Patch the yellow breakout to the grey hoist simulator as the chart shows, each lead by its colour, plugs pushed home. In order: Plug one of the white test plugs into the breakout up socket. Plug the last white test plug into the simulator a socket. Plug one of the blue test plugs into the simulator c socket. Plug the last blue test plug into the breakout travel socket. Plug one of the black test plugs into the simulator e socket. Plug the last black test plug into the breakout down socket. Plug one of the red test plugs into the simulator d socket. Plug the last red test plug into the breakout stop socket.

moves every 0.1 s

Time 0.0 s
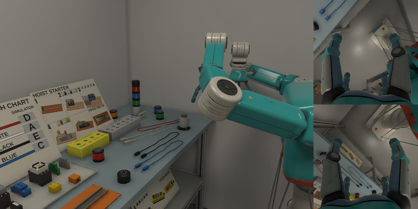C516 R591577543499600500460500408126t500427623i572500623m500572623r428500623e616553604 L550565487500600500540500592126t500573623i573500623m500427623r427500623e540545422

R501499500 L501499500
R501497500 L501497499
R501493499e501495500 L501493499e501494499
R501488499e501490499 L501488499e502489499
R502484499e502486499 L502484500e502485500
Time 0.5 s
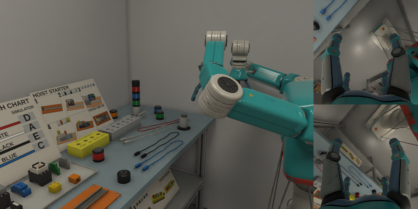C516 R591574543500600500460500408126t500427623i572500623m500572623r428500623e616550604 L550563486500600499540500592126t500573623i573500623m500427623r427500623e541542422

R502481500e502483499 L502481500e502484500
R501477500e502480499 L501477500e502481501
R501476500e502479499 L501476499e502480500
R501478499e502480499 L501478499e502480500
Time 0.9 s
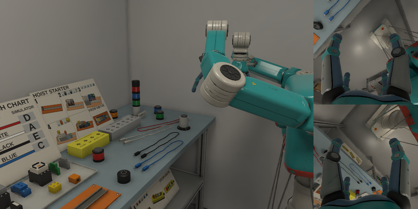C516 R591565544500600500460500408126t500427623i572500623m500572623r428500623e617542604 L550554486500600499540500592126t500573623i573500623m500427623r427500623e542534422

R501482499e501483500 L501482500e501483500
R500480499e501481500 L501480500e501481500
R501476500e502477499 L501476500e502478500
R501477500e502479500 L501477500e502479500
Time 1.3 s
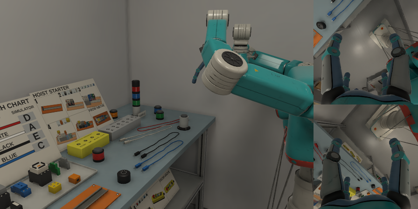C516 R591557543500600500460500408126t500427623i572500623m500572623r428500623e618533603 L550546486500600499540500592126t500573623i573500623m500427623r427500623e542525422

R501478500e501480500 L501478500e501480500
R501478500e501479499 L501477500e501479499
R501477499e501478500 L501477499e501479499
R501476499e501478499 L501476499e501478499
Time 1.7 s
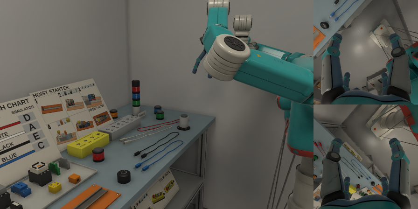C516 R591548543500600500460500408126t500427623i572500623m500572623r428500623e619524603 L550536487500600499540500592126t500573623i573500623m500427623r427500623e543516422

R501477500e501479500 L501477499e501479499
R501478500e501479500 L501478500e501479500
R501478500e501479500 L501478500e501479500
R501478500e501479500 L501477500e501479500
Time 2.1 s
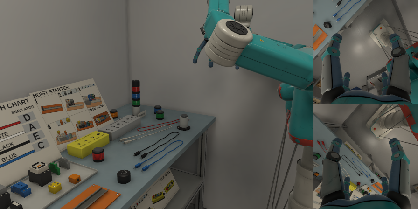C516 R591538544500600500460500408126t500427623i572500623m500572623r428500623e619515603 L550527487500600499540501592126t500573623i573500623m500427623r427500623e543507422

R501479499e501480500 L501478499e500480500
R500478499e500480500 L501478499e500480499
R500476500e500479499 L501477500e501478500
R501477500e501480500 L501478500e501479500
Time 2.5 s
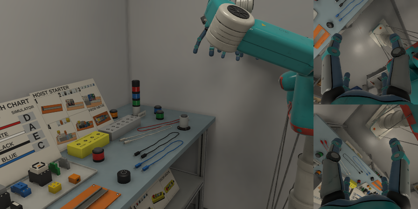C516 R591529543500600500460500408126t500427623i572500623m500572623r428500623e619506603 L550518486500600499540500592126t500573623i573500623m500427623r427500623e544498422

R502479500e501481500 L501479500e500481500
R501479499e500480500 L501478499e500481500
R501478499e500480500 L501478499e500480500
R501478499e500480500 L501478500e500480500
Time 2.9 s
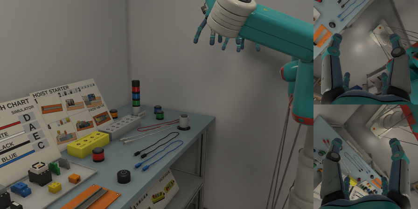C516 R591521543500600500460500408126t500427623i572500623m500572623r428500623e619497603 L550509486500600499540501592126t500573623i573500623m500427623r427500623e544489422

R501478500e500480500 L501478500e500479500
R501478500e500479500 L501478500e500479499
R501480500e500481501 L501481499e500480499
R501485499e500484501 L501485499e499484498
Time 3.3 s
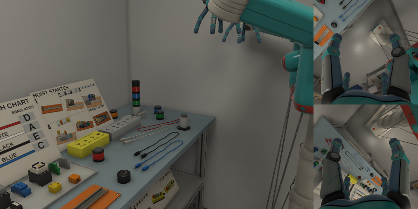C516 R591512544500600500460500408126t500427623i572500623m500572623r428500623e619488603 L550501487500600499540501592126t500573623i573500623m500427623r427500623e544480422

R501490499e500490501 L501489499e499490499
R501494500
L501497500
hold
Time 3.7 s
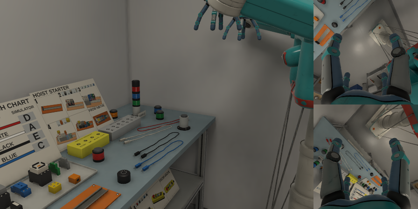C516 R591510544500600500460500408126t500427623i572500623m500572623r428500623e619486603 L550499486500600499540501592126t500573623i573500623m500427623r427500623e543478422

hold
hold
B500500501
B502500506
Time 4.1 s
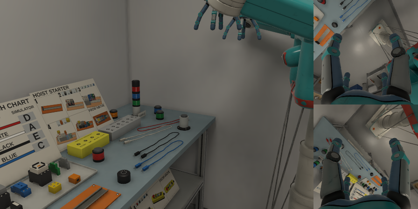C516 R591510544500600500460500408126t500427623i572500623m500572623r428500623e619486603 L550499487500600499540501592126t500573623i573500623m500427623r427500623e543478422

B506500515
B510500526
B513501536
L499498498 B516502543
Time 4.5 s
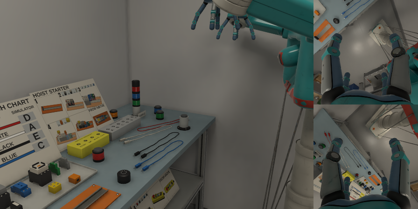C516 R584510541499600500467500406126t500427623i572500623m500572623r428500623e607486603 L547498481500600499533501594126t500573623i573500623m500427623r427500623e545478416

R499499499 B519504549
B522505553
L500499499 B525507555
R500498499 B527509553
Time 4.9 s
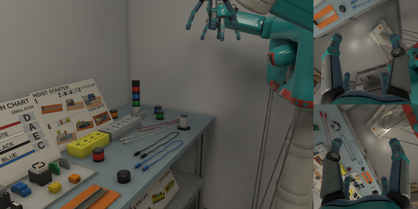C516 R563510529500600500489500401126t500427623i572500623m500572623r428500623e576486595 L540498462500600499511501599126t500573623i573500623m500427623r427500623e552478400

B529512553
B531514556
B532516558
B533518559
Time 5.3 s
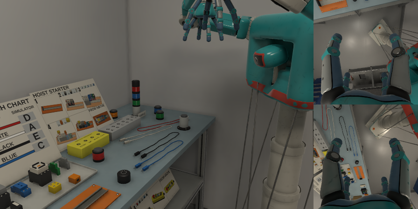C516 R545510515500600500509500400126t500427623i572500623m500572623r428500623e541486580 L536498445500600499491501600126t500573623i573500623m500427623r427500623e561478385

B534520558
B534522557
B533524555
B531526551
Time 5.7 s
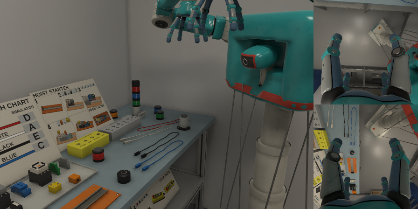C516 R527510494500600500532500405126t500427623i572500623m500572623r428500623e508486557 L535498424500600500468501595126t500573623i573500623m500427623r427500623e573478372

B529528545
B526531538
B523532531
B520534524
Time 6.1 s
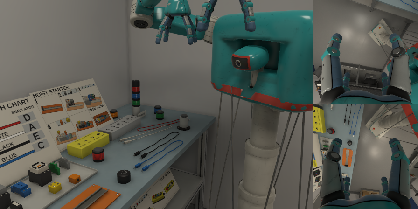C516 R516510475500600500549500413126t500427623i572500623m500572623r428500623e485486533 L536498408501600500451501587126t500573623i573500623m500427623r427500623e584478363

B516536516
B512537507
B508538498
B503539488
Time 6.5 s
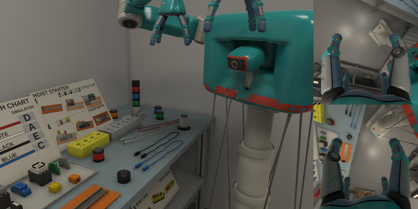C516 R510510464500600500556500417126t500427623i572500623m500572623r428500623e475486520 L537499399501600500443500582126t500573623i573500623m500427623r427500623e589477360

L502498502
L501498503
hold
hold
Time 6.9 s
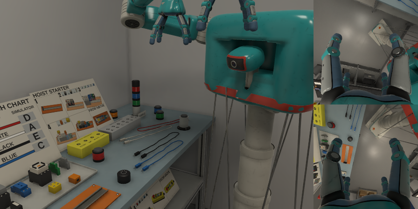C516 R511510467500600500553500415126t500427623i572500623m500572623r428500623e477486524 L535498401501600500447501585126t500573623i573500623m500427623r427500623e584477360

hold
hold
hold
L502498501
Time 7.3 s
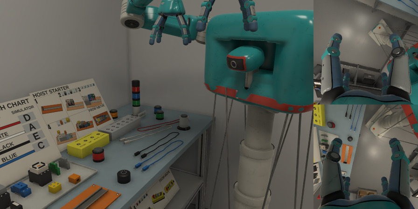C516 R510510467500600500553500415126t500427623i572500623m500572623r428500623e477486524 L534498401501600500446501584126t500573623i573500623m500427623r427500623e584477360

hold
Rt500501500i499500500m500499500r501500500 B500500500
R500499502499496501500t500509500i491500500m500491500r509500500e499498505
R499500503498491501500t500512500i488500500m500488500r512500500e499493511
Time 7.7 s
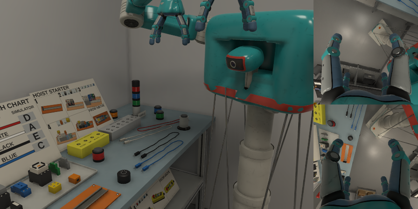C516 R509510467499600499557500418122t500432624i567500624m500567624r433500624e477485524 L534498401501600500446501584126t500573623i573500623m500427623r427500623e584477359

R496506513496485501500t500511500i489500500m500489500r511500500e497495526
R491514527494481500500t500508499i490500499m500490499r510500499e493510542
R483523537493482499500t500506500i490500500m500489500r510500500
R478529540493486498500t500505500i489500500m500489500r511500500
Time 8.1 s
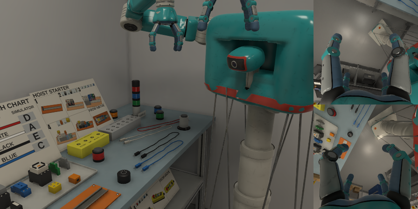C516 R505518479501599490576493435097t500443623i554500623m500554623r446500623e475489541 L535498401500600500446500584126t500573623i573500623m500427623r427500623e584478360

R478533539494489498500t500506500i488500500m500488500r512500500
R481534538495490499500t500507500i489500500m500489500r511500500
R483535537496491501500t500508500i489500500m500489500r511500500
R483536536497491502500t500508500i488500500m500488500r512500500
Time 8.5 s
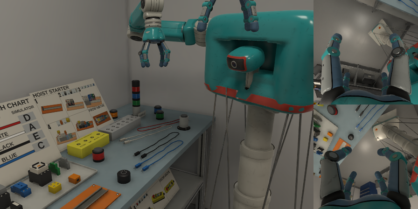C516 R497534495503598483584488448077t500451623i542500623m500542623r458500623e479501569 L535498401501600500446500584126t500573623i573500623m500427623r427500623e585478360

R482537534497490503500t500508500i488500500m500488500r512500500
R483537533498489505500t500508500i488500500m500488500r512500500
R485537532498488507500t500511500i487500500m500487500r513500500
R486537532498487508500t500512500i494500500m500494500r506500500
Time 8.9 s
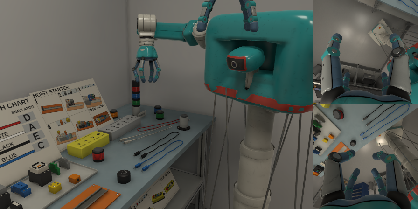C516 R490549508500598480592493461056t500460623i530500624m500530624r470500624e492502591 L535498401501600500446500584126t500573623i573500623m500427623r427500623e585478360

R487537532499486509500t500512500i494500500m500494500r506500500
R488536531500485510500t500512500i496500500r504500500
R489534531501484511500t500504498i491500497m500491497r509500497
R489533531501484512500t500512495i479500491m500480491r521500491
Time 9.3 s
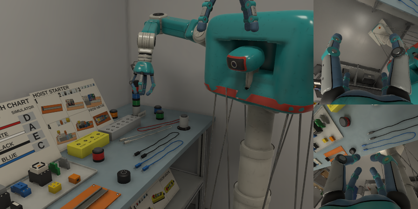C516 R484567523489597479599508486034t500474622i521500622m500521622r479500622e504494601 L535498401501600500446500584126t500573623i573500623m500427623r427500623e585478360

R491532531502483513500t500504499i495500498m500495498r505500498
R491531531502482514500t500509497i491500496m500491496r509500496
R492530531502481515500t500497503i511500505m500511505r489500505
R493529531503481516500t500497502i510500504r490500504
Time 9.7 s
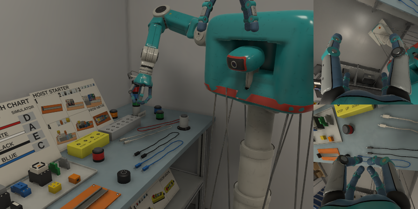C516 R480581536475594477595529514023t500480621i516500621m500516621r484500621e510487604 L535498401501600500446501584126t500573623i573500623m500427623r427500623e585478360

R493528530503481516500
R494526530503480516500
R495524530504480517500
R496522528504480517500
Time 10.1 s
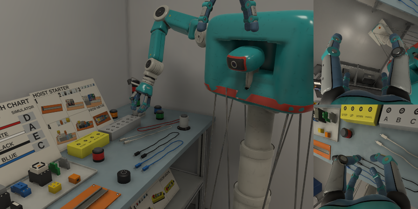C516 R478593549460588472577548542033t500477623i523500623m500523623r477500623e512487605 L535498401501600500446500584126t500573623i573500623m500427623r427500623e585478360

R496522527504480517500
R495522527504480518500e511521513
R496521528504480519500e517524517
R496520529504479520500e522528518
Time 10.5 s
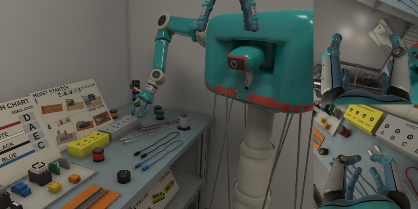C516 R476601559449579465551560561033t500477623i523500623m500523623r477500623e516495610 L535498401501600500446500584126t500573623i573500623m500427623r427500623e585477360

R496518526504479520500e526530518
R497517524505481520500e527532517
R496516522506482520500e521529510
R496516518506482520500e516530506
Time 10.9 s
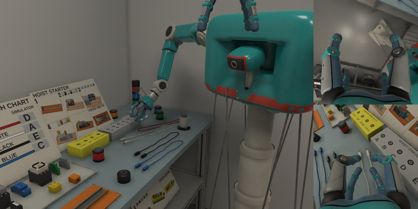C516 R474610571439564453508564577033t500477623i523500623m500523623r477500623e527508616 L535498401500600500446500584126t500573623i573500623m500427623r427500623e585478360

R496514513505484518500e510529502
R498510506503489514500e506521500
R499505501502494509500
hold
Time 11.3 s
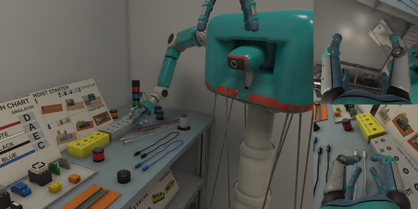C516 R473615573435555447486560579033t500477623i523500623m500523623r477500623e530518617 L535498401501600500446501584126t500573623i573500623m500427623r427500623e585477360

hold
hold
hold
hold
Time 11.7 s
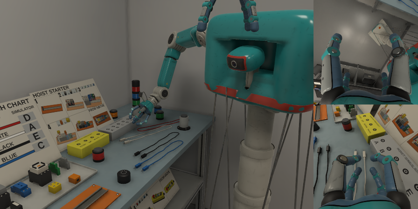C516 R473615573435555447486560579033t500477623i523500623m500523623r477500623e530518617 L535498401501600500446501584126t500573623i573500623m500427623r427500623e585477360

R500497501
hold
R501497500500500501500
R501498500
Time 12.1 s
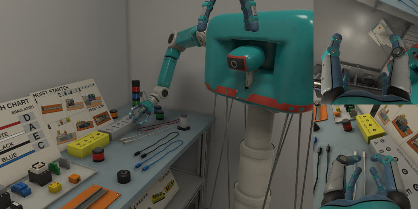C516 R473614573435554447486559579033t500477623i523500623m500523623r477500623e530517617 L535498401501600500446501584126t500573623i573500623m500427623r427500623e585477360

hold
R500499500
R495504494500499500500
R488511487500498500500
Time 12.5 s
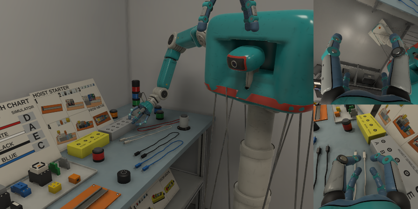C516 R472616572435554447485559579033t500477623i523500623m500523623r477500623e530519617 L535498401500600500446500584126t500573623i573500623m500427623r427500623e585477360

R484515483500498500500
R484516482500498499500
R484515482
R485514483500498500500
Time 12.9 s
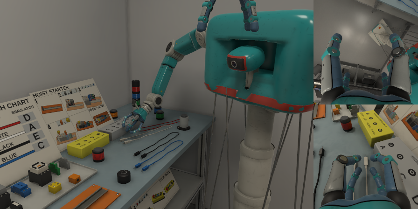C516 R464623564437554445483560578033t500477623i523500623m500523623r477500623e527529613 L535498401500600500446500584126t500573623i573500623m500427623r427500623e585477360

R487512485
R489510489501499500500
R494506493
hold
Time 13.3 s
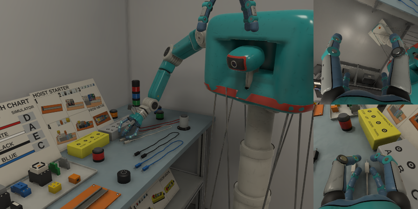C516 R460628559438555444481559579033t500477623i523500623m500523623r477500623e524535609 L535498401501600500446501584126t500573623i573500623m500427623r427500623e585477360

hold
hold
hold
R500499501
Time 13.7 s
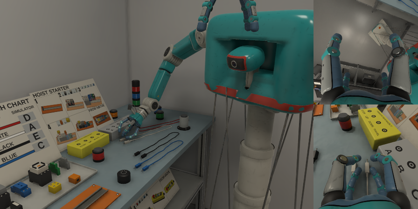C516 R460628559438555444481559579033t500477623i523500623m500523623r477500623e524535609 L535498401501600500446501584126t500573623i573500623m500427623r427500623e585477360

R500501501
R500502501
R500503500
R500504500
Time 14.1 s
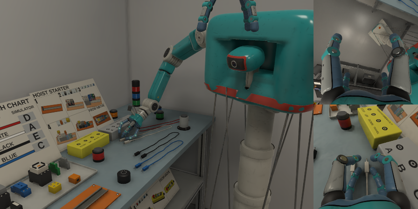C516 R460629560438555444481559579033t500477623i523500623m500523623r477500623e524536609 L535498401501600500446501584126t500573623i573500623m500427623r427500623e585477360

R501504500
R501504500
R500504501
R500504501
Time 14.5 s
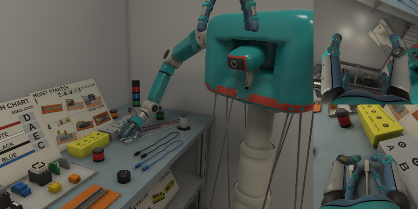C516 R460631560438555444481559578033t500477623i523500623m500523623r477500623e524538607 L535498401500600500446500584126t500573623i573500623m500427623r427500623e585477360

R500499500
hold
hold
hold
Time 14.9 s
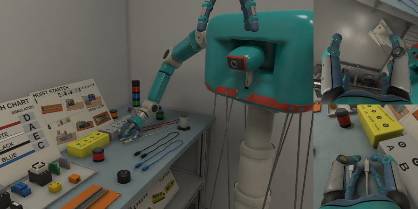C516 R460631560438555444482559579033t500477623i523500623m500523623r477500623e524538607 L535498401501600500446501584126t500573623i573500623m500427623r427500623e585477360

R501499500
hold
hold
R501499501m500500499r498500500
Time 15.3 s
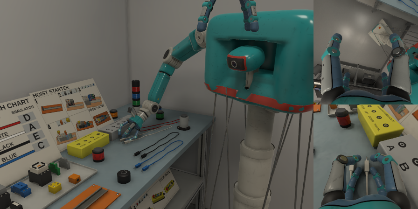C516 R460631560438555444481559579033t500477623i523500623m500523623r478500623e524538607 L535498401501600500446501584126t500573623i573500623m500427623r427500623e585477360

hold
R501500500
Rm500501500
Rr497500501
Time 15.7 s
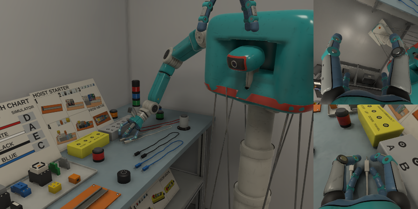C516 R460632560438555444481559579032t500477623i523500623m500522622r478500622e524538607 L535498401500600500446500584126t500573623i573500623m500427623r427500623e585477360

Rm500502501
Rt500501500i498500500m500501501r498500501
Rt500509500i490500500m500492501r508500501
Rt500511501i488500500m500489501r511500501
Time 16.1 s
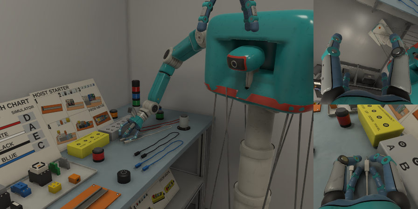C516 R460632560438555444481559579030t500479623i521500623m500522623r478500623e524538607 L535498401501600500446500584126t500573623i573500623m500427623r427500623e585477360

Rt500512500i488500500m500488500r512500500
Rt500505498i491500496m500491496r508500496
Rt500511493i482500489m500481488r519500488
Rt500515488i476500481m500472479r528500479
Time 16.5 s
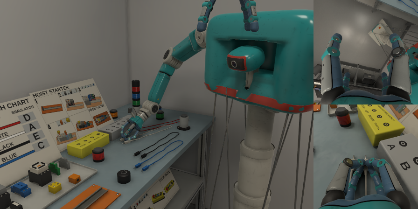C516 R460632560438555444481559579009t500492620i505500619m500514623r486500623e524539607 L535498401501600500446501584126t500573623i573500623m500427623r427500623e585477360

R500498501t500514490
Rt500515489i480500483m500468475r532500475
Rt500516488i480500483m500466473r533500473
Ri480500483m500466472r534500472
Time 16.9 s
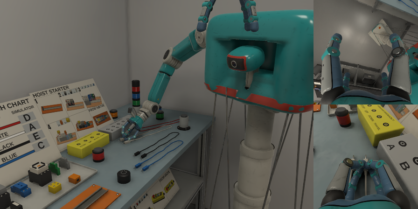C516 R460632560438555444481559579008t500493619i501500616m500514623r486500622e524539607 L535498401501600500446501584126t500573623i573500623m500427623r427500623e585477360

Ri481500483
hold
hold
hold
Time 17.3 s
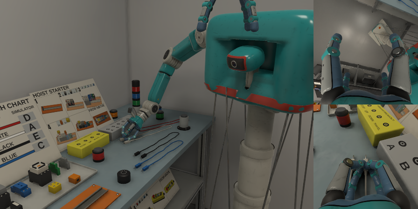C516 R460632560438555444481559579008t500493619i500500616m500514623r487500622e524539607 L535498401501600500446501584126t500573623i573500623m500427623r427500623e585477360

hold
hold
hold
hold
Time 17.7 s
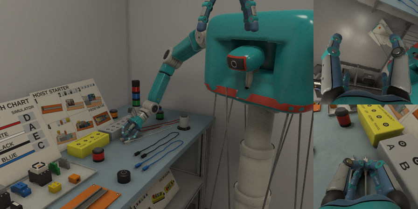C516 R460632560438555444481559579008t500493619i500500616m500514623r487500622e524539607 L535498401501600500446501584126t500573623i573500623m500427623r427500623e585477360

hold
hold
hold
hold
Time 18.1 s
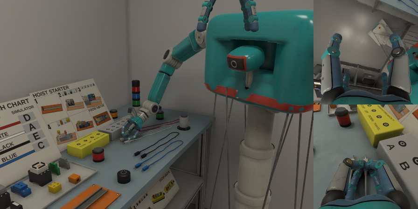C516 R460632560438555444481559579008t500493619i500500616m500514623r487500622e524539607 L535498401501600500446501584126t500573623i573500623m500427623r427500623e585477360

hold
hold
hold
hold
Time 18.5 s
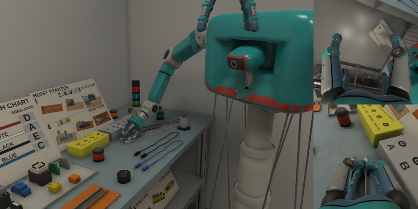C516 R460632560438555444481559579008t500493619i500500616m500514623r487500622e524539607 L535498401501600500446501584126t500573623i573500623m500427623r427500623e585477360

hold
hold
hold
hold
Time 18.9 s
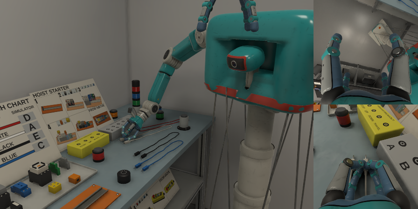C516 R460632560438555444481559579008t500493619i500500616m500514623r487500622e524539607 L535498401501600500446501584126t500573623i573500623m500427623r427500623e585477360

hold
hold
hold
hold
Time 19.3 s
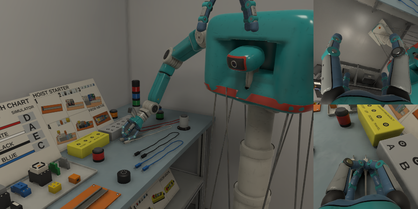C516 R460632560438555444481559579008t500493619i500500616m500514623r487500622e524539607 L535498401501600500446501584126t500573623i573500623m500427623r427500623e585477360

hold
hold
hold
hold
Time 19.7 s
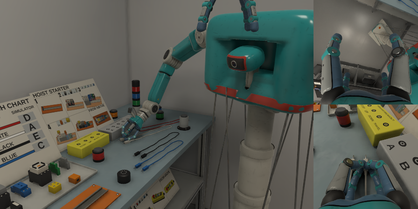C516 R460632560438555444481559579008t500493619i500500616m500514623r487500622e524539607 L535498401501600500446501584126t500573623i573500623m500427623r427500623e585477360

hold
hold
hold
hold
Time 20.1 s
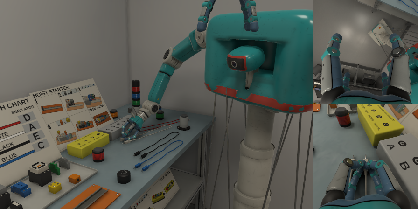C516 R460632560438555444481559579008t500493619i500500616m500514623r487500622e524539607 L535498401501600500446501584126t500573623i573500623m500427623r427500623e585477360

hold
hold
hold
hold
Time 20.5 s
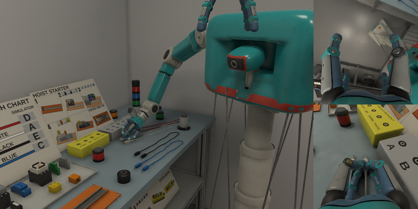C516 R460632560438555444481559579008t500493619i500500616m500514623r487500622e524539607 L535498401501600500446501584126t500573623i573500623m500427623r427500623e585477360

hold
hold
hold
hold
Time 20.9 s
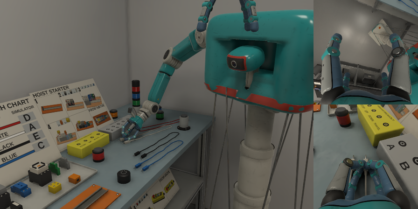C516 R460632560438555444481559579008t500493619i500500616m500514623r487500622e524539607 L535498401501600500446501584126t500573623i573500623m500427623r427500623e585477360

hold
hold
hold
hold
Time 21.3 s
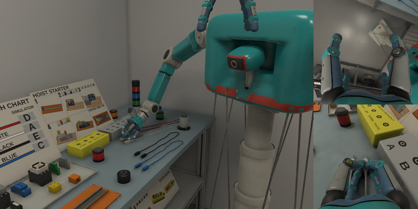C516 R460632560438555444481559579008t500493619i500500616m500514623r487500622e524539607 L535498401501600500446501584126t500573623i573500623m500427623r427500623e585477360

hold
hold
hold
hold
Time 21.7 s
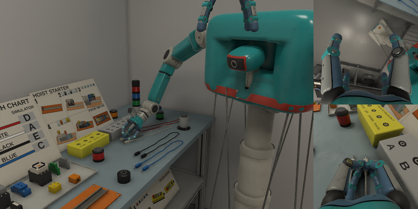C516 R460632560438555444481559579008t500493619i500500616m500514623r487500622e524539607 L535498401501600500446501584126t500573623i573500623m500427623r427500623e585477360

hold
hold
hold
hold
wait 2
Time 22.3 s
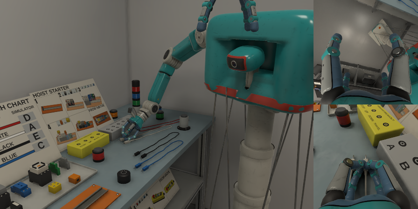C516 R460632560438555444481559579008t500493619i500500616m500514623r487500622e524539607 L535498401501600500446501584126t500573623i573500623m500427623r427500623e585477360

hold
hold
hold
hold
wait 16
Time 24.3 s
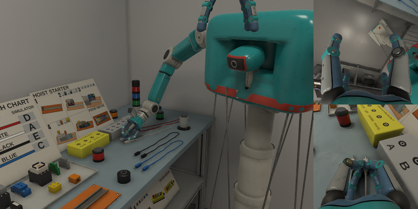C516 R460632560438555444481559579008t500493619i500500616m500514623r487500622e524539607 L535498401501600500446501584126t500573623i573500623m500427623r427500623e585477360

hold
hold
hold
hold
hold
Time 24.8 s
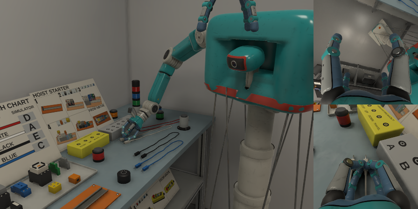C516 R460632560438555444481559579008t500493619i500500616m500514623r487500622e524539607 L535498401501600500446501584126t500573623i573500623m500427623r427500623e585477360

hold
R500492499503499500500
R499484497508496500500
R496475493513492499500
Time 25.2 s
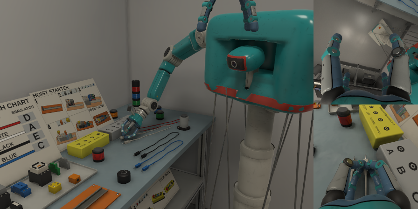C516 R460628559440560446478552582008t500493619i500500616m500514623r487500622e524536609 L535498401501600500446501584126t500573623i573500623m500427623r427500623e585477360

R493469487516488498500
R489466482517484497500
R486467480517482497500
R481468478518482498500e472473491 L500499500
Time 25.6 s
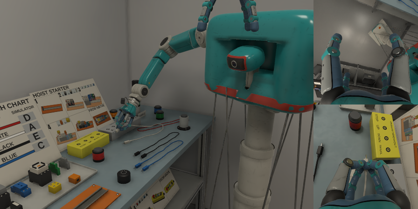C516 R454615552455575451459531586008t500493619i500500616m500514623r487500622e519524610 L535498401501600500446501584126t500573623i573500623m500427623r427500623e585477360

R478470477518482497500e472478487
R477472477517482498500e471484483
R475474477517483498500
R474478477518484499500
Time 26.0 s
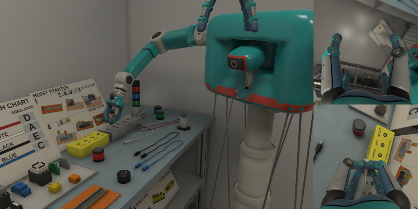C516 R443604542469588463438511578008t500493619i500500616m500514622r487500622e507517604 L535499401501600500446501584126t500573623i573500623m500427623r427500623e585478360

R472480476519485500500r533500472
R471485477520487501500
R471489478521489502500
R472495479524491502500
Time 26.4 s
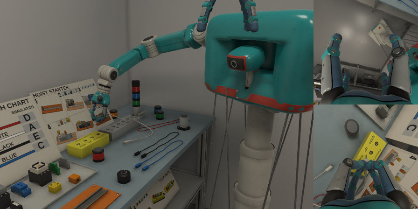C516 R430600533472595486425487564008t500493619i500500616m500514622r487500622e495522591 L535499401500600500446501584126t500573623i573500623m500427623r427500623e585478360

R475501481526493501500
R481507484527495499500
R487512488528496496500
R493514493525495493500
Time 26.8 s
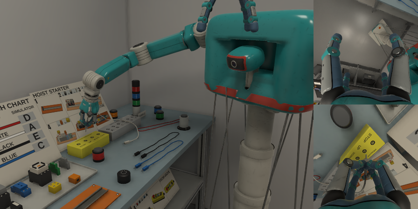C516 R423603528475595518420469551008t500493619i500500616m500514622r487500622e483529568 L535499401500600500446501584126t500573623i573500623m500427623r427500623e585478360

R497513496521494491500
R499510498515495491500
R500505499509496493500
R501501500
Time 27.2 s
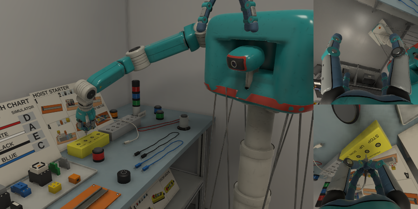C516 R422608527486591539412470536008t500493619i500500616m500514622r487500622e480532551 L535499401501600500446501584126t500573623i573500623m500427623r427500623e585478360

R502500501501499499500
R501499501
hold
hold
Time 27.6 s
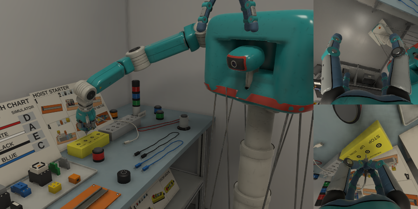C516 R422609527486591540411470536008t500493619i500500616m500514622r487500622e480533551 L535499401501600500446501584126t500573623i573500623m500427623r427500623e585478360

hold
hold
hold
hold
hold
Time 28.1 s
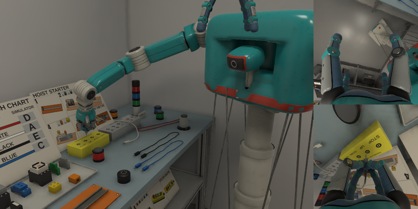C516 R422609527486591540411470536008t500493619i500500616m500514622r487500622e480532551 L535499401501600500446501584126t500573623i573500623m500427623r427500623e585478360

hold
hold
hold
R498505504
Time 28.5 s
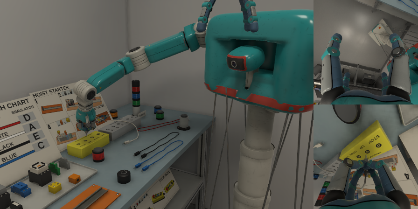C516 R422609527486591540411470536008t500493619i500500616m500514622r487500622e480532551 L535499401501600500446501584126t500573623i573500623m500427623r427500623e585478360

R495511508
R495512509
R496509507
R498504504
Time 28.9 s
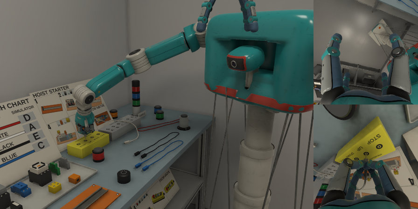C516 R420614530486591540411471536008t500493619i500500616m500514623r487500622e481535548 L535499401501600500446501584126t500573623i573500623m500427623r427500623e585478360

hold
hold
hold
hold
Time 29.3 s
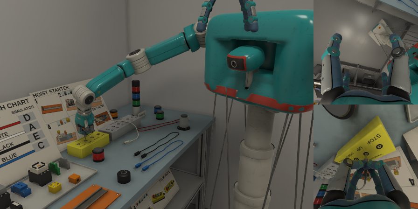C516 R420614530486591540411470536008t500493619i500500616m500514623r487500622e481535548 L535499401501600500446501584126t500573623i573500623m500427623r427500623e585478360

hold
hold
hold
hold
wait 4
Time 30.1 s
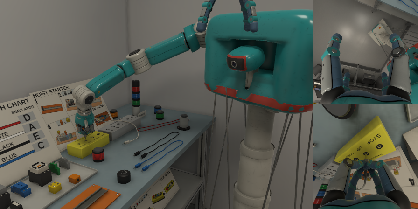C516 R420614530486591540411470536008t500493619i500500616m500514623r487500622e481535548 L535499401501600500446501584126t500573623i573500623m500427623r427500623e585478360

hold
hold
R500500501
R499501502
R499502504
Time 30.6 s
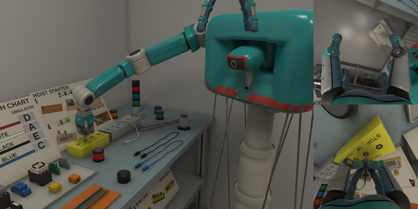C516 R419615531486591540411470536008t500493619i500500616m500514623r487500622e481535547 L535499401501600500446501584126t500573623i573500623m500427623r427500623e585478360

R499502504
R500502505
R500501505
R499501505
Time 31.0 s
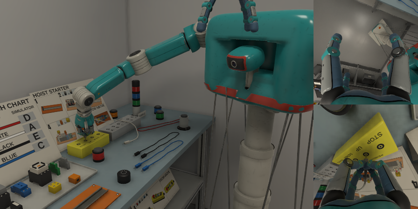C516 R419617532486591540411471536008t500493619i500500616m500514623r487500622e481536547 L535499401501600500446501584126t500573623i573500623m500427623r427500623e585478360

R499502505
R499502505
R501498499
hold
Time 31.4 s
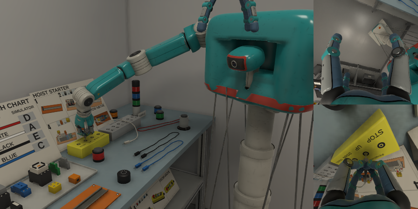C516 R418617533486591540411471536008t500493619i500500616m500514622r487500622e481536547 L535499401501600500446500584126t500573623i573500623m500427623r427500623e585478360

hold
hold
hold
hold
R501499501
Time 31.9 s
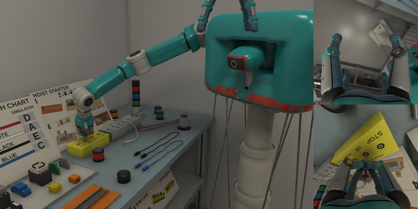C516 R418617533486591540411471536008t500493619i500500616m500514622r487500622e481536547 L535499401501600500446501584126t500573623i573500623m500427623r427500623e585478360

R501500501
hold
hold
hold
hold
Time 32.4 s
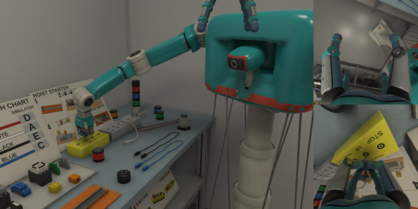C516 R418617533486591540411470536008t500493619i500500616m500514622r487500622e481536547 L535499401501600500446500584126t500573623i573500623m500427623r427500623e585478360

hold
R501500500
R501500498500500501500
R502501496
R503501495499500501500
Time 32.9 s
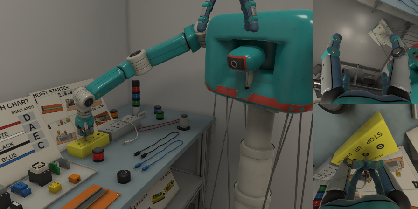C516 R419617533485590540412469536008t500493619i500500616m500514623r486500622e481537547 L535499401501600500446500584126t500573623i573500623m500427623r427500623e585478360

R504501494
R504501494499500501500
R504501494499499502500
R503500494
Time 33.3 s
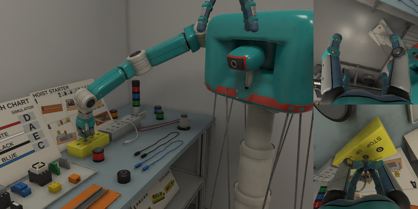C516 R420618530483590540412467536008t500493619i500500616m500514623r487500622e481537548 L535499401501600500446501584126t500573623i573500623m500427623r427500623e585478360

R503500494499500501500
R503500493498500501500
R504500492498500501500
hold
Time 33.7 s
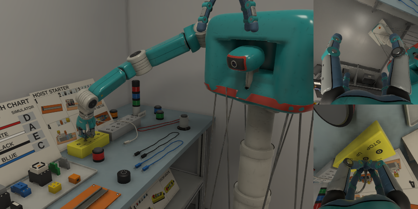C516 R420618529481590539413466536008t500493619i500500616m500514623r486500622e481537548 L535499401501600500446501584126t500573623i573500623m500427623r427500623e585478360

hold
L501499500
hold
hold
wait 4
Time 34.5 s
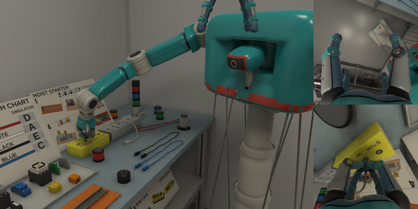C516 R420618529481590539413466536008t500493619i500500616m500514623r486500622e481537548 L535499401501600500446501584126t500573623i573500623m500427623r427500623e585478359

hold
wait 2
R502502495
R502505496
R502508496
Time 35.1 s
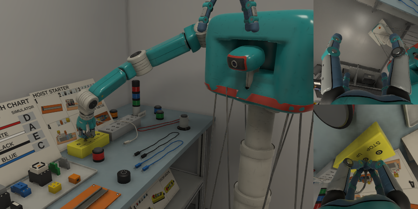C516 R420618528481590539413466536008t500493619i500500616m500514622r486500622e482537547 L535499401500600500446500584126t500573623i573500623m500427623r427500623e585478359

R502510497
R502511497
R502511497
R502511498
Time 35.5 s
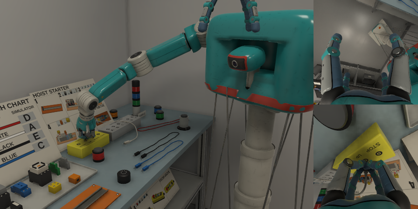C516 R420619528480590540414465536008t500493619i500500616m500514622r486500622e482538546 L535499401500600500446500584126t500573623i573500623m500427623r427500623e585478359

R502512498
Rr534500473
R502512498
R502511498m500467473
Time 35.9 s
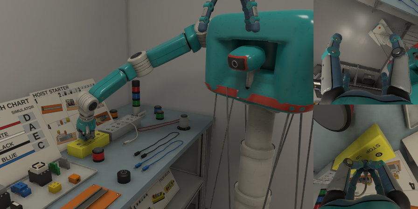C516 R420620528480590539414465536007t500493619i500500616m500513622r486500622e482538546 L535499401500600500446500584126t500573623i573500623m500427623r427500623e585478359

R502510498499499499500
hold
hold
hold
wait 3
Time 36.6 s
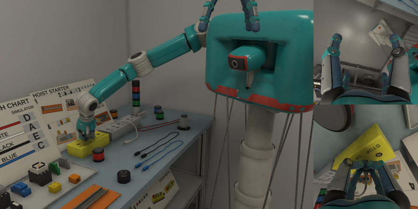C516 R420620528480589540414465536007t500493619i500500616m500513622r486500622e482538545 L535499401500600500446500584126t500573623i573500623m500427623r427500623e585478359

R502511499
R503513499
R503513499
R503513500
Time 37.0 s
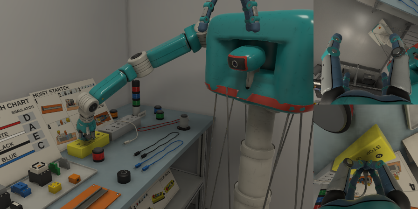C516 R420621528480590540414465536007t500493619i500500616m500513622r485500622e482539545 L535499401500600500446500584126t500573623i573500623m500427623r427500623e585478359

R503513500
R503513500499500499500
R503512501
R502512501
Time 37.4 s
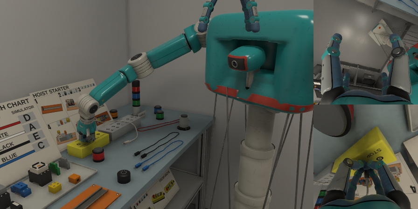C516 R421623528480590540413465536001t500493618i501500616m500508619r493500619e482540544 L535499401500600500446500584126t500573623i573500623m500427623r427500623e585478359

R502512502500500499500t500517487i481500483m500471476r530500475
R501509502m500472477r526500478
R501510502t500493505i509500508m500504504r495500505
Rt500495506m500502504r497500505
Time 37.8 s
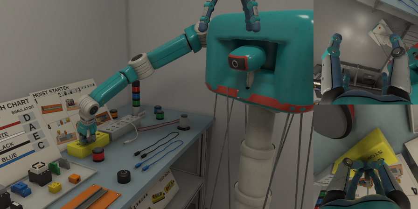C516 R421623528480589540414465536004t500493618i502500617m500510621r492500621e483540543 L536499401500600500446500584126t500573623i573500623m500427623r427500623e585478359

Rt500495505m500501503
Rt500496505r500500501
R500511502t500496502i502500501m500495497r505500497
Rt500505498i488500493m500481488r519500488
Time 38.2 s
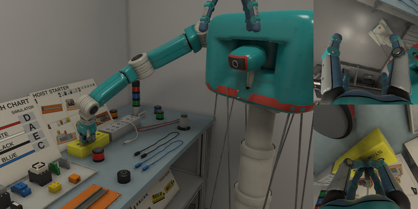C516 R421623528480590540414465536003t500493619i504500620m500510623r492500622e483540543 L536499401500600500446500584126t500573623i573500623m500427623r427500623e585478359

Rt500512493i479500484m500472479r528500479
R499500501t500510495i483500487m500477483r522500483
R500499502t500499500i497500496m500492493r507500493
R501499502t500488503i514500503m500509500r489500500
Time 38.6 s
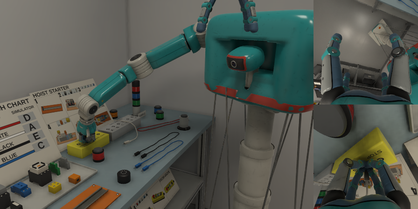C516 R421623528481590540413465536002t500492619i504500618m500508621r493500621e482540544 L534499401501600500446501584126t500573623i573500623m500427623r427500623e585478359

R502497502t500484504i520500505m500516502r483500502
R502496502t500485504
R500497504t500486504
R499499505t500487504i507500502
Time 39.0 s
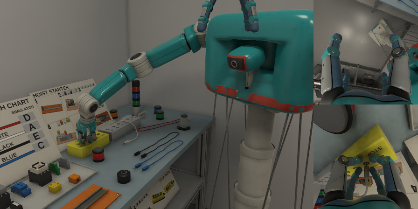C516 R420622529480590540413465536027t500481621i520500622m500522623r478500623e482539545 L535499401500600500446500584126t500573623i573500623m500427623r427500623e585478360

R498501507t500488504i506500502
R499501507t500489504i505500501
Rt500489504
R501503504i503500500
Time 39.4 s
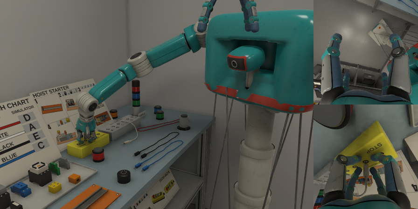C516 R420621530481590539413465536032t500478622i525500623m500523623r477500623e482538546 L535499401500600500446500584126t500573623i573500623m500427623r427500623e585478359

hold
Ri501500500
R502501504i499500500
R502495504t500490504
R502493503i498500500
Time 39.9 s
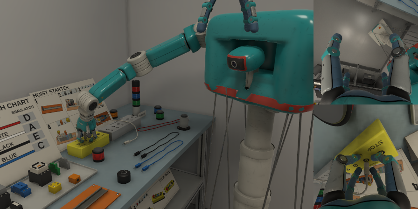C516 R420620531481590540413466536037t500472625i525500623m500523623r477500623e482538548 L535499401501600500446501584126t500573623i573500623m500427623r427500623e585478359

hold
Rt500497501
Rt500499500
Rt500501499
Rt500503499
Rt500504499
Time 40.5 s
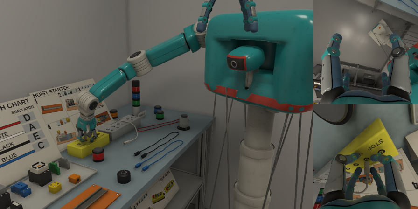C516 R420620531481590540413465536038t500471625i523500623m500523623r477500623e482537548 L535499401501600500446501584126t500573623i573500623m500427623r427500623e585478359

R500498500t500505498
Rt500504498
Rt500503499
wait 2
Rt500508500i491500500m500491500r508500500
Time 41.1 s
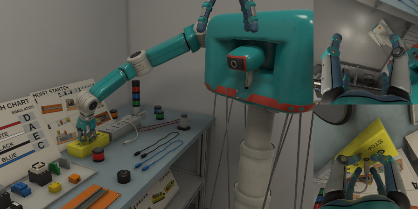C516 R420620531481590540413465536033t500476623i523500623m500523623r477500623e482537548 L535499401501600500446501584126t500573623i573500623m500427623r427500623e585478359

Rt500512500i488500500m500488500r511500500
Rt500512500i487500500m500487500r512500500
Rt500503498i495500497m500495497r504500498
R501499500t500507494i487500491m500485490r514500491
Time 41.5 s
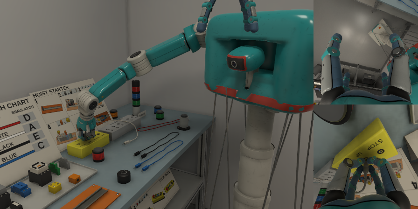C516 R420619531481590540413465536014t500488623i512500623m500516625r485500624e482537548 L535499401501600500446501584126t500573623i573500623m500427623r427500623e585478359

Rt500513489i479500482m500474480r525500481
Rt500517487i476500480m500470476r530500477
Rt500514489i480500483m500469475r531500475
Ri482500485
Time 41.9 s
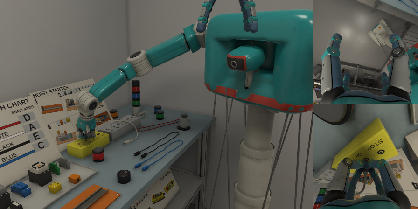C516 R420620531481590540413465536007t500493617i503500615m500514622r486500622e482538548 L535499401501600500446501584126t500573623i573500623m500427623r427500623e585478359

Rt500513491
Rm500468474
hold
Rr531500474
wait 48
R501499500
R501503500
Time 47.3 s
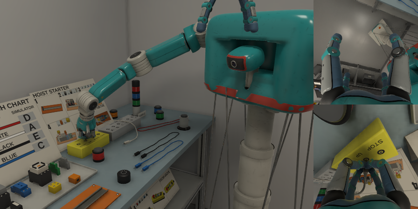C516 R420620531481590540413465536007t500493617i503500615m500514622r486500622e482538548 L535499401501600500446501584126t500573623i573500623m500427623r427500623e585478359

R501506500
R501507500r531500475
R502509500i482500486
R502509500
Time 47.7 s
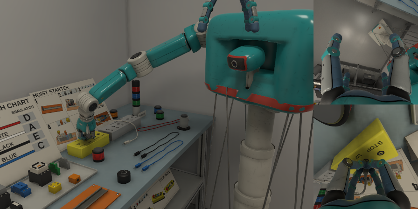C516 R420621531480589541414464536007t500493617i502500615m500514622r486500622e482538546 L535499401500600500446500584126t500573623i573500623m500427623r427500623e585478359

R502509500
R503509501
R503508501i483500486
R503510501
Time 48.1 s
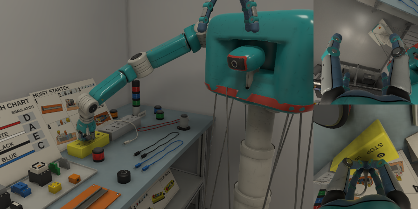C516 R419622531480589541414464536007t500493618i502500615m500514622r486500622e482539545 L535499401500600500446500584126t500573623i573500623m500427623r427500623e585478359

hold
hold
hold
hold
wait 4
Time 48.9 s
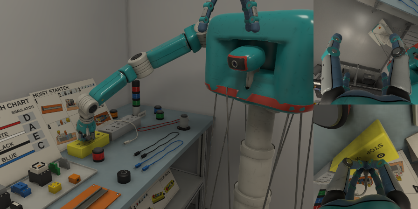C516 R419622530480589541414464536007t500493618i502500615m500514622r486500621e482539544 L535499401500600500446500584126t500573623i573500623m500427623r427500623e585478359

hold
hold
hold
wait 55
R499500501500500500500
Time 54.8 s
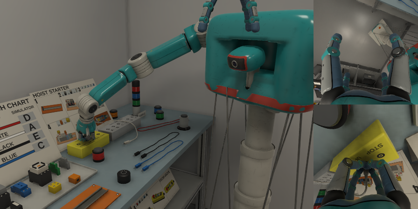C516 R419622530480589541414464536007t500493618i502500615m500514622r486500621e482539544 L535499401500600500446500584126t500573623i573500623m500427623r427500623e585478359

hold
hold
R500500501m500469475
R500499500500500500500
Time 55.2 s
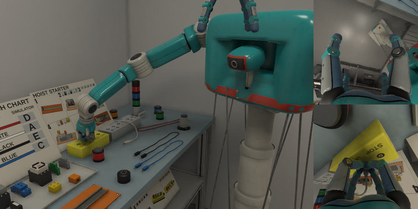C516 R419622530480589541414464536007t500493618i502500615m500514622r485500622e482539544 L535499401500600500446500584126t500573623i573500623m500427623r427500623e585478359

hold
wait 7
Rt500510493i487500490m500472479r528500479
Rt500500499i501500500m500486491r514500491
Rt500488504i516500507m500504500r497500500
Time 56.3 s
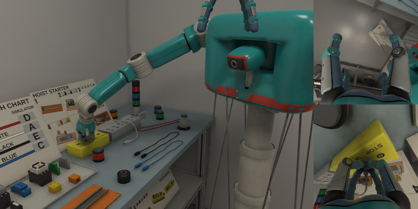C516 R419622530480589541414464536008t500492618i502500615m500514621r485500622e482539544 L535499401501600500446501584126t500573623i573500623m500427623r427500623e585478359

Rt500484505i521500508m500510501r491500501
R501499500m500511502r490500502
R501499501t500489504m500509502r491500502
Rt500490504i507500502m500504501r496500501
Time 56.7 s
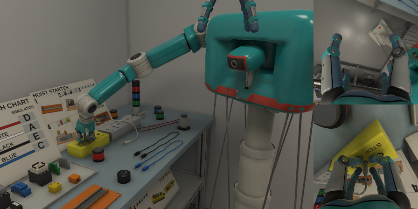C516 R419622530480589541414464536025t500483620i518500622m500522622r478500623e482539544 L535499401501600500446500584126t500573623i573500623m500427623r427500623e585478359

Rt500490504i506500502m500500501r500500501
Rt500489504i506500502m500499500r501500500
Rt500488504i506500502
R504500500498501500500t500487505i506500502
R507497498495502501500t500487505i506500502r501500500
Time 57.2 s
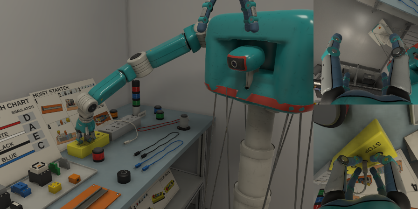C516 R419621530480589540414464537030t500480622i523500623m500523623r476500623e482539545 L535499401501600500446500584126t500573623i573500623m500427623r427500623e585478359

R508487497490505503500t500487504
R508472494485508506500i499500500
R507463495480510508500t500499500i497500499
R509462495476510508500t500507498
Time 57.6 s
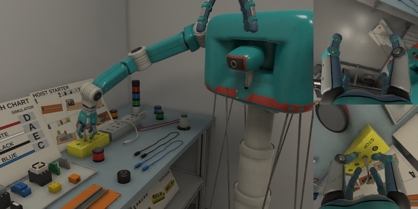C516 R422612527475594523422466553042t500468626i525500624m500523623r477500623e482532562 L535499401501600500446501584126t500573623i573500623m500427623r427500623e585478359

R513468499474510508500t500508498
R516474502472510507500t500506498
R520480507471510505500t500503499
R524484511471510504500
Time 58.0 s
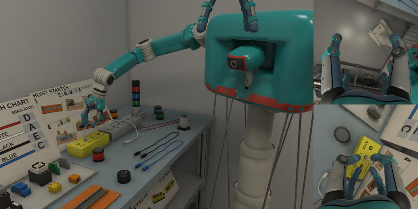C516 R428600527466593489434485574034t500476623i524500623m500523623r477500623e491525584 L535499401501600500446501584126t500573623i573500623m500427623r427500623e585478359

R528489516472509503500
R532493521475508501500
R537497525477509499500
R540501528480509498500
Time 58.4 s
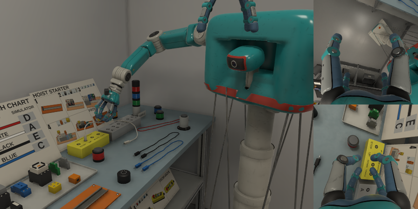C516 R440597533460584463444510582034t500476623i524500623m500523623r477500623e504515602 L535499401501600500446501584126t500573623i573500623m500427623r427500623e585478359

R541505530484509496500
R541508531488509494500
R541512532492509493500
R540515533496510492500
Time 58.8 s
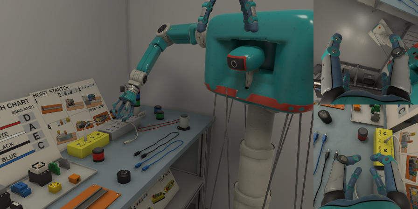C516 R460600547460577450460534585034t500476623i524500623m500523623r477500623e516508611 L535499401501600500446501584126t500573623i573500623m500427623r427500623e585478359

R537519532500512491500
R532523530504514489500
R523522523504514490500
R511517512500511493500
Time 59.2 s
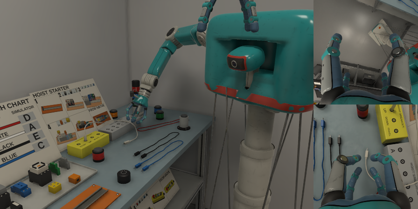C516 R473610559462583460482536592034t500476623i524500623m500523623r477500623e529513617 L535499401501600500446501584126t500573623i573500623m500427623r427500623e585478359

R504510505499507495500
R501503501499503498500
hold
hold
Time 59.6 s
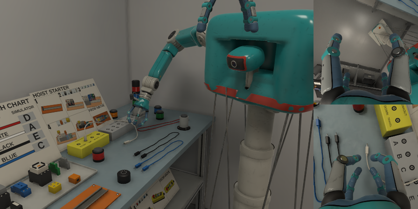C516 R474613560463584461490538592034t500476623i524500623m500523623r477500623e530516617 L535499401501600500446501584126t500573623i573500623m500427623r427500623e585478359

R499499500
R494507496
R490515491501501500500
R488519488
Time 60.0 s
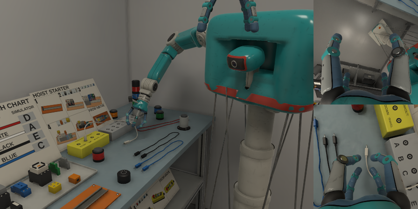C516 R472616558463584461490538592034t500476623i524500623m500523623r477500623e529521616 L535499401500600500446500584126t500573623i573500623m500427623r427500623e585478359

R488519487500501500500
R488519487500501500500
R488519488500502500500
R490516490
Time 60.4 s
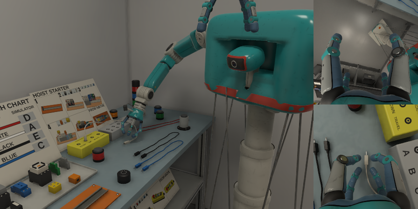C516 R466626553462584462492538592034t500476623i524500623m500523623r477500623e526533611 L535499401500600500446500584126t500573623i573500623m500427623r427500623e585478359

R493512492501501500500
R496505496
R499500499500500500500
hold
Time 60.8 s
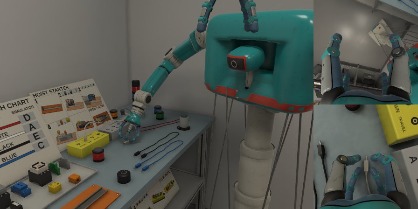C516 R464629551462585463493537593034t500476623i524500623m500523623r477500623e525538608 L535499401501600500446501584126t500573623i573500623m500427623r427500623e585478359

hold
hold
R500500501
R500501501
R500502501
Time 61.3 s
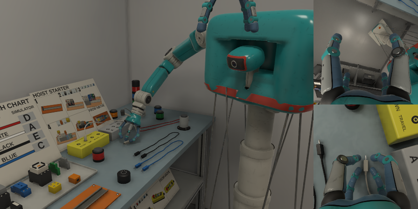C516 R464630551462585463493537593034t500476623i524500623m500523623r477500623e525538608 L535499401501600500446501584126t500573623i573500623m500427623r427500623e585478359

R501503500
R501504500
R500504500
R500504501
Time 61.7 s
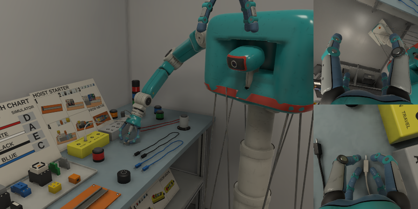C516 R464632551462585463493537593034t500476623i524500623m500523623r477500623e525540607 L535499401501600500446501584126t500573623i573500623m500427623r427500623e585478359

R501504501
R501499500
hold
R500498501
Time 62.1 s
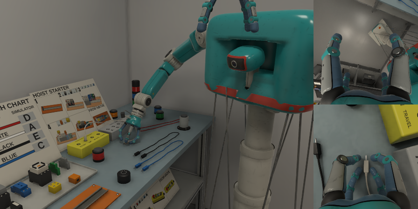C516 R464633551462585463493537593033t500476623i524500623m500523623r478500623e525540607 L535499401501600500446501584126t500573623i573500623m500427623r427500623e585478359

Rr498500500
Rr499500500
hold
hold
hold
R501500500
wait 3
Rt500509500i491500500m500493501r507500501
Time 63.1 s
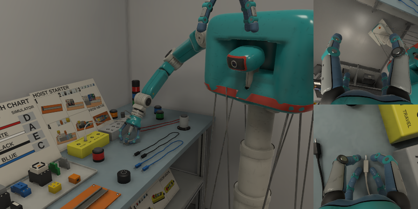C516 R464633551462585463493537593033t500477623i523500623m500523623r478500623e525540607 L535499401501600500446501584126t500573623i573500623m500427623r427500623e585478359

Rt500512500i488500500m500489501r511500501
Rt500512500i487500500m500488500r511500500
Rt500504498i493500497m500493497r506500497
Rt500509494i485500491m500484490r516500490
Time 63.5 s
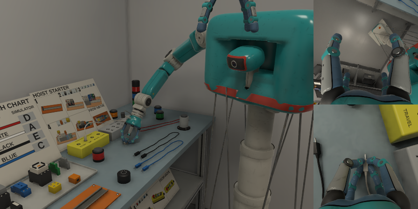C516 R464633551462585463493537593014t500488623i512500623m500515624r485500624e525540607 L535499401501600500446501584126t500573623i573500623m500427623r427500623e585478359

Rt500515489i477500482m500474481r526500481
R500498501t500517488i476500481m500470478r530500478
Rt500515488i475500479m500468474r533500473
Rt500514489m500468473r534500472
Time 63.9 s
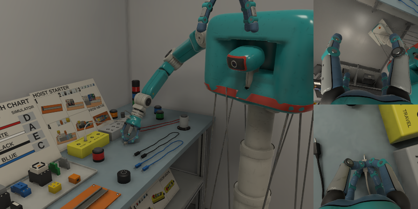C516 R464633551462585463493537593004t500496617i506500618m500513622r485500622e525540607 L535499401501600500446501584126t500573623i573500623m500427623r427500623e585478359

Rt500513490
hold
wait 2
R500491500504496502500
R500482500508490504500
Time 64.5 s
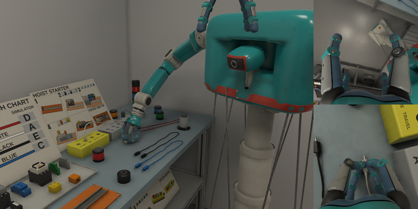C516 R464631551462585465488533593004t500496617i506500618m500513622r485500622e525539608 L535499401501600500446501584126t500573623i573500623m500427623r427500623e585478359

R497470501513484505500
R495462502517479506500
R502508499496505499500
hold
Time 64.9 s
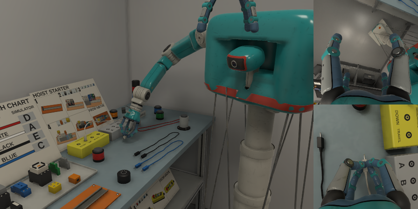C516 R464629551463587467482528594004t500496617i506500618m500513622r485500622e523534609 L535499401501600500446500584126t500573623i573500623m500427623r427500623e585478359

L501499502
hold
hold
hold
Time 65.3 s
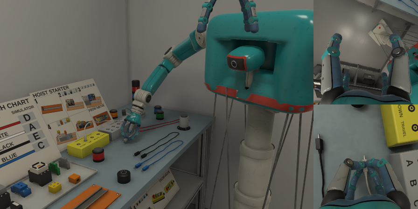C516 R464628551462586466483529594004t500496617i506500618m500513622r485500622e524537609 L535499401501600500446500584126t500573623i573500623m500427623r427500623e585478359

hold
hold
R497485503507490501500
R492471505514480503500
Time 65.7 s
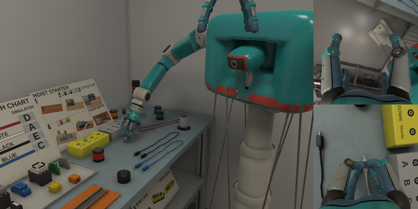C516 R463625552464588469473522594004t500496617i506500618m500513622r485500622e522534609 L535499401501600500446501584126t500573623i573500623m500427623r427500623e585478359

R489464505517477504500
R491465505518477504500
R492465506518476504500
R492467506518477503500
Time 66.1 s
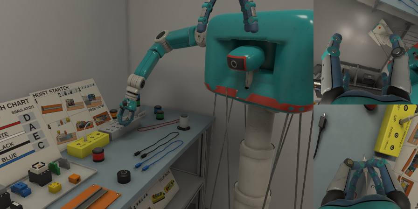C516 R459611555468593481441496581004t500496617i506500618m500513622r485500622e513517608 L535499401501600500446501584126t500573623i573500623m500427623r427500623e585478359

R489473508518477502500
R487480510517476502500
R486486511517475502500
R485491511517475502500
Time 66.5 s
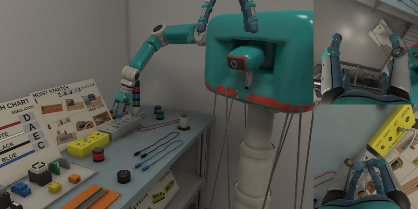C516 R453603559470595495417476550004t500496617i506500618m500513622r485500622e508509606 L535499401501600500446501584126t500573623i573500623m500427623r427500623e585478359

R485495511517475502500
R486499510518475502500
R486504508518475502500
R488507506519476502500
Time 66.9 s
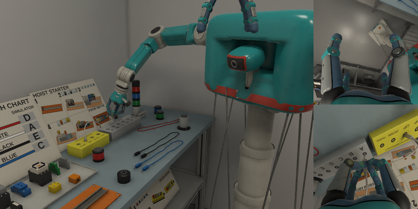C516 R447605563466594508406466508004t500496617i506500618m500513622r485500622e505511603 L535499401501600500446501584126t500573623i573500623m500427623r427500623e585478359

R491510505519477501500
R494512503517478499500
R497510501513484498500
R499507500509490498500
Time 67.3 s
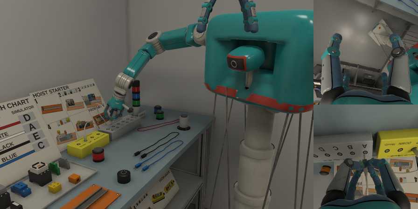C516 R444610565464591520408469475004t500496617i506500618m500513622r485500622e502518600 L535499401501600500446501584126t500573623i573500623m500427623r427500623e585478359

R500503500505495499500
hold
hold
hold
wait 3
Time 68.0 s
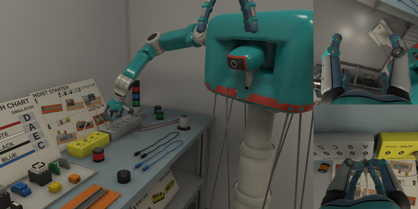C516 R444610565464591521409471471004t500496617i506500618m500513622r485500622e501519599 L535499401501600500446501584126t500573623i573500623m500427623r427500623e585478359

hold
hold
hold
hold
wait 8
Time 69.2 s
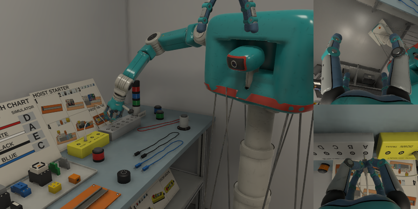C516 R444610565464591521409471471004t500496617i506500618m500513622r485500622e501519599 L535499401501600500446501584126t500573623i573500623m500427623r427500623e585478359

hold
hold
hold
hold
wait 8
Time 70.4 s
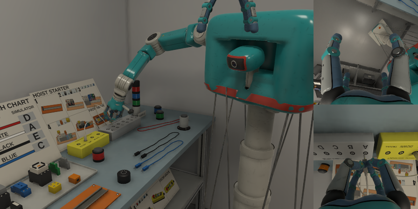C516 R444610565464591521409471471004t500496617i506500618m500513622r485500622e501519599 L535499401501600500446501584126t500573623i573500623m500427623r427500623e585478359

hold
hold
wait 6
R495503502
R490508503
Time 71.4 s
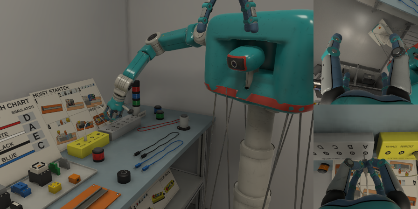C516 R443611565464591521409471471004t500496617i506500618m500513622r485500622e501520598 L535499401501600500446501584126t500573623i573500623m500427623r427500623e585478359

R490509503
R493506502
R497502502
hold
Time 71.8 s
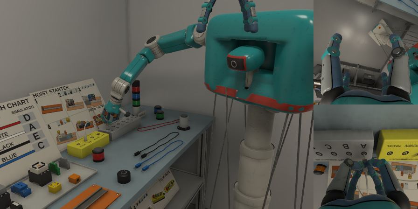C516 R440615566464591521409471471004t500496617i506500618m500513622r485500622e500523597 L535499401501600500446501584126t500573623i573500623m500427623r427500623e585478359

hold
hold
hold
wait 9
R499499501
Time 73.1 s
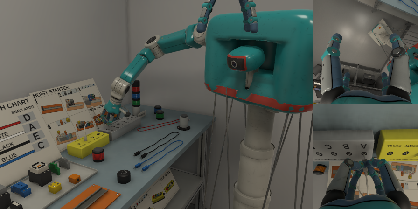C516 R440615566464591521409471471004t500496617i506500618m500513622r485500622e500523597 L535499401501600500446501584126t500573623i573500623m500427623r427500623e585478359

R497500501
R497502502
R497502503
R497501503
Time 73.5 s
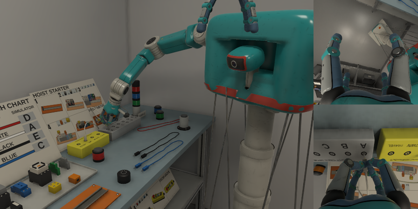C516 R438616567464591521409471471004t500496617i506500618m500513622r485500622e500524596 L535499401501600500446501584126t500573623i573500623m500427623r427500623e585478359

R496501503
R497502503
R497502502
R497502502
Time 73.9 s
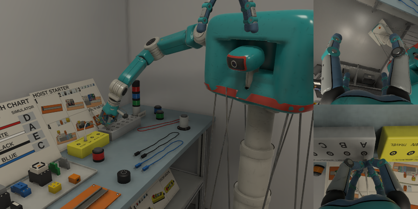C516 R437617568464591521409471471004t500496617i506500618m500513622r485500622e500525595 L535499401501600500446501584126t500573623i573500623m500427623r427500623e585478359

R497502502
R501499500
hold
hold
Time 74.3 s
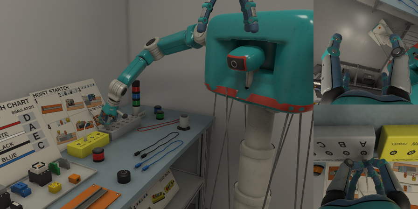C516 R436618568464591521409471471003t500496617i506500618m500512622r485500622e499526595 L535499401501600500446501584126t500573623i573500623m500427623r427500623e585478359

hold
hold
hold
R501500500
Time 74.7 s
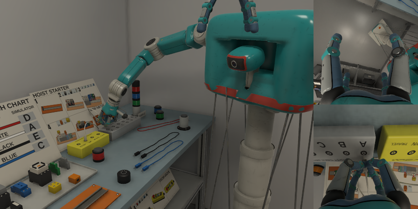C516 R436618568464591521409471471003t500496617i506500618m500512622r485500622e499526595 L535499401501600500446501584126t500573623i573500623m500427623r427500623e585478359

R501501500
hold
hold
hold
R504501500499500500500
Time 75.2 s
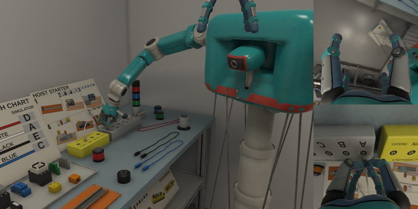C516 R436618568464591522409470471003t500496617i506500617m500512622r485500622e499526595 L535499401501600500446500584126t500573623i573500623m500427623r427500623e585478359

R506501499
R508501498499500500500
R508501498499500501500
R500499501500500500500
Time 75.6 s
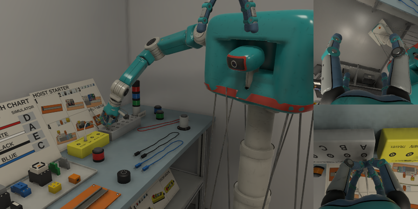C516 R438618567462590520409469471003t500496617i505500617m500513622r485500622e500525596 L535499401501600500446501584126t500573623i573500623m500427623r427500623e585478359

hold
hold
hold
hold
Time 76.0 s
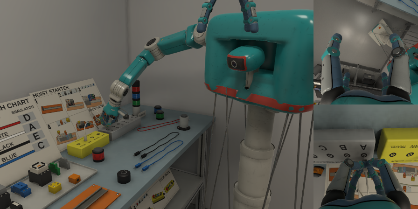C516 R438618567463591521409470471003t500496617i505500617m500512622r485500622e500525596 L535499401501600500446500584126t500573623i573500623m500427623r427500623e585478359

hold
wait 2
R500499500
R502500500
R504500499
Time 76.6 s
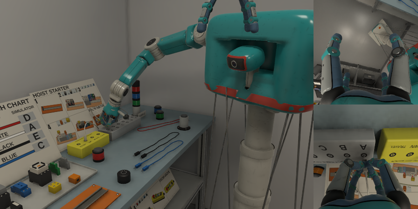C516 R438618567463591521409470471003t500496617i505500617m500512622r485500622e500526596 L535499401501600500446500584126t500573623i573500623m500427623r427500623e585478359

R506501498
R508502497
R509502497
R509502497
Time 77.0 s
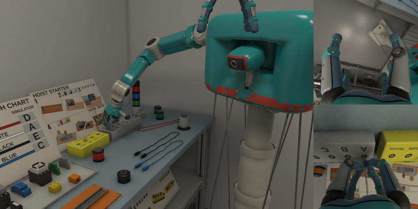C516 R439618567462590521409469471003t500496617i505500617m500512622r485500622e501525596 L535499401501600500446500584126t500573623i573500623m500427623r427500623e585478359

R508502497
R508501497
hold
hold
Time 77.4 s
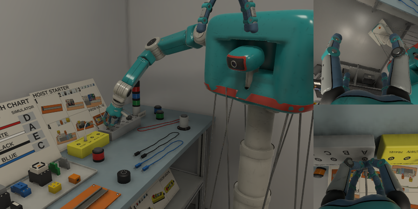C516 R441618566463590521409469471004t500496617i505500617m500513622r485500623e501525597 L535499401501600500446501584126t500573623i573500623m500427623r427500623e585478359

hold
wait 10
R503503499
R503506499
R504509499
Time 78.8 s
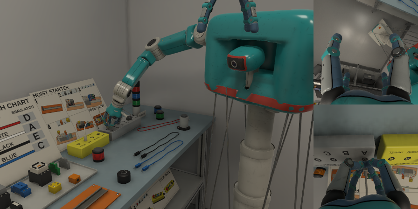C516 R441619566462590521409469471003t500496617i505500617m500512622r485500623e501526596 L535499401501600500446500584126t500573623i573500623m500427623r427500623e585478359

R504510499 L500499501
R504511499m500469474
R503511499
R504512500m500470475
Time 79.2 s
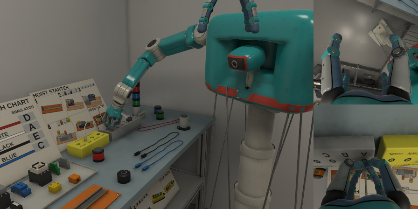C516 R441620565462590521410468471002t500496617i505500617m500511620r484500623e501527596 L535499401500600500446500584126t500573623i573500623m500427623r427500623e585478359

R504511500m500471476
R504511500m500471477
R504512500
hold
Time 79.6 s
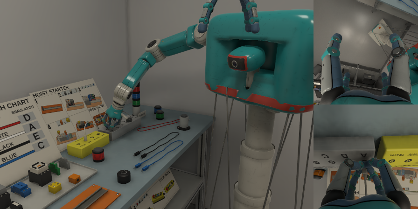C516 R441621565461590521410468471001t500496617i505500617m500510620r483500623e501528596 L535499401500600500446500584126t500573623i573500623m500427623r427500623e585478359

hold
hold
hold
hold
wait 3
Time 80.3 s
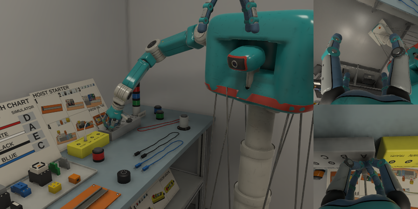C516 R441621565462590521410468471001t500496617i505500617m500510620r483500623e501528595 L535499401500600500446500584126t500573623i573500623m500427623r427500623e585478359

R504512500
R504513500
R504514500
R503511500
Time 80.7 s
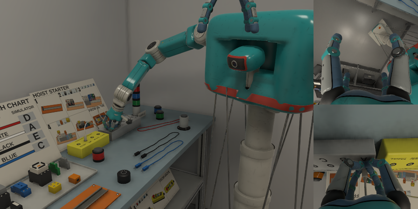C516 R441623565462590521410468471000t500496617i505500617m500509619r483500623e501529595 L535499401500600500446500584126t500573623i573500623m500427623r427500623e585478359

R504511500
R504512500
R504513500
R504514500i477500481m500473478
R504515500
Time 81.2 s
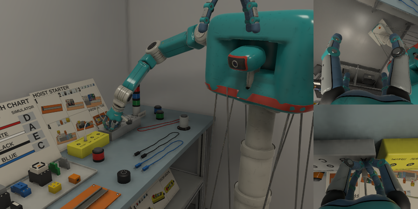C516 R441623565461590521410468471000t500496617i505500617m500509619r482500623e501530595 L536499401500600500446500584126t500573623i573500623m500427623r427500623e585478359

R504516500500500498500
hold
hold
R498501501500500500500
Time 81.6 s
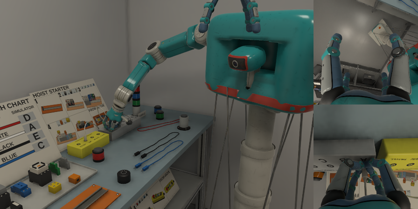C516 R441623565461589522410467471000t500496617i505500617m500509619r482500623e501530594 L536499401500600500446500584126t500573623i573500623m500427623r427500623e585478359

hold
hold
hold
R500499501
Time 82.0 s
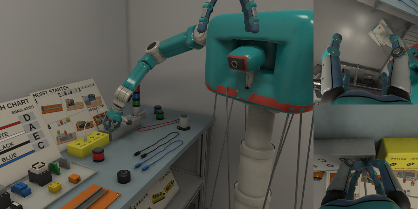C516 R441623565460589522410467471000t500496617i505500617m500508619r482500623e501530595 L535499401500600500446500584126t500573623i573500623m500427623r427500623e585478359

hold
hold
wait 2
R500499500
hold
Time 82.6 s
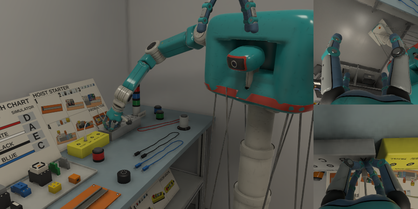C516 R441623565461589522410467471000t500496617i505500617m500509619r482500623e501530595 L535499401501600500446501584126t500573623i573500623m500427623r427500623e585478359

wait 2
Rt500512491i479500483m500475480r536500474
Rt500502497i490500493m500486490r525500485
Rt500488504i508500503m500505501r505500497
Rt500482506i517500506m500514504r495500500
Rt500483506i517500505m500516504r494500500
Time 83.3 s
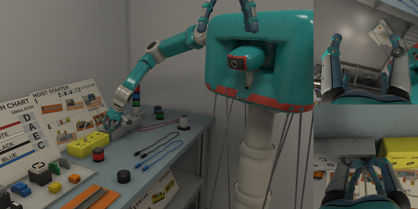C516 R441623565460589522410467471012t500489618i511500619m500515621r480500623e501530595 L535499401500600500446500584126t500573623i573500623m500427623r427500623e585478359

Rt500483506i516500505m500516504
Rt500484505i515500504m500507501r496500500
Rt500483506i515500504m500501500r499500500
Rt500483506i515500505r501500501
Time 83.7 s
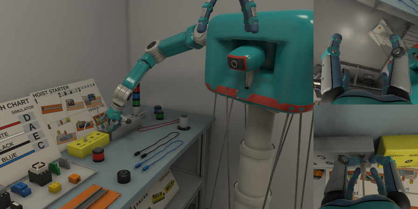C516 R440622565460589522410467471028t500483620i518500621m500525623r475500623e501529595 L535499401500600500446500584126t500573623i573500623m500427623r427500623e585478359

Rt500482506i515500505r501500500
R505506501498501498500t500482506i515500505
R508508500493504498500t500481506
R512504497488507500500t500481505i515500504r501500500
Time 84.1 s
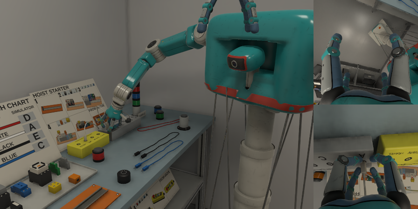C516 R440621565461590519410466475030t500481621i521500622m500524623r476500623e501528596 L535499401500600500446500584126t500573623i573500623m500427623r427500623e585478359

R515492492481510502500t500480505
R514479489477511503500t500481505
R511469486475511503500t500487503i497500499
R510466483474511503500t500507499i491500498
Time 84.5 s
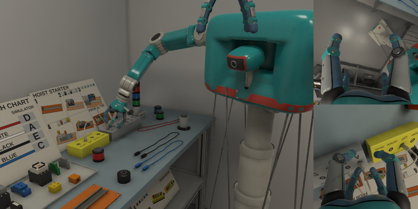C516 R445613560458591497409458501049t500462626i534500626m500524623r477500623e506519603 L535499401501600500446501584126t500573623i573500623m500427623r427500623e585478359

R512468481473510502500t500514497i490500498
R513471479473508500500t500514497
R513474477473507499500i496500499
R515478475473507498500
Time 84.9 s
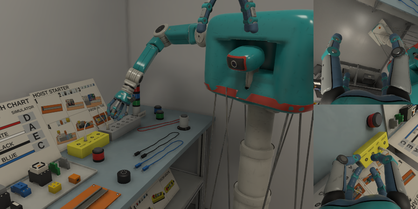C516 R451600549455582464412466533035t500476624i524500623m500524623r477500623e512509608 L535499401501600500446501584126t500573623i573500623m500427623r427500623e585478359

R519482473473507496500
R522486472474507494500
R524492470475507493500
R528498469476507492500
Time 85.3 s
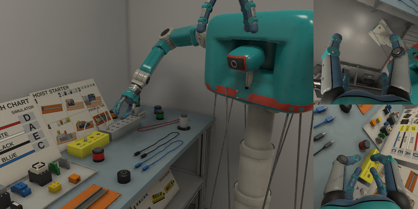C516 R461595535456567440415490551034t500476623i523500623m500524623r477500623e519514612 L535499401501600500446501584126t500573623i573500623m500427623r427500623e585478359

R532504468479507490500
R535509468482508488500
R537514469486509488500
R539518470489509487500
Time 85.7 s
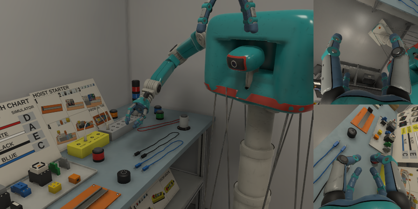C516 R475600521458557430423518561034t500476623i523500623m500524623r477500623e532534613 L535499401501600500446501584126t500573623i573500623m500427623r427500623e585478359

R539521472492510486500
R538522474495512486500
R538522475497513486500
R536522477497514485500
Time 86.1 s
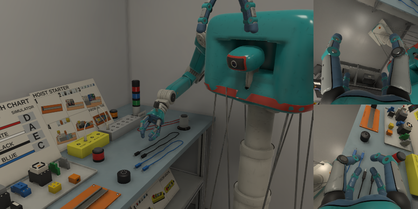C516 R489608511457560433439536571034t500476623i523500623m500524623r477500623e553557603 L535499401501600500446501584126t500573623i573500623m500427623r427500623e585478359

R531521479496515484500
R523518483495514485500e541526466
R512513489494510489500e528516475
R504508495495506494500e513507487
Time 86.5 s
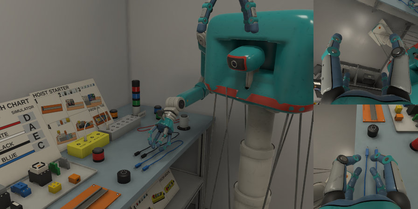C516 R499617504457564436462552577034t500476623i523500623m500524623r477500623e570569590 L535499401501600500446501584126t500573623i573500623m500427623r427500623e585478359

R501503498497503497500e503502496
hold
hold
R492505490
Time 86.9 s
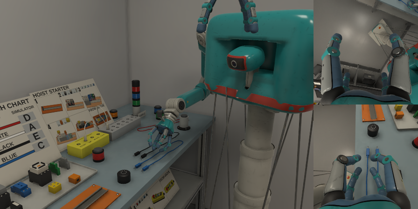C516 R499618503457564436466555577034t500476623i523500623m500524623r477500623e571569588 L535499401501600500446501584126t500573623i573500623m500427623r427500623e585478359

R484513480501501500500
R480517475502502499500
R481517476
R485514480501502499500
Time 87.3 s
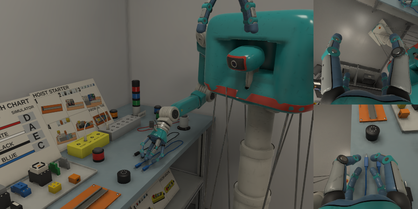C516 R490626493457565438468554578034t500476623i523500623m500524623r477500623e564577577 L535499401501600500446500584126t500573623i573500623m500427623r427500623e585478359

R489510486
R494505492
hold
hold
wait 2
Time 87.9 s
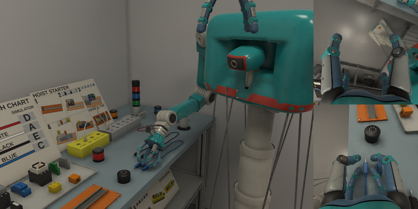C516 R488629490456565438469553579034t500476623i523500623m500524623r477500623e561579572 L535499401501600500446501584126t500573623i573500623m500427623r427500623e585478359

R500498501
hold
R500498501
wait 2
R501499501
R501500501
R501502500
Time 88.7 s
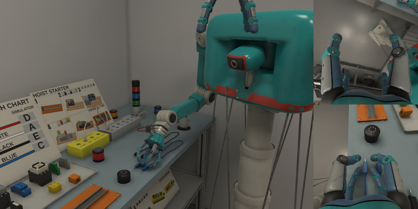C516 R488629490456565438469553579034t500476623i523500623m500524623r477500623e561579573 L535499401501600500446501584126t500573623i573500623m500427623r427500623e585478359

R501504500
R501504500
R500504500
R500504500
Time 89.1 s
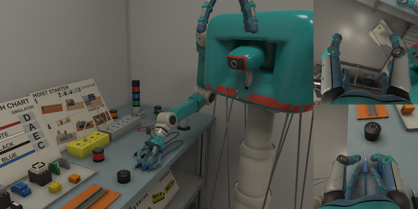C516 R488631490456566438469553579034t500476623i523500623m500524623r477500623e561579572 L535499401501600500446501584126t500573623i573500623m500427623r427500623e585478359

R500504500
R500499500
R501498500
Rm500502501
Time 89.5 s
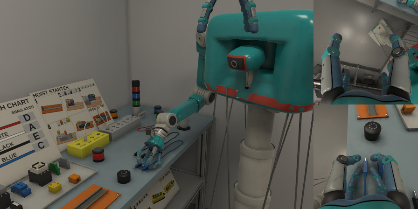C516 R488631490456566438469553579033t500476623i523500623m500522623r478500623e561579572 L535499401501600500446501584126t500573623i573500623m500427623r427500623e585478359

hold
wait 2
R500499501
R500500501
Rm500502501
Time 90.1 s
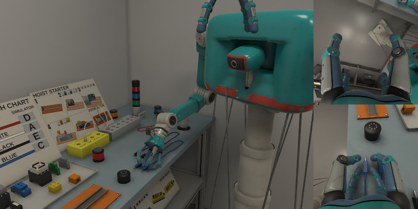C516 R488631490456565438469554579033t500476623i523500623m500522623r477500623e561579572 L535499401501600500446500584126t500573623i573500623m500427623r427500623e585478359

hold
Rr499500500
hold
Rt500505500i496500500m500497501r504500500
Rt500513500i488500500m500489500r511500500
Rt500513500i488500500m500488500r512500500
Rt500506499i494500499m500495499r505500499
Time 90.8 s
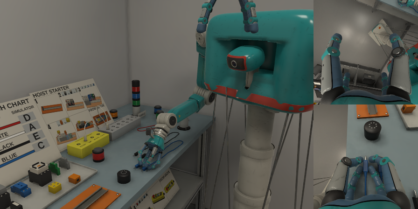C516 R488632490456566439469553579017t500486624i516500624m500516624r484500624e561579572 L535499401501600500446501584126t500573623i573500623m500427623r427500623e585478359

Rt500506496i490500494m500489494r511500494
Rt500511491i482500487m500478485r521500486
Rt500516488i476500482m500472479r528500480
Rt500516488i477500482m500468475r531500476
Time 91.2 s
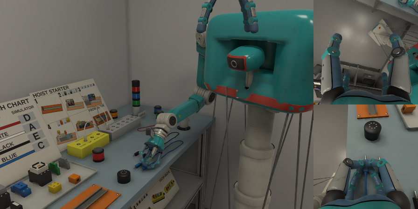C516 R488632490456565438469554579007t500494619i505500617m500514622r486500622e561579572 L535499401501600500446501584126t500573623i573500623m500427623r427500623e585478359

Rt500515489i479500483m500467473r533500474
Rt500515489r533500473
Ri480500483
hold
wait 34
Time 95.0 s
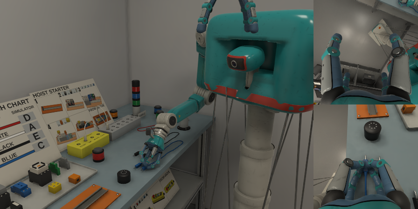C516 R488632490456565438469554579006t500494618i503500616m500514622r486500622e561579572 L535499401501600500446501584126t500573623i573500623m500427623r427500623e585478359

hold
hold
hold
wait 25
R501488500499503497500
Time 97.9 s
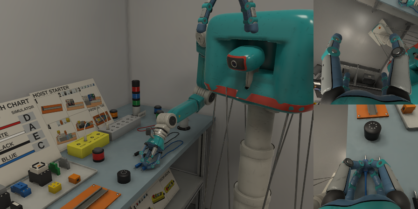C516 R488631490456566439470554579006t500494618i503500616m500514622r486500622e561579572 L535499401501600500446501584126t500573623i573500623m500427623r427500623e585478359

R501475500496507494500
R501462500493511489500
R501453500491514485500
R501449502490516484500
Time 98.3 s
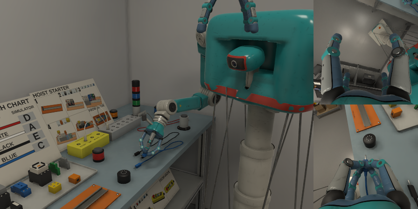C516 R488617490457566439491564576006t500494618i503500616m500514622r486500622e566580569 L535499401501600500446501584126t500573623i573500623m500427623r427500623e585478359

R501451504489516483500
R500454508488517482500
R498457511488517482500
R496461515487518481500
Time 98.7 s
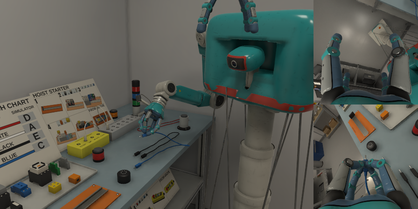C516 R487596495458566438532575558006t500494618i503500616m500513622r486500622e569581563 L535499401501600500446501584126t500573623i573500623m500427623r427500623e585478359

R495465520487518481500e499504485
R494469525488518481500
R493474529489518481500
R491478533489518480500
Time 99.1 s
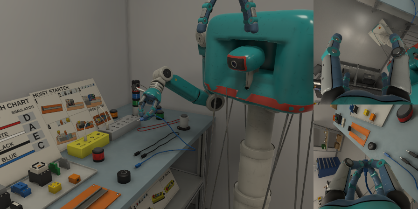C516 R485584506460566437565569531006t500494618i503500616m500513622r486500622e567582558 L535499401501600500446500584126t500573623i573500623m500427623r427500623e585478359

R489483537489518480500
R488487540491518481500
R487492542492518481500e484499507
R486495544492518481500e483499508
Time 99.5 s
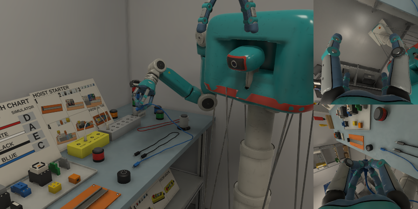C516 R480580524462568437587549500006t500494618i503500616m500513622r486500622e561583560 L535499401500600500446500584126t500573623i573500623m500427623r427500623e585478359

R485499545493518481500e484495520
R484502546494518481500e486492529
R483506548495518482500e487491528
R483508548496518483500e489488530
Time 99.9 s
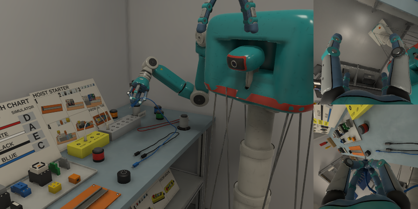C516 R474582542464571440593526475006t500494618i503500616m500513622r486500622e555580571 L535499401500600500446500584126t500573623i573500623m500427623r427500623e585478359

R482509546496519483500e488488527
R482512545497519483500e486491518
R481514545498519484500e484493512
R481516544499520484500e483493510
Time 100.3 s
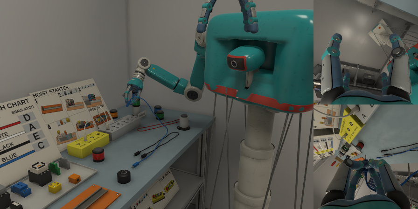C516 R466589565467578447584498445006t500494618i503500616m500513622r486500622e549575580 L535499401501600500446500584126t500573623i573500623m500427623r427500623e585478359

R481517542499521484500e482493509
R482519539500522485500e482493507
R481521537500523485500e481493505
R482522533500524485500e481494502
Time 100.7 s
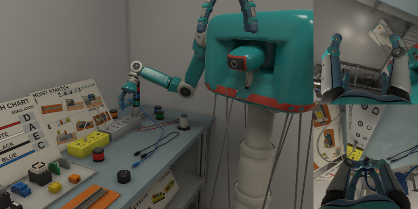C516 R458598582469584456558480421006t500494618i503500616m500513622r486500622e541572583 L535499401500600500446500584126t500573623i573500623m500427623r427500623e585478359

R484522529501524486500e482495499
R487522522501524486500
R491520515500524487500
R495515508499519491500
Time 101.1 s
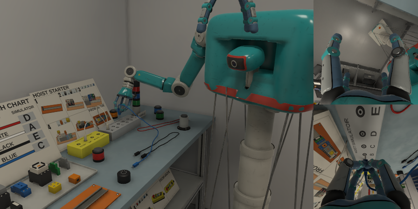C516 R453608590473590466522471407006t500494618i503500616m500513622r486500622e534571582 L535499401501600500446501584126t500573623i573500623m500427623r427500623e585478359

R498509503499512494500
R500504501500506497500
hold
hold
hold
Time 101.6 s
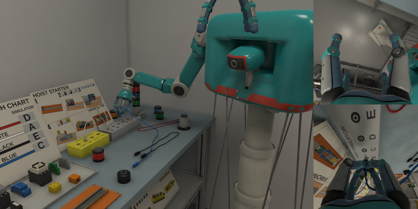C516 R453610591474591468514470406006t500494618i503500616m500513622r486500622e533571581 L535499401501600500446501584126t500573623i573500623m500427623r427500623e585478359

R500498500
hold
hold
hold
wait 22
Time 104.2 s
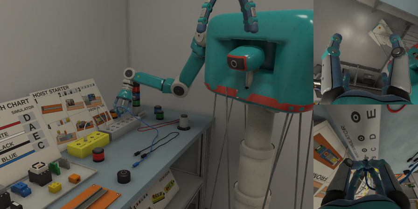C516 R453610591474591468514470406006t500494618i503500616m500513622r486500622e533571581 L535499401501600500446501584126t500573623i573500623m500427623r427500623e585478359

hold
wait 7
R499504500
R497510499
R497511499
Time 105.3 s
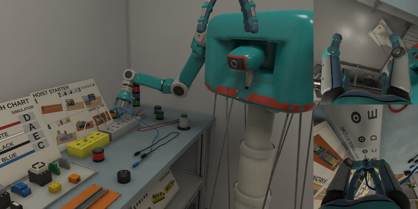C516 R452612591473591468514470406006t500494618i503500616m500513622r486500622e532571581 L535499401501600500446501584126t500573623i573500623m500427623r427500623e585478359

R498508499
R499504499
hold
hold
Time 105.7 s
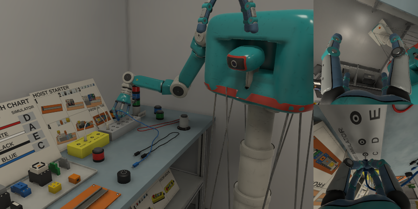C516 R451616590474591468514470406006t500494618i503500616m500513622r486500622e531571580 L535499401501600500446501584126t500573623i573500623m500427623r427500623e585478359

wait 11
R500499500
R499500498
R498501497
R498502497
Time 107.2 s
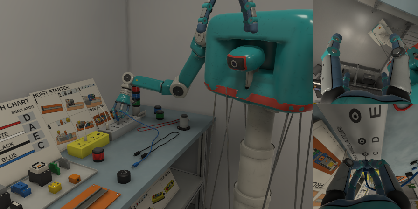C516 R451616590474591467514470406006t500494618i503500616m500513622r486500622e531571580 L535499401501600500446501584126t500573623i573500623m500427623r427500623e585478359

R498502497
R498502497
R498502497
R498502496
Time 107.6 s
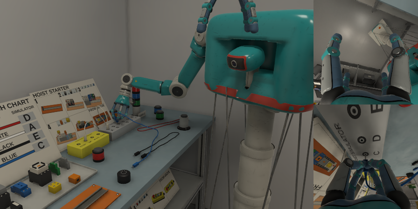C516 R450618588474591468514470406006t500494618i503500616m500513622r486500622e530571579 L535499401501600500446500584126t500573623i573500623m500427623r427500623e585478359

R501499501
R502498502
hold
hold
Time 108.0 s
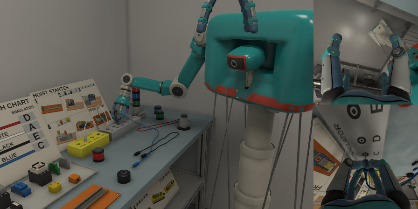C516 R450618588474591468514470406006t500494618i503500616m500513622r486500622e530571579 L535499401501600500446501584126t500573623i573500623m500427623r427500623e585478359

hold
hold
R500499500
R500500500
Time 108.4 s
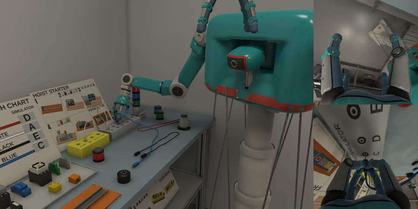C516 R450618588474591468514470406006t500494618i503500616m500513622r486500622e530571579 L535499401501600500446501584126t500573623i573500623m500427623r427500623e585478359

hold
R500500500
hold
hold
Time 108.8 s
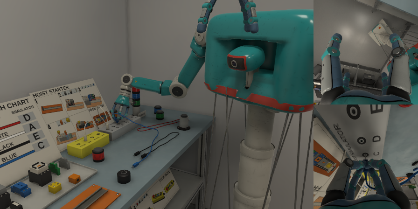C516 R450618588474591468514470406006t500494618i503500616m500513622r486500622e530571579 L535499401501600500446501584126t500573623i573500623m500427623r427500623e585478359

hold
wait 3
R501499501500500501500
R503500503
R504501504501500501500
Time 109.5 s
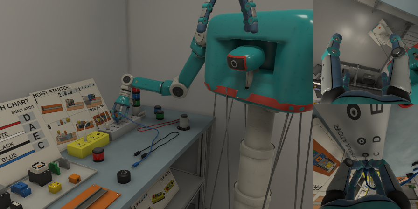C516 R450618588473591468514470406006t500494618i503500616m500513622r486500622e531571579 L535499401501600500446501584126t500573623i573500623m500427623r427500623e585478359

R505502505501500501500
R505502505501500501500
R505502505
R506502506501501500500
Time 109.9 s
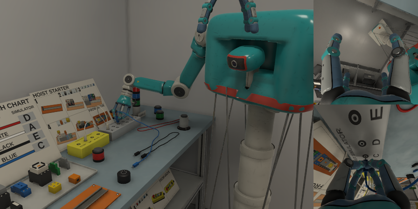C516 R451618590471590468515472405006t500494618i503500616m500513622r486500622e533572579 L535499401501600500446500584126t500573623i573500623m500427623r427500623e585478359

R506502506502501500500
hold
R503500503501500500500t500516488i479500483m500466472r534500473
hold
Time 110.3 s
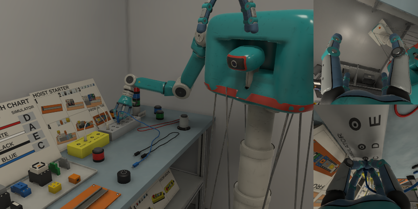C516 R452618591470591470514473405006t500494618i503500616m500513622r486500622e535572580 L535499401501600500446500584126t500573623i573500623m500427623r427500623e585478359

hold
Rr534500472
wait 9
R501501502
R501504502
R502507502
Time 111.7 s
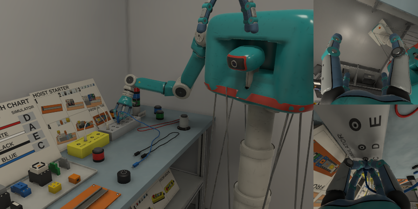C516 R452619591470590470515473405006t500494619i502500616m500513622r486500622e534572580 L535499401501600500446500584126t500573623i573500623m500427623r427500623e585478359

R502509502t500517488
R502510502500500499500
R502510501
R502509501i480500482r535500472
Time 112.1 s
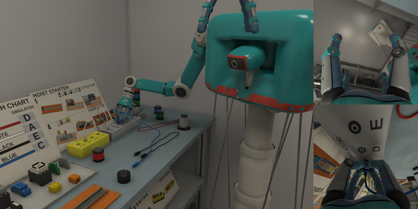C516 R452621591469590469515473405006t500494619i502500617m500513622r486500622e534572579 L535499401500600500446500584126t500573623i573500623m500427623r427500623e585478359

R502511501t500517487
R502512501
R502513501
Rm500465472
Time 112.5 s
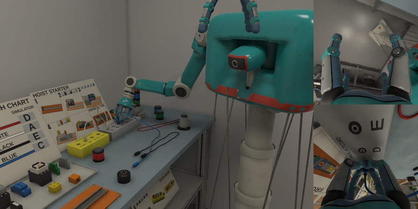C516 R452621591468590469516473405007t500494619i502500617m500514622r486500622e534572579 L535499401500600500446500584126t500573623i573500623m500427623r427500623e585478359

R503513501
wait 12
L498499502
hold
hold
hold
L498498502
hold
hold
hold
hold
hold
hold
hold
hold
hold
hold
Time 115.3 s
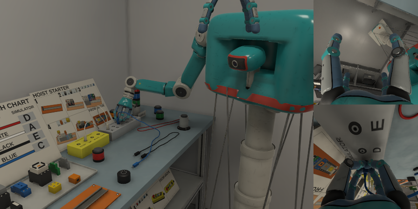C516 R452621591468590469516473405007t500494619i502500617m500514622r486500622e534572579 L535499401500600500446500584126t500573623i573500623m500427623r427500623e585478359

hold
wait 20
R499501501500500500500
hold
R499501501
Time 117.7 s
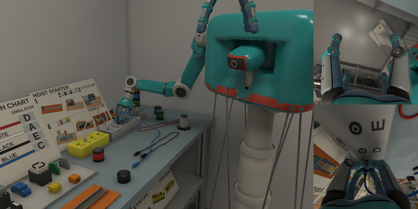C516 R452621591468589468516472405007t500494619i502500617m500514622r486500622e535572580 L535499401500600500446500584126t500573623i573500623m500427623r427500623e585478359

hold
R500499500500500500500
hold
hold
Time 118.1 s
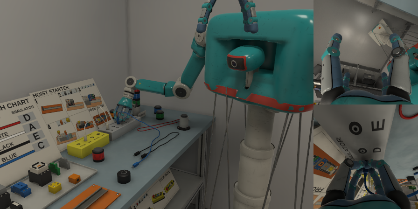C516 R452621591468589468516472405007t500494619i502500617m500514622r486500622e535572580 L535499401501600500446501584126t500573623i573500623m500427623r427500623e585478359

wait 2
Rt500515489i482500485m500467474r532500475
Rt500504496i494500495m500480487r519500487
Rt500490502i512500504m500500498r500500498
Rt500484504i521500506m500509501r491500501
Ri519500506m500511501r490500502
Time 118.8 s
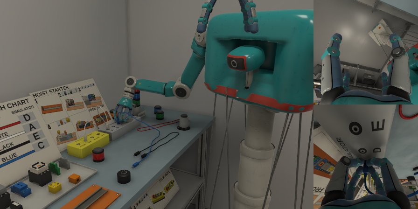C516 R452621591468589468516472405021t500483622i514500620m500517622r482500622e535572580 L535499401501600500446501584126t500573623i573500623m500427623r427500623e585478359

Rm500511502r490500502
Rt500496501m500506501r495500501
Rt500496501i504500501m500501500r499500500
Ri504500501
hold
R502499501501498500500t500496502i505500502m500499500
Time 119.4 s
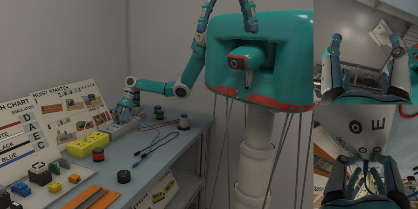C516 R452621591468589468516472405033t500478623i521500622m500524623r476500623e535572580 L535499401501600500446500584126t500573623i573500623m500427623r427500623e585478359

R505499502503494500500
R507491502505487504500
R508477501506480508500
R509467497507476512500t500501499i501500500r501500500
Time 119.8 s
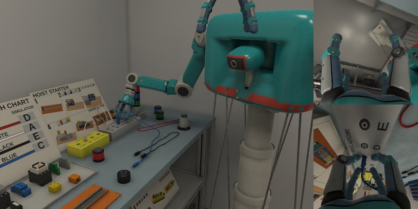C516 R454615591468589469539482410036t500475624i525500624m500524623r476500623e538571583 L535499401501600500446501584126t500573623i573500623m500427623r427500623e585478359

R510464492508475513500t500502499i499500499
R511467488508475513500i498500499e516498509
R511470485509475514500
R511475482509475514500
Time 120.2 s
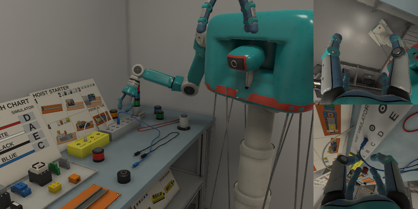C516 R458603587463587468568501426034t500476623i524500623m500524623r476500623e545570587 L535499401501600500446501584126t500573623i573500623m500427623r427500623e585478359

R512479478509475514500
R514484476509475513500
R515488474509476513500
R515491472509476514500
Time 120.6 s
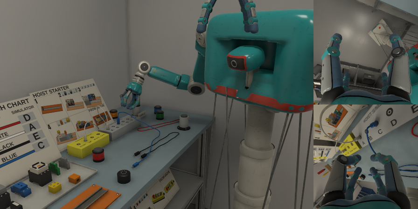C516 R464595574458584466588529463034t500476623i524500623m500524623r477500623e554570589 L535499401501600500446501584126t500573623i573500623m500427623r427500623e585478359

R516495469509476514500e519503497
R516499468509476513500
R517503467509476513500
R517506466508477513500
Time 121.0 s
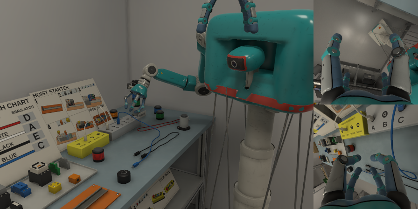C516 R470596560455581462587549501034t500476623i524500623m500524623r477500623e562570588 L535499401501600500446501584126t500573623i573500623m500427623r427500623e585478359

R518508466508477513500
R518509466508477513500
R518511465507477513500
R517512465507477514500
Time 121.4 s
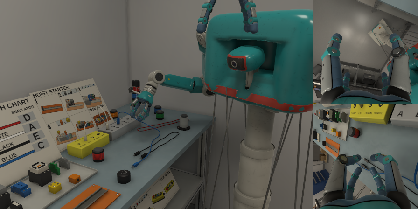C516 R477600546454578457573561532034t500476623i524500623m500524623r477500623e569570587 L535499401501600500446501584126t500573623i573500623m500427623r427500623e585478359

R517513466507477514500
R517514467507477514500
R516514468506477514500
R515514469506477515500
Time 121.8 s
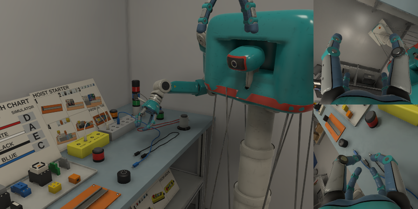C516 R483606531455573449543568560034t500476623i524500623m500524623r477500623e573570586 L535499401501600500446501584126t500573623i573500623m500427623r427500623e585478359

R514514471506478516500
R512513473506478516500
R510512477507478517500
R508511481507478517500
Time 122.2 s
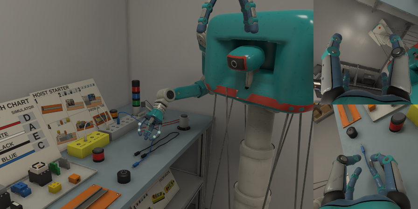C516 R489613518456568441498565576034t500476623i524500623m500524623r477500623e572569588 L535499401501600500446501584126t500573623i573500623m500427623r427500623e585478359

R505511485506479517500
R503509489505483515500
R501505494504488512500
R500502498503493507500
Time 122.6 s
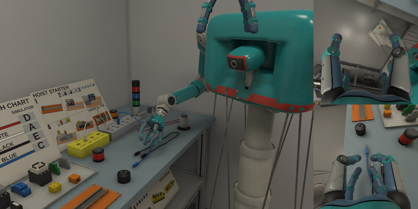C516 R489617513457564436468555577034t500476623i524500623m500524623r477500623e566567592 L535499401501600500446501584126t500573623i573500623m500427623r427500623e585478359

R500500500501497503500
hold
hold
R494505491
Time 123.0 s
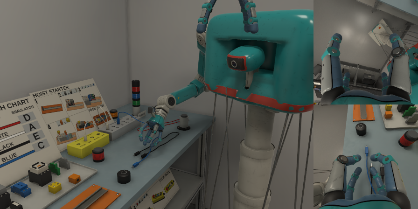C516 R489617513457564436466554577034t500476623i524500623m500524623r477500623e565567593 L535499401501600500446501584126t500573623i573500623m500427623r427500623e585478359

R488511483501499499500
R485513479
R485513480
R486513480501499500500
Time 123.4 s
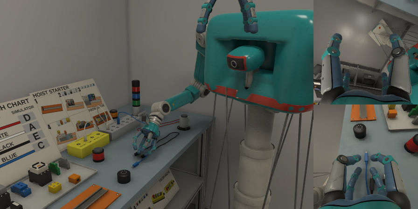C516 R483624504459565436466554577034t500476623i524500623m500524623r477500623e558572586 L535499401501600500446501584126t500573623i573500623m500427623r427500623e585478359

R486512480
R488510483501500499500
R491508487501500499500
R495504494
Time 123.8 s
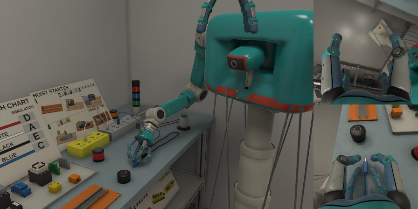C516 R478628498460566436466554577034t500476623i524500623m500524623r477500623e552576578 L535499401501600500446501584126t500573623i573500623m500427623r427500623e585478359

hold
R500498500
hold
hold
hold
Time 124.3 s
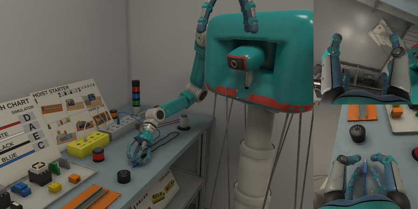C516 R477629497460566436465553577034t500476623i524500623m500524623r477500623e551577578 L535499401501600500446501584126t500573623i573500623m500427623r427500623e585478359

R501499500
R502500500
R502502500
R501503500
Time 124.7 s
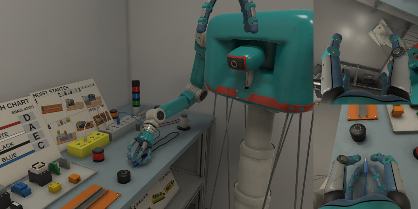C516 R478630497460566437466553577034t500476623i524500623m500524623r477500623e551577577 L535499401501600500446501584126t500573623i573500623m500427623r427500623e585478359

R500504500
R500504500
R500504500
R501504501
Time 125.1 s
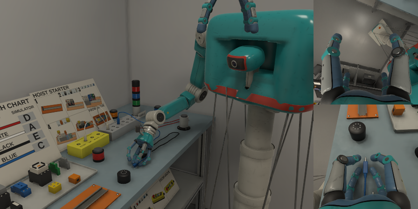C516 R477631497460566436465553577033t500476623i524500623m500522623r477500623e551577577 L535499401501600500446501584126t500573623i573500623m500427623r427500623e585478359

R501498500
R501498500
hold
hold
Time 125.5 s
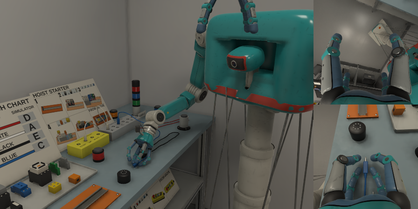C516 R478631497460566436465553577033t500476623i524500623m500522623r477500623e551577577 L535499401501600500446501584126t500573623i573500623m500427623r427500623e585478359

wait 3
R500500501m500502500
hold
hold
Rr499500500
Rm500503501
Rt500505500i496500500m500498501r504500500
Rt500513500i488500500m500490501r511500500
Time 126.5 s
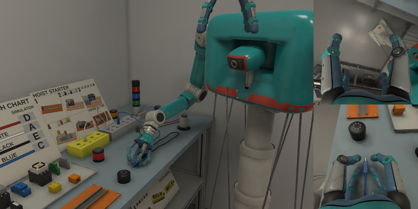C516 R478632497460566436465553577031t500477623i523500623m500522623r478500623e551577577 L535499401501600500446501584126t500573623i573500623m500427623r427500623e585478359

Ri488500500m500490501r511500500
Rt500506500i489500500m500489500r510500500
Rt500504499m500499499r500500499
Rt500503498i496500497m500494496r505500497
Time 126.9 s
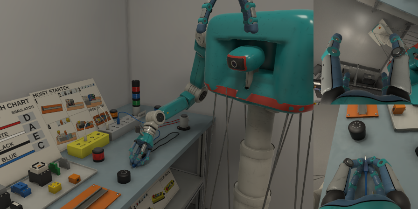C516 R478632497460566437465553577014t500488623i511500624m500516625r485500625e551577577 L535499401501600500446501584126t500573623i573500623m500427623r427500623e585478359

Rt500507496i492500494m500488493r512500493
R501498500t500510494i487500491m500481490r518500490
Rt500514492i482500488m500475485r525500485
Rt500514490i481500486m500472481r528500481
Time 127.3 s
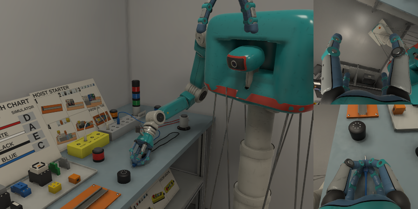C516 R478632497460566436465553577007t500493620i506500619m500514623r486500623e551577577 L535499401501600500446501584126t500573623i573500623m500427623r427500623e585478359

Rt500514491i481500486m500472481
Rt500513491i482500487
R500498500i483500487
Rm500473482r527500482
Ri483500488
Rt500512492
Ri484500488
hold
Rr526500482
hold
hold
hold
hold
hold
hold
hold
hold
hold
hold
hold
hold
hold
hold
hold
hold
hold
hold
hold
hold
hold
hold
hold
hold
hold
hold
hold
hold
hold
hold
hold
hold
hold
hold
hold
hold
Rt500511493i485500490m500474484r525500484
Rt500518486i476500480m500466473r534500473
Rt500519485i475500478m500465471r535500471
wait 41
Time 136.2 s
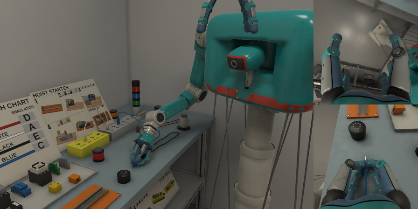C516 R478632497460566436465553577006t500495620i504500618m500514623r486500623e551577577 L535499401501600500446501584126t500573623i573500623m500427623r427500623e585478359

hold
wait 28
R500492501505497502500
R499484504510495505500
R495474511516492507500
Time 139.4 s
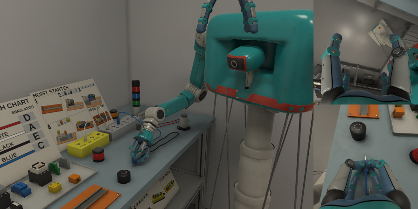C516 R477629498460569440461546579006t500495620i504500618m500514623r486500623e550577577 L535499401501600500446501584126t500573623i573500623m500427623r427500623e585478359

R492466518521489507500
R487460525522487507500
R483460530521486505500
R480462534520485504500e460472524
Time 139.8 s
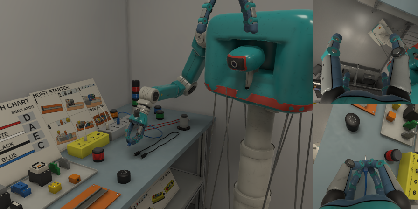C516 R471612510463583459441513580006t500495620i504500618m500514623r486500623e539570586 L535499401501600500446501584126t500573623i573500623m500427623r427500623e585478359

R478465535520485503500
R476468537520485503500
R474471537520485502500
R470475537520484501500
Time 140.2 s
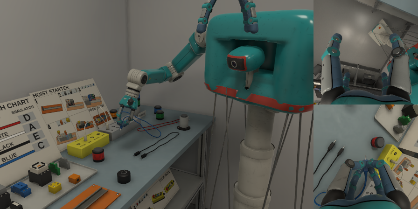C516 R462601525467591475426491566006t500495620i504500618m500514623r486500623e522554596 L535499401501600500446500584126t500573623i573500623m500427623r427500623e585478359

R468481536520484501500e470466506
R466488535521484501500e473472500
R465496533521485500500e474478494
R465505529522485499500e474486487
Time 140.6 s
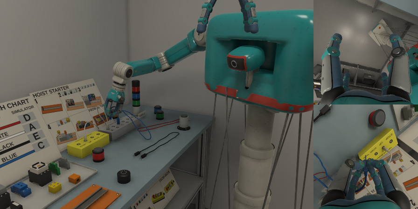C516 R446597542471596501411473537006t500495620i504500618m500514623r486500623e510541597 L535499401500600500446501584126t500573623i573500623m500427623r427500623e585478359

R466514524524485499500
R470522517523487499500
R477526511522488498500
R487522505517491497500
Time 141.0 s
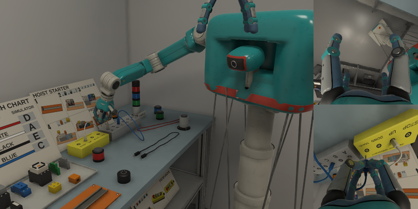C516 R434607549472592527406469509006t500495620i504500618m500514623r486500623e500541587 L535499401501600500446501584126t500573623i573500623m500427623r427500623e585478359

R495514502511494497500
R499506501505497498500
R501501500502499500500
R501499500
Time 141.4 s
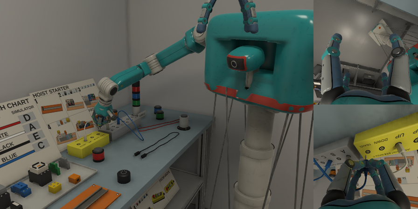C516 R433611550473591533405470503006t500495620i504500618m500514623r486500623e497543582 L535499401501600500446501584126t500573623i573500623m500427623r427500623e585478359

hold
hold
hold
hold
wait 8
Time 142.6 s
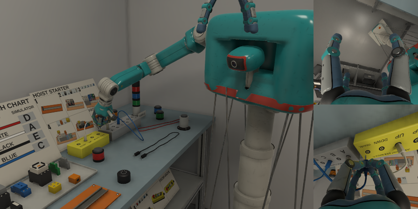C516 R433611550473591532405470503006t500495620i504500618m500514623r486500623e497543582 L535499401501600500446501584126t500573623i573500623m500427623r427500623e585478359

hold
hold
hold
hold
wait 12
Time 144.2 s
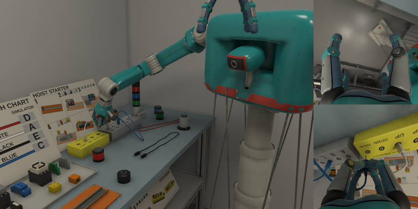C516 R433611550473591532405470503006t500495620i504500618m500514623r486500623e497543582 L535499401501600500446501584126t500573623i573500623m500427623r427500623e585478359

hold
hold
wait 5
R498503501
R495509501
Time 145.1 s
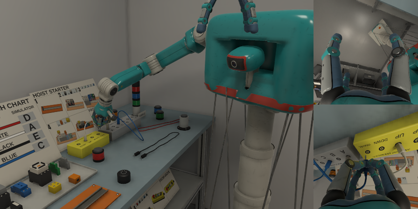C516 R433611550473591532405470503006t500495620i504500618m500514623r486500623e497543582 L535499401501600500446501584126t500573623i573500623m500427623r427500623e585478359

R494509500
R496506500
R498503501
hold
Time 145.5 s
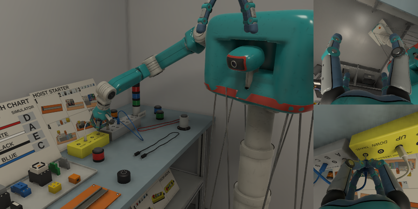C516 R431615550473591532405470503006t500495620i504500618m500514623r486500623e497545579 L535499401501600500446501584126t500573623i573500623m500427623r427500623e585478359

hold
R501498500
hold
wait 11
R500499501
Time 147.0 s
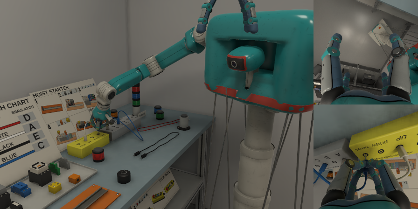C516 R431615550473591532405470503006t500495620i504500618m500514623r486500623e497545579 L535499401501600500446501584126t500573623i573500623m500427623r427500623e585478359

R499500503
R498501503
R498502504
R498502504
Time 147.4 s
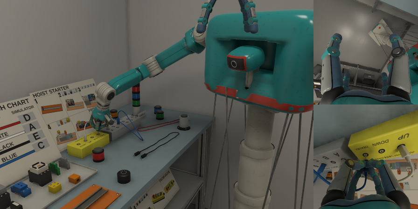C516 R430616551473591532405470503006t500495620i504500618m500514623r486500623e497545579 L535499401501600500446501584126t500573623i573500623m500427623r427500623e585478359

R498502504
R498501504
R497501504
R497502504
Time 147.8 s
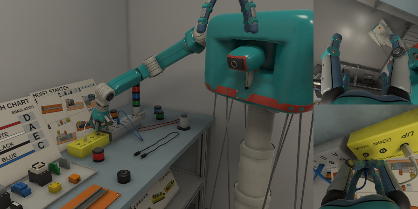C516 R429617552473591532405470503006t500495620i504500618m500514623r486500623e497545578 L535499401501600500446500584126t500573623i573500623m500427623r427500623e585478359

R501498500
hold
hold
hold
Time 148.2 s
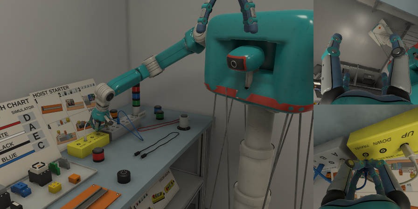C516 R429617552473591532405470503006t500495620i504500618m500514623r487500623e497545579 L535499401501600500446501584126t500573623i573500623m500427623r427500623e585478359

hold
hold
R500500500
R500501500
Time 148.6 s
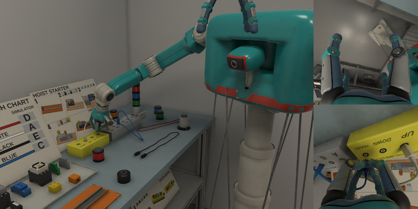C516 R429618552473591532405470503006t500495620i504500618m500514623r487500623e497545578 L535499401501600500446501584126t500573623i573500623m500427623r427500623e585478359

hold
hold
hold
hold
hold
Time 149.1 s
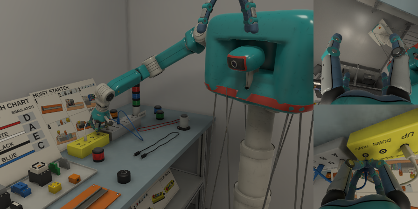C516 R429618552473591532405470503006t500495620i504500618m500514623r486500623e497545578 L535499401501600500446500584126t500573623i573500623m500427623r427500623e585478359

hold
hold
R502500499
R504501498
R505501496
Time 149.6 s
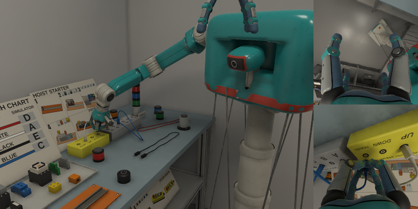C516 R430618552472590533405470503006t500495620i504500618m500514623r487500623e497545578 L535499401501600500446501584126t500573623i573500623m500427623r427500623e585478359

R505501495
R505502495
R506501495
R506501495m500464470
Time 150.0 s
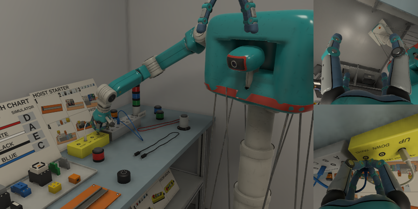C516 R431618550472590533405470503006t500495620i504500618m500514623r487500623e497546578 L535499401501600500446501584126t500573623i573500623m500427623r427500623e585478359

R506501495r535500471
hold
hold
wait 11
R503501499
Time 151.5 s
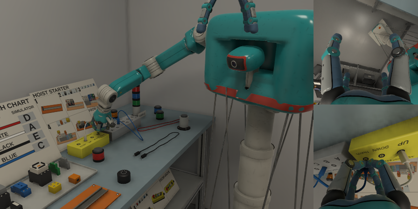C516 R432618549472590533405469503006t500495620i504500618m500514623r486500623e497546578 L535499401501600500446501584126t500573623i573500623m500427623r427500623e585478359

R503505499
R503508499
R503509499
R503510499
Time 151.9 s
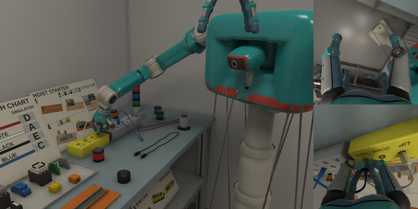C516 R432619549471590533405469503006t500495620i504500618m500514623r486500623e497547578 L535499401500600500446500584126t500573623i573500623m500427623r427500623e585478359

R503511498
R503511498
R503510498
R503511498
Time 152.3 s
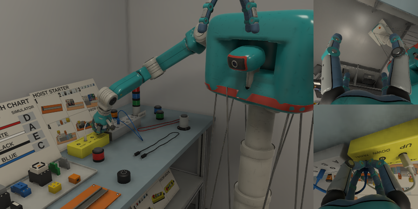C516 R431621550471590534405468503006t500495620i504500618m500514623r486500623e497547577 L535499401500600500446500584126t500573623i573500623m500427623r427500623e585478359

R503512498
R503512498
hold
Rm500465471
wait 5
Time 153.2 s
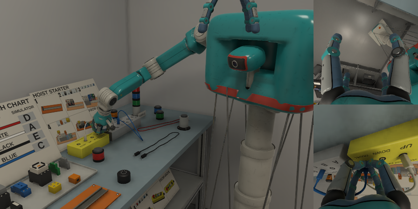C516 R431621550471590534405468503006t500495620i504500618m500514623r486500623e497548576 L535499401500600500446500584126t500573623i573500623m500427623r427500623e585478359

hold
hold
hold
hold
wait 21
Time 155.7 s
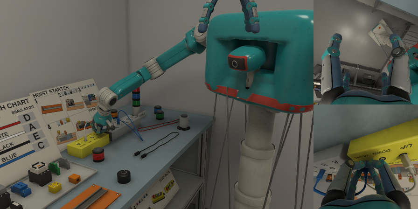C516 R431621550471590534405468503005t500495620i504500618m500514623r486500623e497548576 L535499401500600500446500584126t500573623i573500623m500427623r427500623e585478359

hold
hold
hold
hold
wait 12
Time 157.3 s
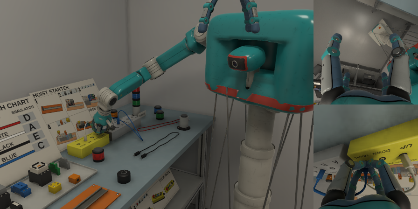C516 R431621550471590534405468503005t500495620i504500618m500514623r486500623e497548576 L535499401500600500446500584126t500573623i573500623m500427623r427500623e585478359

hold
R499500500500500500500
hold
hold
Rm500465471
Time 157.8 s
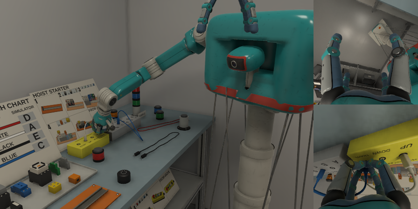C516 R431621550471589534405468503005t500495620i504500618m500514623r486500623e497547577 L535499401501600500446501584126t500573623i573500623m500427623r427500623e585478359

R500499500500500500500
hold
hold
hold
hold
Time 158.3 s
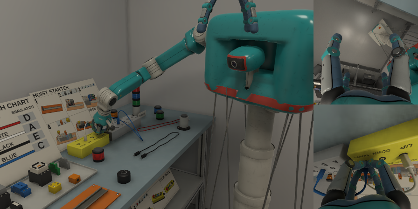C516 R431621550471589535405468503005t500495620i504500618m500514623r486500623e497547577 L535499401501600500446500584126t500573623i573500623m500427623r427500623e585478359

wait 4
Rt500517487i477500480m500466473r534500473
Rt500506494i489500491m500478485r522500485
Rt500490501i509500502m500498497r502500497
Rt500483503i519500504m500509500r491500500
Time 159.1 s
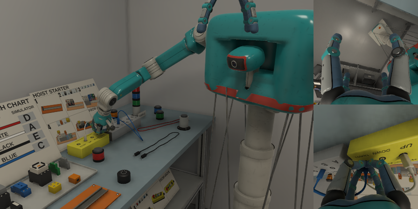C516 R431621550471589534405468503007t500494620i504500618m500514623r486500623e497547577 L535499401501600500446501584126t500573623i573500623m500427623r427500623e585478359

R501499500t500484504i519500505m500511501r490500501
Rm500511501r490500501
Rm500506501
Rt500496501m500501500r498500500
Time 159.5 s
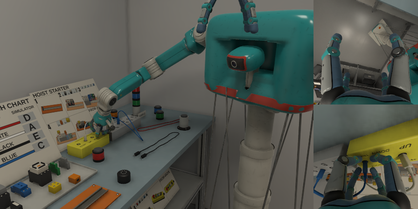C516 R431621549471589534405468503032t500480622i522500623m500524623r476500623e497547577 L535499401501600500446501584126t500573623i573500623m500427623r427500623e585478359

Rt500496501r501500500
Rt500495501
R502498500498501500500
R506495498493502500500t500495502i502500501
R511486495488504501500i501500500
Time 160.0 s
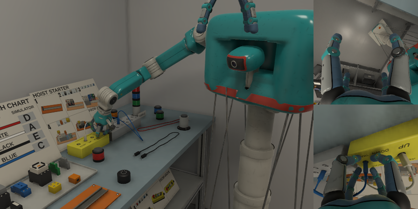C516 R432620549471591531405468506035t500476623i523500623m500524623r477500623e498547579 L535499401501600500446501584126t500573623i573500623m500427623r427500623e585478359

R516469493483508503500t500499500
R521457491480511503500t500502499
R527457491478512502500e520485535
R532463491477513500500e524488533
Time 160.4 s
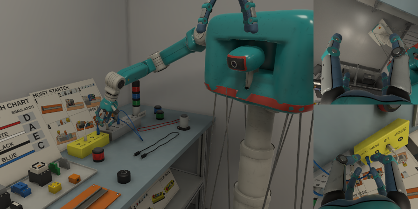C516 R441605544470595508409469529035t500476623i524500623m500524623r477500623e505541592 L535499401501600500446501584126t500573623i573500623m500427623r427500623e585478359

R537471491476514498500t500501500i499500500e528491531
R540479491476515496500e532496528
R543489492477516495500e538504524
R545499492478516495500
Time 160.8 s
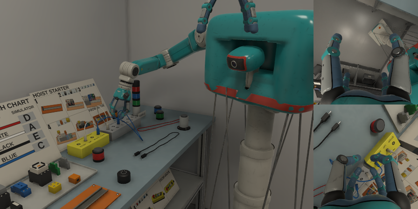C516 R458596540473594481418488557034t500476623i523500623m500524623r477500623e519539605 L535499401501600500446501584126t500573623i573500623m500427623r427500623e585478359

R547508492478516496500
R547515493478517497500
R547520493479517497500
R545523492480516498500
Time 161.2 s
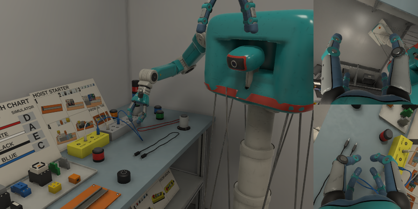C516 R478602536469585458436513575034t500476623i523500623m500524623r477500623e544547609 L535499401501600500446501584126t500573623i573500623m500427623r427500623e585478359

R543525491480516499500
R539526490479516498500
R531524490478516496500
R521520492480513494500
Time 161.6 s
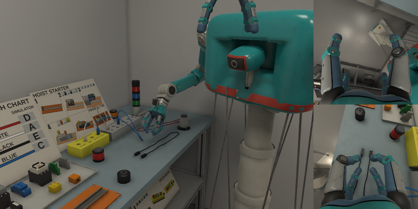C516 R494612531459571442456540580034t500476623i523500623m500524623r477500623e570555604 L535499401501600500446501584126t500573623i573500623m500427623r427500623e585478359

R510513495485509495500
R502507497491506496500
L500499500
hold
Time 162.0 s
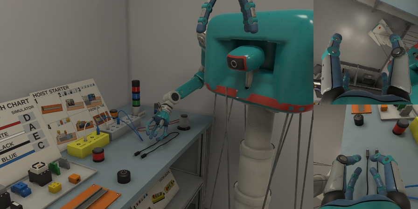C516 R496617529457564436466554577034t500476623i523500623m500524623r477500623e572555603 L535499401501600500446501584126t500573623i573500623m500427623r427500623e585478359

hold
hold
R492507491
R485516481
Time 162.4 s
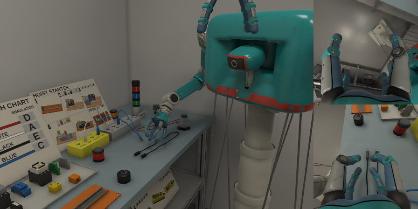C516 R494619526457564436466554577034t500476623i523500623m500524623r477500623e571557602 L535499401500600500446501584126t500573623i573500623m500427623r427500623e585478359

R482520477501500499500
R482519478
R485515482501500499500
R489511486
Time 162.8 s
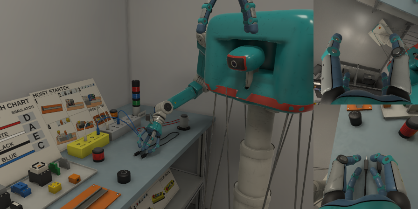C516 R486627518458565437467554577034t500476623i523500623m500524623r477500623e564567593 L535499401501600500446501584126t500573623i573500623m500427623r427500623e585478359

R494506492
R498501497501500500500
hold
R501498501
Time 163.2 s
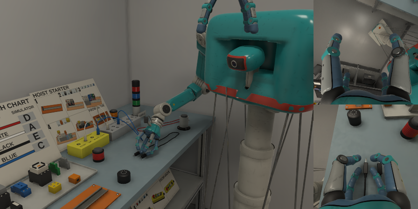C516 R485629516458566437467553578034t500476623i523500623m500524623r477500623e562569590 L535499401501600500446501584126t500573623i573500623m500427623r427500623e585478359

hold
hold
hold
R501500501
R501502502
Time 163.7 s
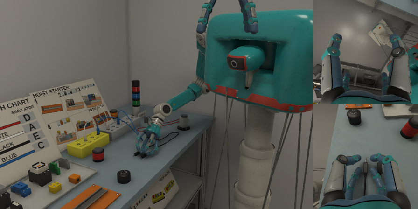C516 R486629517458566437467553578034t500476623i523500623m500524623r477500623e562569590 L535499401501600500446501584126t500573623i573500623m500427623r427500623e585478359

R501504501
R500504500
R500504500
R500504501
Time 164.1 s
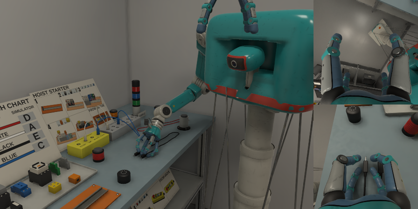C516 R486631517458565437467553578033t500476623i523500623m500523623r477500623e561569590 L535499401501600500446501584126t500573623i573500623m500427623r427500623e585478359

R500504501
R501498500
Rm500502501
hold
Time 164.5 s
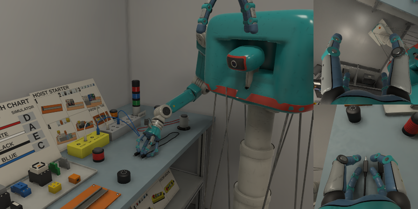C516 R486631517458566437467553578033t500476623i523500623m500523623r477500623e561569590 L535499401501600500446501584126t500573623i573500623m500427623r427500623e585478359

Rm500501501
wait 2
R500499501
R500500500
R500500500
hold
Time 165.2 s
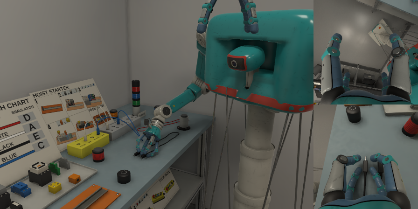C516 R486631517458566437467553578032t500476623i523500623m500522623r477500623e561569590 L535499401500600500446501584126t500573623i573500623m500427623r427500623e585478359

Rm500502501
Rr499500501 L500499500
Rt500504500i497500500m500497500r503500500
Rt500512500i489500500m500489500r511500500
Rt500512500m500488500r512500500
Rt500510500i489500500m500490500r511500500
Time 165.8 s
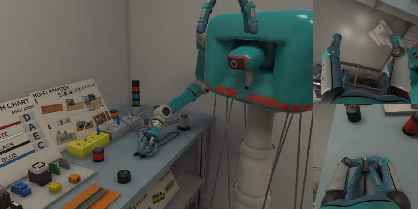C516 R486632517458566437467553578015t500487623i515500623m500515624r484500624e561569590 L535499401501600500446501584126t500573623i573500623m500427623r427500623e585478359

Rt500505497i492500496m500491495r509500495
Rt500511492i482500488m500479486r520500486
Rt500514488i478500482m500473479r527500479
Rt500512491i483500486r526500481
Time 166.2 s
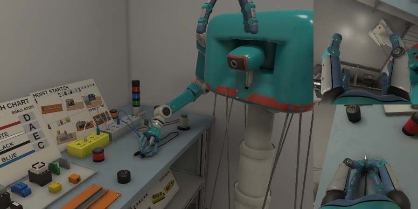C516 R486632517458566437467553578006t500493619i505500617m500513623r486500622e561569590 L535499401501600500446501584126t500573623i573500623m500427623r427500623e585478359

Rt500513490i481500484m500469475r531500476
Rt500514489i480500483m500468473r532500474
Rr533500473
Rt500514489
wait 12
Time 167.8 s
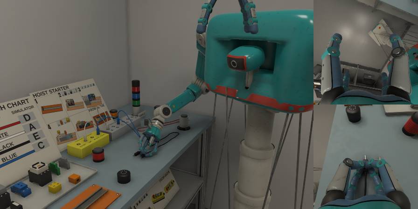C516 R486632517458566437467553578006t500494618i504500616m500513622r486500622e561569590 L535499401501600500446501584126t500573623i573500623m500427623r427500623e585478359

hold
hold
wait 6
R500491501498503496500
R499482503497507491500
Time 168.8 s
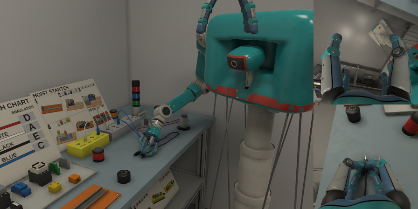C516 R486631517459566437469555578006t500494618i504500616m500513622r486500622e562569590 L535499401501600500446501584126t500573623i573500623m500427623r427500623e585478359

R497474509497512485500
R494469516496516481500
R492468522496518479500
R490470528498518480500
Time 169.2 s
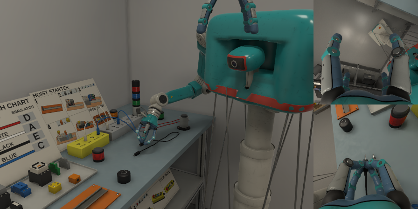C516 R483619523463572442502563577006t500494618i504500616m500513622r486500622e564569591 L535499401501600500446501584126t500573623i573500623m500427623r427500623e585478359

R488472533499519481500
R487474536499519481500
R487475538499520481500e489492510
R487476540499520482500e489492510
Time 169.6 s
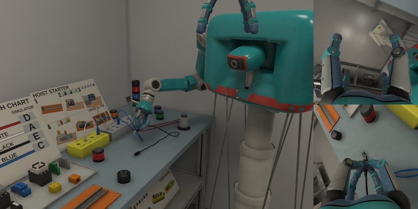C516 R478608539469581450542558569006t500494618i504500616m500513622r486500622e560565595 L535499401501600500446501584126t500573623i573500623m500427623r427500623e585478359

R487477541499520483500
R486478543499521484500
R486479544498522484500
R487481545498522484500
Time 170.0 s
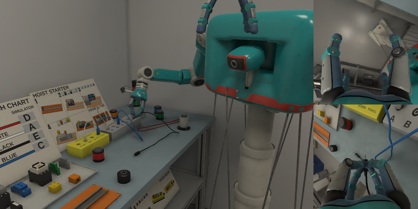C516 R473600558476587456574546549006t500494618i504500616m500513622r486500622e555560601 L535499401501600500446501584126t500573623i573500623m500427623r427500623e585478359

R488484544498522485500
R488486544498522485500e485490507
R488489545497522484500
R488492545496523484500
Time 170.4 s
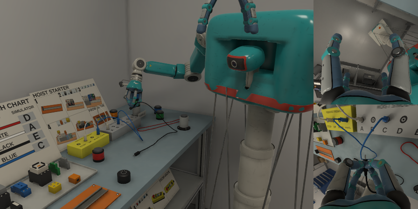C516 R468595578482590460595527518006t500494618i504500616m500513622r486500622e548555605 L535499401500600500446500584126t500573623i573500623m500427623r427500623e585478359

R488496543496523484500
R489500541497523484500
R490505539497523484500
R490510537497523484500e477494497
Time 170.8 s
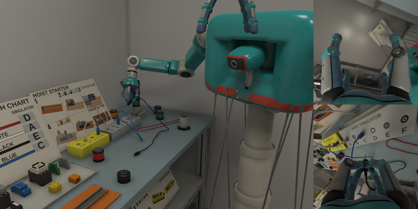C516 R464595594489590459599506487006t500494618i504500616m500513622r486500622e540550607 L535499401500600500446500584126t500573623i573500623m500427623r427500623e585478359

R491515533497524484500
R492520528497524484500
R494523522499522484500
R496523516500521486500
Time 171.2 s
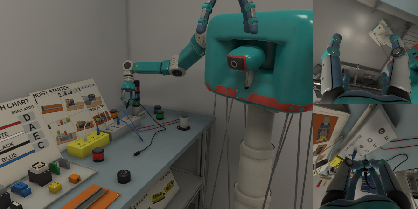C516 R461603607496590456587481454006t500494618i504500616m500513622r486500622e528548604 L535499401500600500446500584126t500573623i573500623m500427623r427500623e585478359

R498519510501517489500
R499513504502511492500
R500505502501505496500
hold
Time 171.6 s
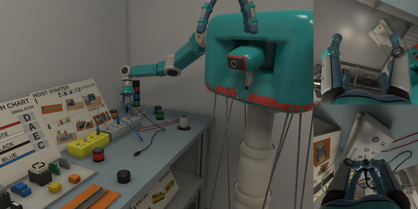C516 R460611611501590457571470436006t500494618i504500616m500513622r486500622e523548601 L535499401501600500446501584126t500573623i573500623m500427623r427500623e585478359

hold
hold
hold
hold
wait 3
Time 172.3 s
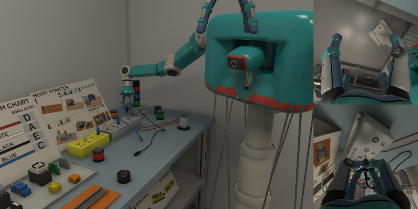C516 R460611611500590457571470436006t500494618i504500616m500513622r486500622e523547602 L535499401501600500446501584126t500573623i573500623m500427623r427500623e585478359

hold
hold
hold
hold
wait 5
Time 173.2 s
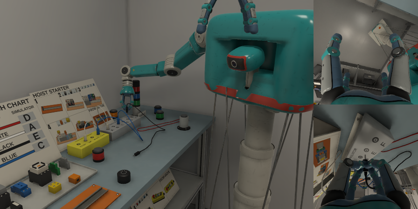C516 R460611611500590457571470436006t500494618i504500616m500513622r486500622e523548602 L535499401501600500446501584126t500573623i573500623m500427623r427500623e585478359

hold
hold
hold
hold
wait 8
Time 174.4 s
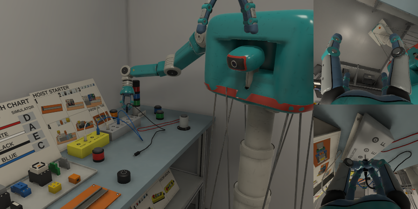C516 R460611611500590457571470436006t500494618i504500616m500513622r486500622e523547602 L535499401501600500446501584126t500573623i573500623m500427623r427500623e585478359

hold
hold
hold
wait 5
R502505499
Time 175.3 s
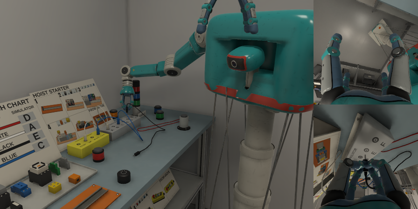C516 R460611611500590457571470436006t500494618i504500616m500513622r486500622e523548602 L535499401501600500446501584126t500573623i573500623m500427623r427500623e585478359

R503510498
R503511499
R502508499
hold
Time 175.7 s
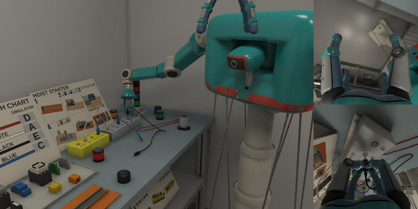C516 R461616610500590457571470437006t500494618i504500616m500513622r486500622e523549600 L535499401501600500446501584126t500573623i573500623m500427623r427500623e585478359

R501500500
hold
hold
hold
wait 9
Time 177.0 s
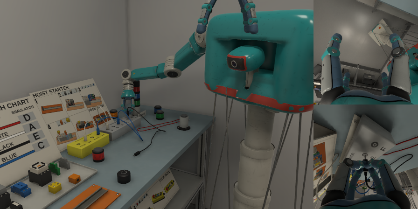C516 R462616610500590457571470437006t500494618i504500616m500513622r486500622e523549600 L535499401501600500446501584126t500573623i573500623m500427623r427500623e585478359

R500498499
R500499497
R501501496
R501502496
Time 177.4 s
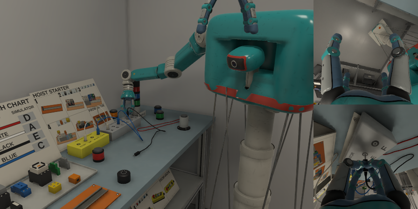C516 R462617609500590457571470437006t500494618i504500616m500513622r486500622e523550600 L535499401501600500446501584126t500573623i573500623m500427623r427500623e585478359

R500502496
R500501496
R500501495
R501502495
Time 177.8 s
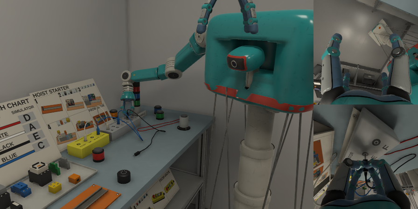C516 R461618607500591458571470436006t500494618i504500616m500513622r486500622e524551600 L535499401501600500446501584126t500573623i573500623m500427623r427500623e585478359

R501503495m500468473
R500498502
R500497503
hold
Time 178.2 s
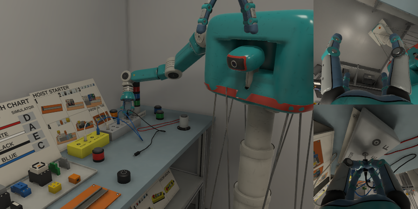C516 R461618607500590457571470436006t500494618i503500616m500513622r486500622e524551599 L535499401501600500446501584126t500573623i573500623m500427623r427500623e585478359

Rm500468473
hold
hold
R501500500
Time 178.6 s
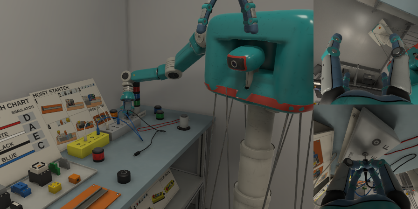C516 R461618607500590457571470436005t500494618i503500616m500513622r486500622e524551599 L535499401501600500446501584126t500573623i573500623m500427623r427500623e585478359

R501501500
hold
hold
hold
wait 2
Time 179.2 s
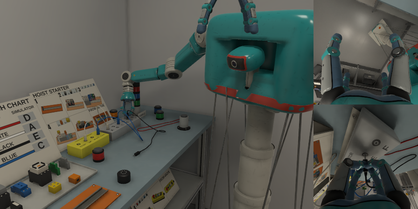C516 R461618607500590457571470437006t500494618i503500616m500513622r485500622e524551599 L535499401501600500446501584126t500573623i573500623m500427623r427500623e585478359

hold
R500500502
R500500504500501501500
R500501506
R501502507501500501500
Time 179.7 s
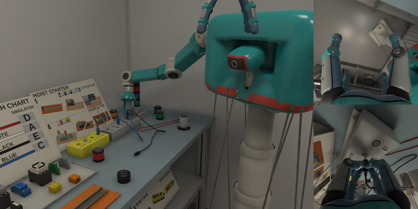C516 R461618607499590457571470436006t500494618i503500616m500513622r486500622e524551599 L535499401500600500446500584126t500573623i573500623m500427623r427500623e585478359

R501501508501500501500
R501501508500500501500
R500501508500500502500
R500501507
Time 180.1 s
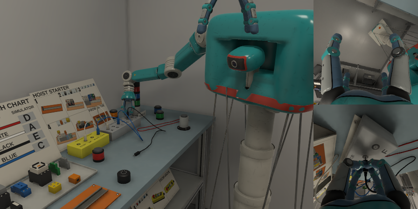C516 R461618610498590457572471437006t500494618i503500616m500513622r486500622e523550600 L535499401500600500446500584126t500573623i573500623m500427623r427500623e585478359

R500500506
hold
hold
hold
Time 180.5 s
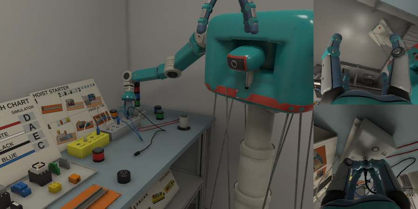C516 R461619611497590457572472437006t500494618i503500616m500513622r486500622e523550600 L535499401501600500446500584126t500573623i573500623m500427623r427500623e585478359

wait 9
R500500502
R500503502
R500507502
R500508503 L500499501
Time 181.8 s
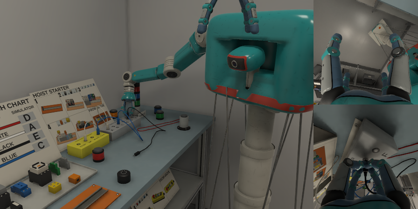C516 R461619611497590457572472437006t500494618i503500616m500513622r486500622e522550599 L535499401500600500446500584126t500573623i573500623m500427623r427500623e585478359

R500509503
R501509502
R501508502
R501509502
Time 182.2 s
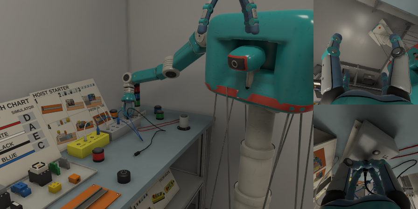C516 R461621611497590456572472437006t500494618i503500616m500513622r486500622e520549598 L535500401500600500446500584126t500573623i573500623m500427623r427500623e585478359

R501511502
R501512502
R501512502
hold
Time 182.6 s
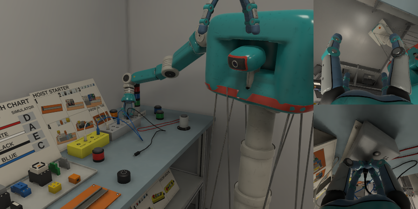C516 R461622611497590456572472437007t500494618i503500616m500514622r486500622e519549598 L535500401500600500446500584126t500573623i573500623m500427623r427500623e585478359

Rr532500474
hold
hold
hold
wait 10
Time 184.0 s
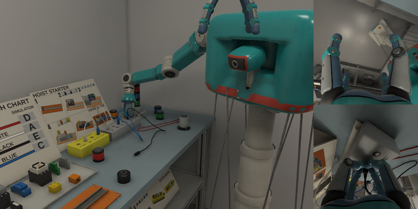C516 R461622611497590456573472437007t500494618i503500616m500514622r486500622e519549598 L535500401500600500446500584126t500573623i573500623m500427623r427500623e585478359

hold
hold
hold
hold
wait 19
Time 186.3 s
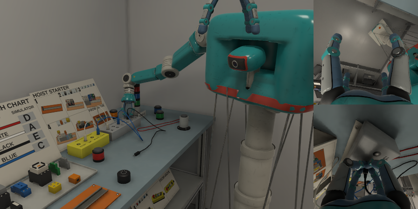C516 R461622611497590456572472437007t500494618i503500616m500514622r486500621e519549598 L535500401500600500446500584126t500573623i573500623m500427623r427500623e585478359

hold
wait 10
R499501502500500500500
hold
hold
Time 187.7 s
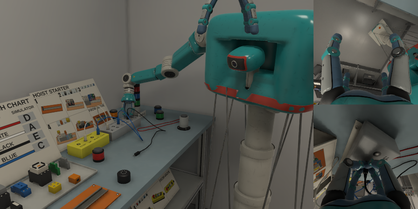C516 R461622611497589455573471438007t500494618i503500616m500514622r486500621e519549598 L535500401501600500446500584126t500573623i573500623m500427623r427500623e585478359

hold
R499501501
R500500501500500500500
hold
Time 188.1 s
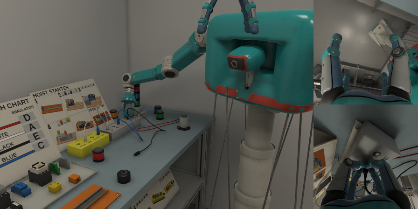C516 R461622611497590455573471438007t500494618i503500616m500514622r486500622e519549598 L535500401500600500446500584126t500573623i573500623m500427623r427500623e585478359

hold
hold
R500499500500500500500
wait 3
Rt500514490i481500484m500467474r531500475
Rt500506496i490500493m500476484r522500485
Rt500493502i507500503m500495496r504500497
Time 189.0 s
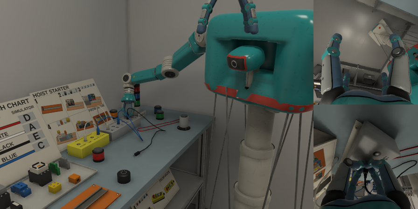C516 R461622611498589455573471438008t500493618i504500617m500514622r486500622e519549598 L535500401501600500446501584126t500573623i573500623m500427623r427500623e585478359

Rt500484505i519500506m500508501r492500501
Rt500484505m500510502r490500502
Rt500489503i515500505m500510502r489500502
Rt500494502r493500501
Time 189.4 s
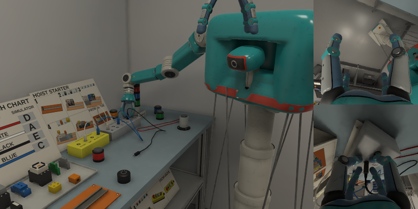C516 R461621611497589455573471438030t500480622i519500622m500523623r477500623e519549598 L535500401501600500446500584126t500573623i573500623m500427623r427500623e585478359

Rt500494502i505500502m500502500r498500501
Ri505500502m500499500r501500500
Rt500494502i506500502
R502500502500499500500t500494502i506500502
R503497503502497503500t500494502i507500502
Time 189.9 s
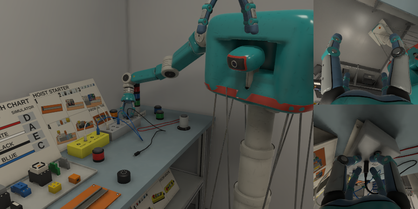C516 R461621611497590456574472439033t500477623i521500623m500523623r476500623e519549598 L535500401501600500446500584126t500573623i573500623m500427623r427500623e585478359

R504492505502492507500t500494502
R505478503500485511500t500497501
R505465500498480515500t500502499i501500500
R506462495499478517500i498500499
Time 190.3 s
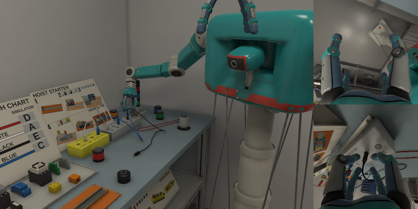C516 R462613612492589455587485454037t500473624i526500624m500523623r477500623e529549604 L535500401501600500446501584126t500573623i573500623m500427623r427500623e585478359

R507465491499477517500t500503499i497500499
R509470486499477517500e525502508
R509475482499477518500t500501500
R510480478500478519500
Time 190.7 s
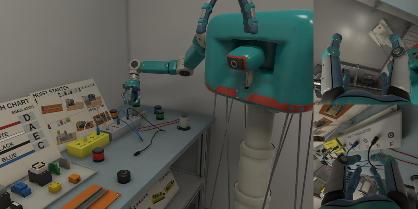C516 R465599605484586451599513491034t500476623i524500623m500523623r477500623e540549608 L535500401501600500446501584126t500573623i573500623m500427623r427500623e585478359

R511485475500478519500
R513490472501478519500
R513495469501479519500
R514500466501479520500
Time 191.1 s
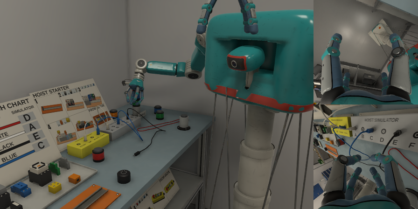C516 R470596594478582447591537519033t500477623i524500623m500523623r477500623e551553607 L535500401501600500446501584126t500573623i573500623m500427623r427500623e585478359

R515504464502480520500e525517488
R515506463503481519500e524518486
R516509462503481519500e524516485
R517511461504481519500e524515484
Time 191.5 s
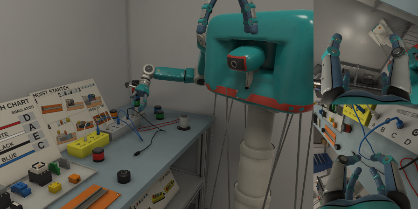C516 R476599575470577443563561549033t500477623i524500623m500523623r477500623e562560601 L535500401501600500446501584126t500573623i573500623m500427623r427500623e585478359

R517512461504482519500
R517514461504483518500
R517514461505483519500
R517514462506483519500
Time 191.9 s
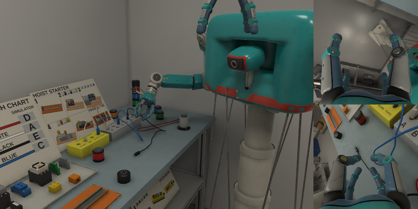C516 R482605560465573441533569565033t500477623i524500623m500523623r477500623e572565594 L535500401501600500446501584126t500573623i573500623m500427623r427500623e585478359

R517514463506484519500
R515514465506484520500
R513514468507484520500
R510514474507485519500
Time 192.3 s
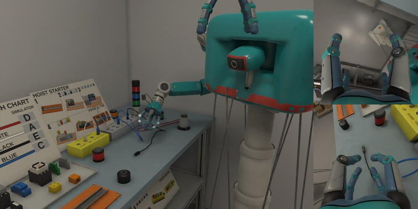C516 R488612543459568439492564577033t500477623i524500623m500523623r477500623e580568586 L535500401501600500446501584126t500573623i573500623m500427623r427500623e585478359

R506513480506486518500e509504488
R503510488505489514500
R501506494504493509500
R500503498502497504500
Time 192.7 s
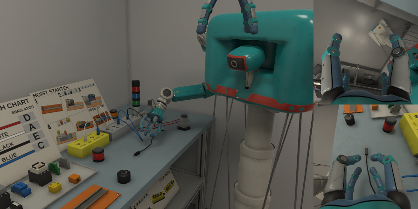C516 R489616538456565438471555578033t500477623i524500623m500523623r477500623e582569583 L535500401501600500446501584126t500573623i573500623m500427623r427500623e585478359

hold
hold
R499499499
R494504493
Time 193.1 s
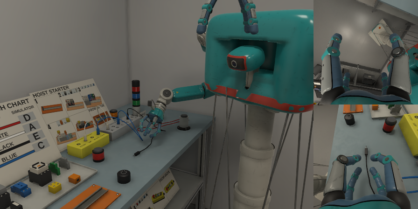C516 R489617537456565438470554578033t500477623i524500623m500523623r477500623e582569583 L535500401501600500446501584126t500573623i573500623m500427623r427500623e585478359

R489511485500499500500
R487514481500498500500
R486514481
R486513482501499500500
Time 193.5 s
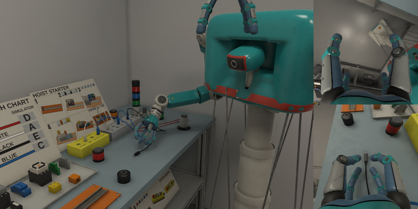C516 R483623529457565437468555578033t500477623i524500623m500523623r477500623e575574579 L535500401501600500446501584126t500573623i573500623m500427623r427500623e585478359

R487513482501499500500
R489511484501499500500
R491508488
R495503494
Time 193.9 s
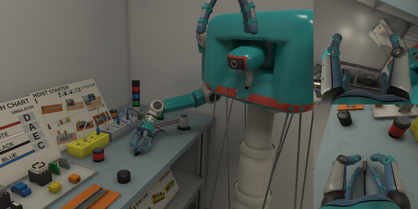C516 R478628524458565437467554578033t500477623i524500623m500523623r477500623e568577575 L535500401501600500446501584126t500573623i573500623m500427623r427500623e585478359

hold
hold
R501499500
R500500498
R499501496
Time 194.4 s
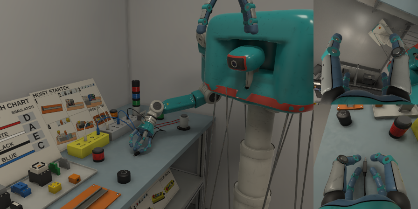C516 R478629523458565437467554578033t500477623i524500623m500523623r477500623e568577574 L535500401501600500446501584126t500573623i573500623m500427623r427500623e585478359

R499502497e499503494
R500503499
R501504500
R501504500
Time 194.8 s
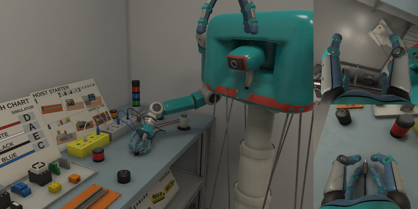C516 R477631522458565437467554578033t500477623i524500623m500523623r477500623e567578572 L535500401501600500446501584126t500573623i573500623m500427623r427500623e585478359

R501504501
R500504501
R500499500
hold
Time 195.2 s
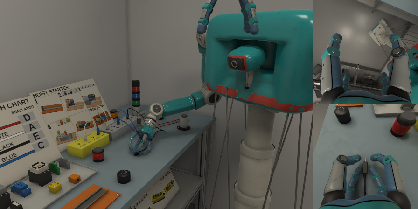C516 R477632522458565437467553578032t500477623i524500623m500522623r478500623e567578572 L535500401500600500446500584126t500573623i573500623m500427623r427500623e585478359

Rm500502500
hold
hold
Rm500502501
hold
Rm500503501r499500501
Rr499500500
hold
Rr499500500
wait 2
Rt500508500i492500500m500494501r507500500
Rt500512500i488500500m500489500r511500500
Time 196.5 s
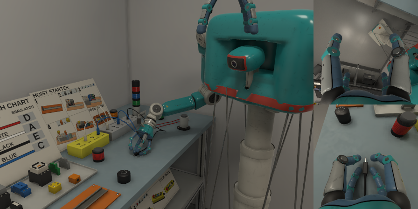C516 R477632522458565437467553578031t500478623i523500623m500522623r478500623e567578572 L535500401501600500446501584126t500573623i573500623m500427623r427500623e585478359

Rt500513500i488500500m500488500r512500500
R500499500t500504498i495500498m500494498r505500498
Rt500509494i486500491m500484491r515500491
Rt500515489i477500483m500474481r526500482
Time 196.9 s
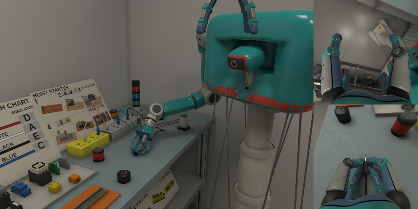C516 R477632522458565437467554578012t500489621i511500621m500515623r485500623e567578572 L535500401501600500446501584126t500573623i573500623m500427623r427500623e585478359

Rt500518487i474500479m500469476r531500477
Rt500516488i478500482m500467474r533500474
Ri479500482m500467473r533500473
hold
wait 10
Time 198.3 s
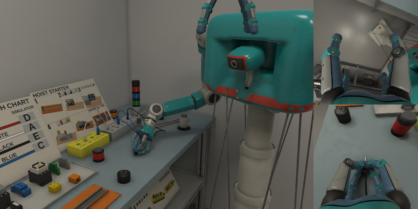C516 R477632522458565437467554578006t500494618i504500617m500513622r486500622e567578572 L535500401501600500446501584126t500573623i573500623m500427623r427500623e585478359

hold
hold
hold
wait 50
R501497500501499500500
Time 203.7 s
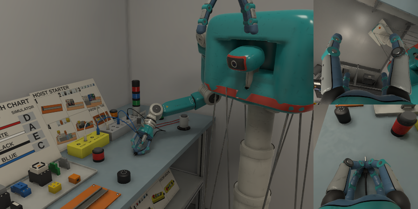C516 R477632522458565437467553578006t500494618i504500617m500513622r486500622e567578572 L535500401501600500446501584126t500573623i573500623m500427623r427500623e585478359

R500490501504497502500
R497481501508495504500
R490470503513491505500
R482462505517487506500e473495515
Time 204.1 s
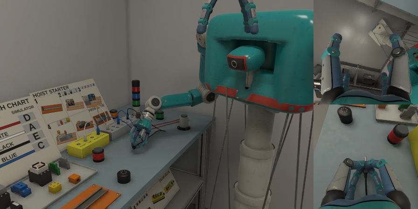C516 R474623523460572443456539581006t500494618i504500617m500513622r486500622e564577576 L535500401500600500446500584126t500573623i573500623m500427623r427500623e585478359

R476459507519485505500e459493517
R472459509519484503500e448489518
R469461510518483502500
R468462510518482502500
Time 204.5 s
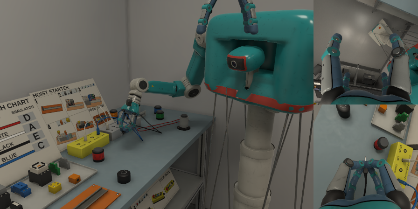C516 R464608527468583455438517576006t500494618i504500617m500513622r486500622e544572584 L535500401501600500446500584126t500573623i573500623m500427623r427500623e585478359

R468466511519482502500
R467470511519482502500
R467475511520481503500e449473499
R468482511521482503500e456474494
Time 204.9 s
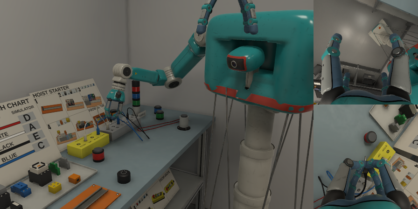C516 R449596532476593473418495558006t500494618i504500617m500513622r486500622e520561587 L535500401500600500446500584126t500573623i573500623m500427623r427500623e585478359

R469491511523483504500e462476492
R470500511524484505500e468480489
R472512510525485505500e473486485
R474520509525487504500e477491480
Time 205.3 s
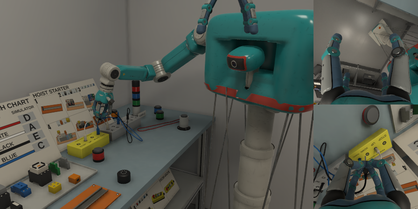C516 R435599538473596506408473527006t500494618i504500617m500513622r486500622e505552582 L535500401500600500446501584126t500573623i573500623m500427623r427500623e585478359

R479525507524489502500e480497476
R484526504522490500500e481496476
R490521503517493498500e483493481
R495513503511495498500
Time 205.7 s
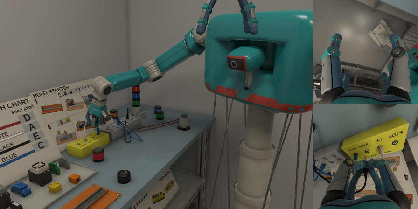C516 R428609540473591530405470506006t500494618i504500617m500513622r486500622e496550573 L534500401501600500446500584126t500573623i573500623m500427623r427500623e585478359

R500505501506497499500
R502500500
hold
hold
hold
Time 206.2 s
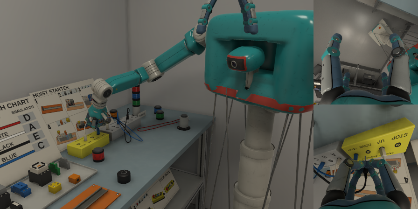C516 R428610540472591532405470503006t500494618i504500617m500513622r486500622e495549571 L535500401501600500446501584126t500573623i573500623m500427623r427500623e585478359

hold
hold
hold
hold
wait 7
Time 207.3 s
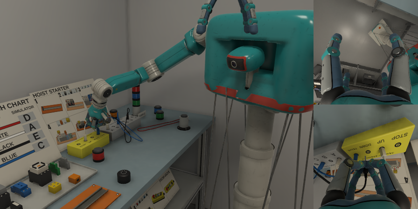C516 R428610540472591532405470503006t500494618i504500617m500513622r486500622e495549571 L535500401501600500446501584126t500573623i573500623m500427623r427500623e585478359

hold
hold
hold
hold
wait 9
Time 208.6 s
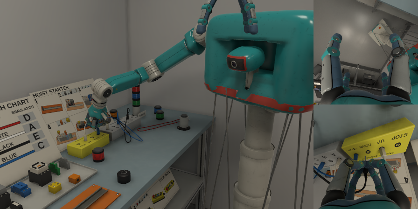C516 R428610540472591532405470503006t500494618i504500617m500513622r486500622e495549571 L535500401501600500446501584126t500573623i573500623m500427623r427500623e585478359

hold
hold
hold
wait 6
R497505500e496497496
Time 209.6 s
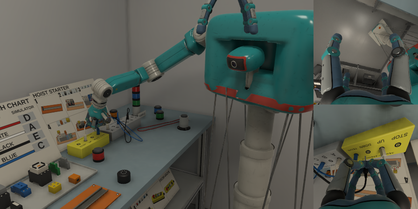C516 R428611540472591532405470503006t500494618i504500617m500513622r486500622e495549571 L535500401501600500446501584126t500573623i573500623m500427623r427500623e585478359

R494510499e494495493
R494510499e495497493
R496507499
R499504500t500516488i478500482m500466472r534500472
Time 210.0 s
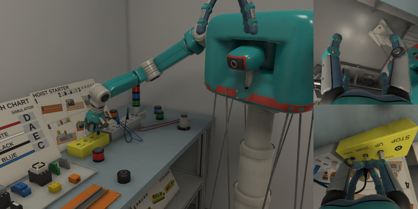C516 R426615540473591532405470503006t500494618i504500617m500513622r486500622e493548569 L535500401501600500446501584126t500573623i573500623m500427623r427500623e585478359

hold
hold
hold
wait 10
R500498501
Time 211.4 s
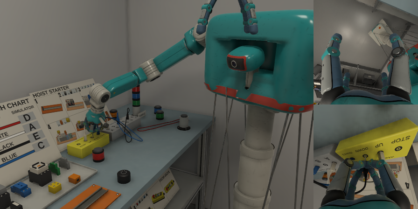C516 R426615540473591532405470503006t500494619i503500617m500513622r486500622e493548568 L535500401501600500446501584126t500573623i573500623m500427623r427500623e585478359

R499499502
R498500503
R498501503
R498502504
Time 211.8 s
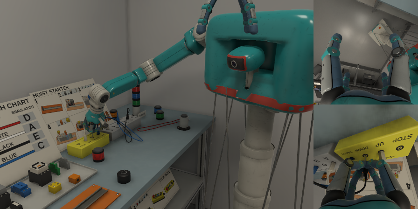C516 R425616541473591532405470503006t500494619i503500617m500513622r486500622e493548568 L535500401501600500446501584126t500573623i573500623m500427623r427500623e585478359

R498502504
R498501504
R497501504
R497501504
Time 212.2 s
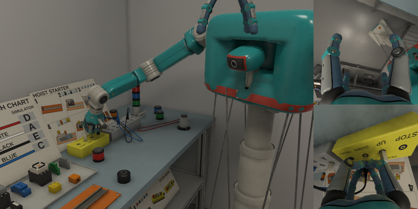C516 R424618542473591532405470503006t500494619i503500617m500513622r486500622e493548568 L535500401501600500446501584126t500573623i573500623m500427623r427500623e585478359

R498502504
R498502504
R501498499
hold
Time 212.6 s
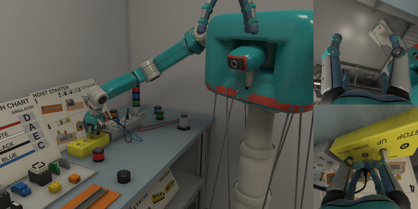C516 R423618543472591532405470503006t500494619i503500617m500513622r486500622e493548567 L535500401500600500446500584126t500573623i573500623m500427623r427500623e585478359

hold
hold
hold
Rr534500473
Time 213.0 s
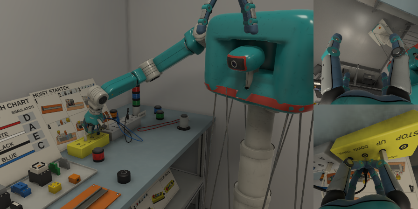C516 R423618543473591532405470503006t500494619i503500617m500513622r486500622e493548567 L535500401501600500446501584126t500573623i573500623m500427623r427500623e585478359

R501499501
R501500501
R501500501
hold
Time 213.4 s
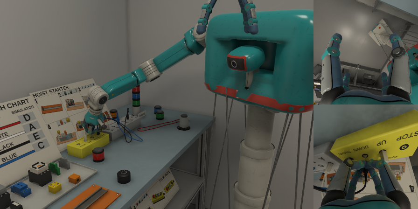C516 R423618543472591532405470503006t500494619i503500617m500513622r486500622e493548567 L535500401501600500446500584126t500573623i573500623m500427623r427500623e585478359

hold
hold
hold
hold
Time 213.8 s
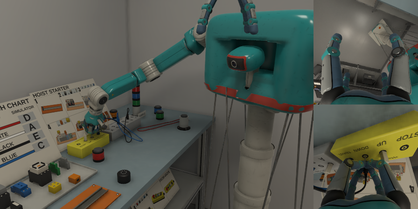C516 R423619543473591532405470503006t500494619i503500617m500513622r486500622e493549567 L535500401501600500446501584126t500573623i573500623m500427623r427500623e585478359

hold
R502499499
R503500498
R505501496
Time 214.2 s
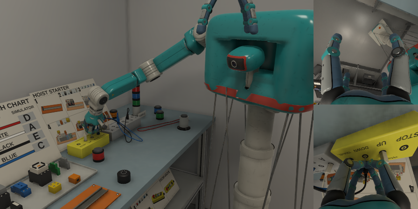C516 R424619542472590532405470503006t500494619i503500617m500513622r486500622e493549567 L535500401501600500446501584126t500573623i573500623m500427623r427500623e585478359

R506501495
R506501495
R506501495
R506501495
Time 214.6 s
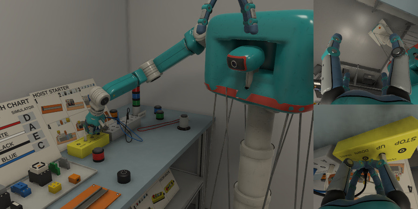C516 R425619541472590533405470503006t500494619i503500617m500513622r486500622e494549567 L535500401501600500446501584126t500573623i573500623m500427623r427500623e585478359

R506500495
hold
R503500498
hold
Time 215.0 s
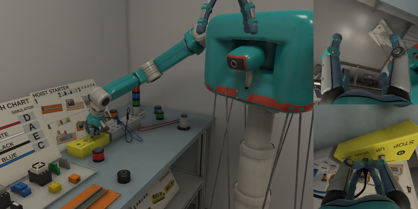C516 R426619540472590533405469503006t500494619i503500617m500513622r486500622e494549567 L535500401501600500446501584126t500573623i573500623m500427623r427500623e585478359

hold
hold
hold
Rt500517488
hold
hold
Rt500517487r535500472
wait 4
R503502498
R503505498
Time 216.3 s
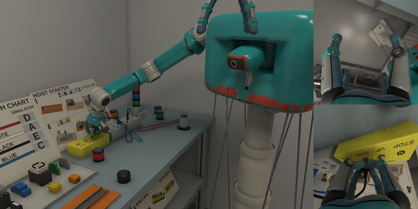C516 R426619540472590533405469503006t500494619i503500617m500513622r486500622e494549567 L535500401501600500446501584126t500573623i573500623m500427623r427500623e585478359

R502509499
R502510499
R503511499
R503511498
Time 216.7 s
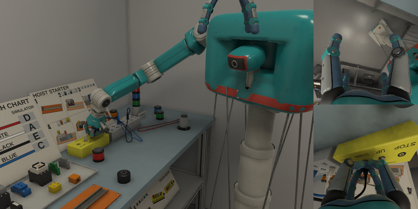C516 R426620540471590533405469503006t500494619i503500617m500513622r486500622e494550566 L535500401500600500446500584126t500573623i573500623m500427623r427500623e585478359

R503511498499500498500
R503510498
R503510498
R503511498
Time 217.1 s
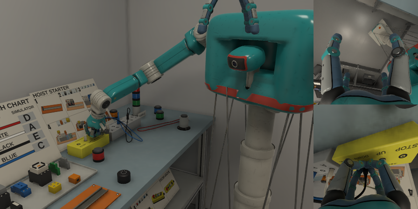C516 R426622540471590534405469503006t500494619i503500617m500513622r485500622e494550566 L535500401500600500446500584126t500573623i573500623m500427623r427500623e585478359

hold
R503511498
hold
hold
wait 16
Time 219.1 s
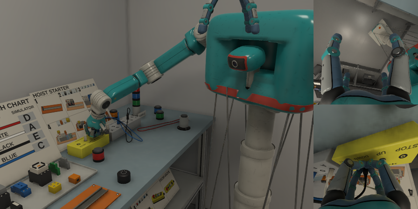C516 R426622540471590534405468503006t500494619i503500617m500513622r485500622e494550565 L535500401500600500446500584126t500573623i573500623m500427623r427500623e585478359

hold
hold
hold
hold
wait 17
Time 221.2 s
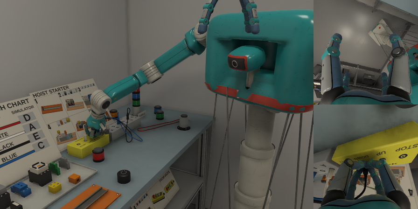C516 R426622540471590534405468503006t500494619i503500617m500513622r485500622e494550565 L535499401500600500446500584126t500573623i573500623m500427623r427500623e585478359

hold
hold
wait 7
R499500500500500500500
hold
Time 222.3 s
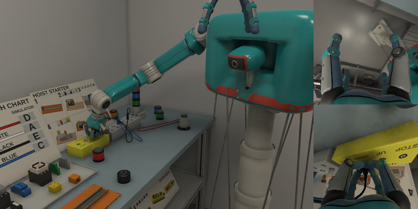C516 R426622540471589534405468503006t500494619i503500617m500513622r485500622e494550566 L535500401500600500446500584126t500573623i573500623m500427623r427500623e585478359

hold
hold
R500499500500500500500
hold
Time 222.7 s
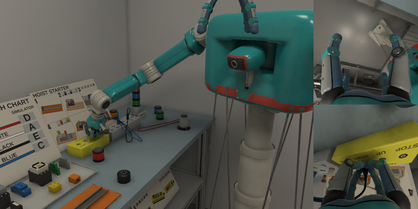C516 R426622540471589534405468503006t500494619i503500617m500513622r485500622e494550566 L535500401500600500446500584126t500573623i573500623m500427623r427500623e585478359

hold
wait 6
Rt500514490i481500485m500469476r532500476
Rt500503497i495500496m500483489r518500489
Rt500488503i513500505m500503499r499500499
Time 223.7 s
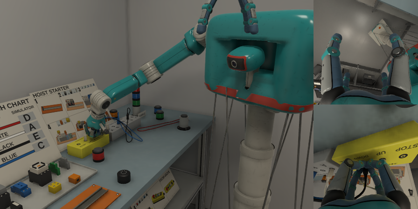C516 R426622540471589534405468503006t500493619i503500617m500513622r485500622e494550566 L535500401501600500446501584126t500573623i573500623m500427623r427500623e585478359

Rt500483504i520500506m500510501r492500501
R501499500m500512502r490500501
Rm500511502r491500501
Rt500492502m500509501r495500500
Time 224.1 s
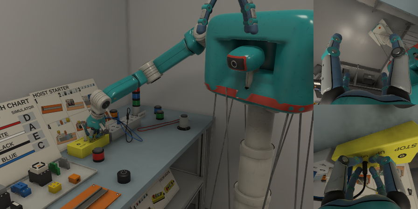C516 R426621540471589534405468503027t500481621i519500622m500522623r477500623e493550566 L535500401501600500446500584126t500573623i573500623m500427623r427500623e585478359

Rt500492502i506500501r499500500
Rt500492503i506500502r501500500
Rt500492503i506500502
R503496500498501498500t500494502i503500501m500500499
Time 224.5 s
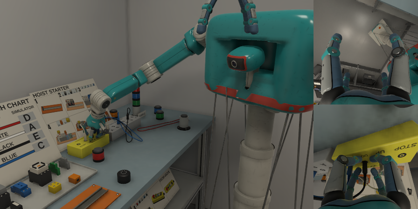C516 R426621540471589534405468503034t500479622i521500622m500527623r476500623e493550566 L535500401501600500446500584126t500573623i573500623m500427623r427500623e585478359

R508489499496502496500t500501500i495500499m500493498r506500498
R513474503493506495500t500506499i491500497m500489497r509500497
R517454511488512494500t500509497i488500496m500488496r511500496
R521448521482518493500t500498501i504500501m500501501r497500501e511481543
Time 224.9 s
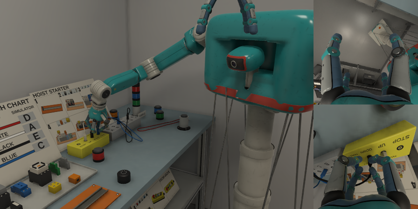C516 R431611541480594526404476515023t500482622i516500621m500518621r483500621e494546574 L534500401501600500446501584126t500573623i573500623m500427623r427500623e585478359

R524452529480522493500e519483546
R525459534479525492500e524485545
R526466536480526491500e527486542
R528473537482528490500e530489537
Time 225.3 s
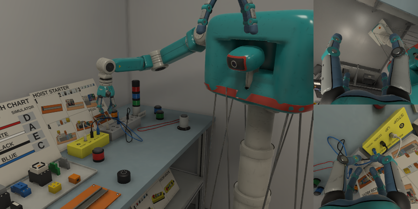C516 R442593554495600500415496553032t500477623i522500623m500522623r478500623e504539593 L535500401501600500446501584126t500573623i573500623m500427623r427500623e585478359

R529478538484528489500e531492532
R530483540486529487500e532495528
R531489540489530486500e532497524
R532493539492531485500e531498520
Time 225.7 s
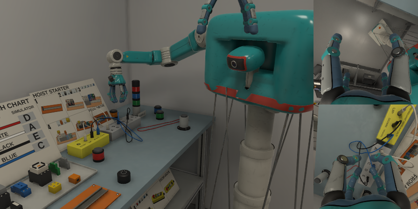C516 R453587568506598480442520579033t500477623i523500623m500523623r477500623e519536606 L535500401501600500446501584126t500573623i573500623m500427623r427500623e585478359

R533497539495530484500e530499517
R533500538497531483500
R533502536501530482500
R533505535504530482500e523490513
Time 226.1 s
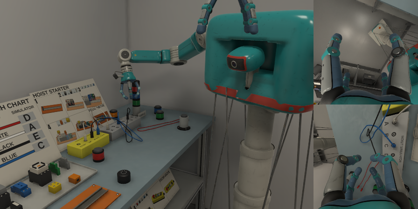C516 R468586584517593467491534594033t500477623i523500623m500523623r477500623e532535612 L535500401501600500446501584126t500573623i573500623m500427623r427500623e585478359

R532507533507530482500e521484513
R531508531510530483500
R531509529512529484500
R530510527514529484500
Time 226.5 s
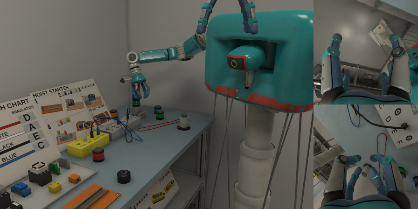C516 R484590600527591469546516587033t500477623i523500623m500523623r477500623e541530617 L535500401501600500446501584126t500573623i573500623m500427623r427500623e585478359

R529511525516529485500
R528512524518529486500
R528511522519528488500
R526511520520528489500e514497503
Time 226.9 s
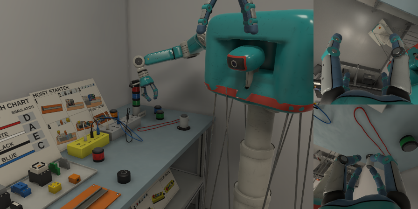C516 R496595609534591477576488563033t500477623i523500623m500523623r477500623e548527619 L535500401501600500446501584126t500573623i573500623m500427623r427500623e585478359

R524511518521527490500e513499502
R523511516522527491500e511499502
R523510515523527493500e511498502
R522510514524528494500e510499501
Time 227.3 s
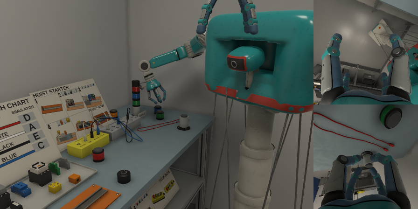C516 R508601618541591493591460514033t500477623i523500623m500523623r477500623e553526620 L535500401501600500446501584126t500573623i573500623m500427623r427500623e585478359

R520510513524527495500e509501500
R519510513524527497500
R518509511524526498500
R517508510525527499500
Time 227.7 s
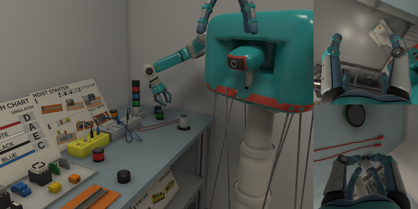C516 R516605623546589508584460463033t500477623i523500623m500523623r477500623e557527620 L535500401501600500446501584126t500573623i573500623m500427623r427500623e585478359

R516508509525527500500
R516508508525527501500
R514507507524526503500e508512496
R512507506525526504500e508515495
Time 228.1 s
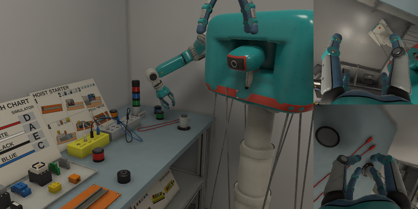C516 R523609627550584521560483422033t500477623i523500623m500523623r477500623e560531619 L535500401501600500446501584126t500573623i573500623m500427623r427500623e585478359

R512507506525526504500
R510507505524527505500
R509506505524527506500
R508505504523527506500e498507497
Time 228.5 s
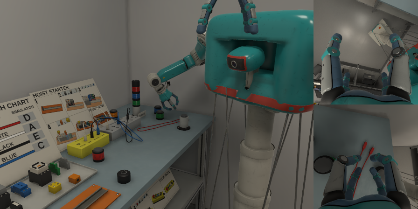C516 R528612629555578529524519405033t500477623i523500623m500523623r477500623e562537616 L535500401501600500446501584126t500573623i573500623m500427623r427500623e585478359

R506504503522526506500e493500500
R503504502519523506500e491498501
R502502501513517504500
R501500500507510502500
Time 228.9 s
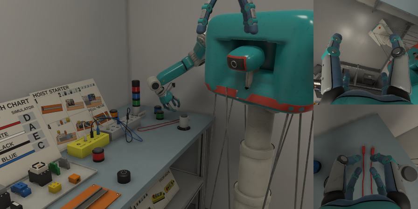C516 R529614630559574531491545411033t500477623i523500623m500523623r477500623e559537616 L535500401501600500446501584126t500573623i573500623m500427623r427500623e585478359

R501499500503504501500
hold
hold
hold
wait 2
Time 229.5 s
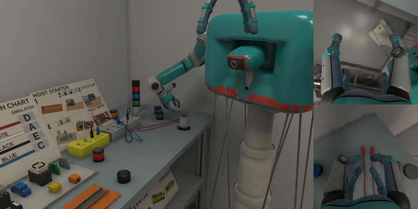C516 R530615630560574531487547413033t500477623i523500623m500523623r477500623e559538616 L535500401501600500446501584126t500573623i573500623m500427623r427500623e585478359

R501500501500501500500
hold
hold
hold
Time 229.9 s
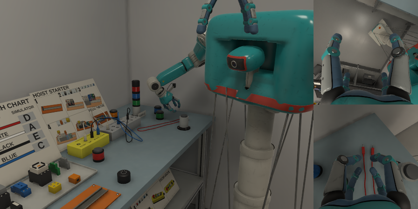C516 R530615630560574531486547413033t500477623i523500623m500523623r477500623e559538616 L535500401501600500446501584126t500573623i573500623m500427623r427500623e585478359

R508506505500499501500
R516513510
R520516513500499501500
R520517513
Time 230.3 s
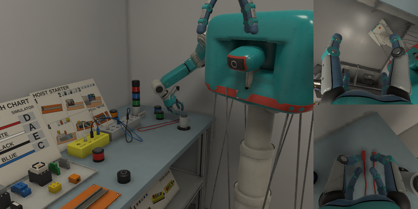C516 R535620634559574531487547413033t500477623i523500623m500523623r477500623e562539616 L535500401501600500446501584126t500573623i573500623m500427623r427500623e585478359

R519517513500499502500
R518516513 L500499500
R516513511
R512510508500499501500
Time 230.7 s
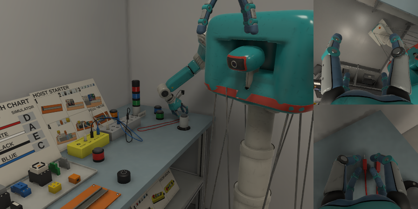C516 R544628639558575532487547413033t500477623i523500623m500523623r477500623e566540614 L535500401501600500446501584126t500573623i573500623m500427623r427500623e585478359

R507505504
hold
hold
hold
R501499500
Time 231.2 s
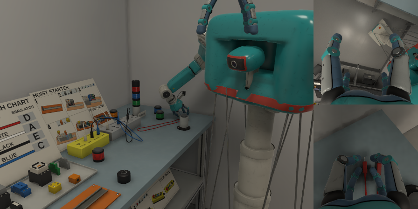C516 R545629640557576532487547413033t500477623i523500623m500523623r477500623e567540614 L535500401501600500446501584126t500573623i573500623m500427623r427500623e585478359

R502500500
R502502500
R501504501
R500499500
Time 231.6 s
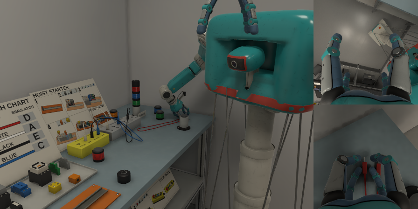C516 R545630640557576532487547412030t500477623i523500623m500520622r477500623e567541614 L535500401501600500446500584126t500573623i573500623m500427623r427500623e585478359

Rm500503501
R501498501m500504501
Rm500502501
Rm500502501
hold
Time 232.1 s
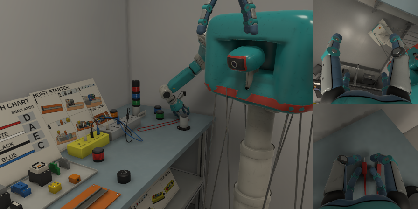C516 R545629640557576532487547413033t500477623i523500623m500523623r477500623e567541614 L535500401501600500446501584126t500573623i573500623m500427623r427500623e585478359

hold
hold
R500500500
hold
hold
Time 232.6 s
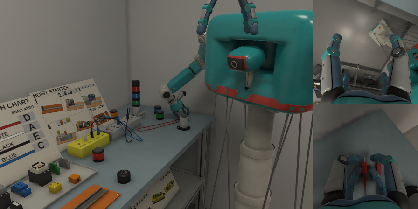C516 R545630640557576532487547412032t500477623i523500623m500522623r477500623e567541614 L535500401501600500446500584126t500573623i573500623m500427623r427500623e585478359

R499498500500505500500m500502501
R498497500499510500500
R498497499499513499500m500501500
R499496500500513499500
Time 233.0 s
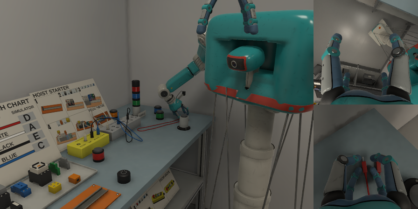C516 R545629639561576523475546415034t500477623i523500623m500524624r477500623e565542614 L535500401501600500446501584126t500573623i573500623m500427623r427500623e585478359

R499497500500511500500m500499499
R500498500500509500500
R500498500500505500500
R500498500500502500500
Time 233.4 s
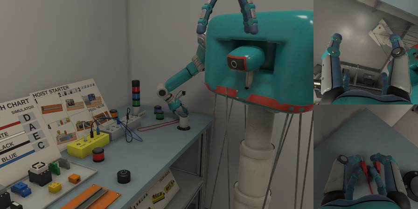C516 R545629639564576516466546418033t500477623i523500623m500523623r477500623e564543613 L535500401501600500446501584126t500573623i573500623m500427623r427500623e585478359

hold
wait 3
R501499500
R501500501500501500500
hold
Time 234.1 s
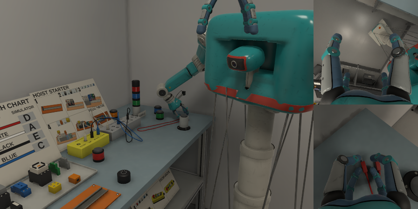C516 R545629639564575515465546418033t500477623i523500623m500523623r477500623e564543613 L535500401501600500446501584126t500573623i573500623m500427623r427500623e585478359

hold
hold
R501499500
R502501500
R502502501
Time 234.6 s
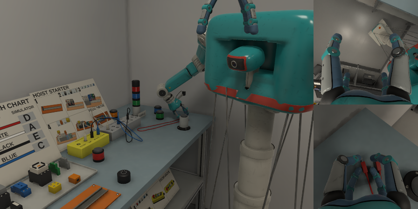C516 R545630639564576515465546419033t500477623i523500623m500523623r477500623e564544613 L535500401501600500446501584126t500573623i573500623m500427623r427500623e585478359

R501503501
R500504500
R500505500
R500505500
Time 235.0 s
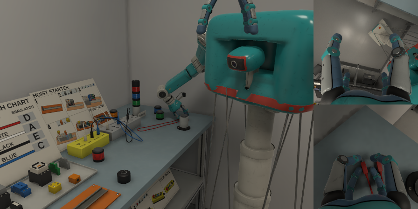C516 R545632639564575515465546419033t500477623i523500623m500523623r477500623e563545612 L535500401501600500446501584126t500573623i573500623m500427623r427500623e585478359

R500504500
R501497500m500501501
R501497500r498500501
Rr498500501
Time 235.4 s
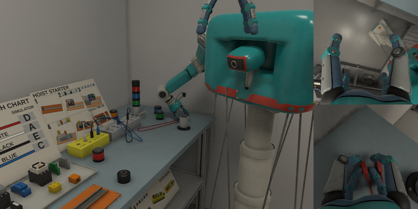C516 R545632640564576515465546419033t500477623i523500623m500523623r477500623e563545612 L535500401501600500446501584126t500573623i573500623m500427623r427500623e585478359

hold
hold
hold
R500498500
hold
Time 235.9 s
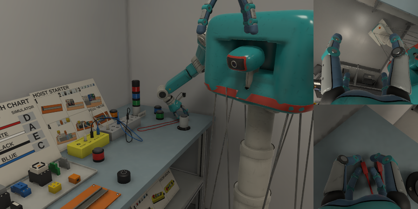C516 R545632639564575515465546419033t500477623i523500623m500523623r477500623e563545612 L535500401501600500446501584126t500573623i573500623m500427623r427500623e585478359

hold
hold
R496494499500496500500
R496493499500493500500
R498495499500494500500
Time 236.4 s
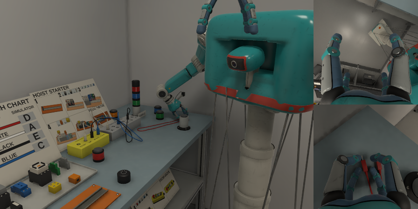C516 R544630639563576518468546417033t500477623i523500623m500523623r476500623e563544613 L535500401501600500446501584126t500573623i573500623m500427623r427500623e585478359

hold
hold
R501499501
hold
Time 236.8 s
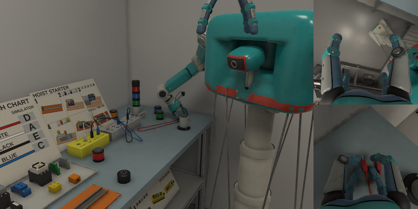C516 R544630639562576520471546416033t500477623i523500623m500523623r476500623e563543613 L535500401501600500446501584126t500573623i573500623m500427623r427500623e585478359

R501496500
R501492500
R501492500e500492504
hold
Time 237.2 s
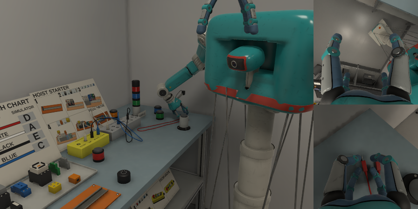C516 R544628639562576520471546416033t500477623i523500623m500523623r476500623e564541614 L535500401501600500446501584126t500573623i573500623m500427623r427500623e585478359

hold
hold
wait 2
R499497500
R499496500
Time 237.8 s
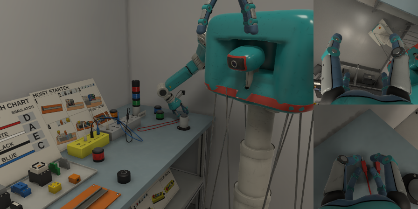C516 R544628639562576520471546416033t500477623i523500623m500523623r476500623e564541614 L535500401501600500446501584126t500573623i573500623m500427623r427500623e585478359

hold
hold
hold
R502507501500492500500
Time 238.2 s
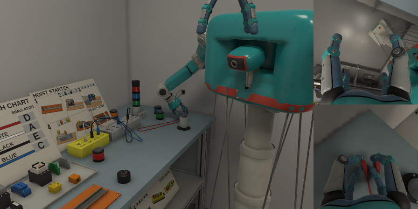C516 R544628639562576521472546416033t500477623i523500623m500523623r476500623e564541614 L535500401501600500446501584126t500573623i573500623m500427623r427500623e585478359

R505514502500486500500
R504510501500490500500
hold
R500499500
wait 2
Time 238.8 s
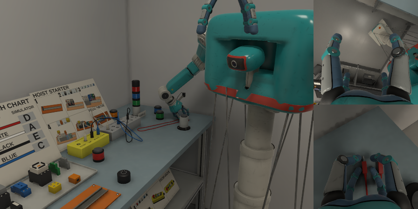C516 R545632640559576528482546413033t500477623i523500623m500523623r476500623e564542614 L535500401501600500446501584126t500573623i573500623m500427623r427500623e585478359

R500501501
R500503501
R500499500
R501499500r499500501
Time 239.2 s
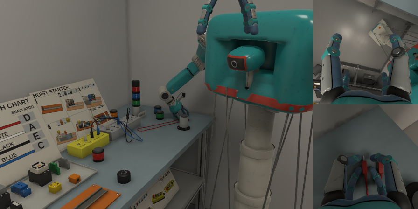C516 R545632640559576528482546413032t500477623i523500623m500523623r478500623e564542614 L535500401501600500446500584126t500573623i573500623m500427623r427500623e585478359

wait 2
Rm500501500r498500500
hold
Rt500503500i498500500m500498500r502500500
Rt500511500i490500500m500489500r511500501
Rt500512500i488500500
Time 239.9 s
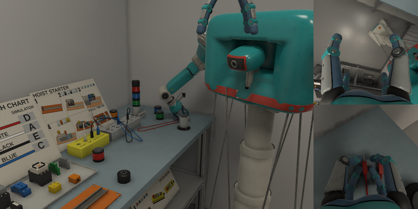C516 R545632640559576528482546413027t500480623i521500623m500521623r479500623e564542614 L535500401501600500446501584126t500573623i573500623m500427623r427500623e585478359

Rt500511500i488500500m500489500r511500500
Rt500505497i492500496m500492496r508500495
Rt500510492i484500489m500481488r519500487
Rt500512490i481500485m500475482r525500482
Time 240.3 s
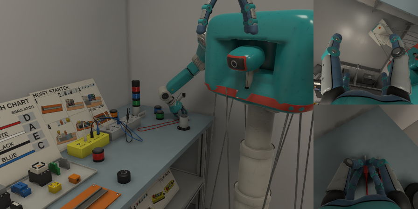C516 R545632640559576528482546413009t500492621i508500620m500514623r486500623e564542614 L535500401501600500446501584126t500573623i573500623m500427623r427500623e585478359

Rt500511492m500476483r525500483
Rt500514489i479500482m500469475r532500474
Rt500515489i478500482m500468474r533500473
Rm500468473r534500472
hold
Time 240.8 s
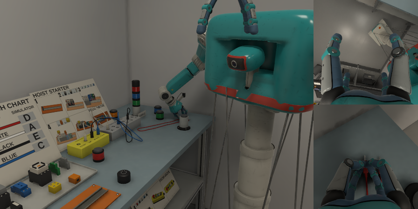C516 R545632640559576528482546413005t500495618i505500617m500513622r485500623e564542614 L535500401501600500446501584126t500573623i573500623m500427623r427500623e585478359

hold
hold
Rt500514489
hold
hold
R501498500
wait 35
R499488500500500502500
R498475499500501504500
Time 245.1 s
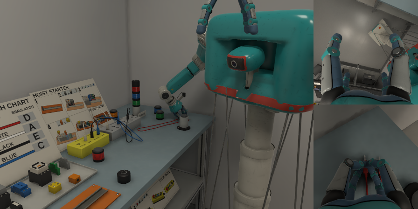C516 R545630640559576528482546413005t500495618i504500617m500513622r485500623e565540614 L535500401501600500446501584126t500573623i573500623m500427623r427500623e585478359

R493460498500502505500
R487450496499503505500
R481446493497504505500
R477447491497504504500 L500499500
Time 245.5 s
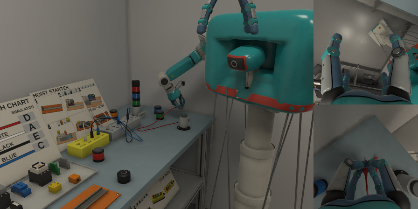C516 R539611638553581525475543413005t500495618i504500617m500513622r485500623e570527619 L535500401501600500446501584126t500573623i573500623m500427623r427500623e585478359

R474449490496504503500e496479506
R471451488496504503500e493485504
R468455486496505504500
R466456484495505504500
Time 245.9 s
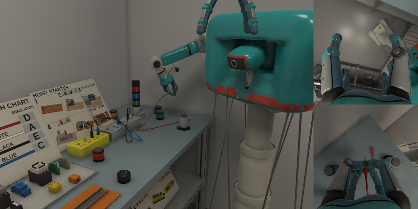C516 R526590633550585517467537413005t500495618i504500617m500513622r485500623e567519621 L535500401501600500446501584126t500573623i573500623m500427623r427500623e585478359

R463460481495505505500
R461464479496506505500
R458468476496507506500
R457474475496507508500
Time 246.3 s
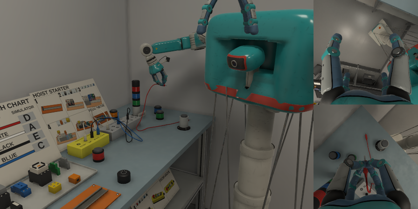C516 R511576625545589509458530414005t500495618i504500617m500513622r485500623e557517622 L535500401501600500446501584126t500573623i573500623m500427623r427500623e585478359

R456482472497508510500e470493498
R456490471498509511500e472491498
R457499470499510513500e476501496
R458507471500511515500e480513494
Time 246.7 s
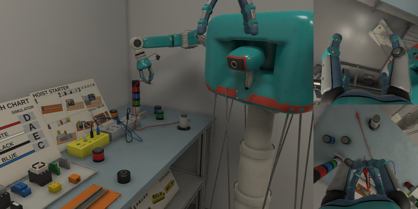C516 R489571611528596500442517421005t500495618i504500617m500513622r485500623e545516621 L535500401501600500446501584126t500573623i573500623m500427623r427500623e585478359

R460516473501510518500e486516494
R464525475502510519500e493522494
R469531478503509520500e499530493
R473536481503509521500e504534492
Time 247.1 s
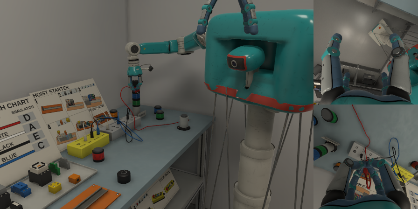C516 R472582601501600502428502430005t500495618i504500617m500513622r485500623e540525618 L535500401500600500446500584126t500573623i573500623m500427623r427500623e585478359

R477540486503508522500e510535491
R481542490503507521500e515543486
R485543493501506520500e522556477
R489542495500504519500e527561469
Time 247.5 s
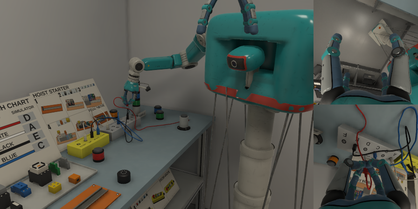C516 R462600596472596507423482438005t500495618i504500617m500513622r485500623e546544612 L535500401501600500446501584126t500573623i573500623m500427623r427500623e585478359

R495533498500503514500e523544474
R499522500500502508500
R501511501500501504500
hold
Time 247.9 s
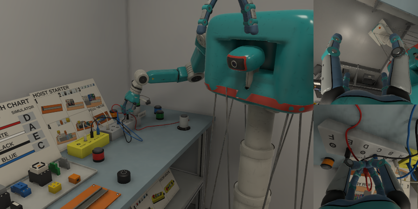C516 R460610595459591508425471441005t500495618i504500617m500513622r485500623e552556604 L535500401501600500446500584126t500573623i573500623m500427623r427500623e585478359

Rt500516489i478500482m500467473r535500472
hold
hold
Rt500516488m500467472r535500471
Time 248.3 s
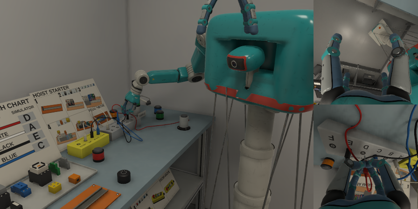C516 R460611595458590508425470441005t500495618i504500617m500513622r485500623e553556604 L535500401501600500446501584126t500573623i573500623m500427623r427500623e585478359

Ri477500481m500466472
hold
hold
hold
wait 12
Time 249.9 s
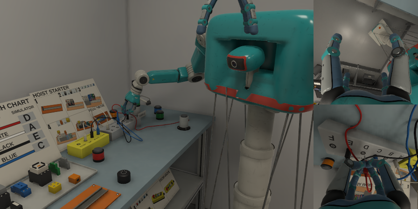C516 R460611595458591508425471441005t500495618i504500617m500513622r485500623e553556604 L535500401501600500446501584126t500573623i573500623m500427623r427500623e585478359

hold
hold
hold
hold
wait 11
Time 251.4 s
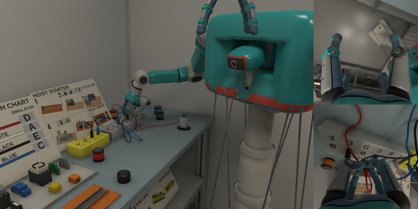C516 R460611595458591508425471441005t500495618i504500617m500513622r485500623e553556604 L535500401501600500446501584126t500573623i573500623m500427623r427500623e585478359

hold
hold
hold
hold
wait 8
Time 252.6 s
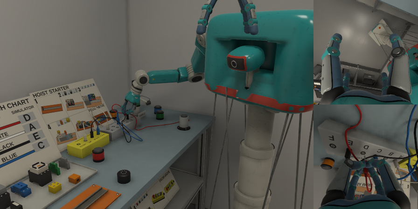C516 R460611595458591508425471441005t500495618i504500617m500513622r485500623e553556604 L535500401501600500446501584126t500573623i573500623m500427623r427500623e585478359

R502487500
R503475500e503497502
R504469500e503501499
R504471500
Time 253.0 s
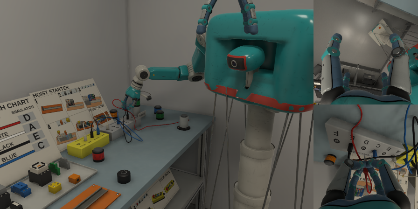C516 R461602595458590508425471441005t500495618i504500617m500513622r485500623e554556604 L535500401501600500446501584126t500573623i573500623m500427623r427500623e585478359

R502476500
R501483500
R500490500
hold
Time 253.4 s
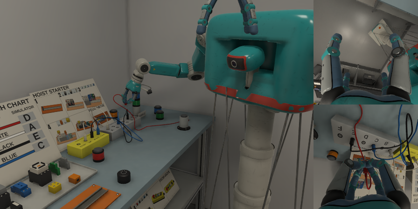C516 R462595595458590508425471441005t500495618i504500617m500513622r485500623e553554606 L535500401501600500446501584126t500573623i573500623m500427623r427500623e585478359

hold
hold
hold
hold
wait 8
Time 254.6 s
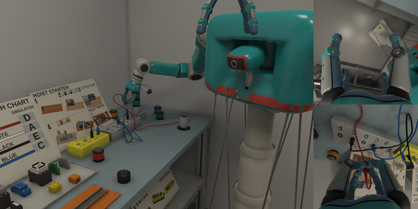C516 R461595595458591508425471441005t500495618i504500617m500513622r485500623e553554606 L535500401501600500446501584126t500573623i573500623m500427623r427500623e585478359

hold
hold
hold
hold
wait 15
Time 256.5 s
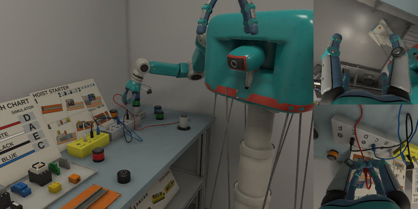C516 R461595595458591508425471441005t500495618i504500617m500513622r485500623e553554606 L535500401501600500446501584126t500573623i573500623m500427623r427500623e585478359

hold
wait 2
R497498496
R494499493
R491502494
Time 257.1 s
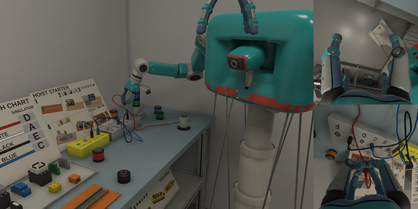C516 R460595593458591508425471441005t500495618i504500617m500513622r485500623e552555605 L535500401501600500446501584126t500573623i573500623m500427623r427500623e585478359

R490507498
R492515500
R497522501
R501525502
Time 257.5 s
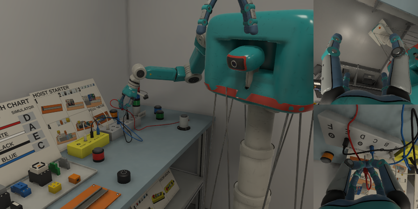C516 R457604593458591508425471441005t500495618i504500617m500513622r485500623e549557603 L535500401501600500446501584126t500573623i573500623m500427623r427500623e585478359

R502522504
R502513503
hold
R501499501
hold
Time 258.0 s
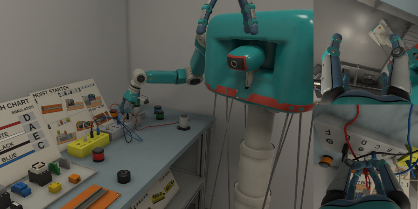C516 R457609594458591508425471441005t500495618i504500617m500513622r485500623e550559601 L535500401501600500446501584126t500573623i573500623m500427623r427500623e585478359

hold
hold
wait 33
R501505504
R501511507
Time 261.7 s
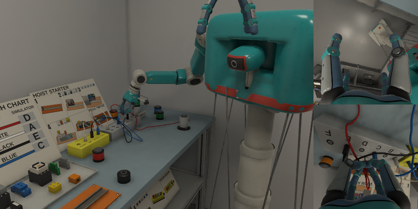C516 R458611595458591508425471441005t500495618i504500617m500513622r485500623e551560601 L535500401501600500446501584126t500573623i573500623m500427623r427500623e585478359

R501513507
R501509505
R501504503
hold
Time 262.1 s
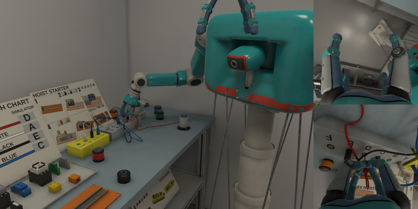C516 R458614597458591508425471441005t500495618i504500617m500513622r485500623e551560600 L535500401501600500446501584126t500573623i573500623m500427623r427500623e585478359

hold
hold
R500500501
R499502501
R498503501
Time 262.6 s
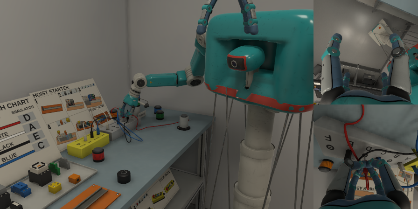C516 R457615597458591508425471441005t500495618i504500617m500513622r485500623e551561600 L535500401501600500446501584126t500573623i573500623m500427623r427500623e585478359

R497502501
R496502502
R496502502e495498501
R496501501
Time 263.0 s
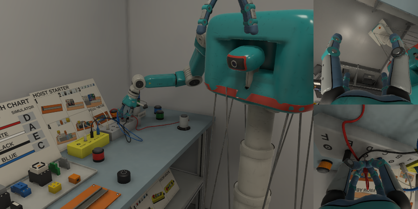C516 R456617598458591508425471441005t500495618i504500617m500513622r485500623e549561600 L535500401501600500446501584126t500573623i573500623m500427623r427500623e585478359

R496501501
R496502501
R496502501
R500499500
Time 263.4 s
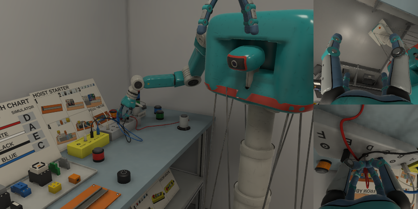C516 R454618598458591508425471441005t500495618i504500617m500513622r486500623e547561599 L535500401500600500446500584126t500573623i573500623m500427623r427500623e585478359

L500499501
hold
hold
hold
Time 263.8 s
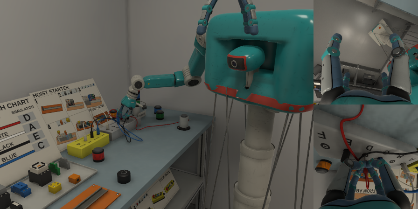C516 R455618598458591508425471441005t500495618i504500617m500513622r486500623e548561599 L535500401501600500446501584126t500573623i573500623m500427623r427500623e585478359

hold
R501500501
R501501501
hold
hold
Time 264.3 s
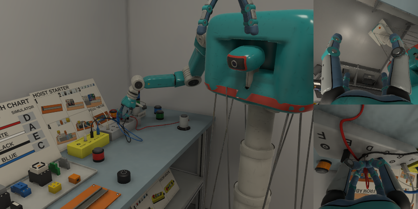C516 R455618598458591508425471441005t500495618i504500617m500513622r486500623e548561599 L535500401500600500446500584126t500573623i573500623m500427623r427500623e585478359

hold
R503501501
R505501500
R507501500
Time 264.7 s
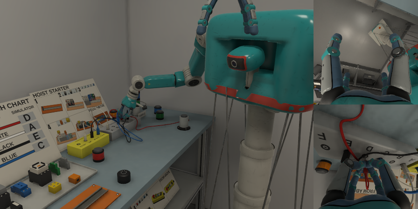C516 R455618598458590508425470441005t500495618i504500617m500513622r486500623e548561599 L535500401501600500446501584126t500573623i573500623m500427623r427500623e585478359

R509502501
R510502501
R510502501
R509502501
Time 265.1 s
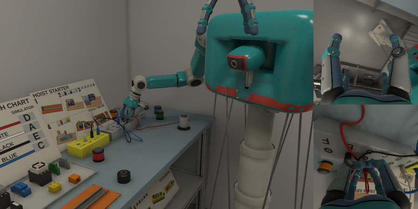C516 R458618597458590508425470441005t500495618i504500618m500513622r486500623e551561599 L535500401501600500446500584126t500573623i573500623m500427623r427500623e585478359

R508502500
hold
R504501501
hold
hold
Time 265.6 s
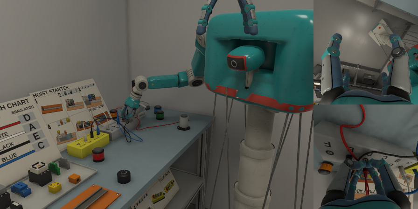C516 R459618597457590508425470441005t500495618i504500618m500513622r486500623e553561599 L535500401501600500446501584126t500573623i573500623m500427623r427500623e585478359

hold
R504503501
R504506501
R504509501499501499500
R503510501
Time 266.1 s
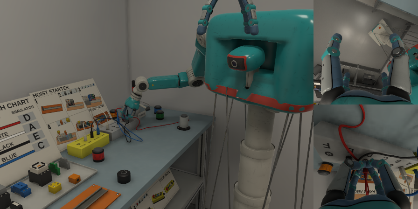C516 R459619597456590508426469441005t500495618i504500618m500513622r485500623e553562599 L535500401500600500446500584126t500573623i573500623m500427623r427500623e585478359

R504511501r536500471
R504512501500500498500
R504512501
R504511501
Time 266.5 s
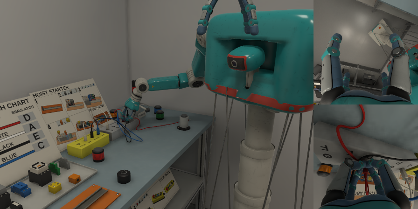C516 R459621597456589508426468441005t500495618i504500618m500513622r485500623e553562598 L535500401500600500446500584126t500573623i573500623m500427623r427500623e585478359

R505511501
R504513501
hold
R505513501
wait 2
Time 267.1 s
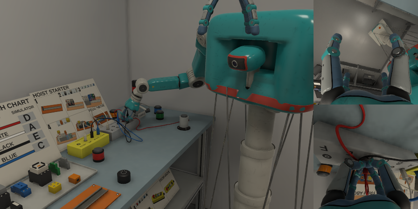C516 R459621597455589508426468441005t500495618i504500618m500513622r485500623e553563598 L535500401500600500446500584126t500573623i573500623m500427623r427500623e585478359

R499500501500500500500
hold
hold
hold
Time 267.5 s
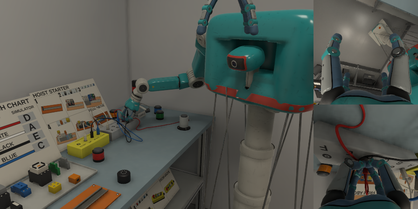C516 R459621597455589508426468441005t500495618i504500618m500513622r485500623e553563598 L535500401500600500446500584126t500573623i573500623m500427623r427500623e585478359

R500499500
hold
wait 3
Rt500514490i480500484m500469476r533500475
Rt500502498i494500495m500483489r519500488
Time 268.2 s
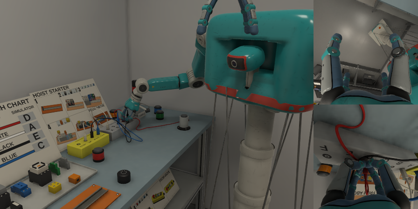C516 R459621597455589508426468441005t500495619i504500618m500513622r485500623e553563598 L535500401500600500446501584126t500573623i573500623m500427623r427500623e585478359

Rt500488503i512500504m500503499r499500498
Rt500483504i519500505m500510501r492500500
Rt500482504m500512501r490500500
Rt500485503i512500503m500512501r491500501
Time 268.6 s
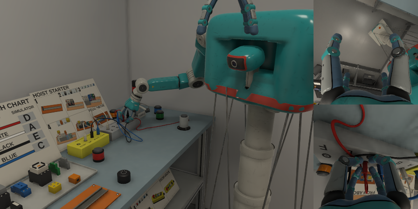C516 R458621597455589508426468441027t500482621i519500622m500521623r478500622e553563598 L535500401501600500446500584126t500573623i573500623m500427623r427500623e585478359

R501500501t500487503m500505501r495500501
Rt500488503i504500501m500501500r499500500
Rt500492503i501500501
Rt500500501i495500499m500494498r506500498
R505500502500500496500t500506499i489500496m500489496r511500496
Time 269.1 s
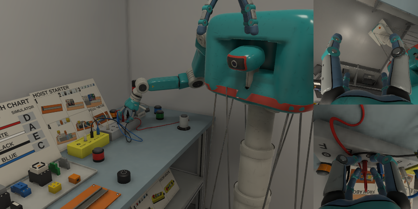C516 R458620597455589508426468441032t500478622i521500622m500524623r476500622e553563598 L535500401500600500446500584126t500573623i573500623m500427623r427500623e585478359

R510496502501499492500t500508497i486500494m500486494r514500494
R514483502503498490500t500496502i505500502m500503502r497500502
R519465503504496488500t500492503
R525454506504495485500t500493503
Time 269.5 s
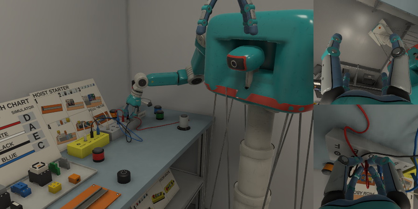C516 R464613598468594510425481437026t500479622i518500622m500519622r481500622e552558603 L535500401501600500446501584126t500573623i573500623m500427623r427500623e585478359

R530455510504494482500
R534462514503493480500
R539471517503492479500i501500500
R543481519503492478500
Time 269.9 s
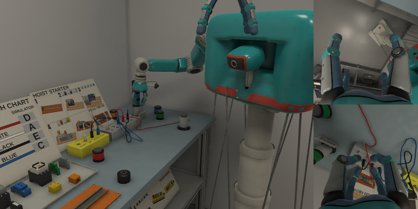C516 R479598603494599513429505430033t500477623i523500623m500523623r477500623e553545612 L535500401501600500446501584126t500573623i573500623m500427623r427500623e585478359

R545491521503491477500
R545502523503492478500
R544511523503493479500
R544516522503493479500
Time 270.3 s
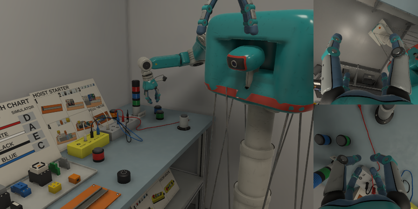C516 R500598612525595518444529423033t500477623i523500623m500523623r477500623e556537616 L535500401501600500446501584126t500573623i573500623m500427623r427500623e585478359

R545520521503493479500
R545522521503494480500
R544522520503495480500e498492503
R541522519502495479500e490492503
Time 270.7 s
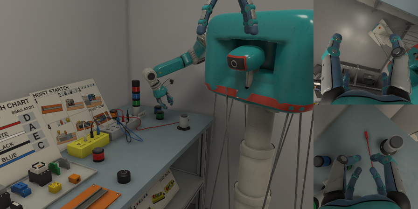C516 R520608621551583524463547420033t500477623i523500623m500523623r477500623e558534618 L535500401500600500446500584126t500573623i573500623m500427623r427500623e585478359

R536521517501496478500e482497500
R528518513501497481500e480501498
R516513508500498486500e482505496
R507508503500499492500e487506496
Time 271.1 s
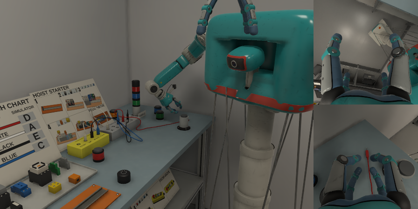C516 R532615626569567528480555419033t500477623i523500623m500523623r477500623e550534617 L535500401500600500446501584126t500573623i573500623m500427623r427500623e585478359

R503503501e494502498
hold
R500498500500500500500
hold
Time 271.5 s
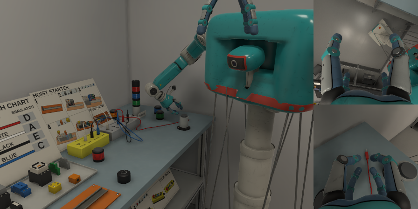C516 R534617627572563528483555418033t500477623i523500623m500523623r477500623e548534617 L535500401500600500446501584126t500573623i573500623m500427623r427500623e585478359

hold
R511508503499499501500
R522517506499498501500
R528520507499497501500
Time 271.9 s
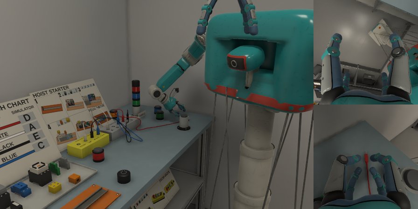C516 R538621628572564528484554418033t500477623i523500623m500523623r477500623e551535617 L535500401501600500446501584126t500573623i573500623m500427623r427500623e585478359

R526519507499497502500
R521516506
R516511504500499501500
R509506502
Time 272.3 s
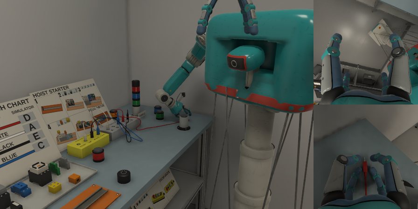C516 R548628630569565530486553417033t500477623i523500623m500523623r477500623e556537616 L535500401501600500446501584126t500573623i573500623m500427623r427500623e585478359

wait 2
R500498500
hold
R501500500
R501502500
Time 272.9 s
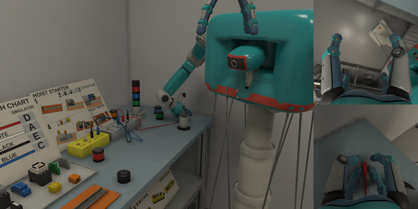C516 R548629630569566530486553417033t500477623i523500623m500523623r477500623e556538616 L535500401501600500446501584126t500573623i573500623m500427623r427500623e585478359

R501503500
R500504501
R500504500
R500504500
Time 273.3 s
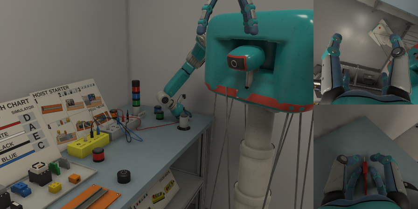C516 R548631630569565530486553417033t500477623i523500623m500523623r477500623e556539615 L535500401501600500446501584126t500573623i573500623m500427623r427500623e585478359

R501504500
R500499500
hold
hold
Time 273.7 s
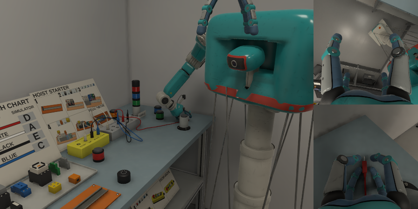C516 R548632630569565530486553417032t500477623i523500623m500522623r478500623e556540615 L535500401501600500446501584126t500573623i573500623m500427623r427500623e585478359

Rm500501500
R501499501
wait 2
Rm500501500
R501500501r498500500
Rm500502500
hold
Rm500502501r498500501
hold
Rt500502500i497500500m500500501r500500501
Rt500511500i489500500m500491501r509500501
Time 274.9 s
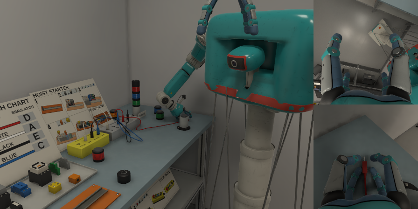C516 R548632630569566530486553417032t500477623i523500623m500523623r478500623e556540615 L535500401501600500446500584126t500573623i573500623m500427623r427500623e585478359

Rt500512500i488500500m500489500r511500500
Rt500511500i489500500m500488500r512500500
Rt500505498i490500496m500491496r510500496
Rt500511493i482500488m500481488r520500488
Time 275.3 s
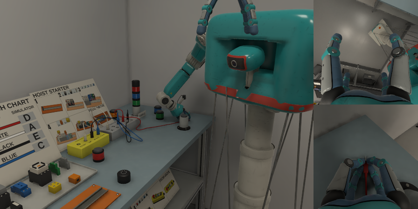C516 R548632630569565530486553417013t500489623i511500623m500515624r485500625e556540615 L535500401501600500446501584126t500573623i573500623m500427623r427500623e585478359

Rt500515488i476500481m500473480r528500479
Rt500512491i482500486m500475483r525500482
Rt500513491i482500486m500472480r528500479
Rt500515489i481500484m500469476r531500475
Rt500516488i480500482m500468474r532500473
Ri480500482m500467473
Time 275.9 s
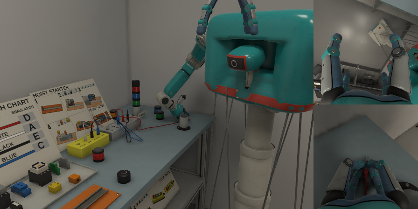C516 R548632630569565530486553417008t500493619i501500616m500514623r487500623e556540615 L535500401501600500446501584126t500573623i573500623m500427623r427500623e585478359

Rr533500472
Rt500516488
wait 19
R500491499495495499500
R500483498490489498500
R498475495485483497500
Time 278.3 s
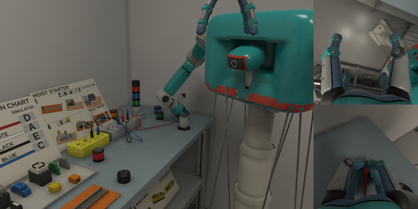C516 R548630630568566531491549413008t500493619i501500616m500514623r487500623e556536617 L535500401501600500446501584126t500573623i573500623m500427623r427500623e585478359

R496469491480478496500
R493466487478475494500
R491467483479474493500
R489469479480474493500 L500499500
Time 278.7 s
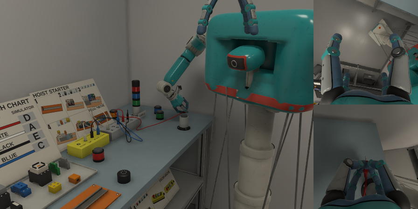C516 R545617625562571532524522405008t500493619i501500616m500514623r487500623e555521621 L535500401501600500446501584126t500573623i573500623m500427623r427500623e585478359

R488469477480474493500
R486470475481474493500
R484472472482473493500
R482473470482473492500
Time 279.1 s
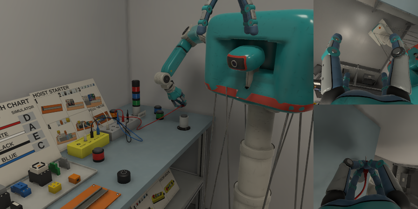C516 R538603613555576535565488425008t500493619i501500616m500514623r487500623e548509622 L535500401501600500446501584126t500573623i573500623m500427623r427500623e585478359

R481473469482474492500
R480474469483474493500
R479475468483474493500
R477476466484474492500
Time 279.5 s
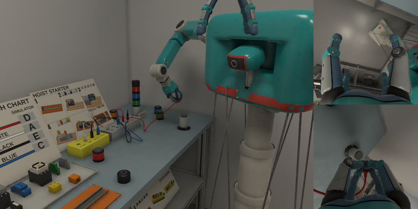C516 R529593600549580536585465462008t500493619i501500616m500514623r487500623e539502621 L535500401501600500446501584126t500573623i573500623m500427623r427500623e585478359

R476477465484474493500
R475478465484473493500
R474479465485474493500
R474481466486475494500
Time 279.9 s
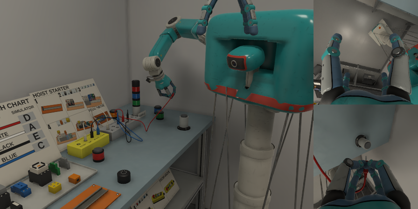C516 R517584584543583535587452507008t500493619i501500616m500514623r487500623e526499616 L535500401500600500446501584126t500573623i573500623m500427623r427500623e585478359

R473482466486475494500
R474484468487476495500
R474486470488477496500e481511490
R473487469488477496500e484530492
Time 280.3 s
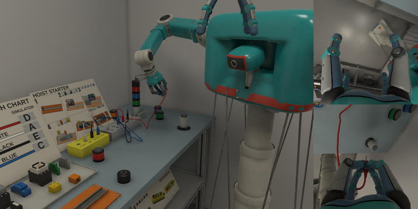C516 R505578570537587534573451547008t500493619i501500616m500514623r487500623e515498610 L535500401500600500446500584126t500573623i573500623m500427623r427500623e585478359

R470487467488475495500e481536489 Le500500500
R468488466488474496500e476527482
R466490465488473497500e473515478
R465491466488472497500e472508475
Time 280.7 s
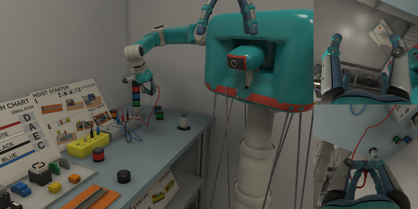C516 R491574556530590531545458579008t500493619i501500616m500514623r487500623e505510603 L535500401500600500446501584126t500573623i573500623m500427623r427500623e585478359

R464492467489472497500e473504475
R464495469490473498500e476504476
R463497470490472499500e478505475
R463500472491472500500e481507476
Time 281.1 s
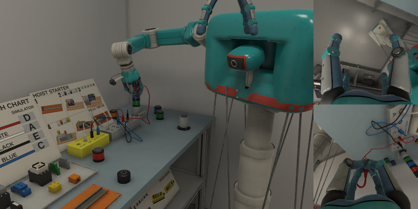C516 R476572544522593528511469594008t500493619i501500616m500514623r487500623e494512592 L535500401500600500446501584126t500573623i573500623m500427623r427500623e585478359

R462501474492472500500e482506475
R463504476493472501500e484505476
R463507478494472502500e487508478
R463510480496472502500
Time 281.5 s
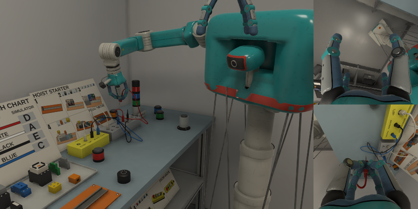C516 R457575531509597524466480592008t500493619i501500616m500514623r487500623e487516582 L535500401501600500446501584126t500573623i573500623m500427623r427500623e585478359

R463512482497471502500
R464514485498471503500
R464517487499471503500
R466520490501470503500
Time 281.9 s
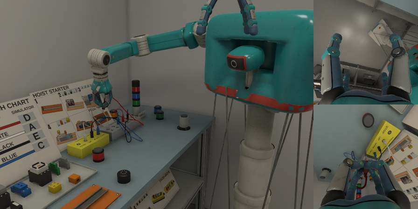C516 R442581525497597523435481574008t500493619i501500616m500514623r487500623e482520572 L534500401501600500446501584126t500573623i573500623m500427623r427500623e585478359

R467522492502470504500
R469525495503470504500
R472527497505469504500
R476528499506469504500
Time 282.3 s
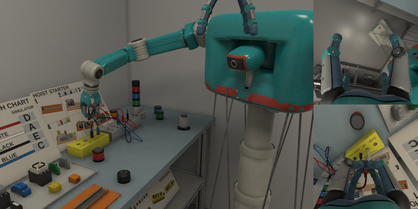C516 R426594522481595523409474531008t500493619i501500616m500514623r487500623e481525565 L535500401501600500446501584126t500573623i573500623m500427623r427500623e585478359

R479528501507469504500m500467472
R484528502508470503500
R490526502509471502500t500517487
R495519502507478501500i480500482
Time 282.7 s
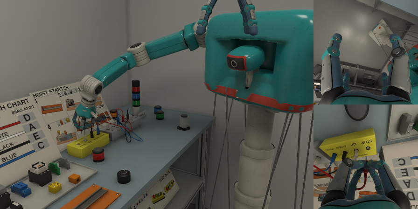C516 R418606522467592522406470485008t500493619i501500616m500514623r487500623e481529561 L534500401501600500446501584126t500573623i573500623m500427623r427500623e585478359

R498512501505485501500
R500504501503492501500
hold
R501498501
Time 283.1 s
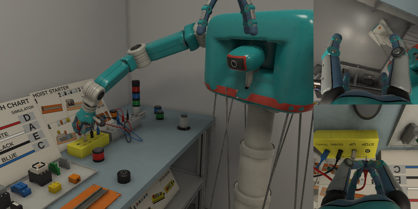C516 R418610522463590522409470470008t500493619i501500616m500514623r487500623e481530560 L535500401501600500446501584126t500573623i573500623m500427623r427500623e585478359

hold
hold
hold
hold
R501497500
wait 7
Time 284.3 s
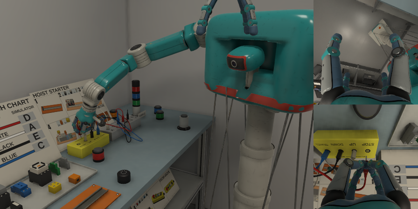C516 R418610522463590522409470470008t500493619i501500616m500514623r487500623e481530560 L535500401501600500446501584126t500573623i573500623m500427623r427500623e585478359

hold
hold
hold
hold
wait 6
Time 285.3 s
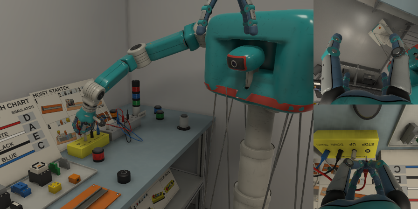C516 R418610522463590522409470470008t500493619i501500616m500514623r487500623e481530560 L535500401501600500446501584126t500573623i573500623m500427623r427500623e585478359

hold
hold
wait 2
R499505500
R498511499
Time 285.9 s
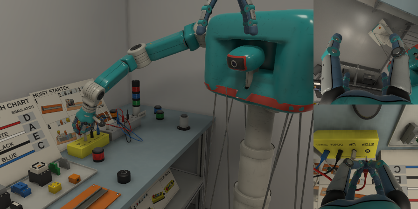C516 R417611522463590522409470470008t500493619i501500616m500514623r487500623e481531559 L535500401501600500446501584126t500573623i573500623m500427623r427500623e585478359

R498512498
R498508499
hold
R500499501
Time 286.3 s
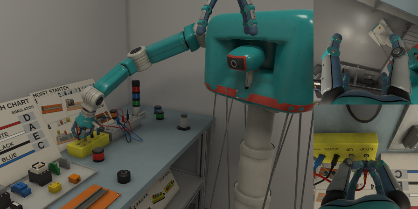C516 R416616522463590522409470470008t500493619i501500616m500514623r487500623e481534557 L534500401501600500446501584126t500573623i573500623m500427623r427500623e585478359

R501498500
hold
hold
hold
hold
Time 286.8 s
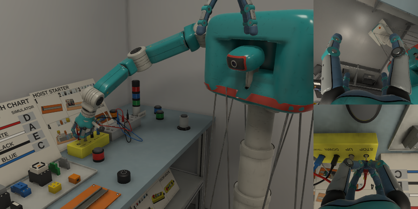C516 R417616522463590522409470470008t500493619i501500616m500514623r487500623e482534556 L535500401501600500446501584126t500573623i573500623m500427623r427500623e585478359

hold
hold
hold
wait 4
R500498501
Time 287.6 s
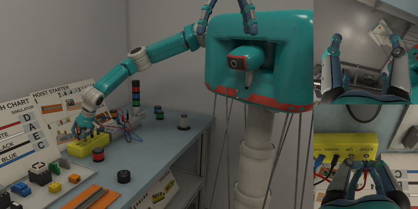C516 R417616522463590522409470470008t500493619i501500616m500514623r487500623e481534556 L535500401501600500446501584126t500573623i573500623m500427623r427500623e585478359

R499499501
R497501501
R497502502
R497501503
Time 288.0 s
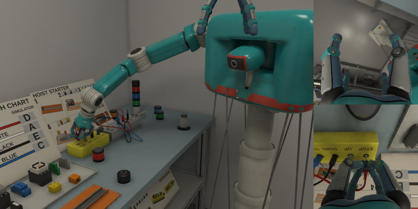C516 R415616522463590522409470470008t500493619i501500616m500514623r487500623e482534555 L535500401501600500446501584126t500573623i573500623m500427623r427500623e585478359

R497501503
R497501503
R497501503
R496501502
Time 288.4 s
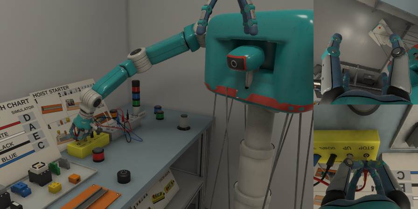C516 R414618523463590522409470470008t500493619i501500616m500514623r487500623e482535554 L535500401501600500446501584126t500573623i573500623m500427623r427500623e585478359

R496502502
R496502502i481500483r533500472
R501498500
hold
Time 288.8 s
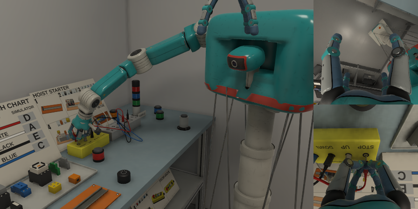C516 R413618524463590522409470470008t500493619i500500616m500514623r487500623e482535553 L535500401500600500446500584126t500573623i573500623m500427623r427500623e585478359

hold
hold
hold
hold
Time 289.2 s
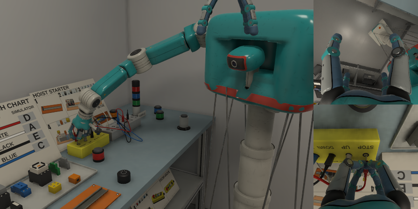C516 R413618524463590522409470470008t500493619i500500616m500514623r487500623e482535553 L535500401501600500446500584126t500573623i573500623m500427623r427500623e585478359

R501501501
hold
R502502501
hold
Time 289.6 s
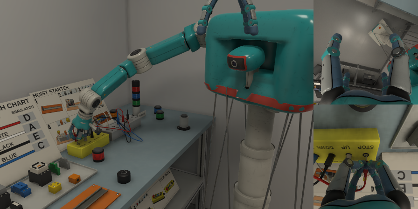C516 R413618524463590522409470470008t500493619i500500616m500514623r487500623e482535553 L535500401501600500446500584126t500573623i573500623m500427623r427500623e585478359

hold
hold
hold
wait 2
R503501499
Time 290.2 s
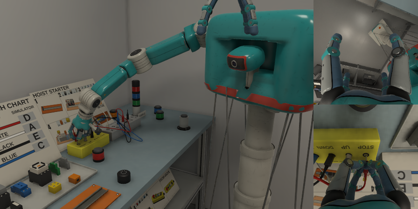C516 R413618524463590522409470470008t500493619i500500616m500514622r487500623e482535553 L535500401501600500446500584126t500573623i573500623m500427623r427500623e585478359

R505501498
R507502497
R508502497
R509502497
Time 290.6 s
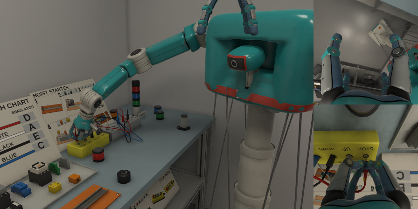C516 R415619523463590522409470470008t500493619i500500616m500514622r487500623e482535554 L535500401501600500446500584126t500573623i573500623m500427623r427500623e585478359

R507500497
R507499496t500518487i480500482m500465472r534500471
R507499496
R506500497
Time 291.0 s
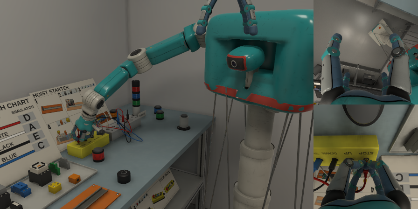C516 R417619521463590522409470470008t500493619i500500616m500514623r487500623e482535555 L534500401501600500446501584126t500573623i573500623m500427623r427500623e585478359

hold
Ri481500483r534500472
R503499498
Rm500466472
Rt500517487m500466473r533500473
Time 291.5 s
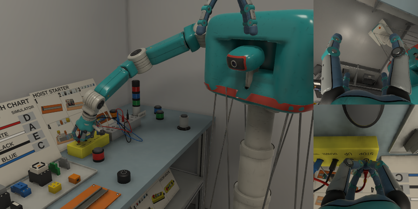C516 R417619521463590522410470470008t500493619i500500616m500514623r487500623e482535555 L534500401501600500446501584126t500573623i573500623m500427623r427500623e585478359

hold
hold
Ri482500483
Rt500517488i482500484
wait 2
Rm500466474
hold
R503501498
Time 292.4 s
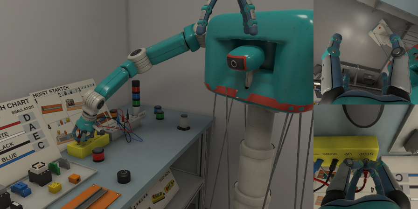C516 R417619521463590522409470470008t500493619i500500616m500514623r487500623e482535555 L534500401501600500446501584126t500573623i573500623m500427623r427500623e585478359

R503504499
R502507499r533500474
R502509499
R502510499
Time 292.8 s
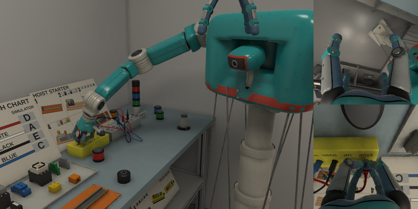C516 R417620521462590522410469470008t500493619i500500616m500514623r487500623e482536554 L535500401500600500446500584126t500573623i573500623m500427623r427500623e585478359

R502511499
R502511500
R502511500
R502512500
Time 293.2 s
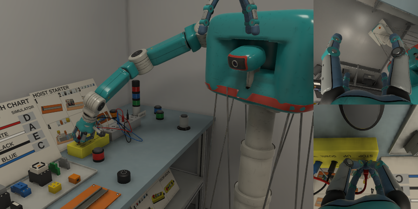C516 R417621521462590522410469470008t500493619i500500616m500514623r487500623e482537553 L535500401500600500446500584126t500573623i573500623m500427623r427500623e585478359

R502513500
hold
hold
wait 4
R502510500
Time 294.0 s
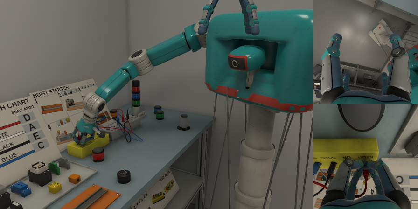C516 R417621521462590522410469470008t500493619i500500616m500514622r487500623e482537553 L535500401500600500446500584126t500573623i573500623m500427623r427500623e585478359

R502512500
R502513500
R502514500
R502513500
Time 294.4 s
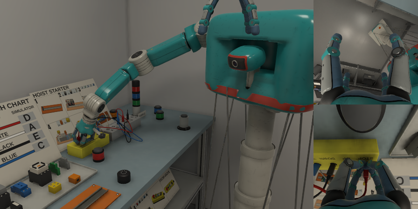C516 R417622521462590523410469470008t500493619i500500616m500514622r487500623e482538552 L535500401500600500446500584126t500573623i573500623m500427623r427500623e585478359

R503513500
R503513500500500499500
R503514500
R503514501
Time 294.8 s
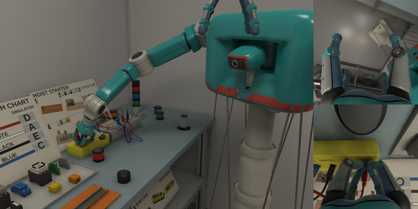C516 R417623521461589523410468471001t500494619i500500616m500508620r493500620e483538552 L535500401500600500446500584126t500573623i573500623m500427623r427500623e585478359

R502513501m500473478r527500477
R502514501i481500484m500473477
Rt500495505i509500508m500502503r498500503
Rm500501503
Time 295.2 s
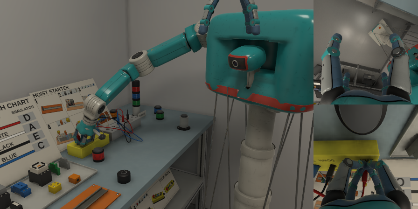C516 R417623521461589523410468470003t500493619i501500617m500510622r492500622e483538551 L536500401500600500446500584126t500573623i573500623m500427623r427500623e585478359

Rt500496505i509500507
Rt500497504
R498501500500500500500
R500502501500500499500t500493504i509500503m500503500r496500500
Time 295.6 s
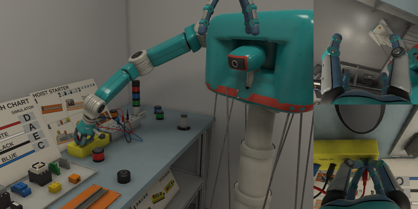C516 R417622521462589523410469470005t500492621i505500620m500510623r491500623e483538552 L535500401500600500446500584126t500573623i573500623m500427623r427500623e585478359

R503505502t500488502i515500503m500509500r490500500
Rt500485502i518500503m500512500r486500501
R503502502t500483503i517500502m500511500r486500501
R502497501t500482504i518500503r488500501 L500499501
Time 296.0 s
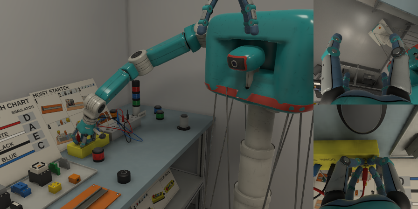C516 R417622521462590523410469470022t500485620i515500620m500521623r479500623e482538553 L535500401500600500446500584126t500573623i573500623m500427623r427500623e585478359

R501493501t500483505i517500504r494500500
R500491502t500485504i514500503r499500500
R498491502t500489503i510500502
R497493501t500502500i496500499m500495499r505500499
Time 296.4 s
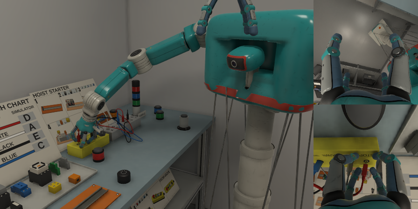C516 R417620521462590523409470470040t500470624i529500624m500523623r476500623e482536554 L535500401501600500446501584126t500573623i573500623m500427623r427500623e585478359

Rt500513496i484500495m500487495r512500495
R499497501t500521492i473500489m500478489r520500490
Rt500501499i499500500m500500501r500500501
Rt500495502i506500503m500510503r493500503
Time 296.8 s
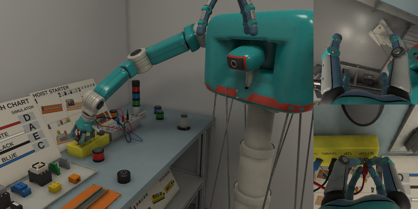C516 R416619522462590523409470470019t500482620i514500619m500515621r482500621e482535554 L535500401501600500446501584126t500573623i573500623m500427623r427500623e585478359

Ri512500506m500512504r491500504
Rt500497502r493500502
Rm500503501r498500501
hold
Rr501500499
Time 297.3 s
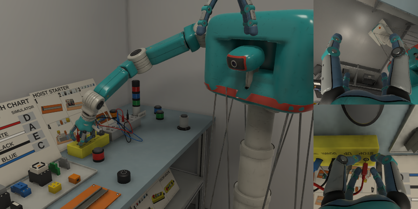C516 R416619522462590523409469470035t500477623i523500623m500524624r476500624e482535554 L535500401501600500446501584126t500573623i573500623m500427623r427500623e585478359

R500495501m500499499
R500493502
Rm500499500
hold
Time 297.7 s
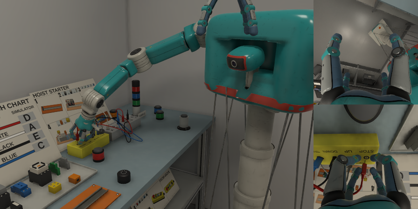C516 R416618522462590523410469470033t500477623i523500623m500523623r477500623e482535555 L535500401501600500446501584126t500573623i573500623m500427623r427500623e585478359

hold
hold
hold
hold
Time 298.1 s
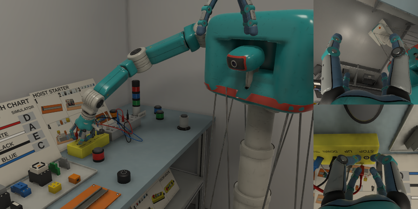C516 R416618522462590523409469470033t500477623i523500623m500523623r477500623e482535555 L535500401501600500446501584126t500573623i573500623m500427623r427500623e585478359

Rt500505500i495500500m500494500r504500500
Rt500511500i488500500m500487500r511500500
Rt500512500i488500500m500487500r511500500
Rt500510500i494500499m500493499r511500500
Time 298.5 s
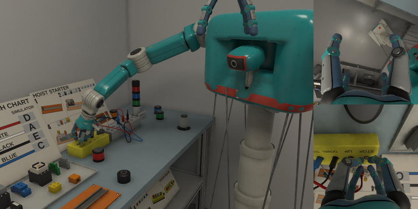C516 R416618522462590523409469470013t500487623i514500624m500513624r485500623e482535555 L535500401501600500446501584126t500573623i573500623m500427623r427500623e585478359

Rt500505500i494500499m500495499r505500500
Rt500501500i497500499m500497499r501500499
Rt500504498i491500497m500491497r506500497
Rt500501500i499500500m500499500r501500500
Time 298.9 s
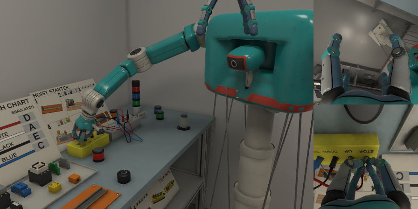C516 R416618522462590523409469470003t500491622i509500622m500508622r490500622e482535555 L535500401501600500446501584126t500573623i573500623m500427623r427500623e585478359

Rt500504498i496500498m500496498r505500498
Rt500506497i492500496m500492495r509500496
Rt500499501i500500501m500501501r500500501
Rt500498501i501500501m500502501
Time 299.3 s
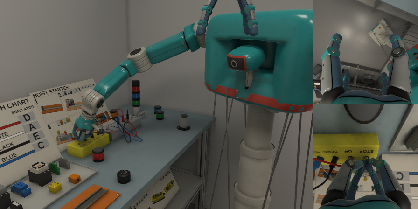C516 R416618522462590523409469470003t500492623i509500623m500508622r491500622e482535555 L535500401501600500446501584126t500573623i573500623m500427623r427500623e585478359

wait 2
Rt500505500i495500500m500495500r505500500
hold
Rt500505500i495500500r506500500
Rt500504498i493500497m500494497r507500497
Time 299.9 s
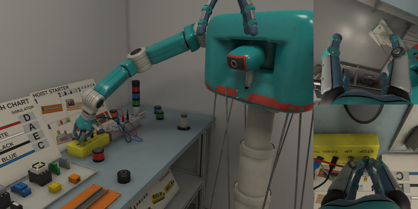C516 R416618522462590523409469470001t500493624i507500624m500507624r493500625e482535555 L535500401501600500446501584126t500573623i573500623m500427623r427500623e585478359

Rt500514491i480500487m500480487r520500487
Rt500523483i468500474m500468474r532500473
Rt500528478i463500465m500463465r537500464
hold
Rr536500466
R500496500t500525480i465500467m500466468r535500467
R501487500t500515488i476500480m500477480r524500480
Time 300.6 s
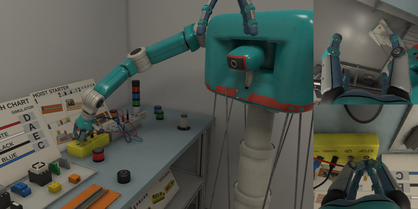C516 R416617522462590523409470470000t500495623i506500623m500505623r494500623e482534555 L535500401501600500446501584126t500573623i573500623m500427623r427500623e585478359

R501477500t500495497i500500495m500500495r500500495
R501467501t500483501i516500500m500517500r484500500
R501461501t500484501i517500501m500517501r483500501
R501458500t500486502
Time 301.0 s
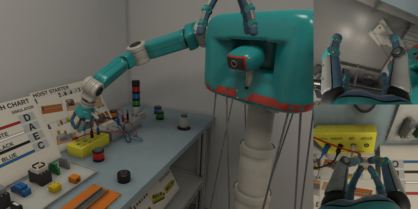C516 R416603522462590523410469470024t500481623i518500623m500518622r482500623e480527560 L535500401501600500446501584126t500573623i573500623m500427623r427500623e585478359

R501460500i508500501r492500501
R501466500
R501474501500500499500m500502500
R501486501
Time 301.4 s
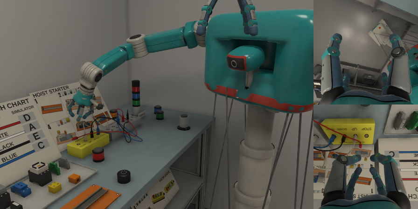C516 R416590522462590523409470470033t500477623i523500623m500523623r477500623e479520564 L535500401501600500446501584126t500573623i573500623m500427623r427500623e585478359

R501495500
hold
hold
R500498501498505502500
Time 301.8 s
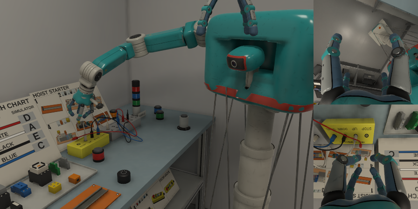C516 R416590522463590523409469471034t500476623i523500623m500523623r477500623e479519564 L535500401501600500446501584126t500573623i573500623m500427623r427500623e585478359

R500498501495511503500
R500499501492518505500
R499499502490524506500
R498499503489527507500
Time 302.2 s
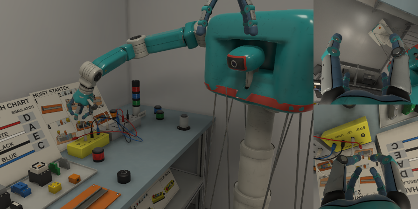C516 R415590522462590523408461503034t500476623i523500623m500523623r477500623e479521564 L535500401501600500446501584126t500573623i573500623m500427623r427500623e585478359

R497499503489527507500e502509500
R496499504489527507500
R496500506489527507500
R495499506489527508500
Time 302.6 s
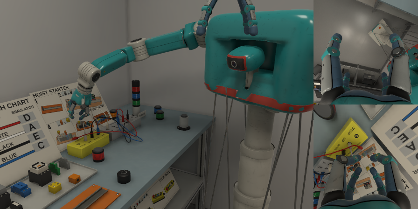C516 R413591524462589524423455545034t500476623i523500623m500523623r477500623e480524564 L535500401501600500446501584126t500573623i573500623m500427623r427500623e585478359

R495501507489527508500
R495500507488527507500
R495500507488527507500
R495501507489527507500
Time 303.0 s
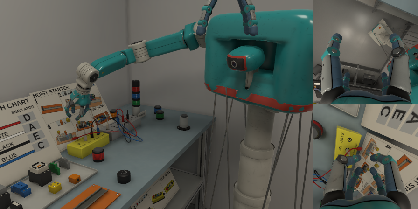C516 R411592527462589524454459579034t500476623i523500623m500523623r477500623e481526565 L535500401501600500446501584126t500573623i573500623m500427623r427500623e585478359

R495501508489526507500
R495501508488526507500
R495501508488527508500
R496502508488527507500
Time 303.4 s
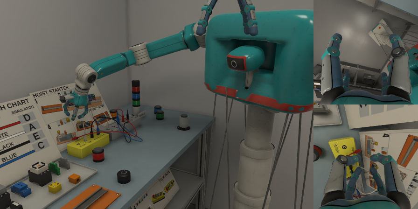C516 R408593531462589523494472596034t500476623i523500623m500523623r477500623e482529565 L535500401501600500446501584126t500573623i573500623m500427623r427500623e585478359

R496502507488527507500e503510499
R496502507488527507500
R496501507488527507500
R497501506488527507500
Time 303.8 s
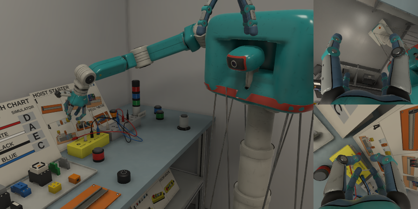C516 R406595534462590523535491593034t500476623i523500623m500523623r477500623e483532565 L535500401501600500446501584126t500573623i573500623m500427623r427500623e585478359

R497502505488526506500
R497502504488526506500
R497501503488527507500
R498501502488527507500
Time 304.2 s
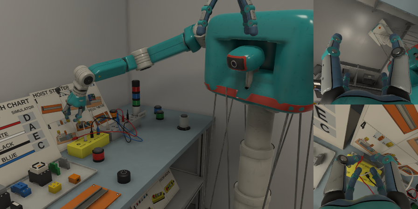C516 R405597535462590522569512572034t500476623i523500623m500523623r477500623e484535564 L535500401501600500446501584126t500573623i573500623m500427623r427500623e585478359

R498501502488527506500
R499500502489525506500
R500500501490523505500
R500500501492518504500
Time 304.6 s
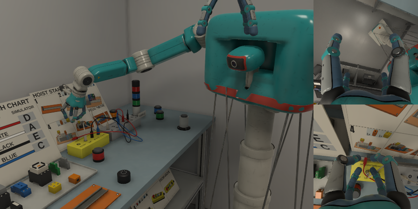C516 R404598536462590521588527540034t500476623i523500623m500523623r477500623e485537563 L535500401501600500446501584126t500573623i573500623m500427623r427500623e585478359

R500499501495512503500
R501498500498506502500
R501498500
hold
hold
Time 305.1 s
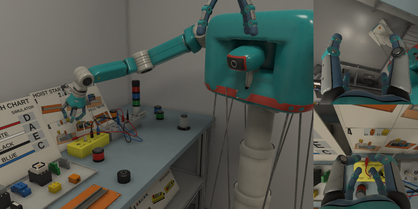C516 R404598536462590522590530532034t500476623i523500623m500523623r477500623e485538562 L535500401501600500446501584126t500573623i573500623m500427623r427500623e585478359

R501511501499500500500
R501524502
R502529502
R501527502
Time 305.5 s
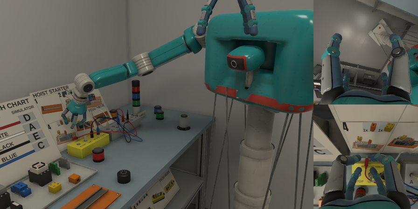C516 R404607536462590521590530531034t500476623i523500623m500523623r477500623e486541560 L535500401501600500446501584126t500573623i573500623m500427623r427500623e585478359

R501523502
R501517502
R501509501
hold
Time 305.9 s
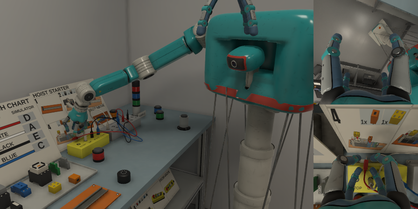C516 R404615537462590521590530531033t500476623i523500623m500523623r477500623e486544556 L535500401501600500446501584126t500573623i573500623m500427623r427500623e585478359

hold
hold
hold
hold
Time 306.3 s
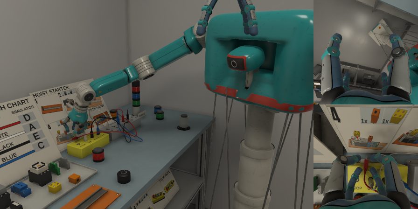C516 R405615537462590521590530532033t500476623i523500623m500523623r477500623e486544556 L535500401501600500446501584126t500573623i573500623m500427623r427500623e585478359

R501502501m500500501
R501506501
R501508500
R501508500
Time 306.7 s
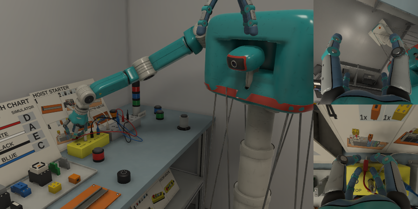C516 R405618537462590521590530532033t500476623i523500623m500523624r477500623e486544555 L535500401501600500446501584126t500573623i573500623m500427623r427500623e585478359

R501507500500501501500
R500504500m500501500
R500501500
hold
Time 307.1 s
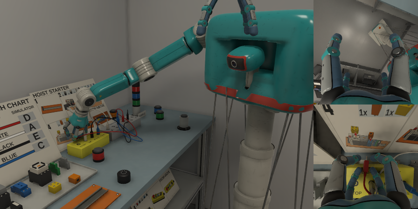C516 R405620536462590521590531531033t500476623i523500623m500523624r477500623e487545553 L535500401501600500446501584126t500573623i573500623m500427623r427500623e585478359

R501499501
Rm500501499
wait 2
R499499501
R498500502
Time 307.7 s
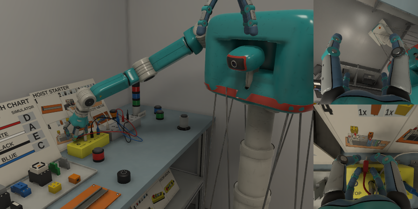C516 R405620537462590521590531531033t500476623i523500623m500523622r477500623e487545553 L535500401501600500446501584126t500573623i573500623m500427623r427500623e585478359

R499500501m500501501
hold
hold
Rt500504500i496500500m500497500r504500500
Rt500512500i488500500m500488500r512500500
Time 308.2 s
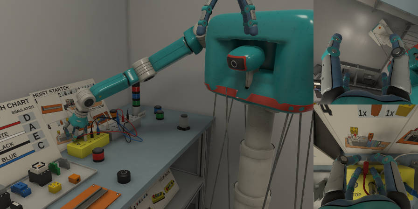C516 R404621537462590521590531531031t500478623i522500623m500523623r478500623e486545552 L535500401501600500446501584126t500573623i573500623m500427623r427500623e585478359

Rt500512500i488500500m500488500r512500500
Rt500510500i491500500m500488500r509500500
Rt500507497i489500495m500488495r512500495
Rt500515491i477500486m500475485r526500484
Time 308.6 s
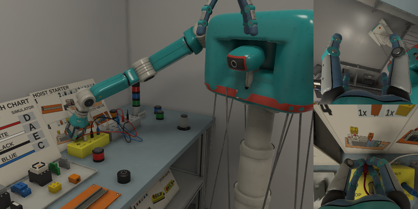C516 R404621537462590521590531531010t500491622i509500622m500514624r485500625e486545552 L535500401501600500446501584126t500573623i573500623m500427623r427500623e585478359

Rt500518488i473500481m500470479r532500478
Rt500513492i481500487m500473482r529500481
Rt500512493i484500489m500475483r528500482
Rt500511493i486500490m500475484r527500483
Rt500511493i486500491m500476485r526500484
hold
Rt500517488i478500482m500468476r535500474
Rt500520484i474500476m500464470r538500468
Rt500521484m500463469r539500467
Ri475500476
Ri475500477
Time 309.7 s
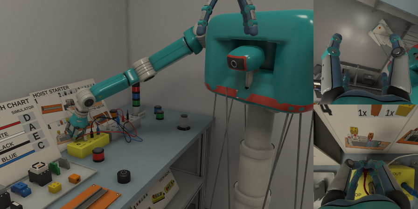C516 R404621537462590521590531531006t500494621i501500618m500513623r486500624e486545552 L535500401501600500446501584126t500573623i573500623m500427623r427500623e585478359

hold
hold
hold
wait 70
R501487501
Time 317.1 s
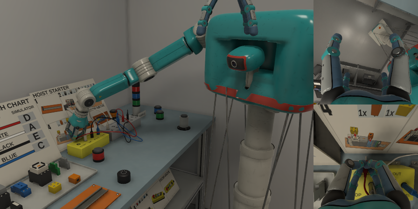C516 R404621537462590521590531531006t500494621i501500618m500513623r486500624e486545552 L535500401501600500446501584126t500573623i573500623m500427623r427500623e585478359

R501474500500499500500e501496517
R502460499500498500500
R504450497502496499500
R505452497506486496500
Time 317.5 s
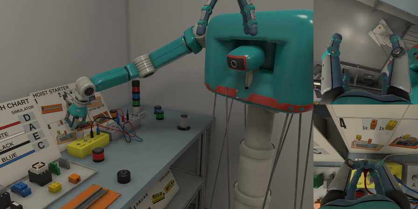C516 R405606536461590521589530534006t500494621i501500618m500513623r486500624e486541561 L535500401501600500446501584126t500573623i573500623m500427623r427500623e585478359

R505459496510476494500
R506465495512472494500i476500478
R506469494512472494500
R507473494512472493500
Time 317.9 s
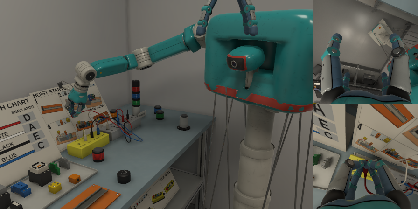C516 R407590534461590521571514569006t500494621i501500618m500513623r486500624e484533567 L535500401501600500446501584126t500573623i573500623m500427623r427500623e585478359

R507477494511472493500
R507481494511471493500
R507484494512471494500
R507488493512472494500
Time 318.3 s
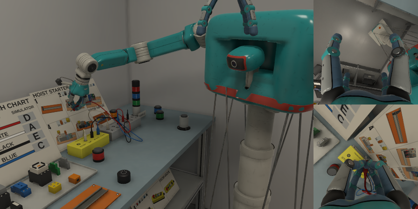C516 R409583531461590520535494593006t500494621i501500618m500513623r486500624e483527569 L535500401501600500446501584126t500573623i573500623m500427623r427500623e585478359

R507492493512472494500
R507496493512471494500
R507499493512471493500
R507502494512472493500
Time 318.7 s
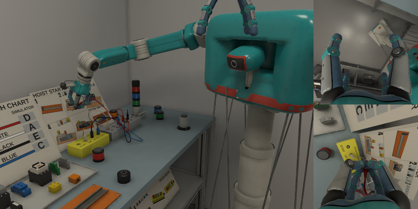C516 R412581528462590520492475596006t500494621i501500618m500513623r486500624e482524569 L535500401501600500446501584126t500573623i573500623m500427623r427500623e585478359

R506505494512472494500
R506508494512472494500
R506511494512472493500
R506513495512472493500
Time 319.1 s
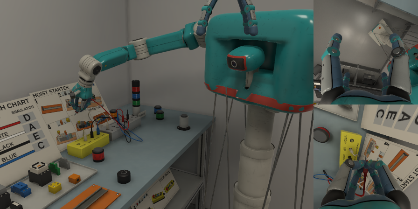C516 R414585525462590520456463582006t500494621i501500618m500513623r486500624e481523568 L535500401501600500446501584126t500573623i573500623m500427623r427500623e585478359

R505514495512472494500
R505516496511472494500e500507495
R504518497512472493500
R504519497512472493500
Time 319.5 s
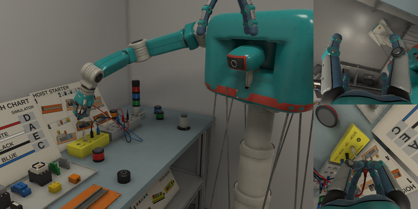C516 R416593523463590521420457543006t500494621i501500618m500513623r486500624e481525566 L535500401501600500446501584126t500573623i573500623m500427623r427500623e585478359

R503518497511472493500
R503519498512472493500
R502518499512472494500
R502518499511473494500
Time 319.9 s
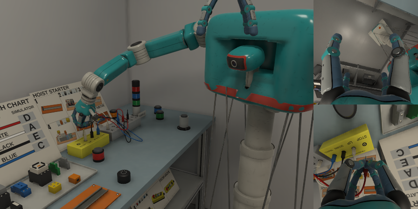C516 R417602522463591521407463498006t500494621i501500618m500513623r486500624e481527562 L535500401501600500446501584126t500573623i573500623m500427623r427500623e585478359

R502516500510475494500
R502514500507483496500
R501512500503492498500
R501507500
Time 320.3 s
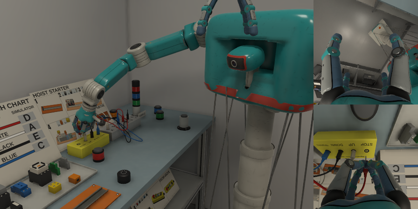C516 R418610521464591521409470471006t500494621i501500618m500513623r486500624e481530559 L535500401501600500446501584126t500573623i573500623m500427623r427500623e585478359

R501501500500499500500
hold
hold
hold
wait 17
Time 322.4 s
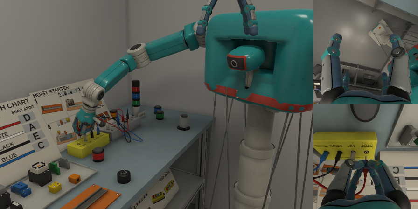C516 R418610521464591521409471470006t500494621i501500618m500513623r486500624e481530559 L535500401501600500446501584126t500573623i573500623m500427623r427500623e585478359

R500499501
R498504501
R497509501
R497510501
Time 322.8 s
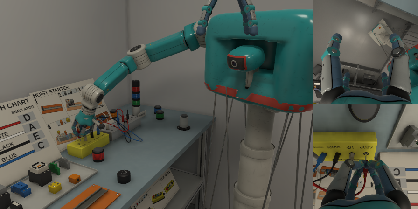C516 R417613521464591521409471470006t500494621i501500618m500513623r486500624e481531558 L535500401501600500446501584126t500573623i573500623m500427623r427500623e585478359

R498507501
R499503501
hold
R501498501
hold
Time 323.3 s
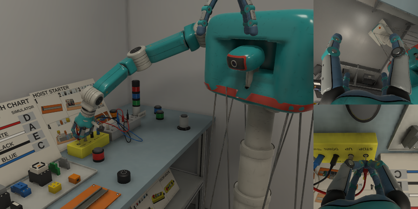C516 R416615521464591521409471470006t500494621i501500618m500513623r486500624e481533556 L535500401501600500446501584126t500573623i573500623m500427623r427500623e585478359

hold
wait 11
R499499501
R498500501
R497501502
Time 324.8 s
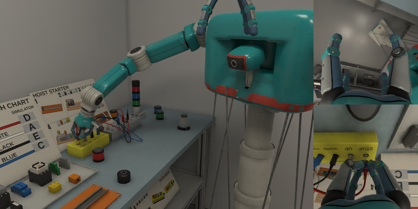C516 R416616522464591521409471470006t500494621i501500618m500513623r486500624e481533556 L535500401501600500446501584126t500573623i573500623m500427623r427500623e585478359

R497502502
R497502502
R497501502
R496501503
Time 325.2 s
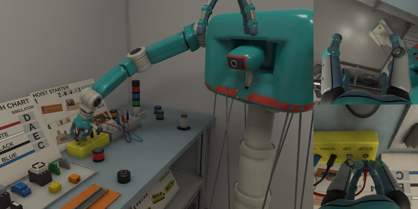C516 R414618523464591521409471470006t500494621i501500618m500513623r486500624e481534554 L535500401501600500446501584126t500573623i573500623m500427623r427500623e585478359

R496501503
R501498500
hold
hold
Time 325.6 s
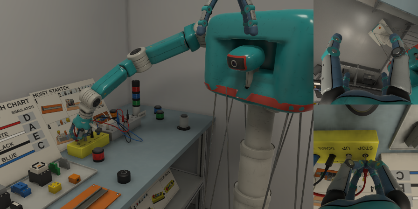C516 R414618523464591521409471470006t500493621i501500618m500513623r486500624e481534554 L535500401501600500446501584126t500573623i573500623m500427623r427500623e585478359

hold
hold
hold
R500499501
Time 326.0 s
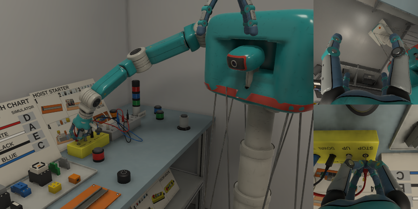C516 R414618523464591521409471470006t500493621i501500618m500513623r486500624e481534554 L535500401501600500446501584126t500573623i573500623m500427623r427500623e585478359

R500500501
hold
R501500501
hold
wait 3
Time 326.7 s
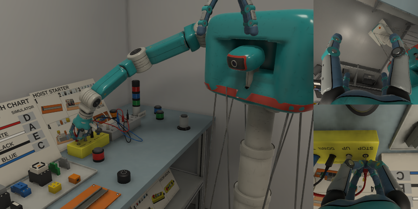C516 R414618523464591521409471470006t500493621i501500618m500513623r486500624e481535554 L535500401501600500446500584126t500573623i573500623m500427623r427500623e585478359

hold
R502500500
R504501499502500499500
R505500497
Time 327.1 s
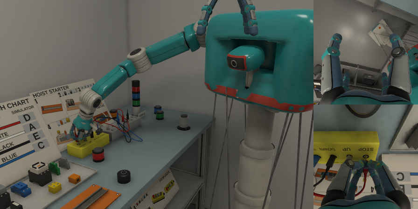C516 R414618523464591522409472470006t500493621i501500618m500513623r486500624e481535553 L535500401501600500446501584126t500573623i573500623m500427623r427500623e585478359

R506500496502500499500
R507501496502500499500
R507500496502500498500
R506499497502500498500
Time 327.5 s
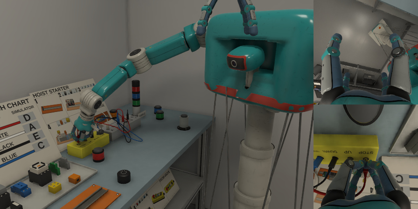C516 R416619521466590525409474469007t500493621i500500618m500513624r487500624e481535552 L535500401501600500446501584126t500573623i573500623m500427623r427500623e585478359

R504499498
hold
hold
hold
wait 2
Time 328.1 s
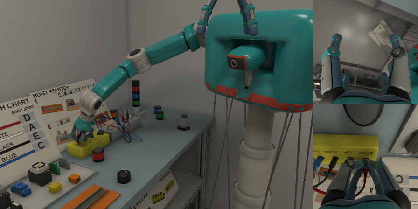C516 R416619521466590526409474469007t500493621i500500618m500513624r487500624e481535551 L534500401501600500446501584126t500573623i573500623m500427623r427500623e585478359

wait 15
R503500499
R503503499
R503505500
R502506500
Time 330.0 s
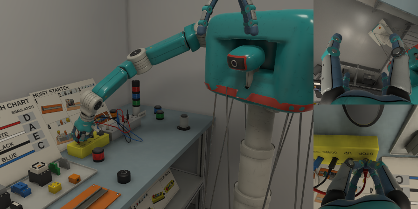C516 R416619521465590526409474469007t500493621i500500618m500513624r487500624e481535551 L535500401500600500446500584126t500573623i573500623m500427623r427500623e585478359

R502507500
R503506500
R503507500
R503507500
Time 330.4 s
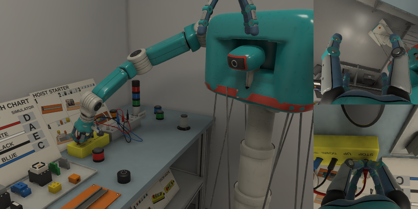C516 R416620521465590526409474469007t500493621i500500618m500513623r487500624e481536550 L535500401500600500446500584126t500573623i573500623m500427623r427500623e585478359

R503507500500500499500
hold
hold
hold
hold
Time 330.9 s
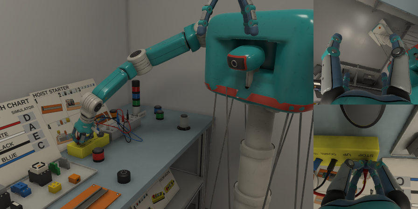C516 R416621521465590527409473469007t500493621i500500618m500513623r487500624e482536549 L535500401500600500446500584126t500573623i573500623m500427623r427500623e585478359

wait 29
R503505500
R503508500
R503509500
R504509500
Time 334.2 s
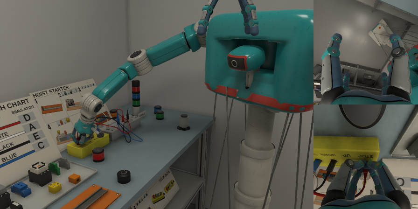C516 R416621521465590527409473469007t500493621i500500618m500513623r486500624e482537549 L535500401500600500446500584126t500573623i573500623m500427623r427500623e585478359

R504510500
R503511500
R503512500
hold
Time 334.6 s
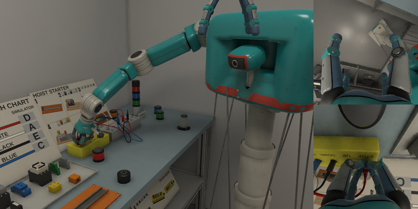C516 R416622521464589527409473469007t500493621i500500618m500513623r486500624e482537548 L535500401500600500446500584126t500573623i573500623m500427623r427500623e585478359

hold
Rm500463469
hold
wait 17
R499500500500500500500
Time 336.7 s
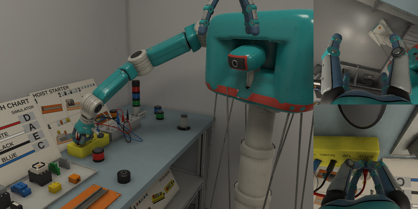C516 R416622521464589527409473469007t500493621i500500618m500513623r486500624e482537548 L535500401500600500446500584126t500573623i573500623m500427623r427500623e585478359

hold
hold
hold
R500499500500500500500
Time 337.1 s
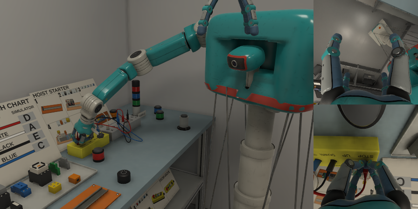C516 R416622521464589527409473469007t500493621i500500618m500513623r486500624e482537549 L535500401500600500446500584126t500573623i573500623m500427623r427500623e585478359

hold
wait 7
Rt500520484i478500479m500464470r537500469
Rt500510492i490500490m500475482r526500481
Rt500494500i510500502m500496496r505500495
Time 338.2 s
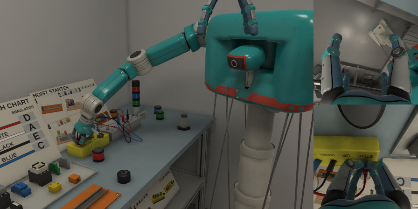C516 R416622521464589527409473469007t500493621i500500618m500513623r486500624e482537549 L535500401501600500446501584126t500573623i573500623m500427623r427500623e585478359

Rt500484502i522500505m500509499r491500499
R501499500t500485503i521500506m500511500r490500500
Rm500511500r490500500
Rt500494502i508500502m500507501r493500500
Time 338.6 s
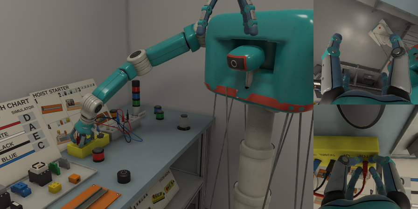C516 R416622521464589527409472469026t500481622i518500622m500520622r479500623e482537549 L535500401501600500446501584126t500573623i573500623m500427623r427500623e585478359

R501499501t500495501i506500501m500502500r498500500
Rt500495501i506500501
Ri506500501m500499500r502500500
R502498500499500499500t500495502i506500502
R506495497498499497500t500498501i501500501m500499500
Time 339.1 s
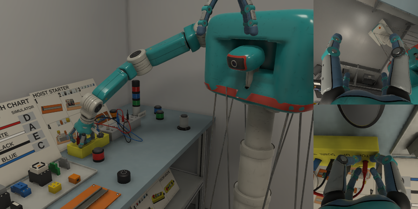C516 R416621521464589527409473469034t500477623i522500622m500524623r477500623e482536549 L535500401501600500446501584126t500573623i573500623m500427623r427500623e585478359

R510486492498499496500t500504499i494500498m500494498r506500498
R513468483497499495500t500501500i500500501m500499501r500500501
R515453474496499494500i501500500m500500501r499500501
R518450469496499493500
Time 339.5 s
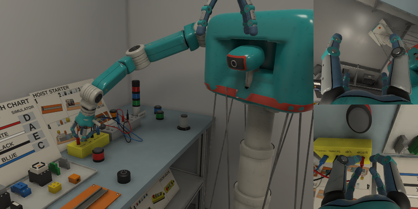C516 R421609514470593522408478469031t500477623i521500623m500522623r478500623e479530553 L535500401501600500446501584126t500573623i573500623m500427623r427500623e585478359

R519452467496499493500
R520454466495499493500
R522456465495498494500
R522458466495497496500
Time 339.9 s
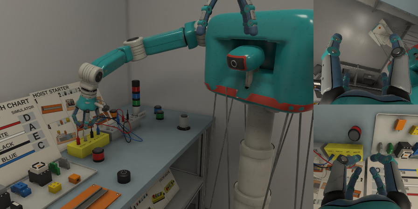C516 R429590498479597515407484468033t500476623i523500623m500523623r477500623e477521552 L534500401501600500446501584126t500573623i573500623m500427623r427500623e585478359

R520463470495497498500
R515473477496498499500
R509483485497498499500
R504491493
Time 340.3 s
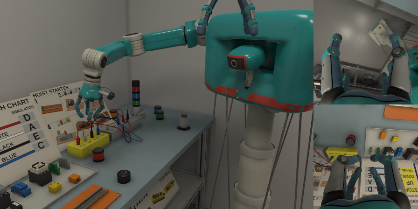C516 R435578488480598508408484465033t500476623i523500623m500523623r477500623e475517549 L535500401501600500446501584126t500573623i573500623m500427623r427500623e585478359

hold
hold
hold
R501499500
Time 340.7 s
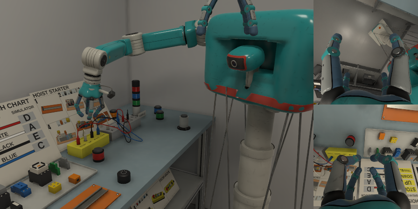C516 R435578487481598507408484465033t500476623i523500623m500523623r477500623e475517549 L535500401501600500446501584126t500573623i573500623m500427623r427500623e585478359

hold
R501499501
hold
hold
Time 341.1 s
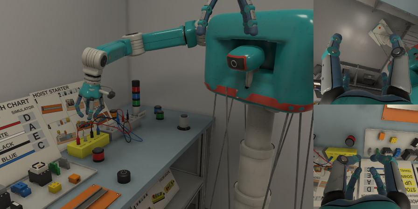C516 R436578487481598508408484465033t500476623i523500623m500523623r477500623e475517549 L535500401501600500446501584126t500573623i573500623m500427623r427500623e585478359

done
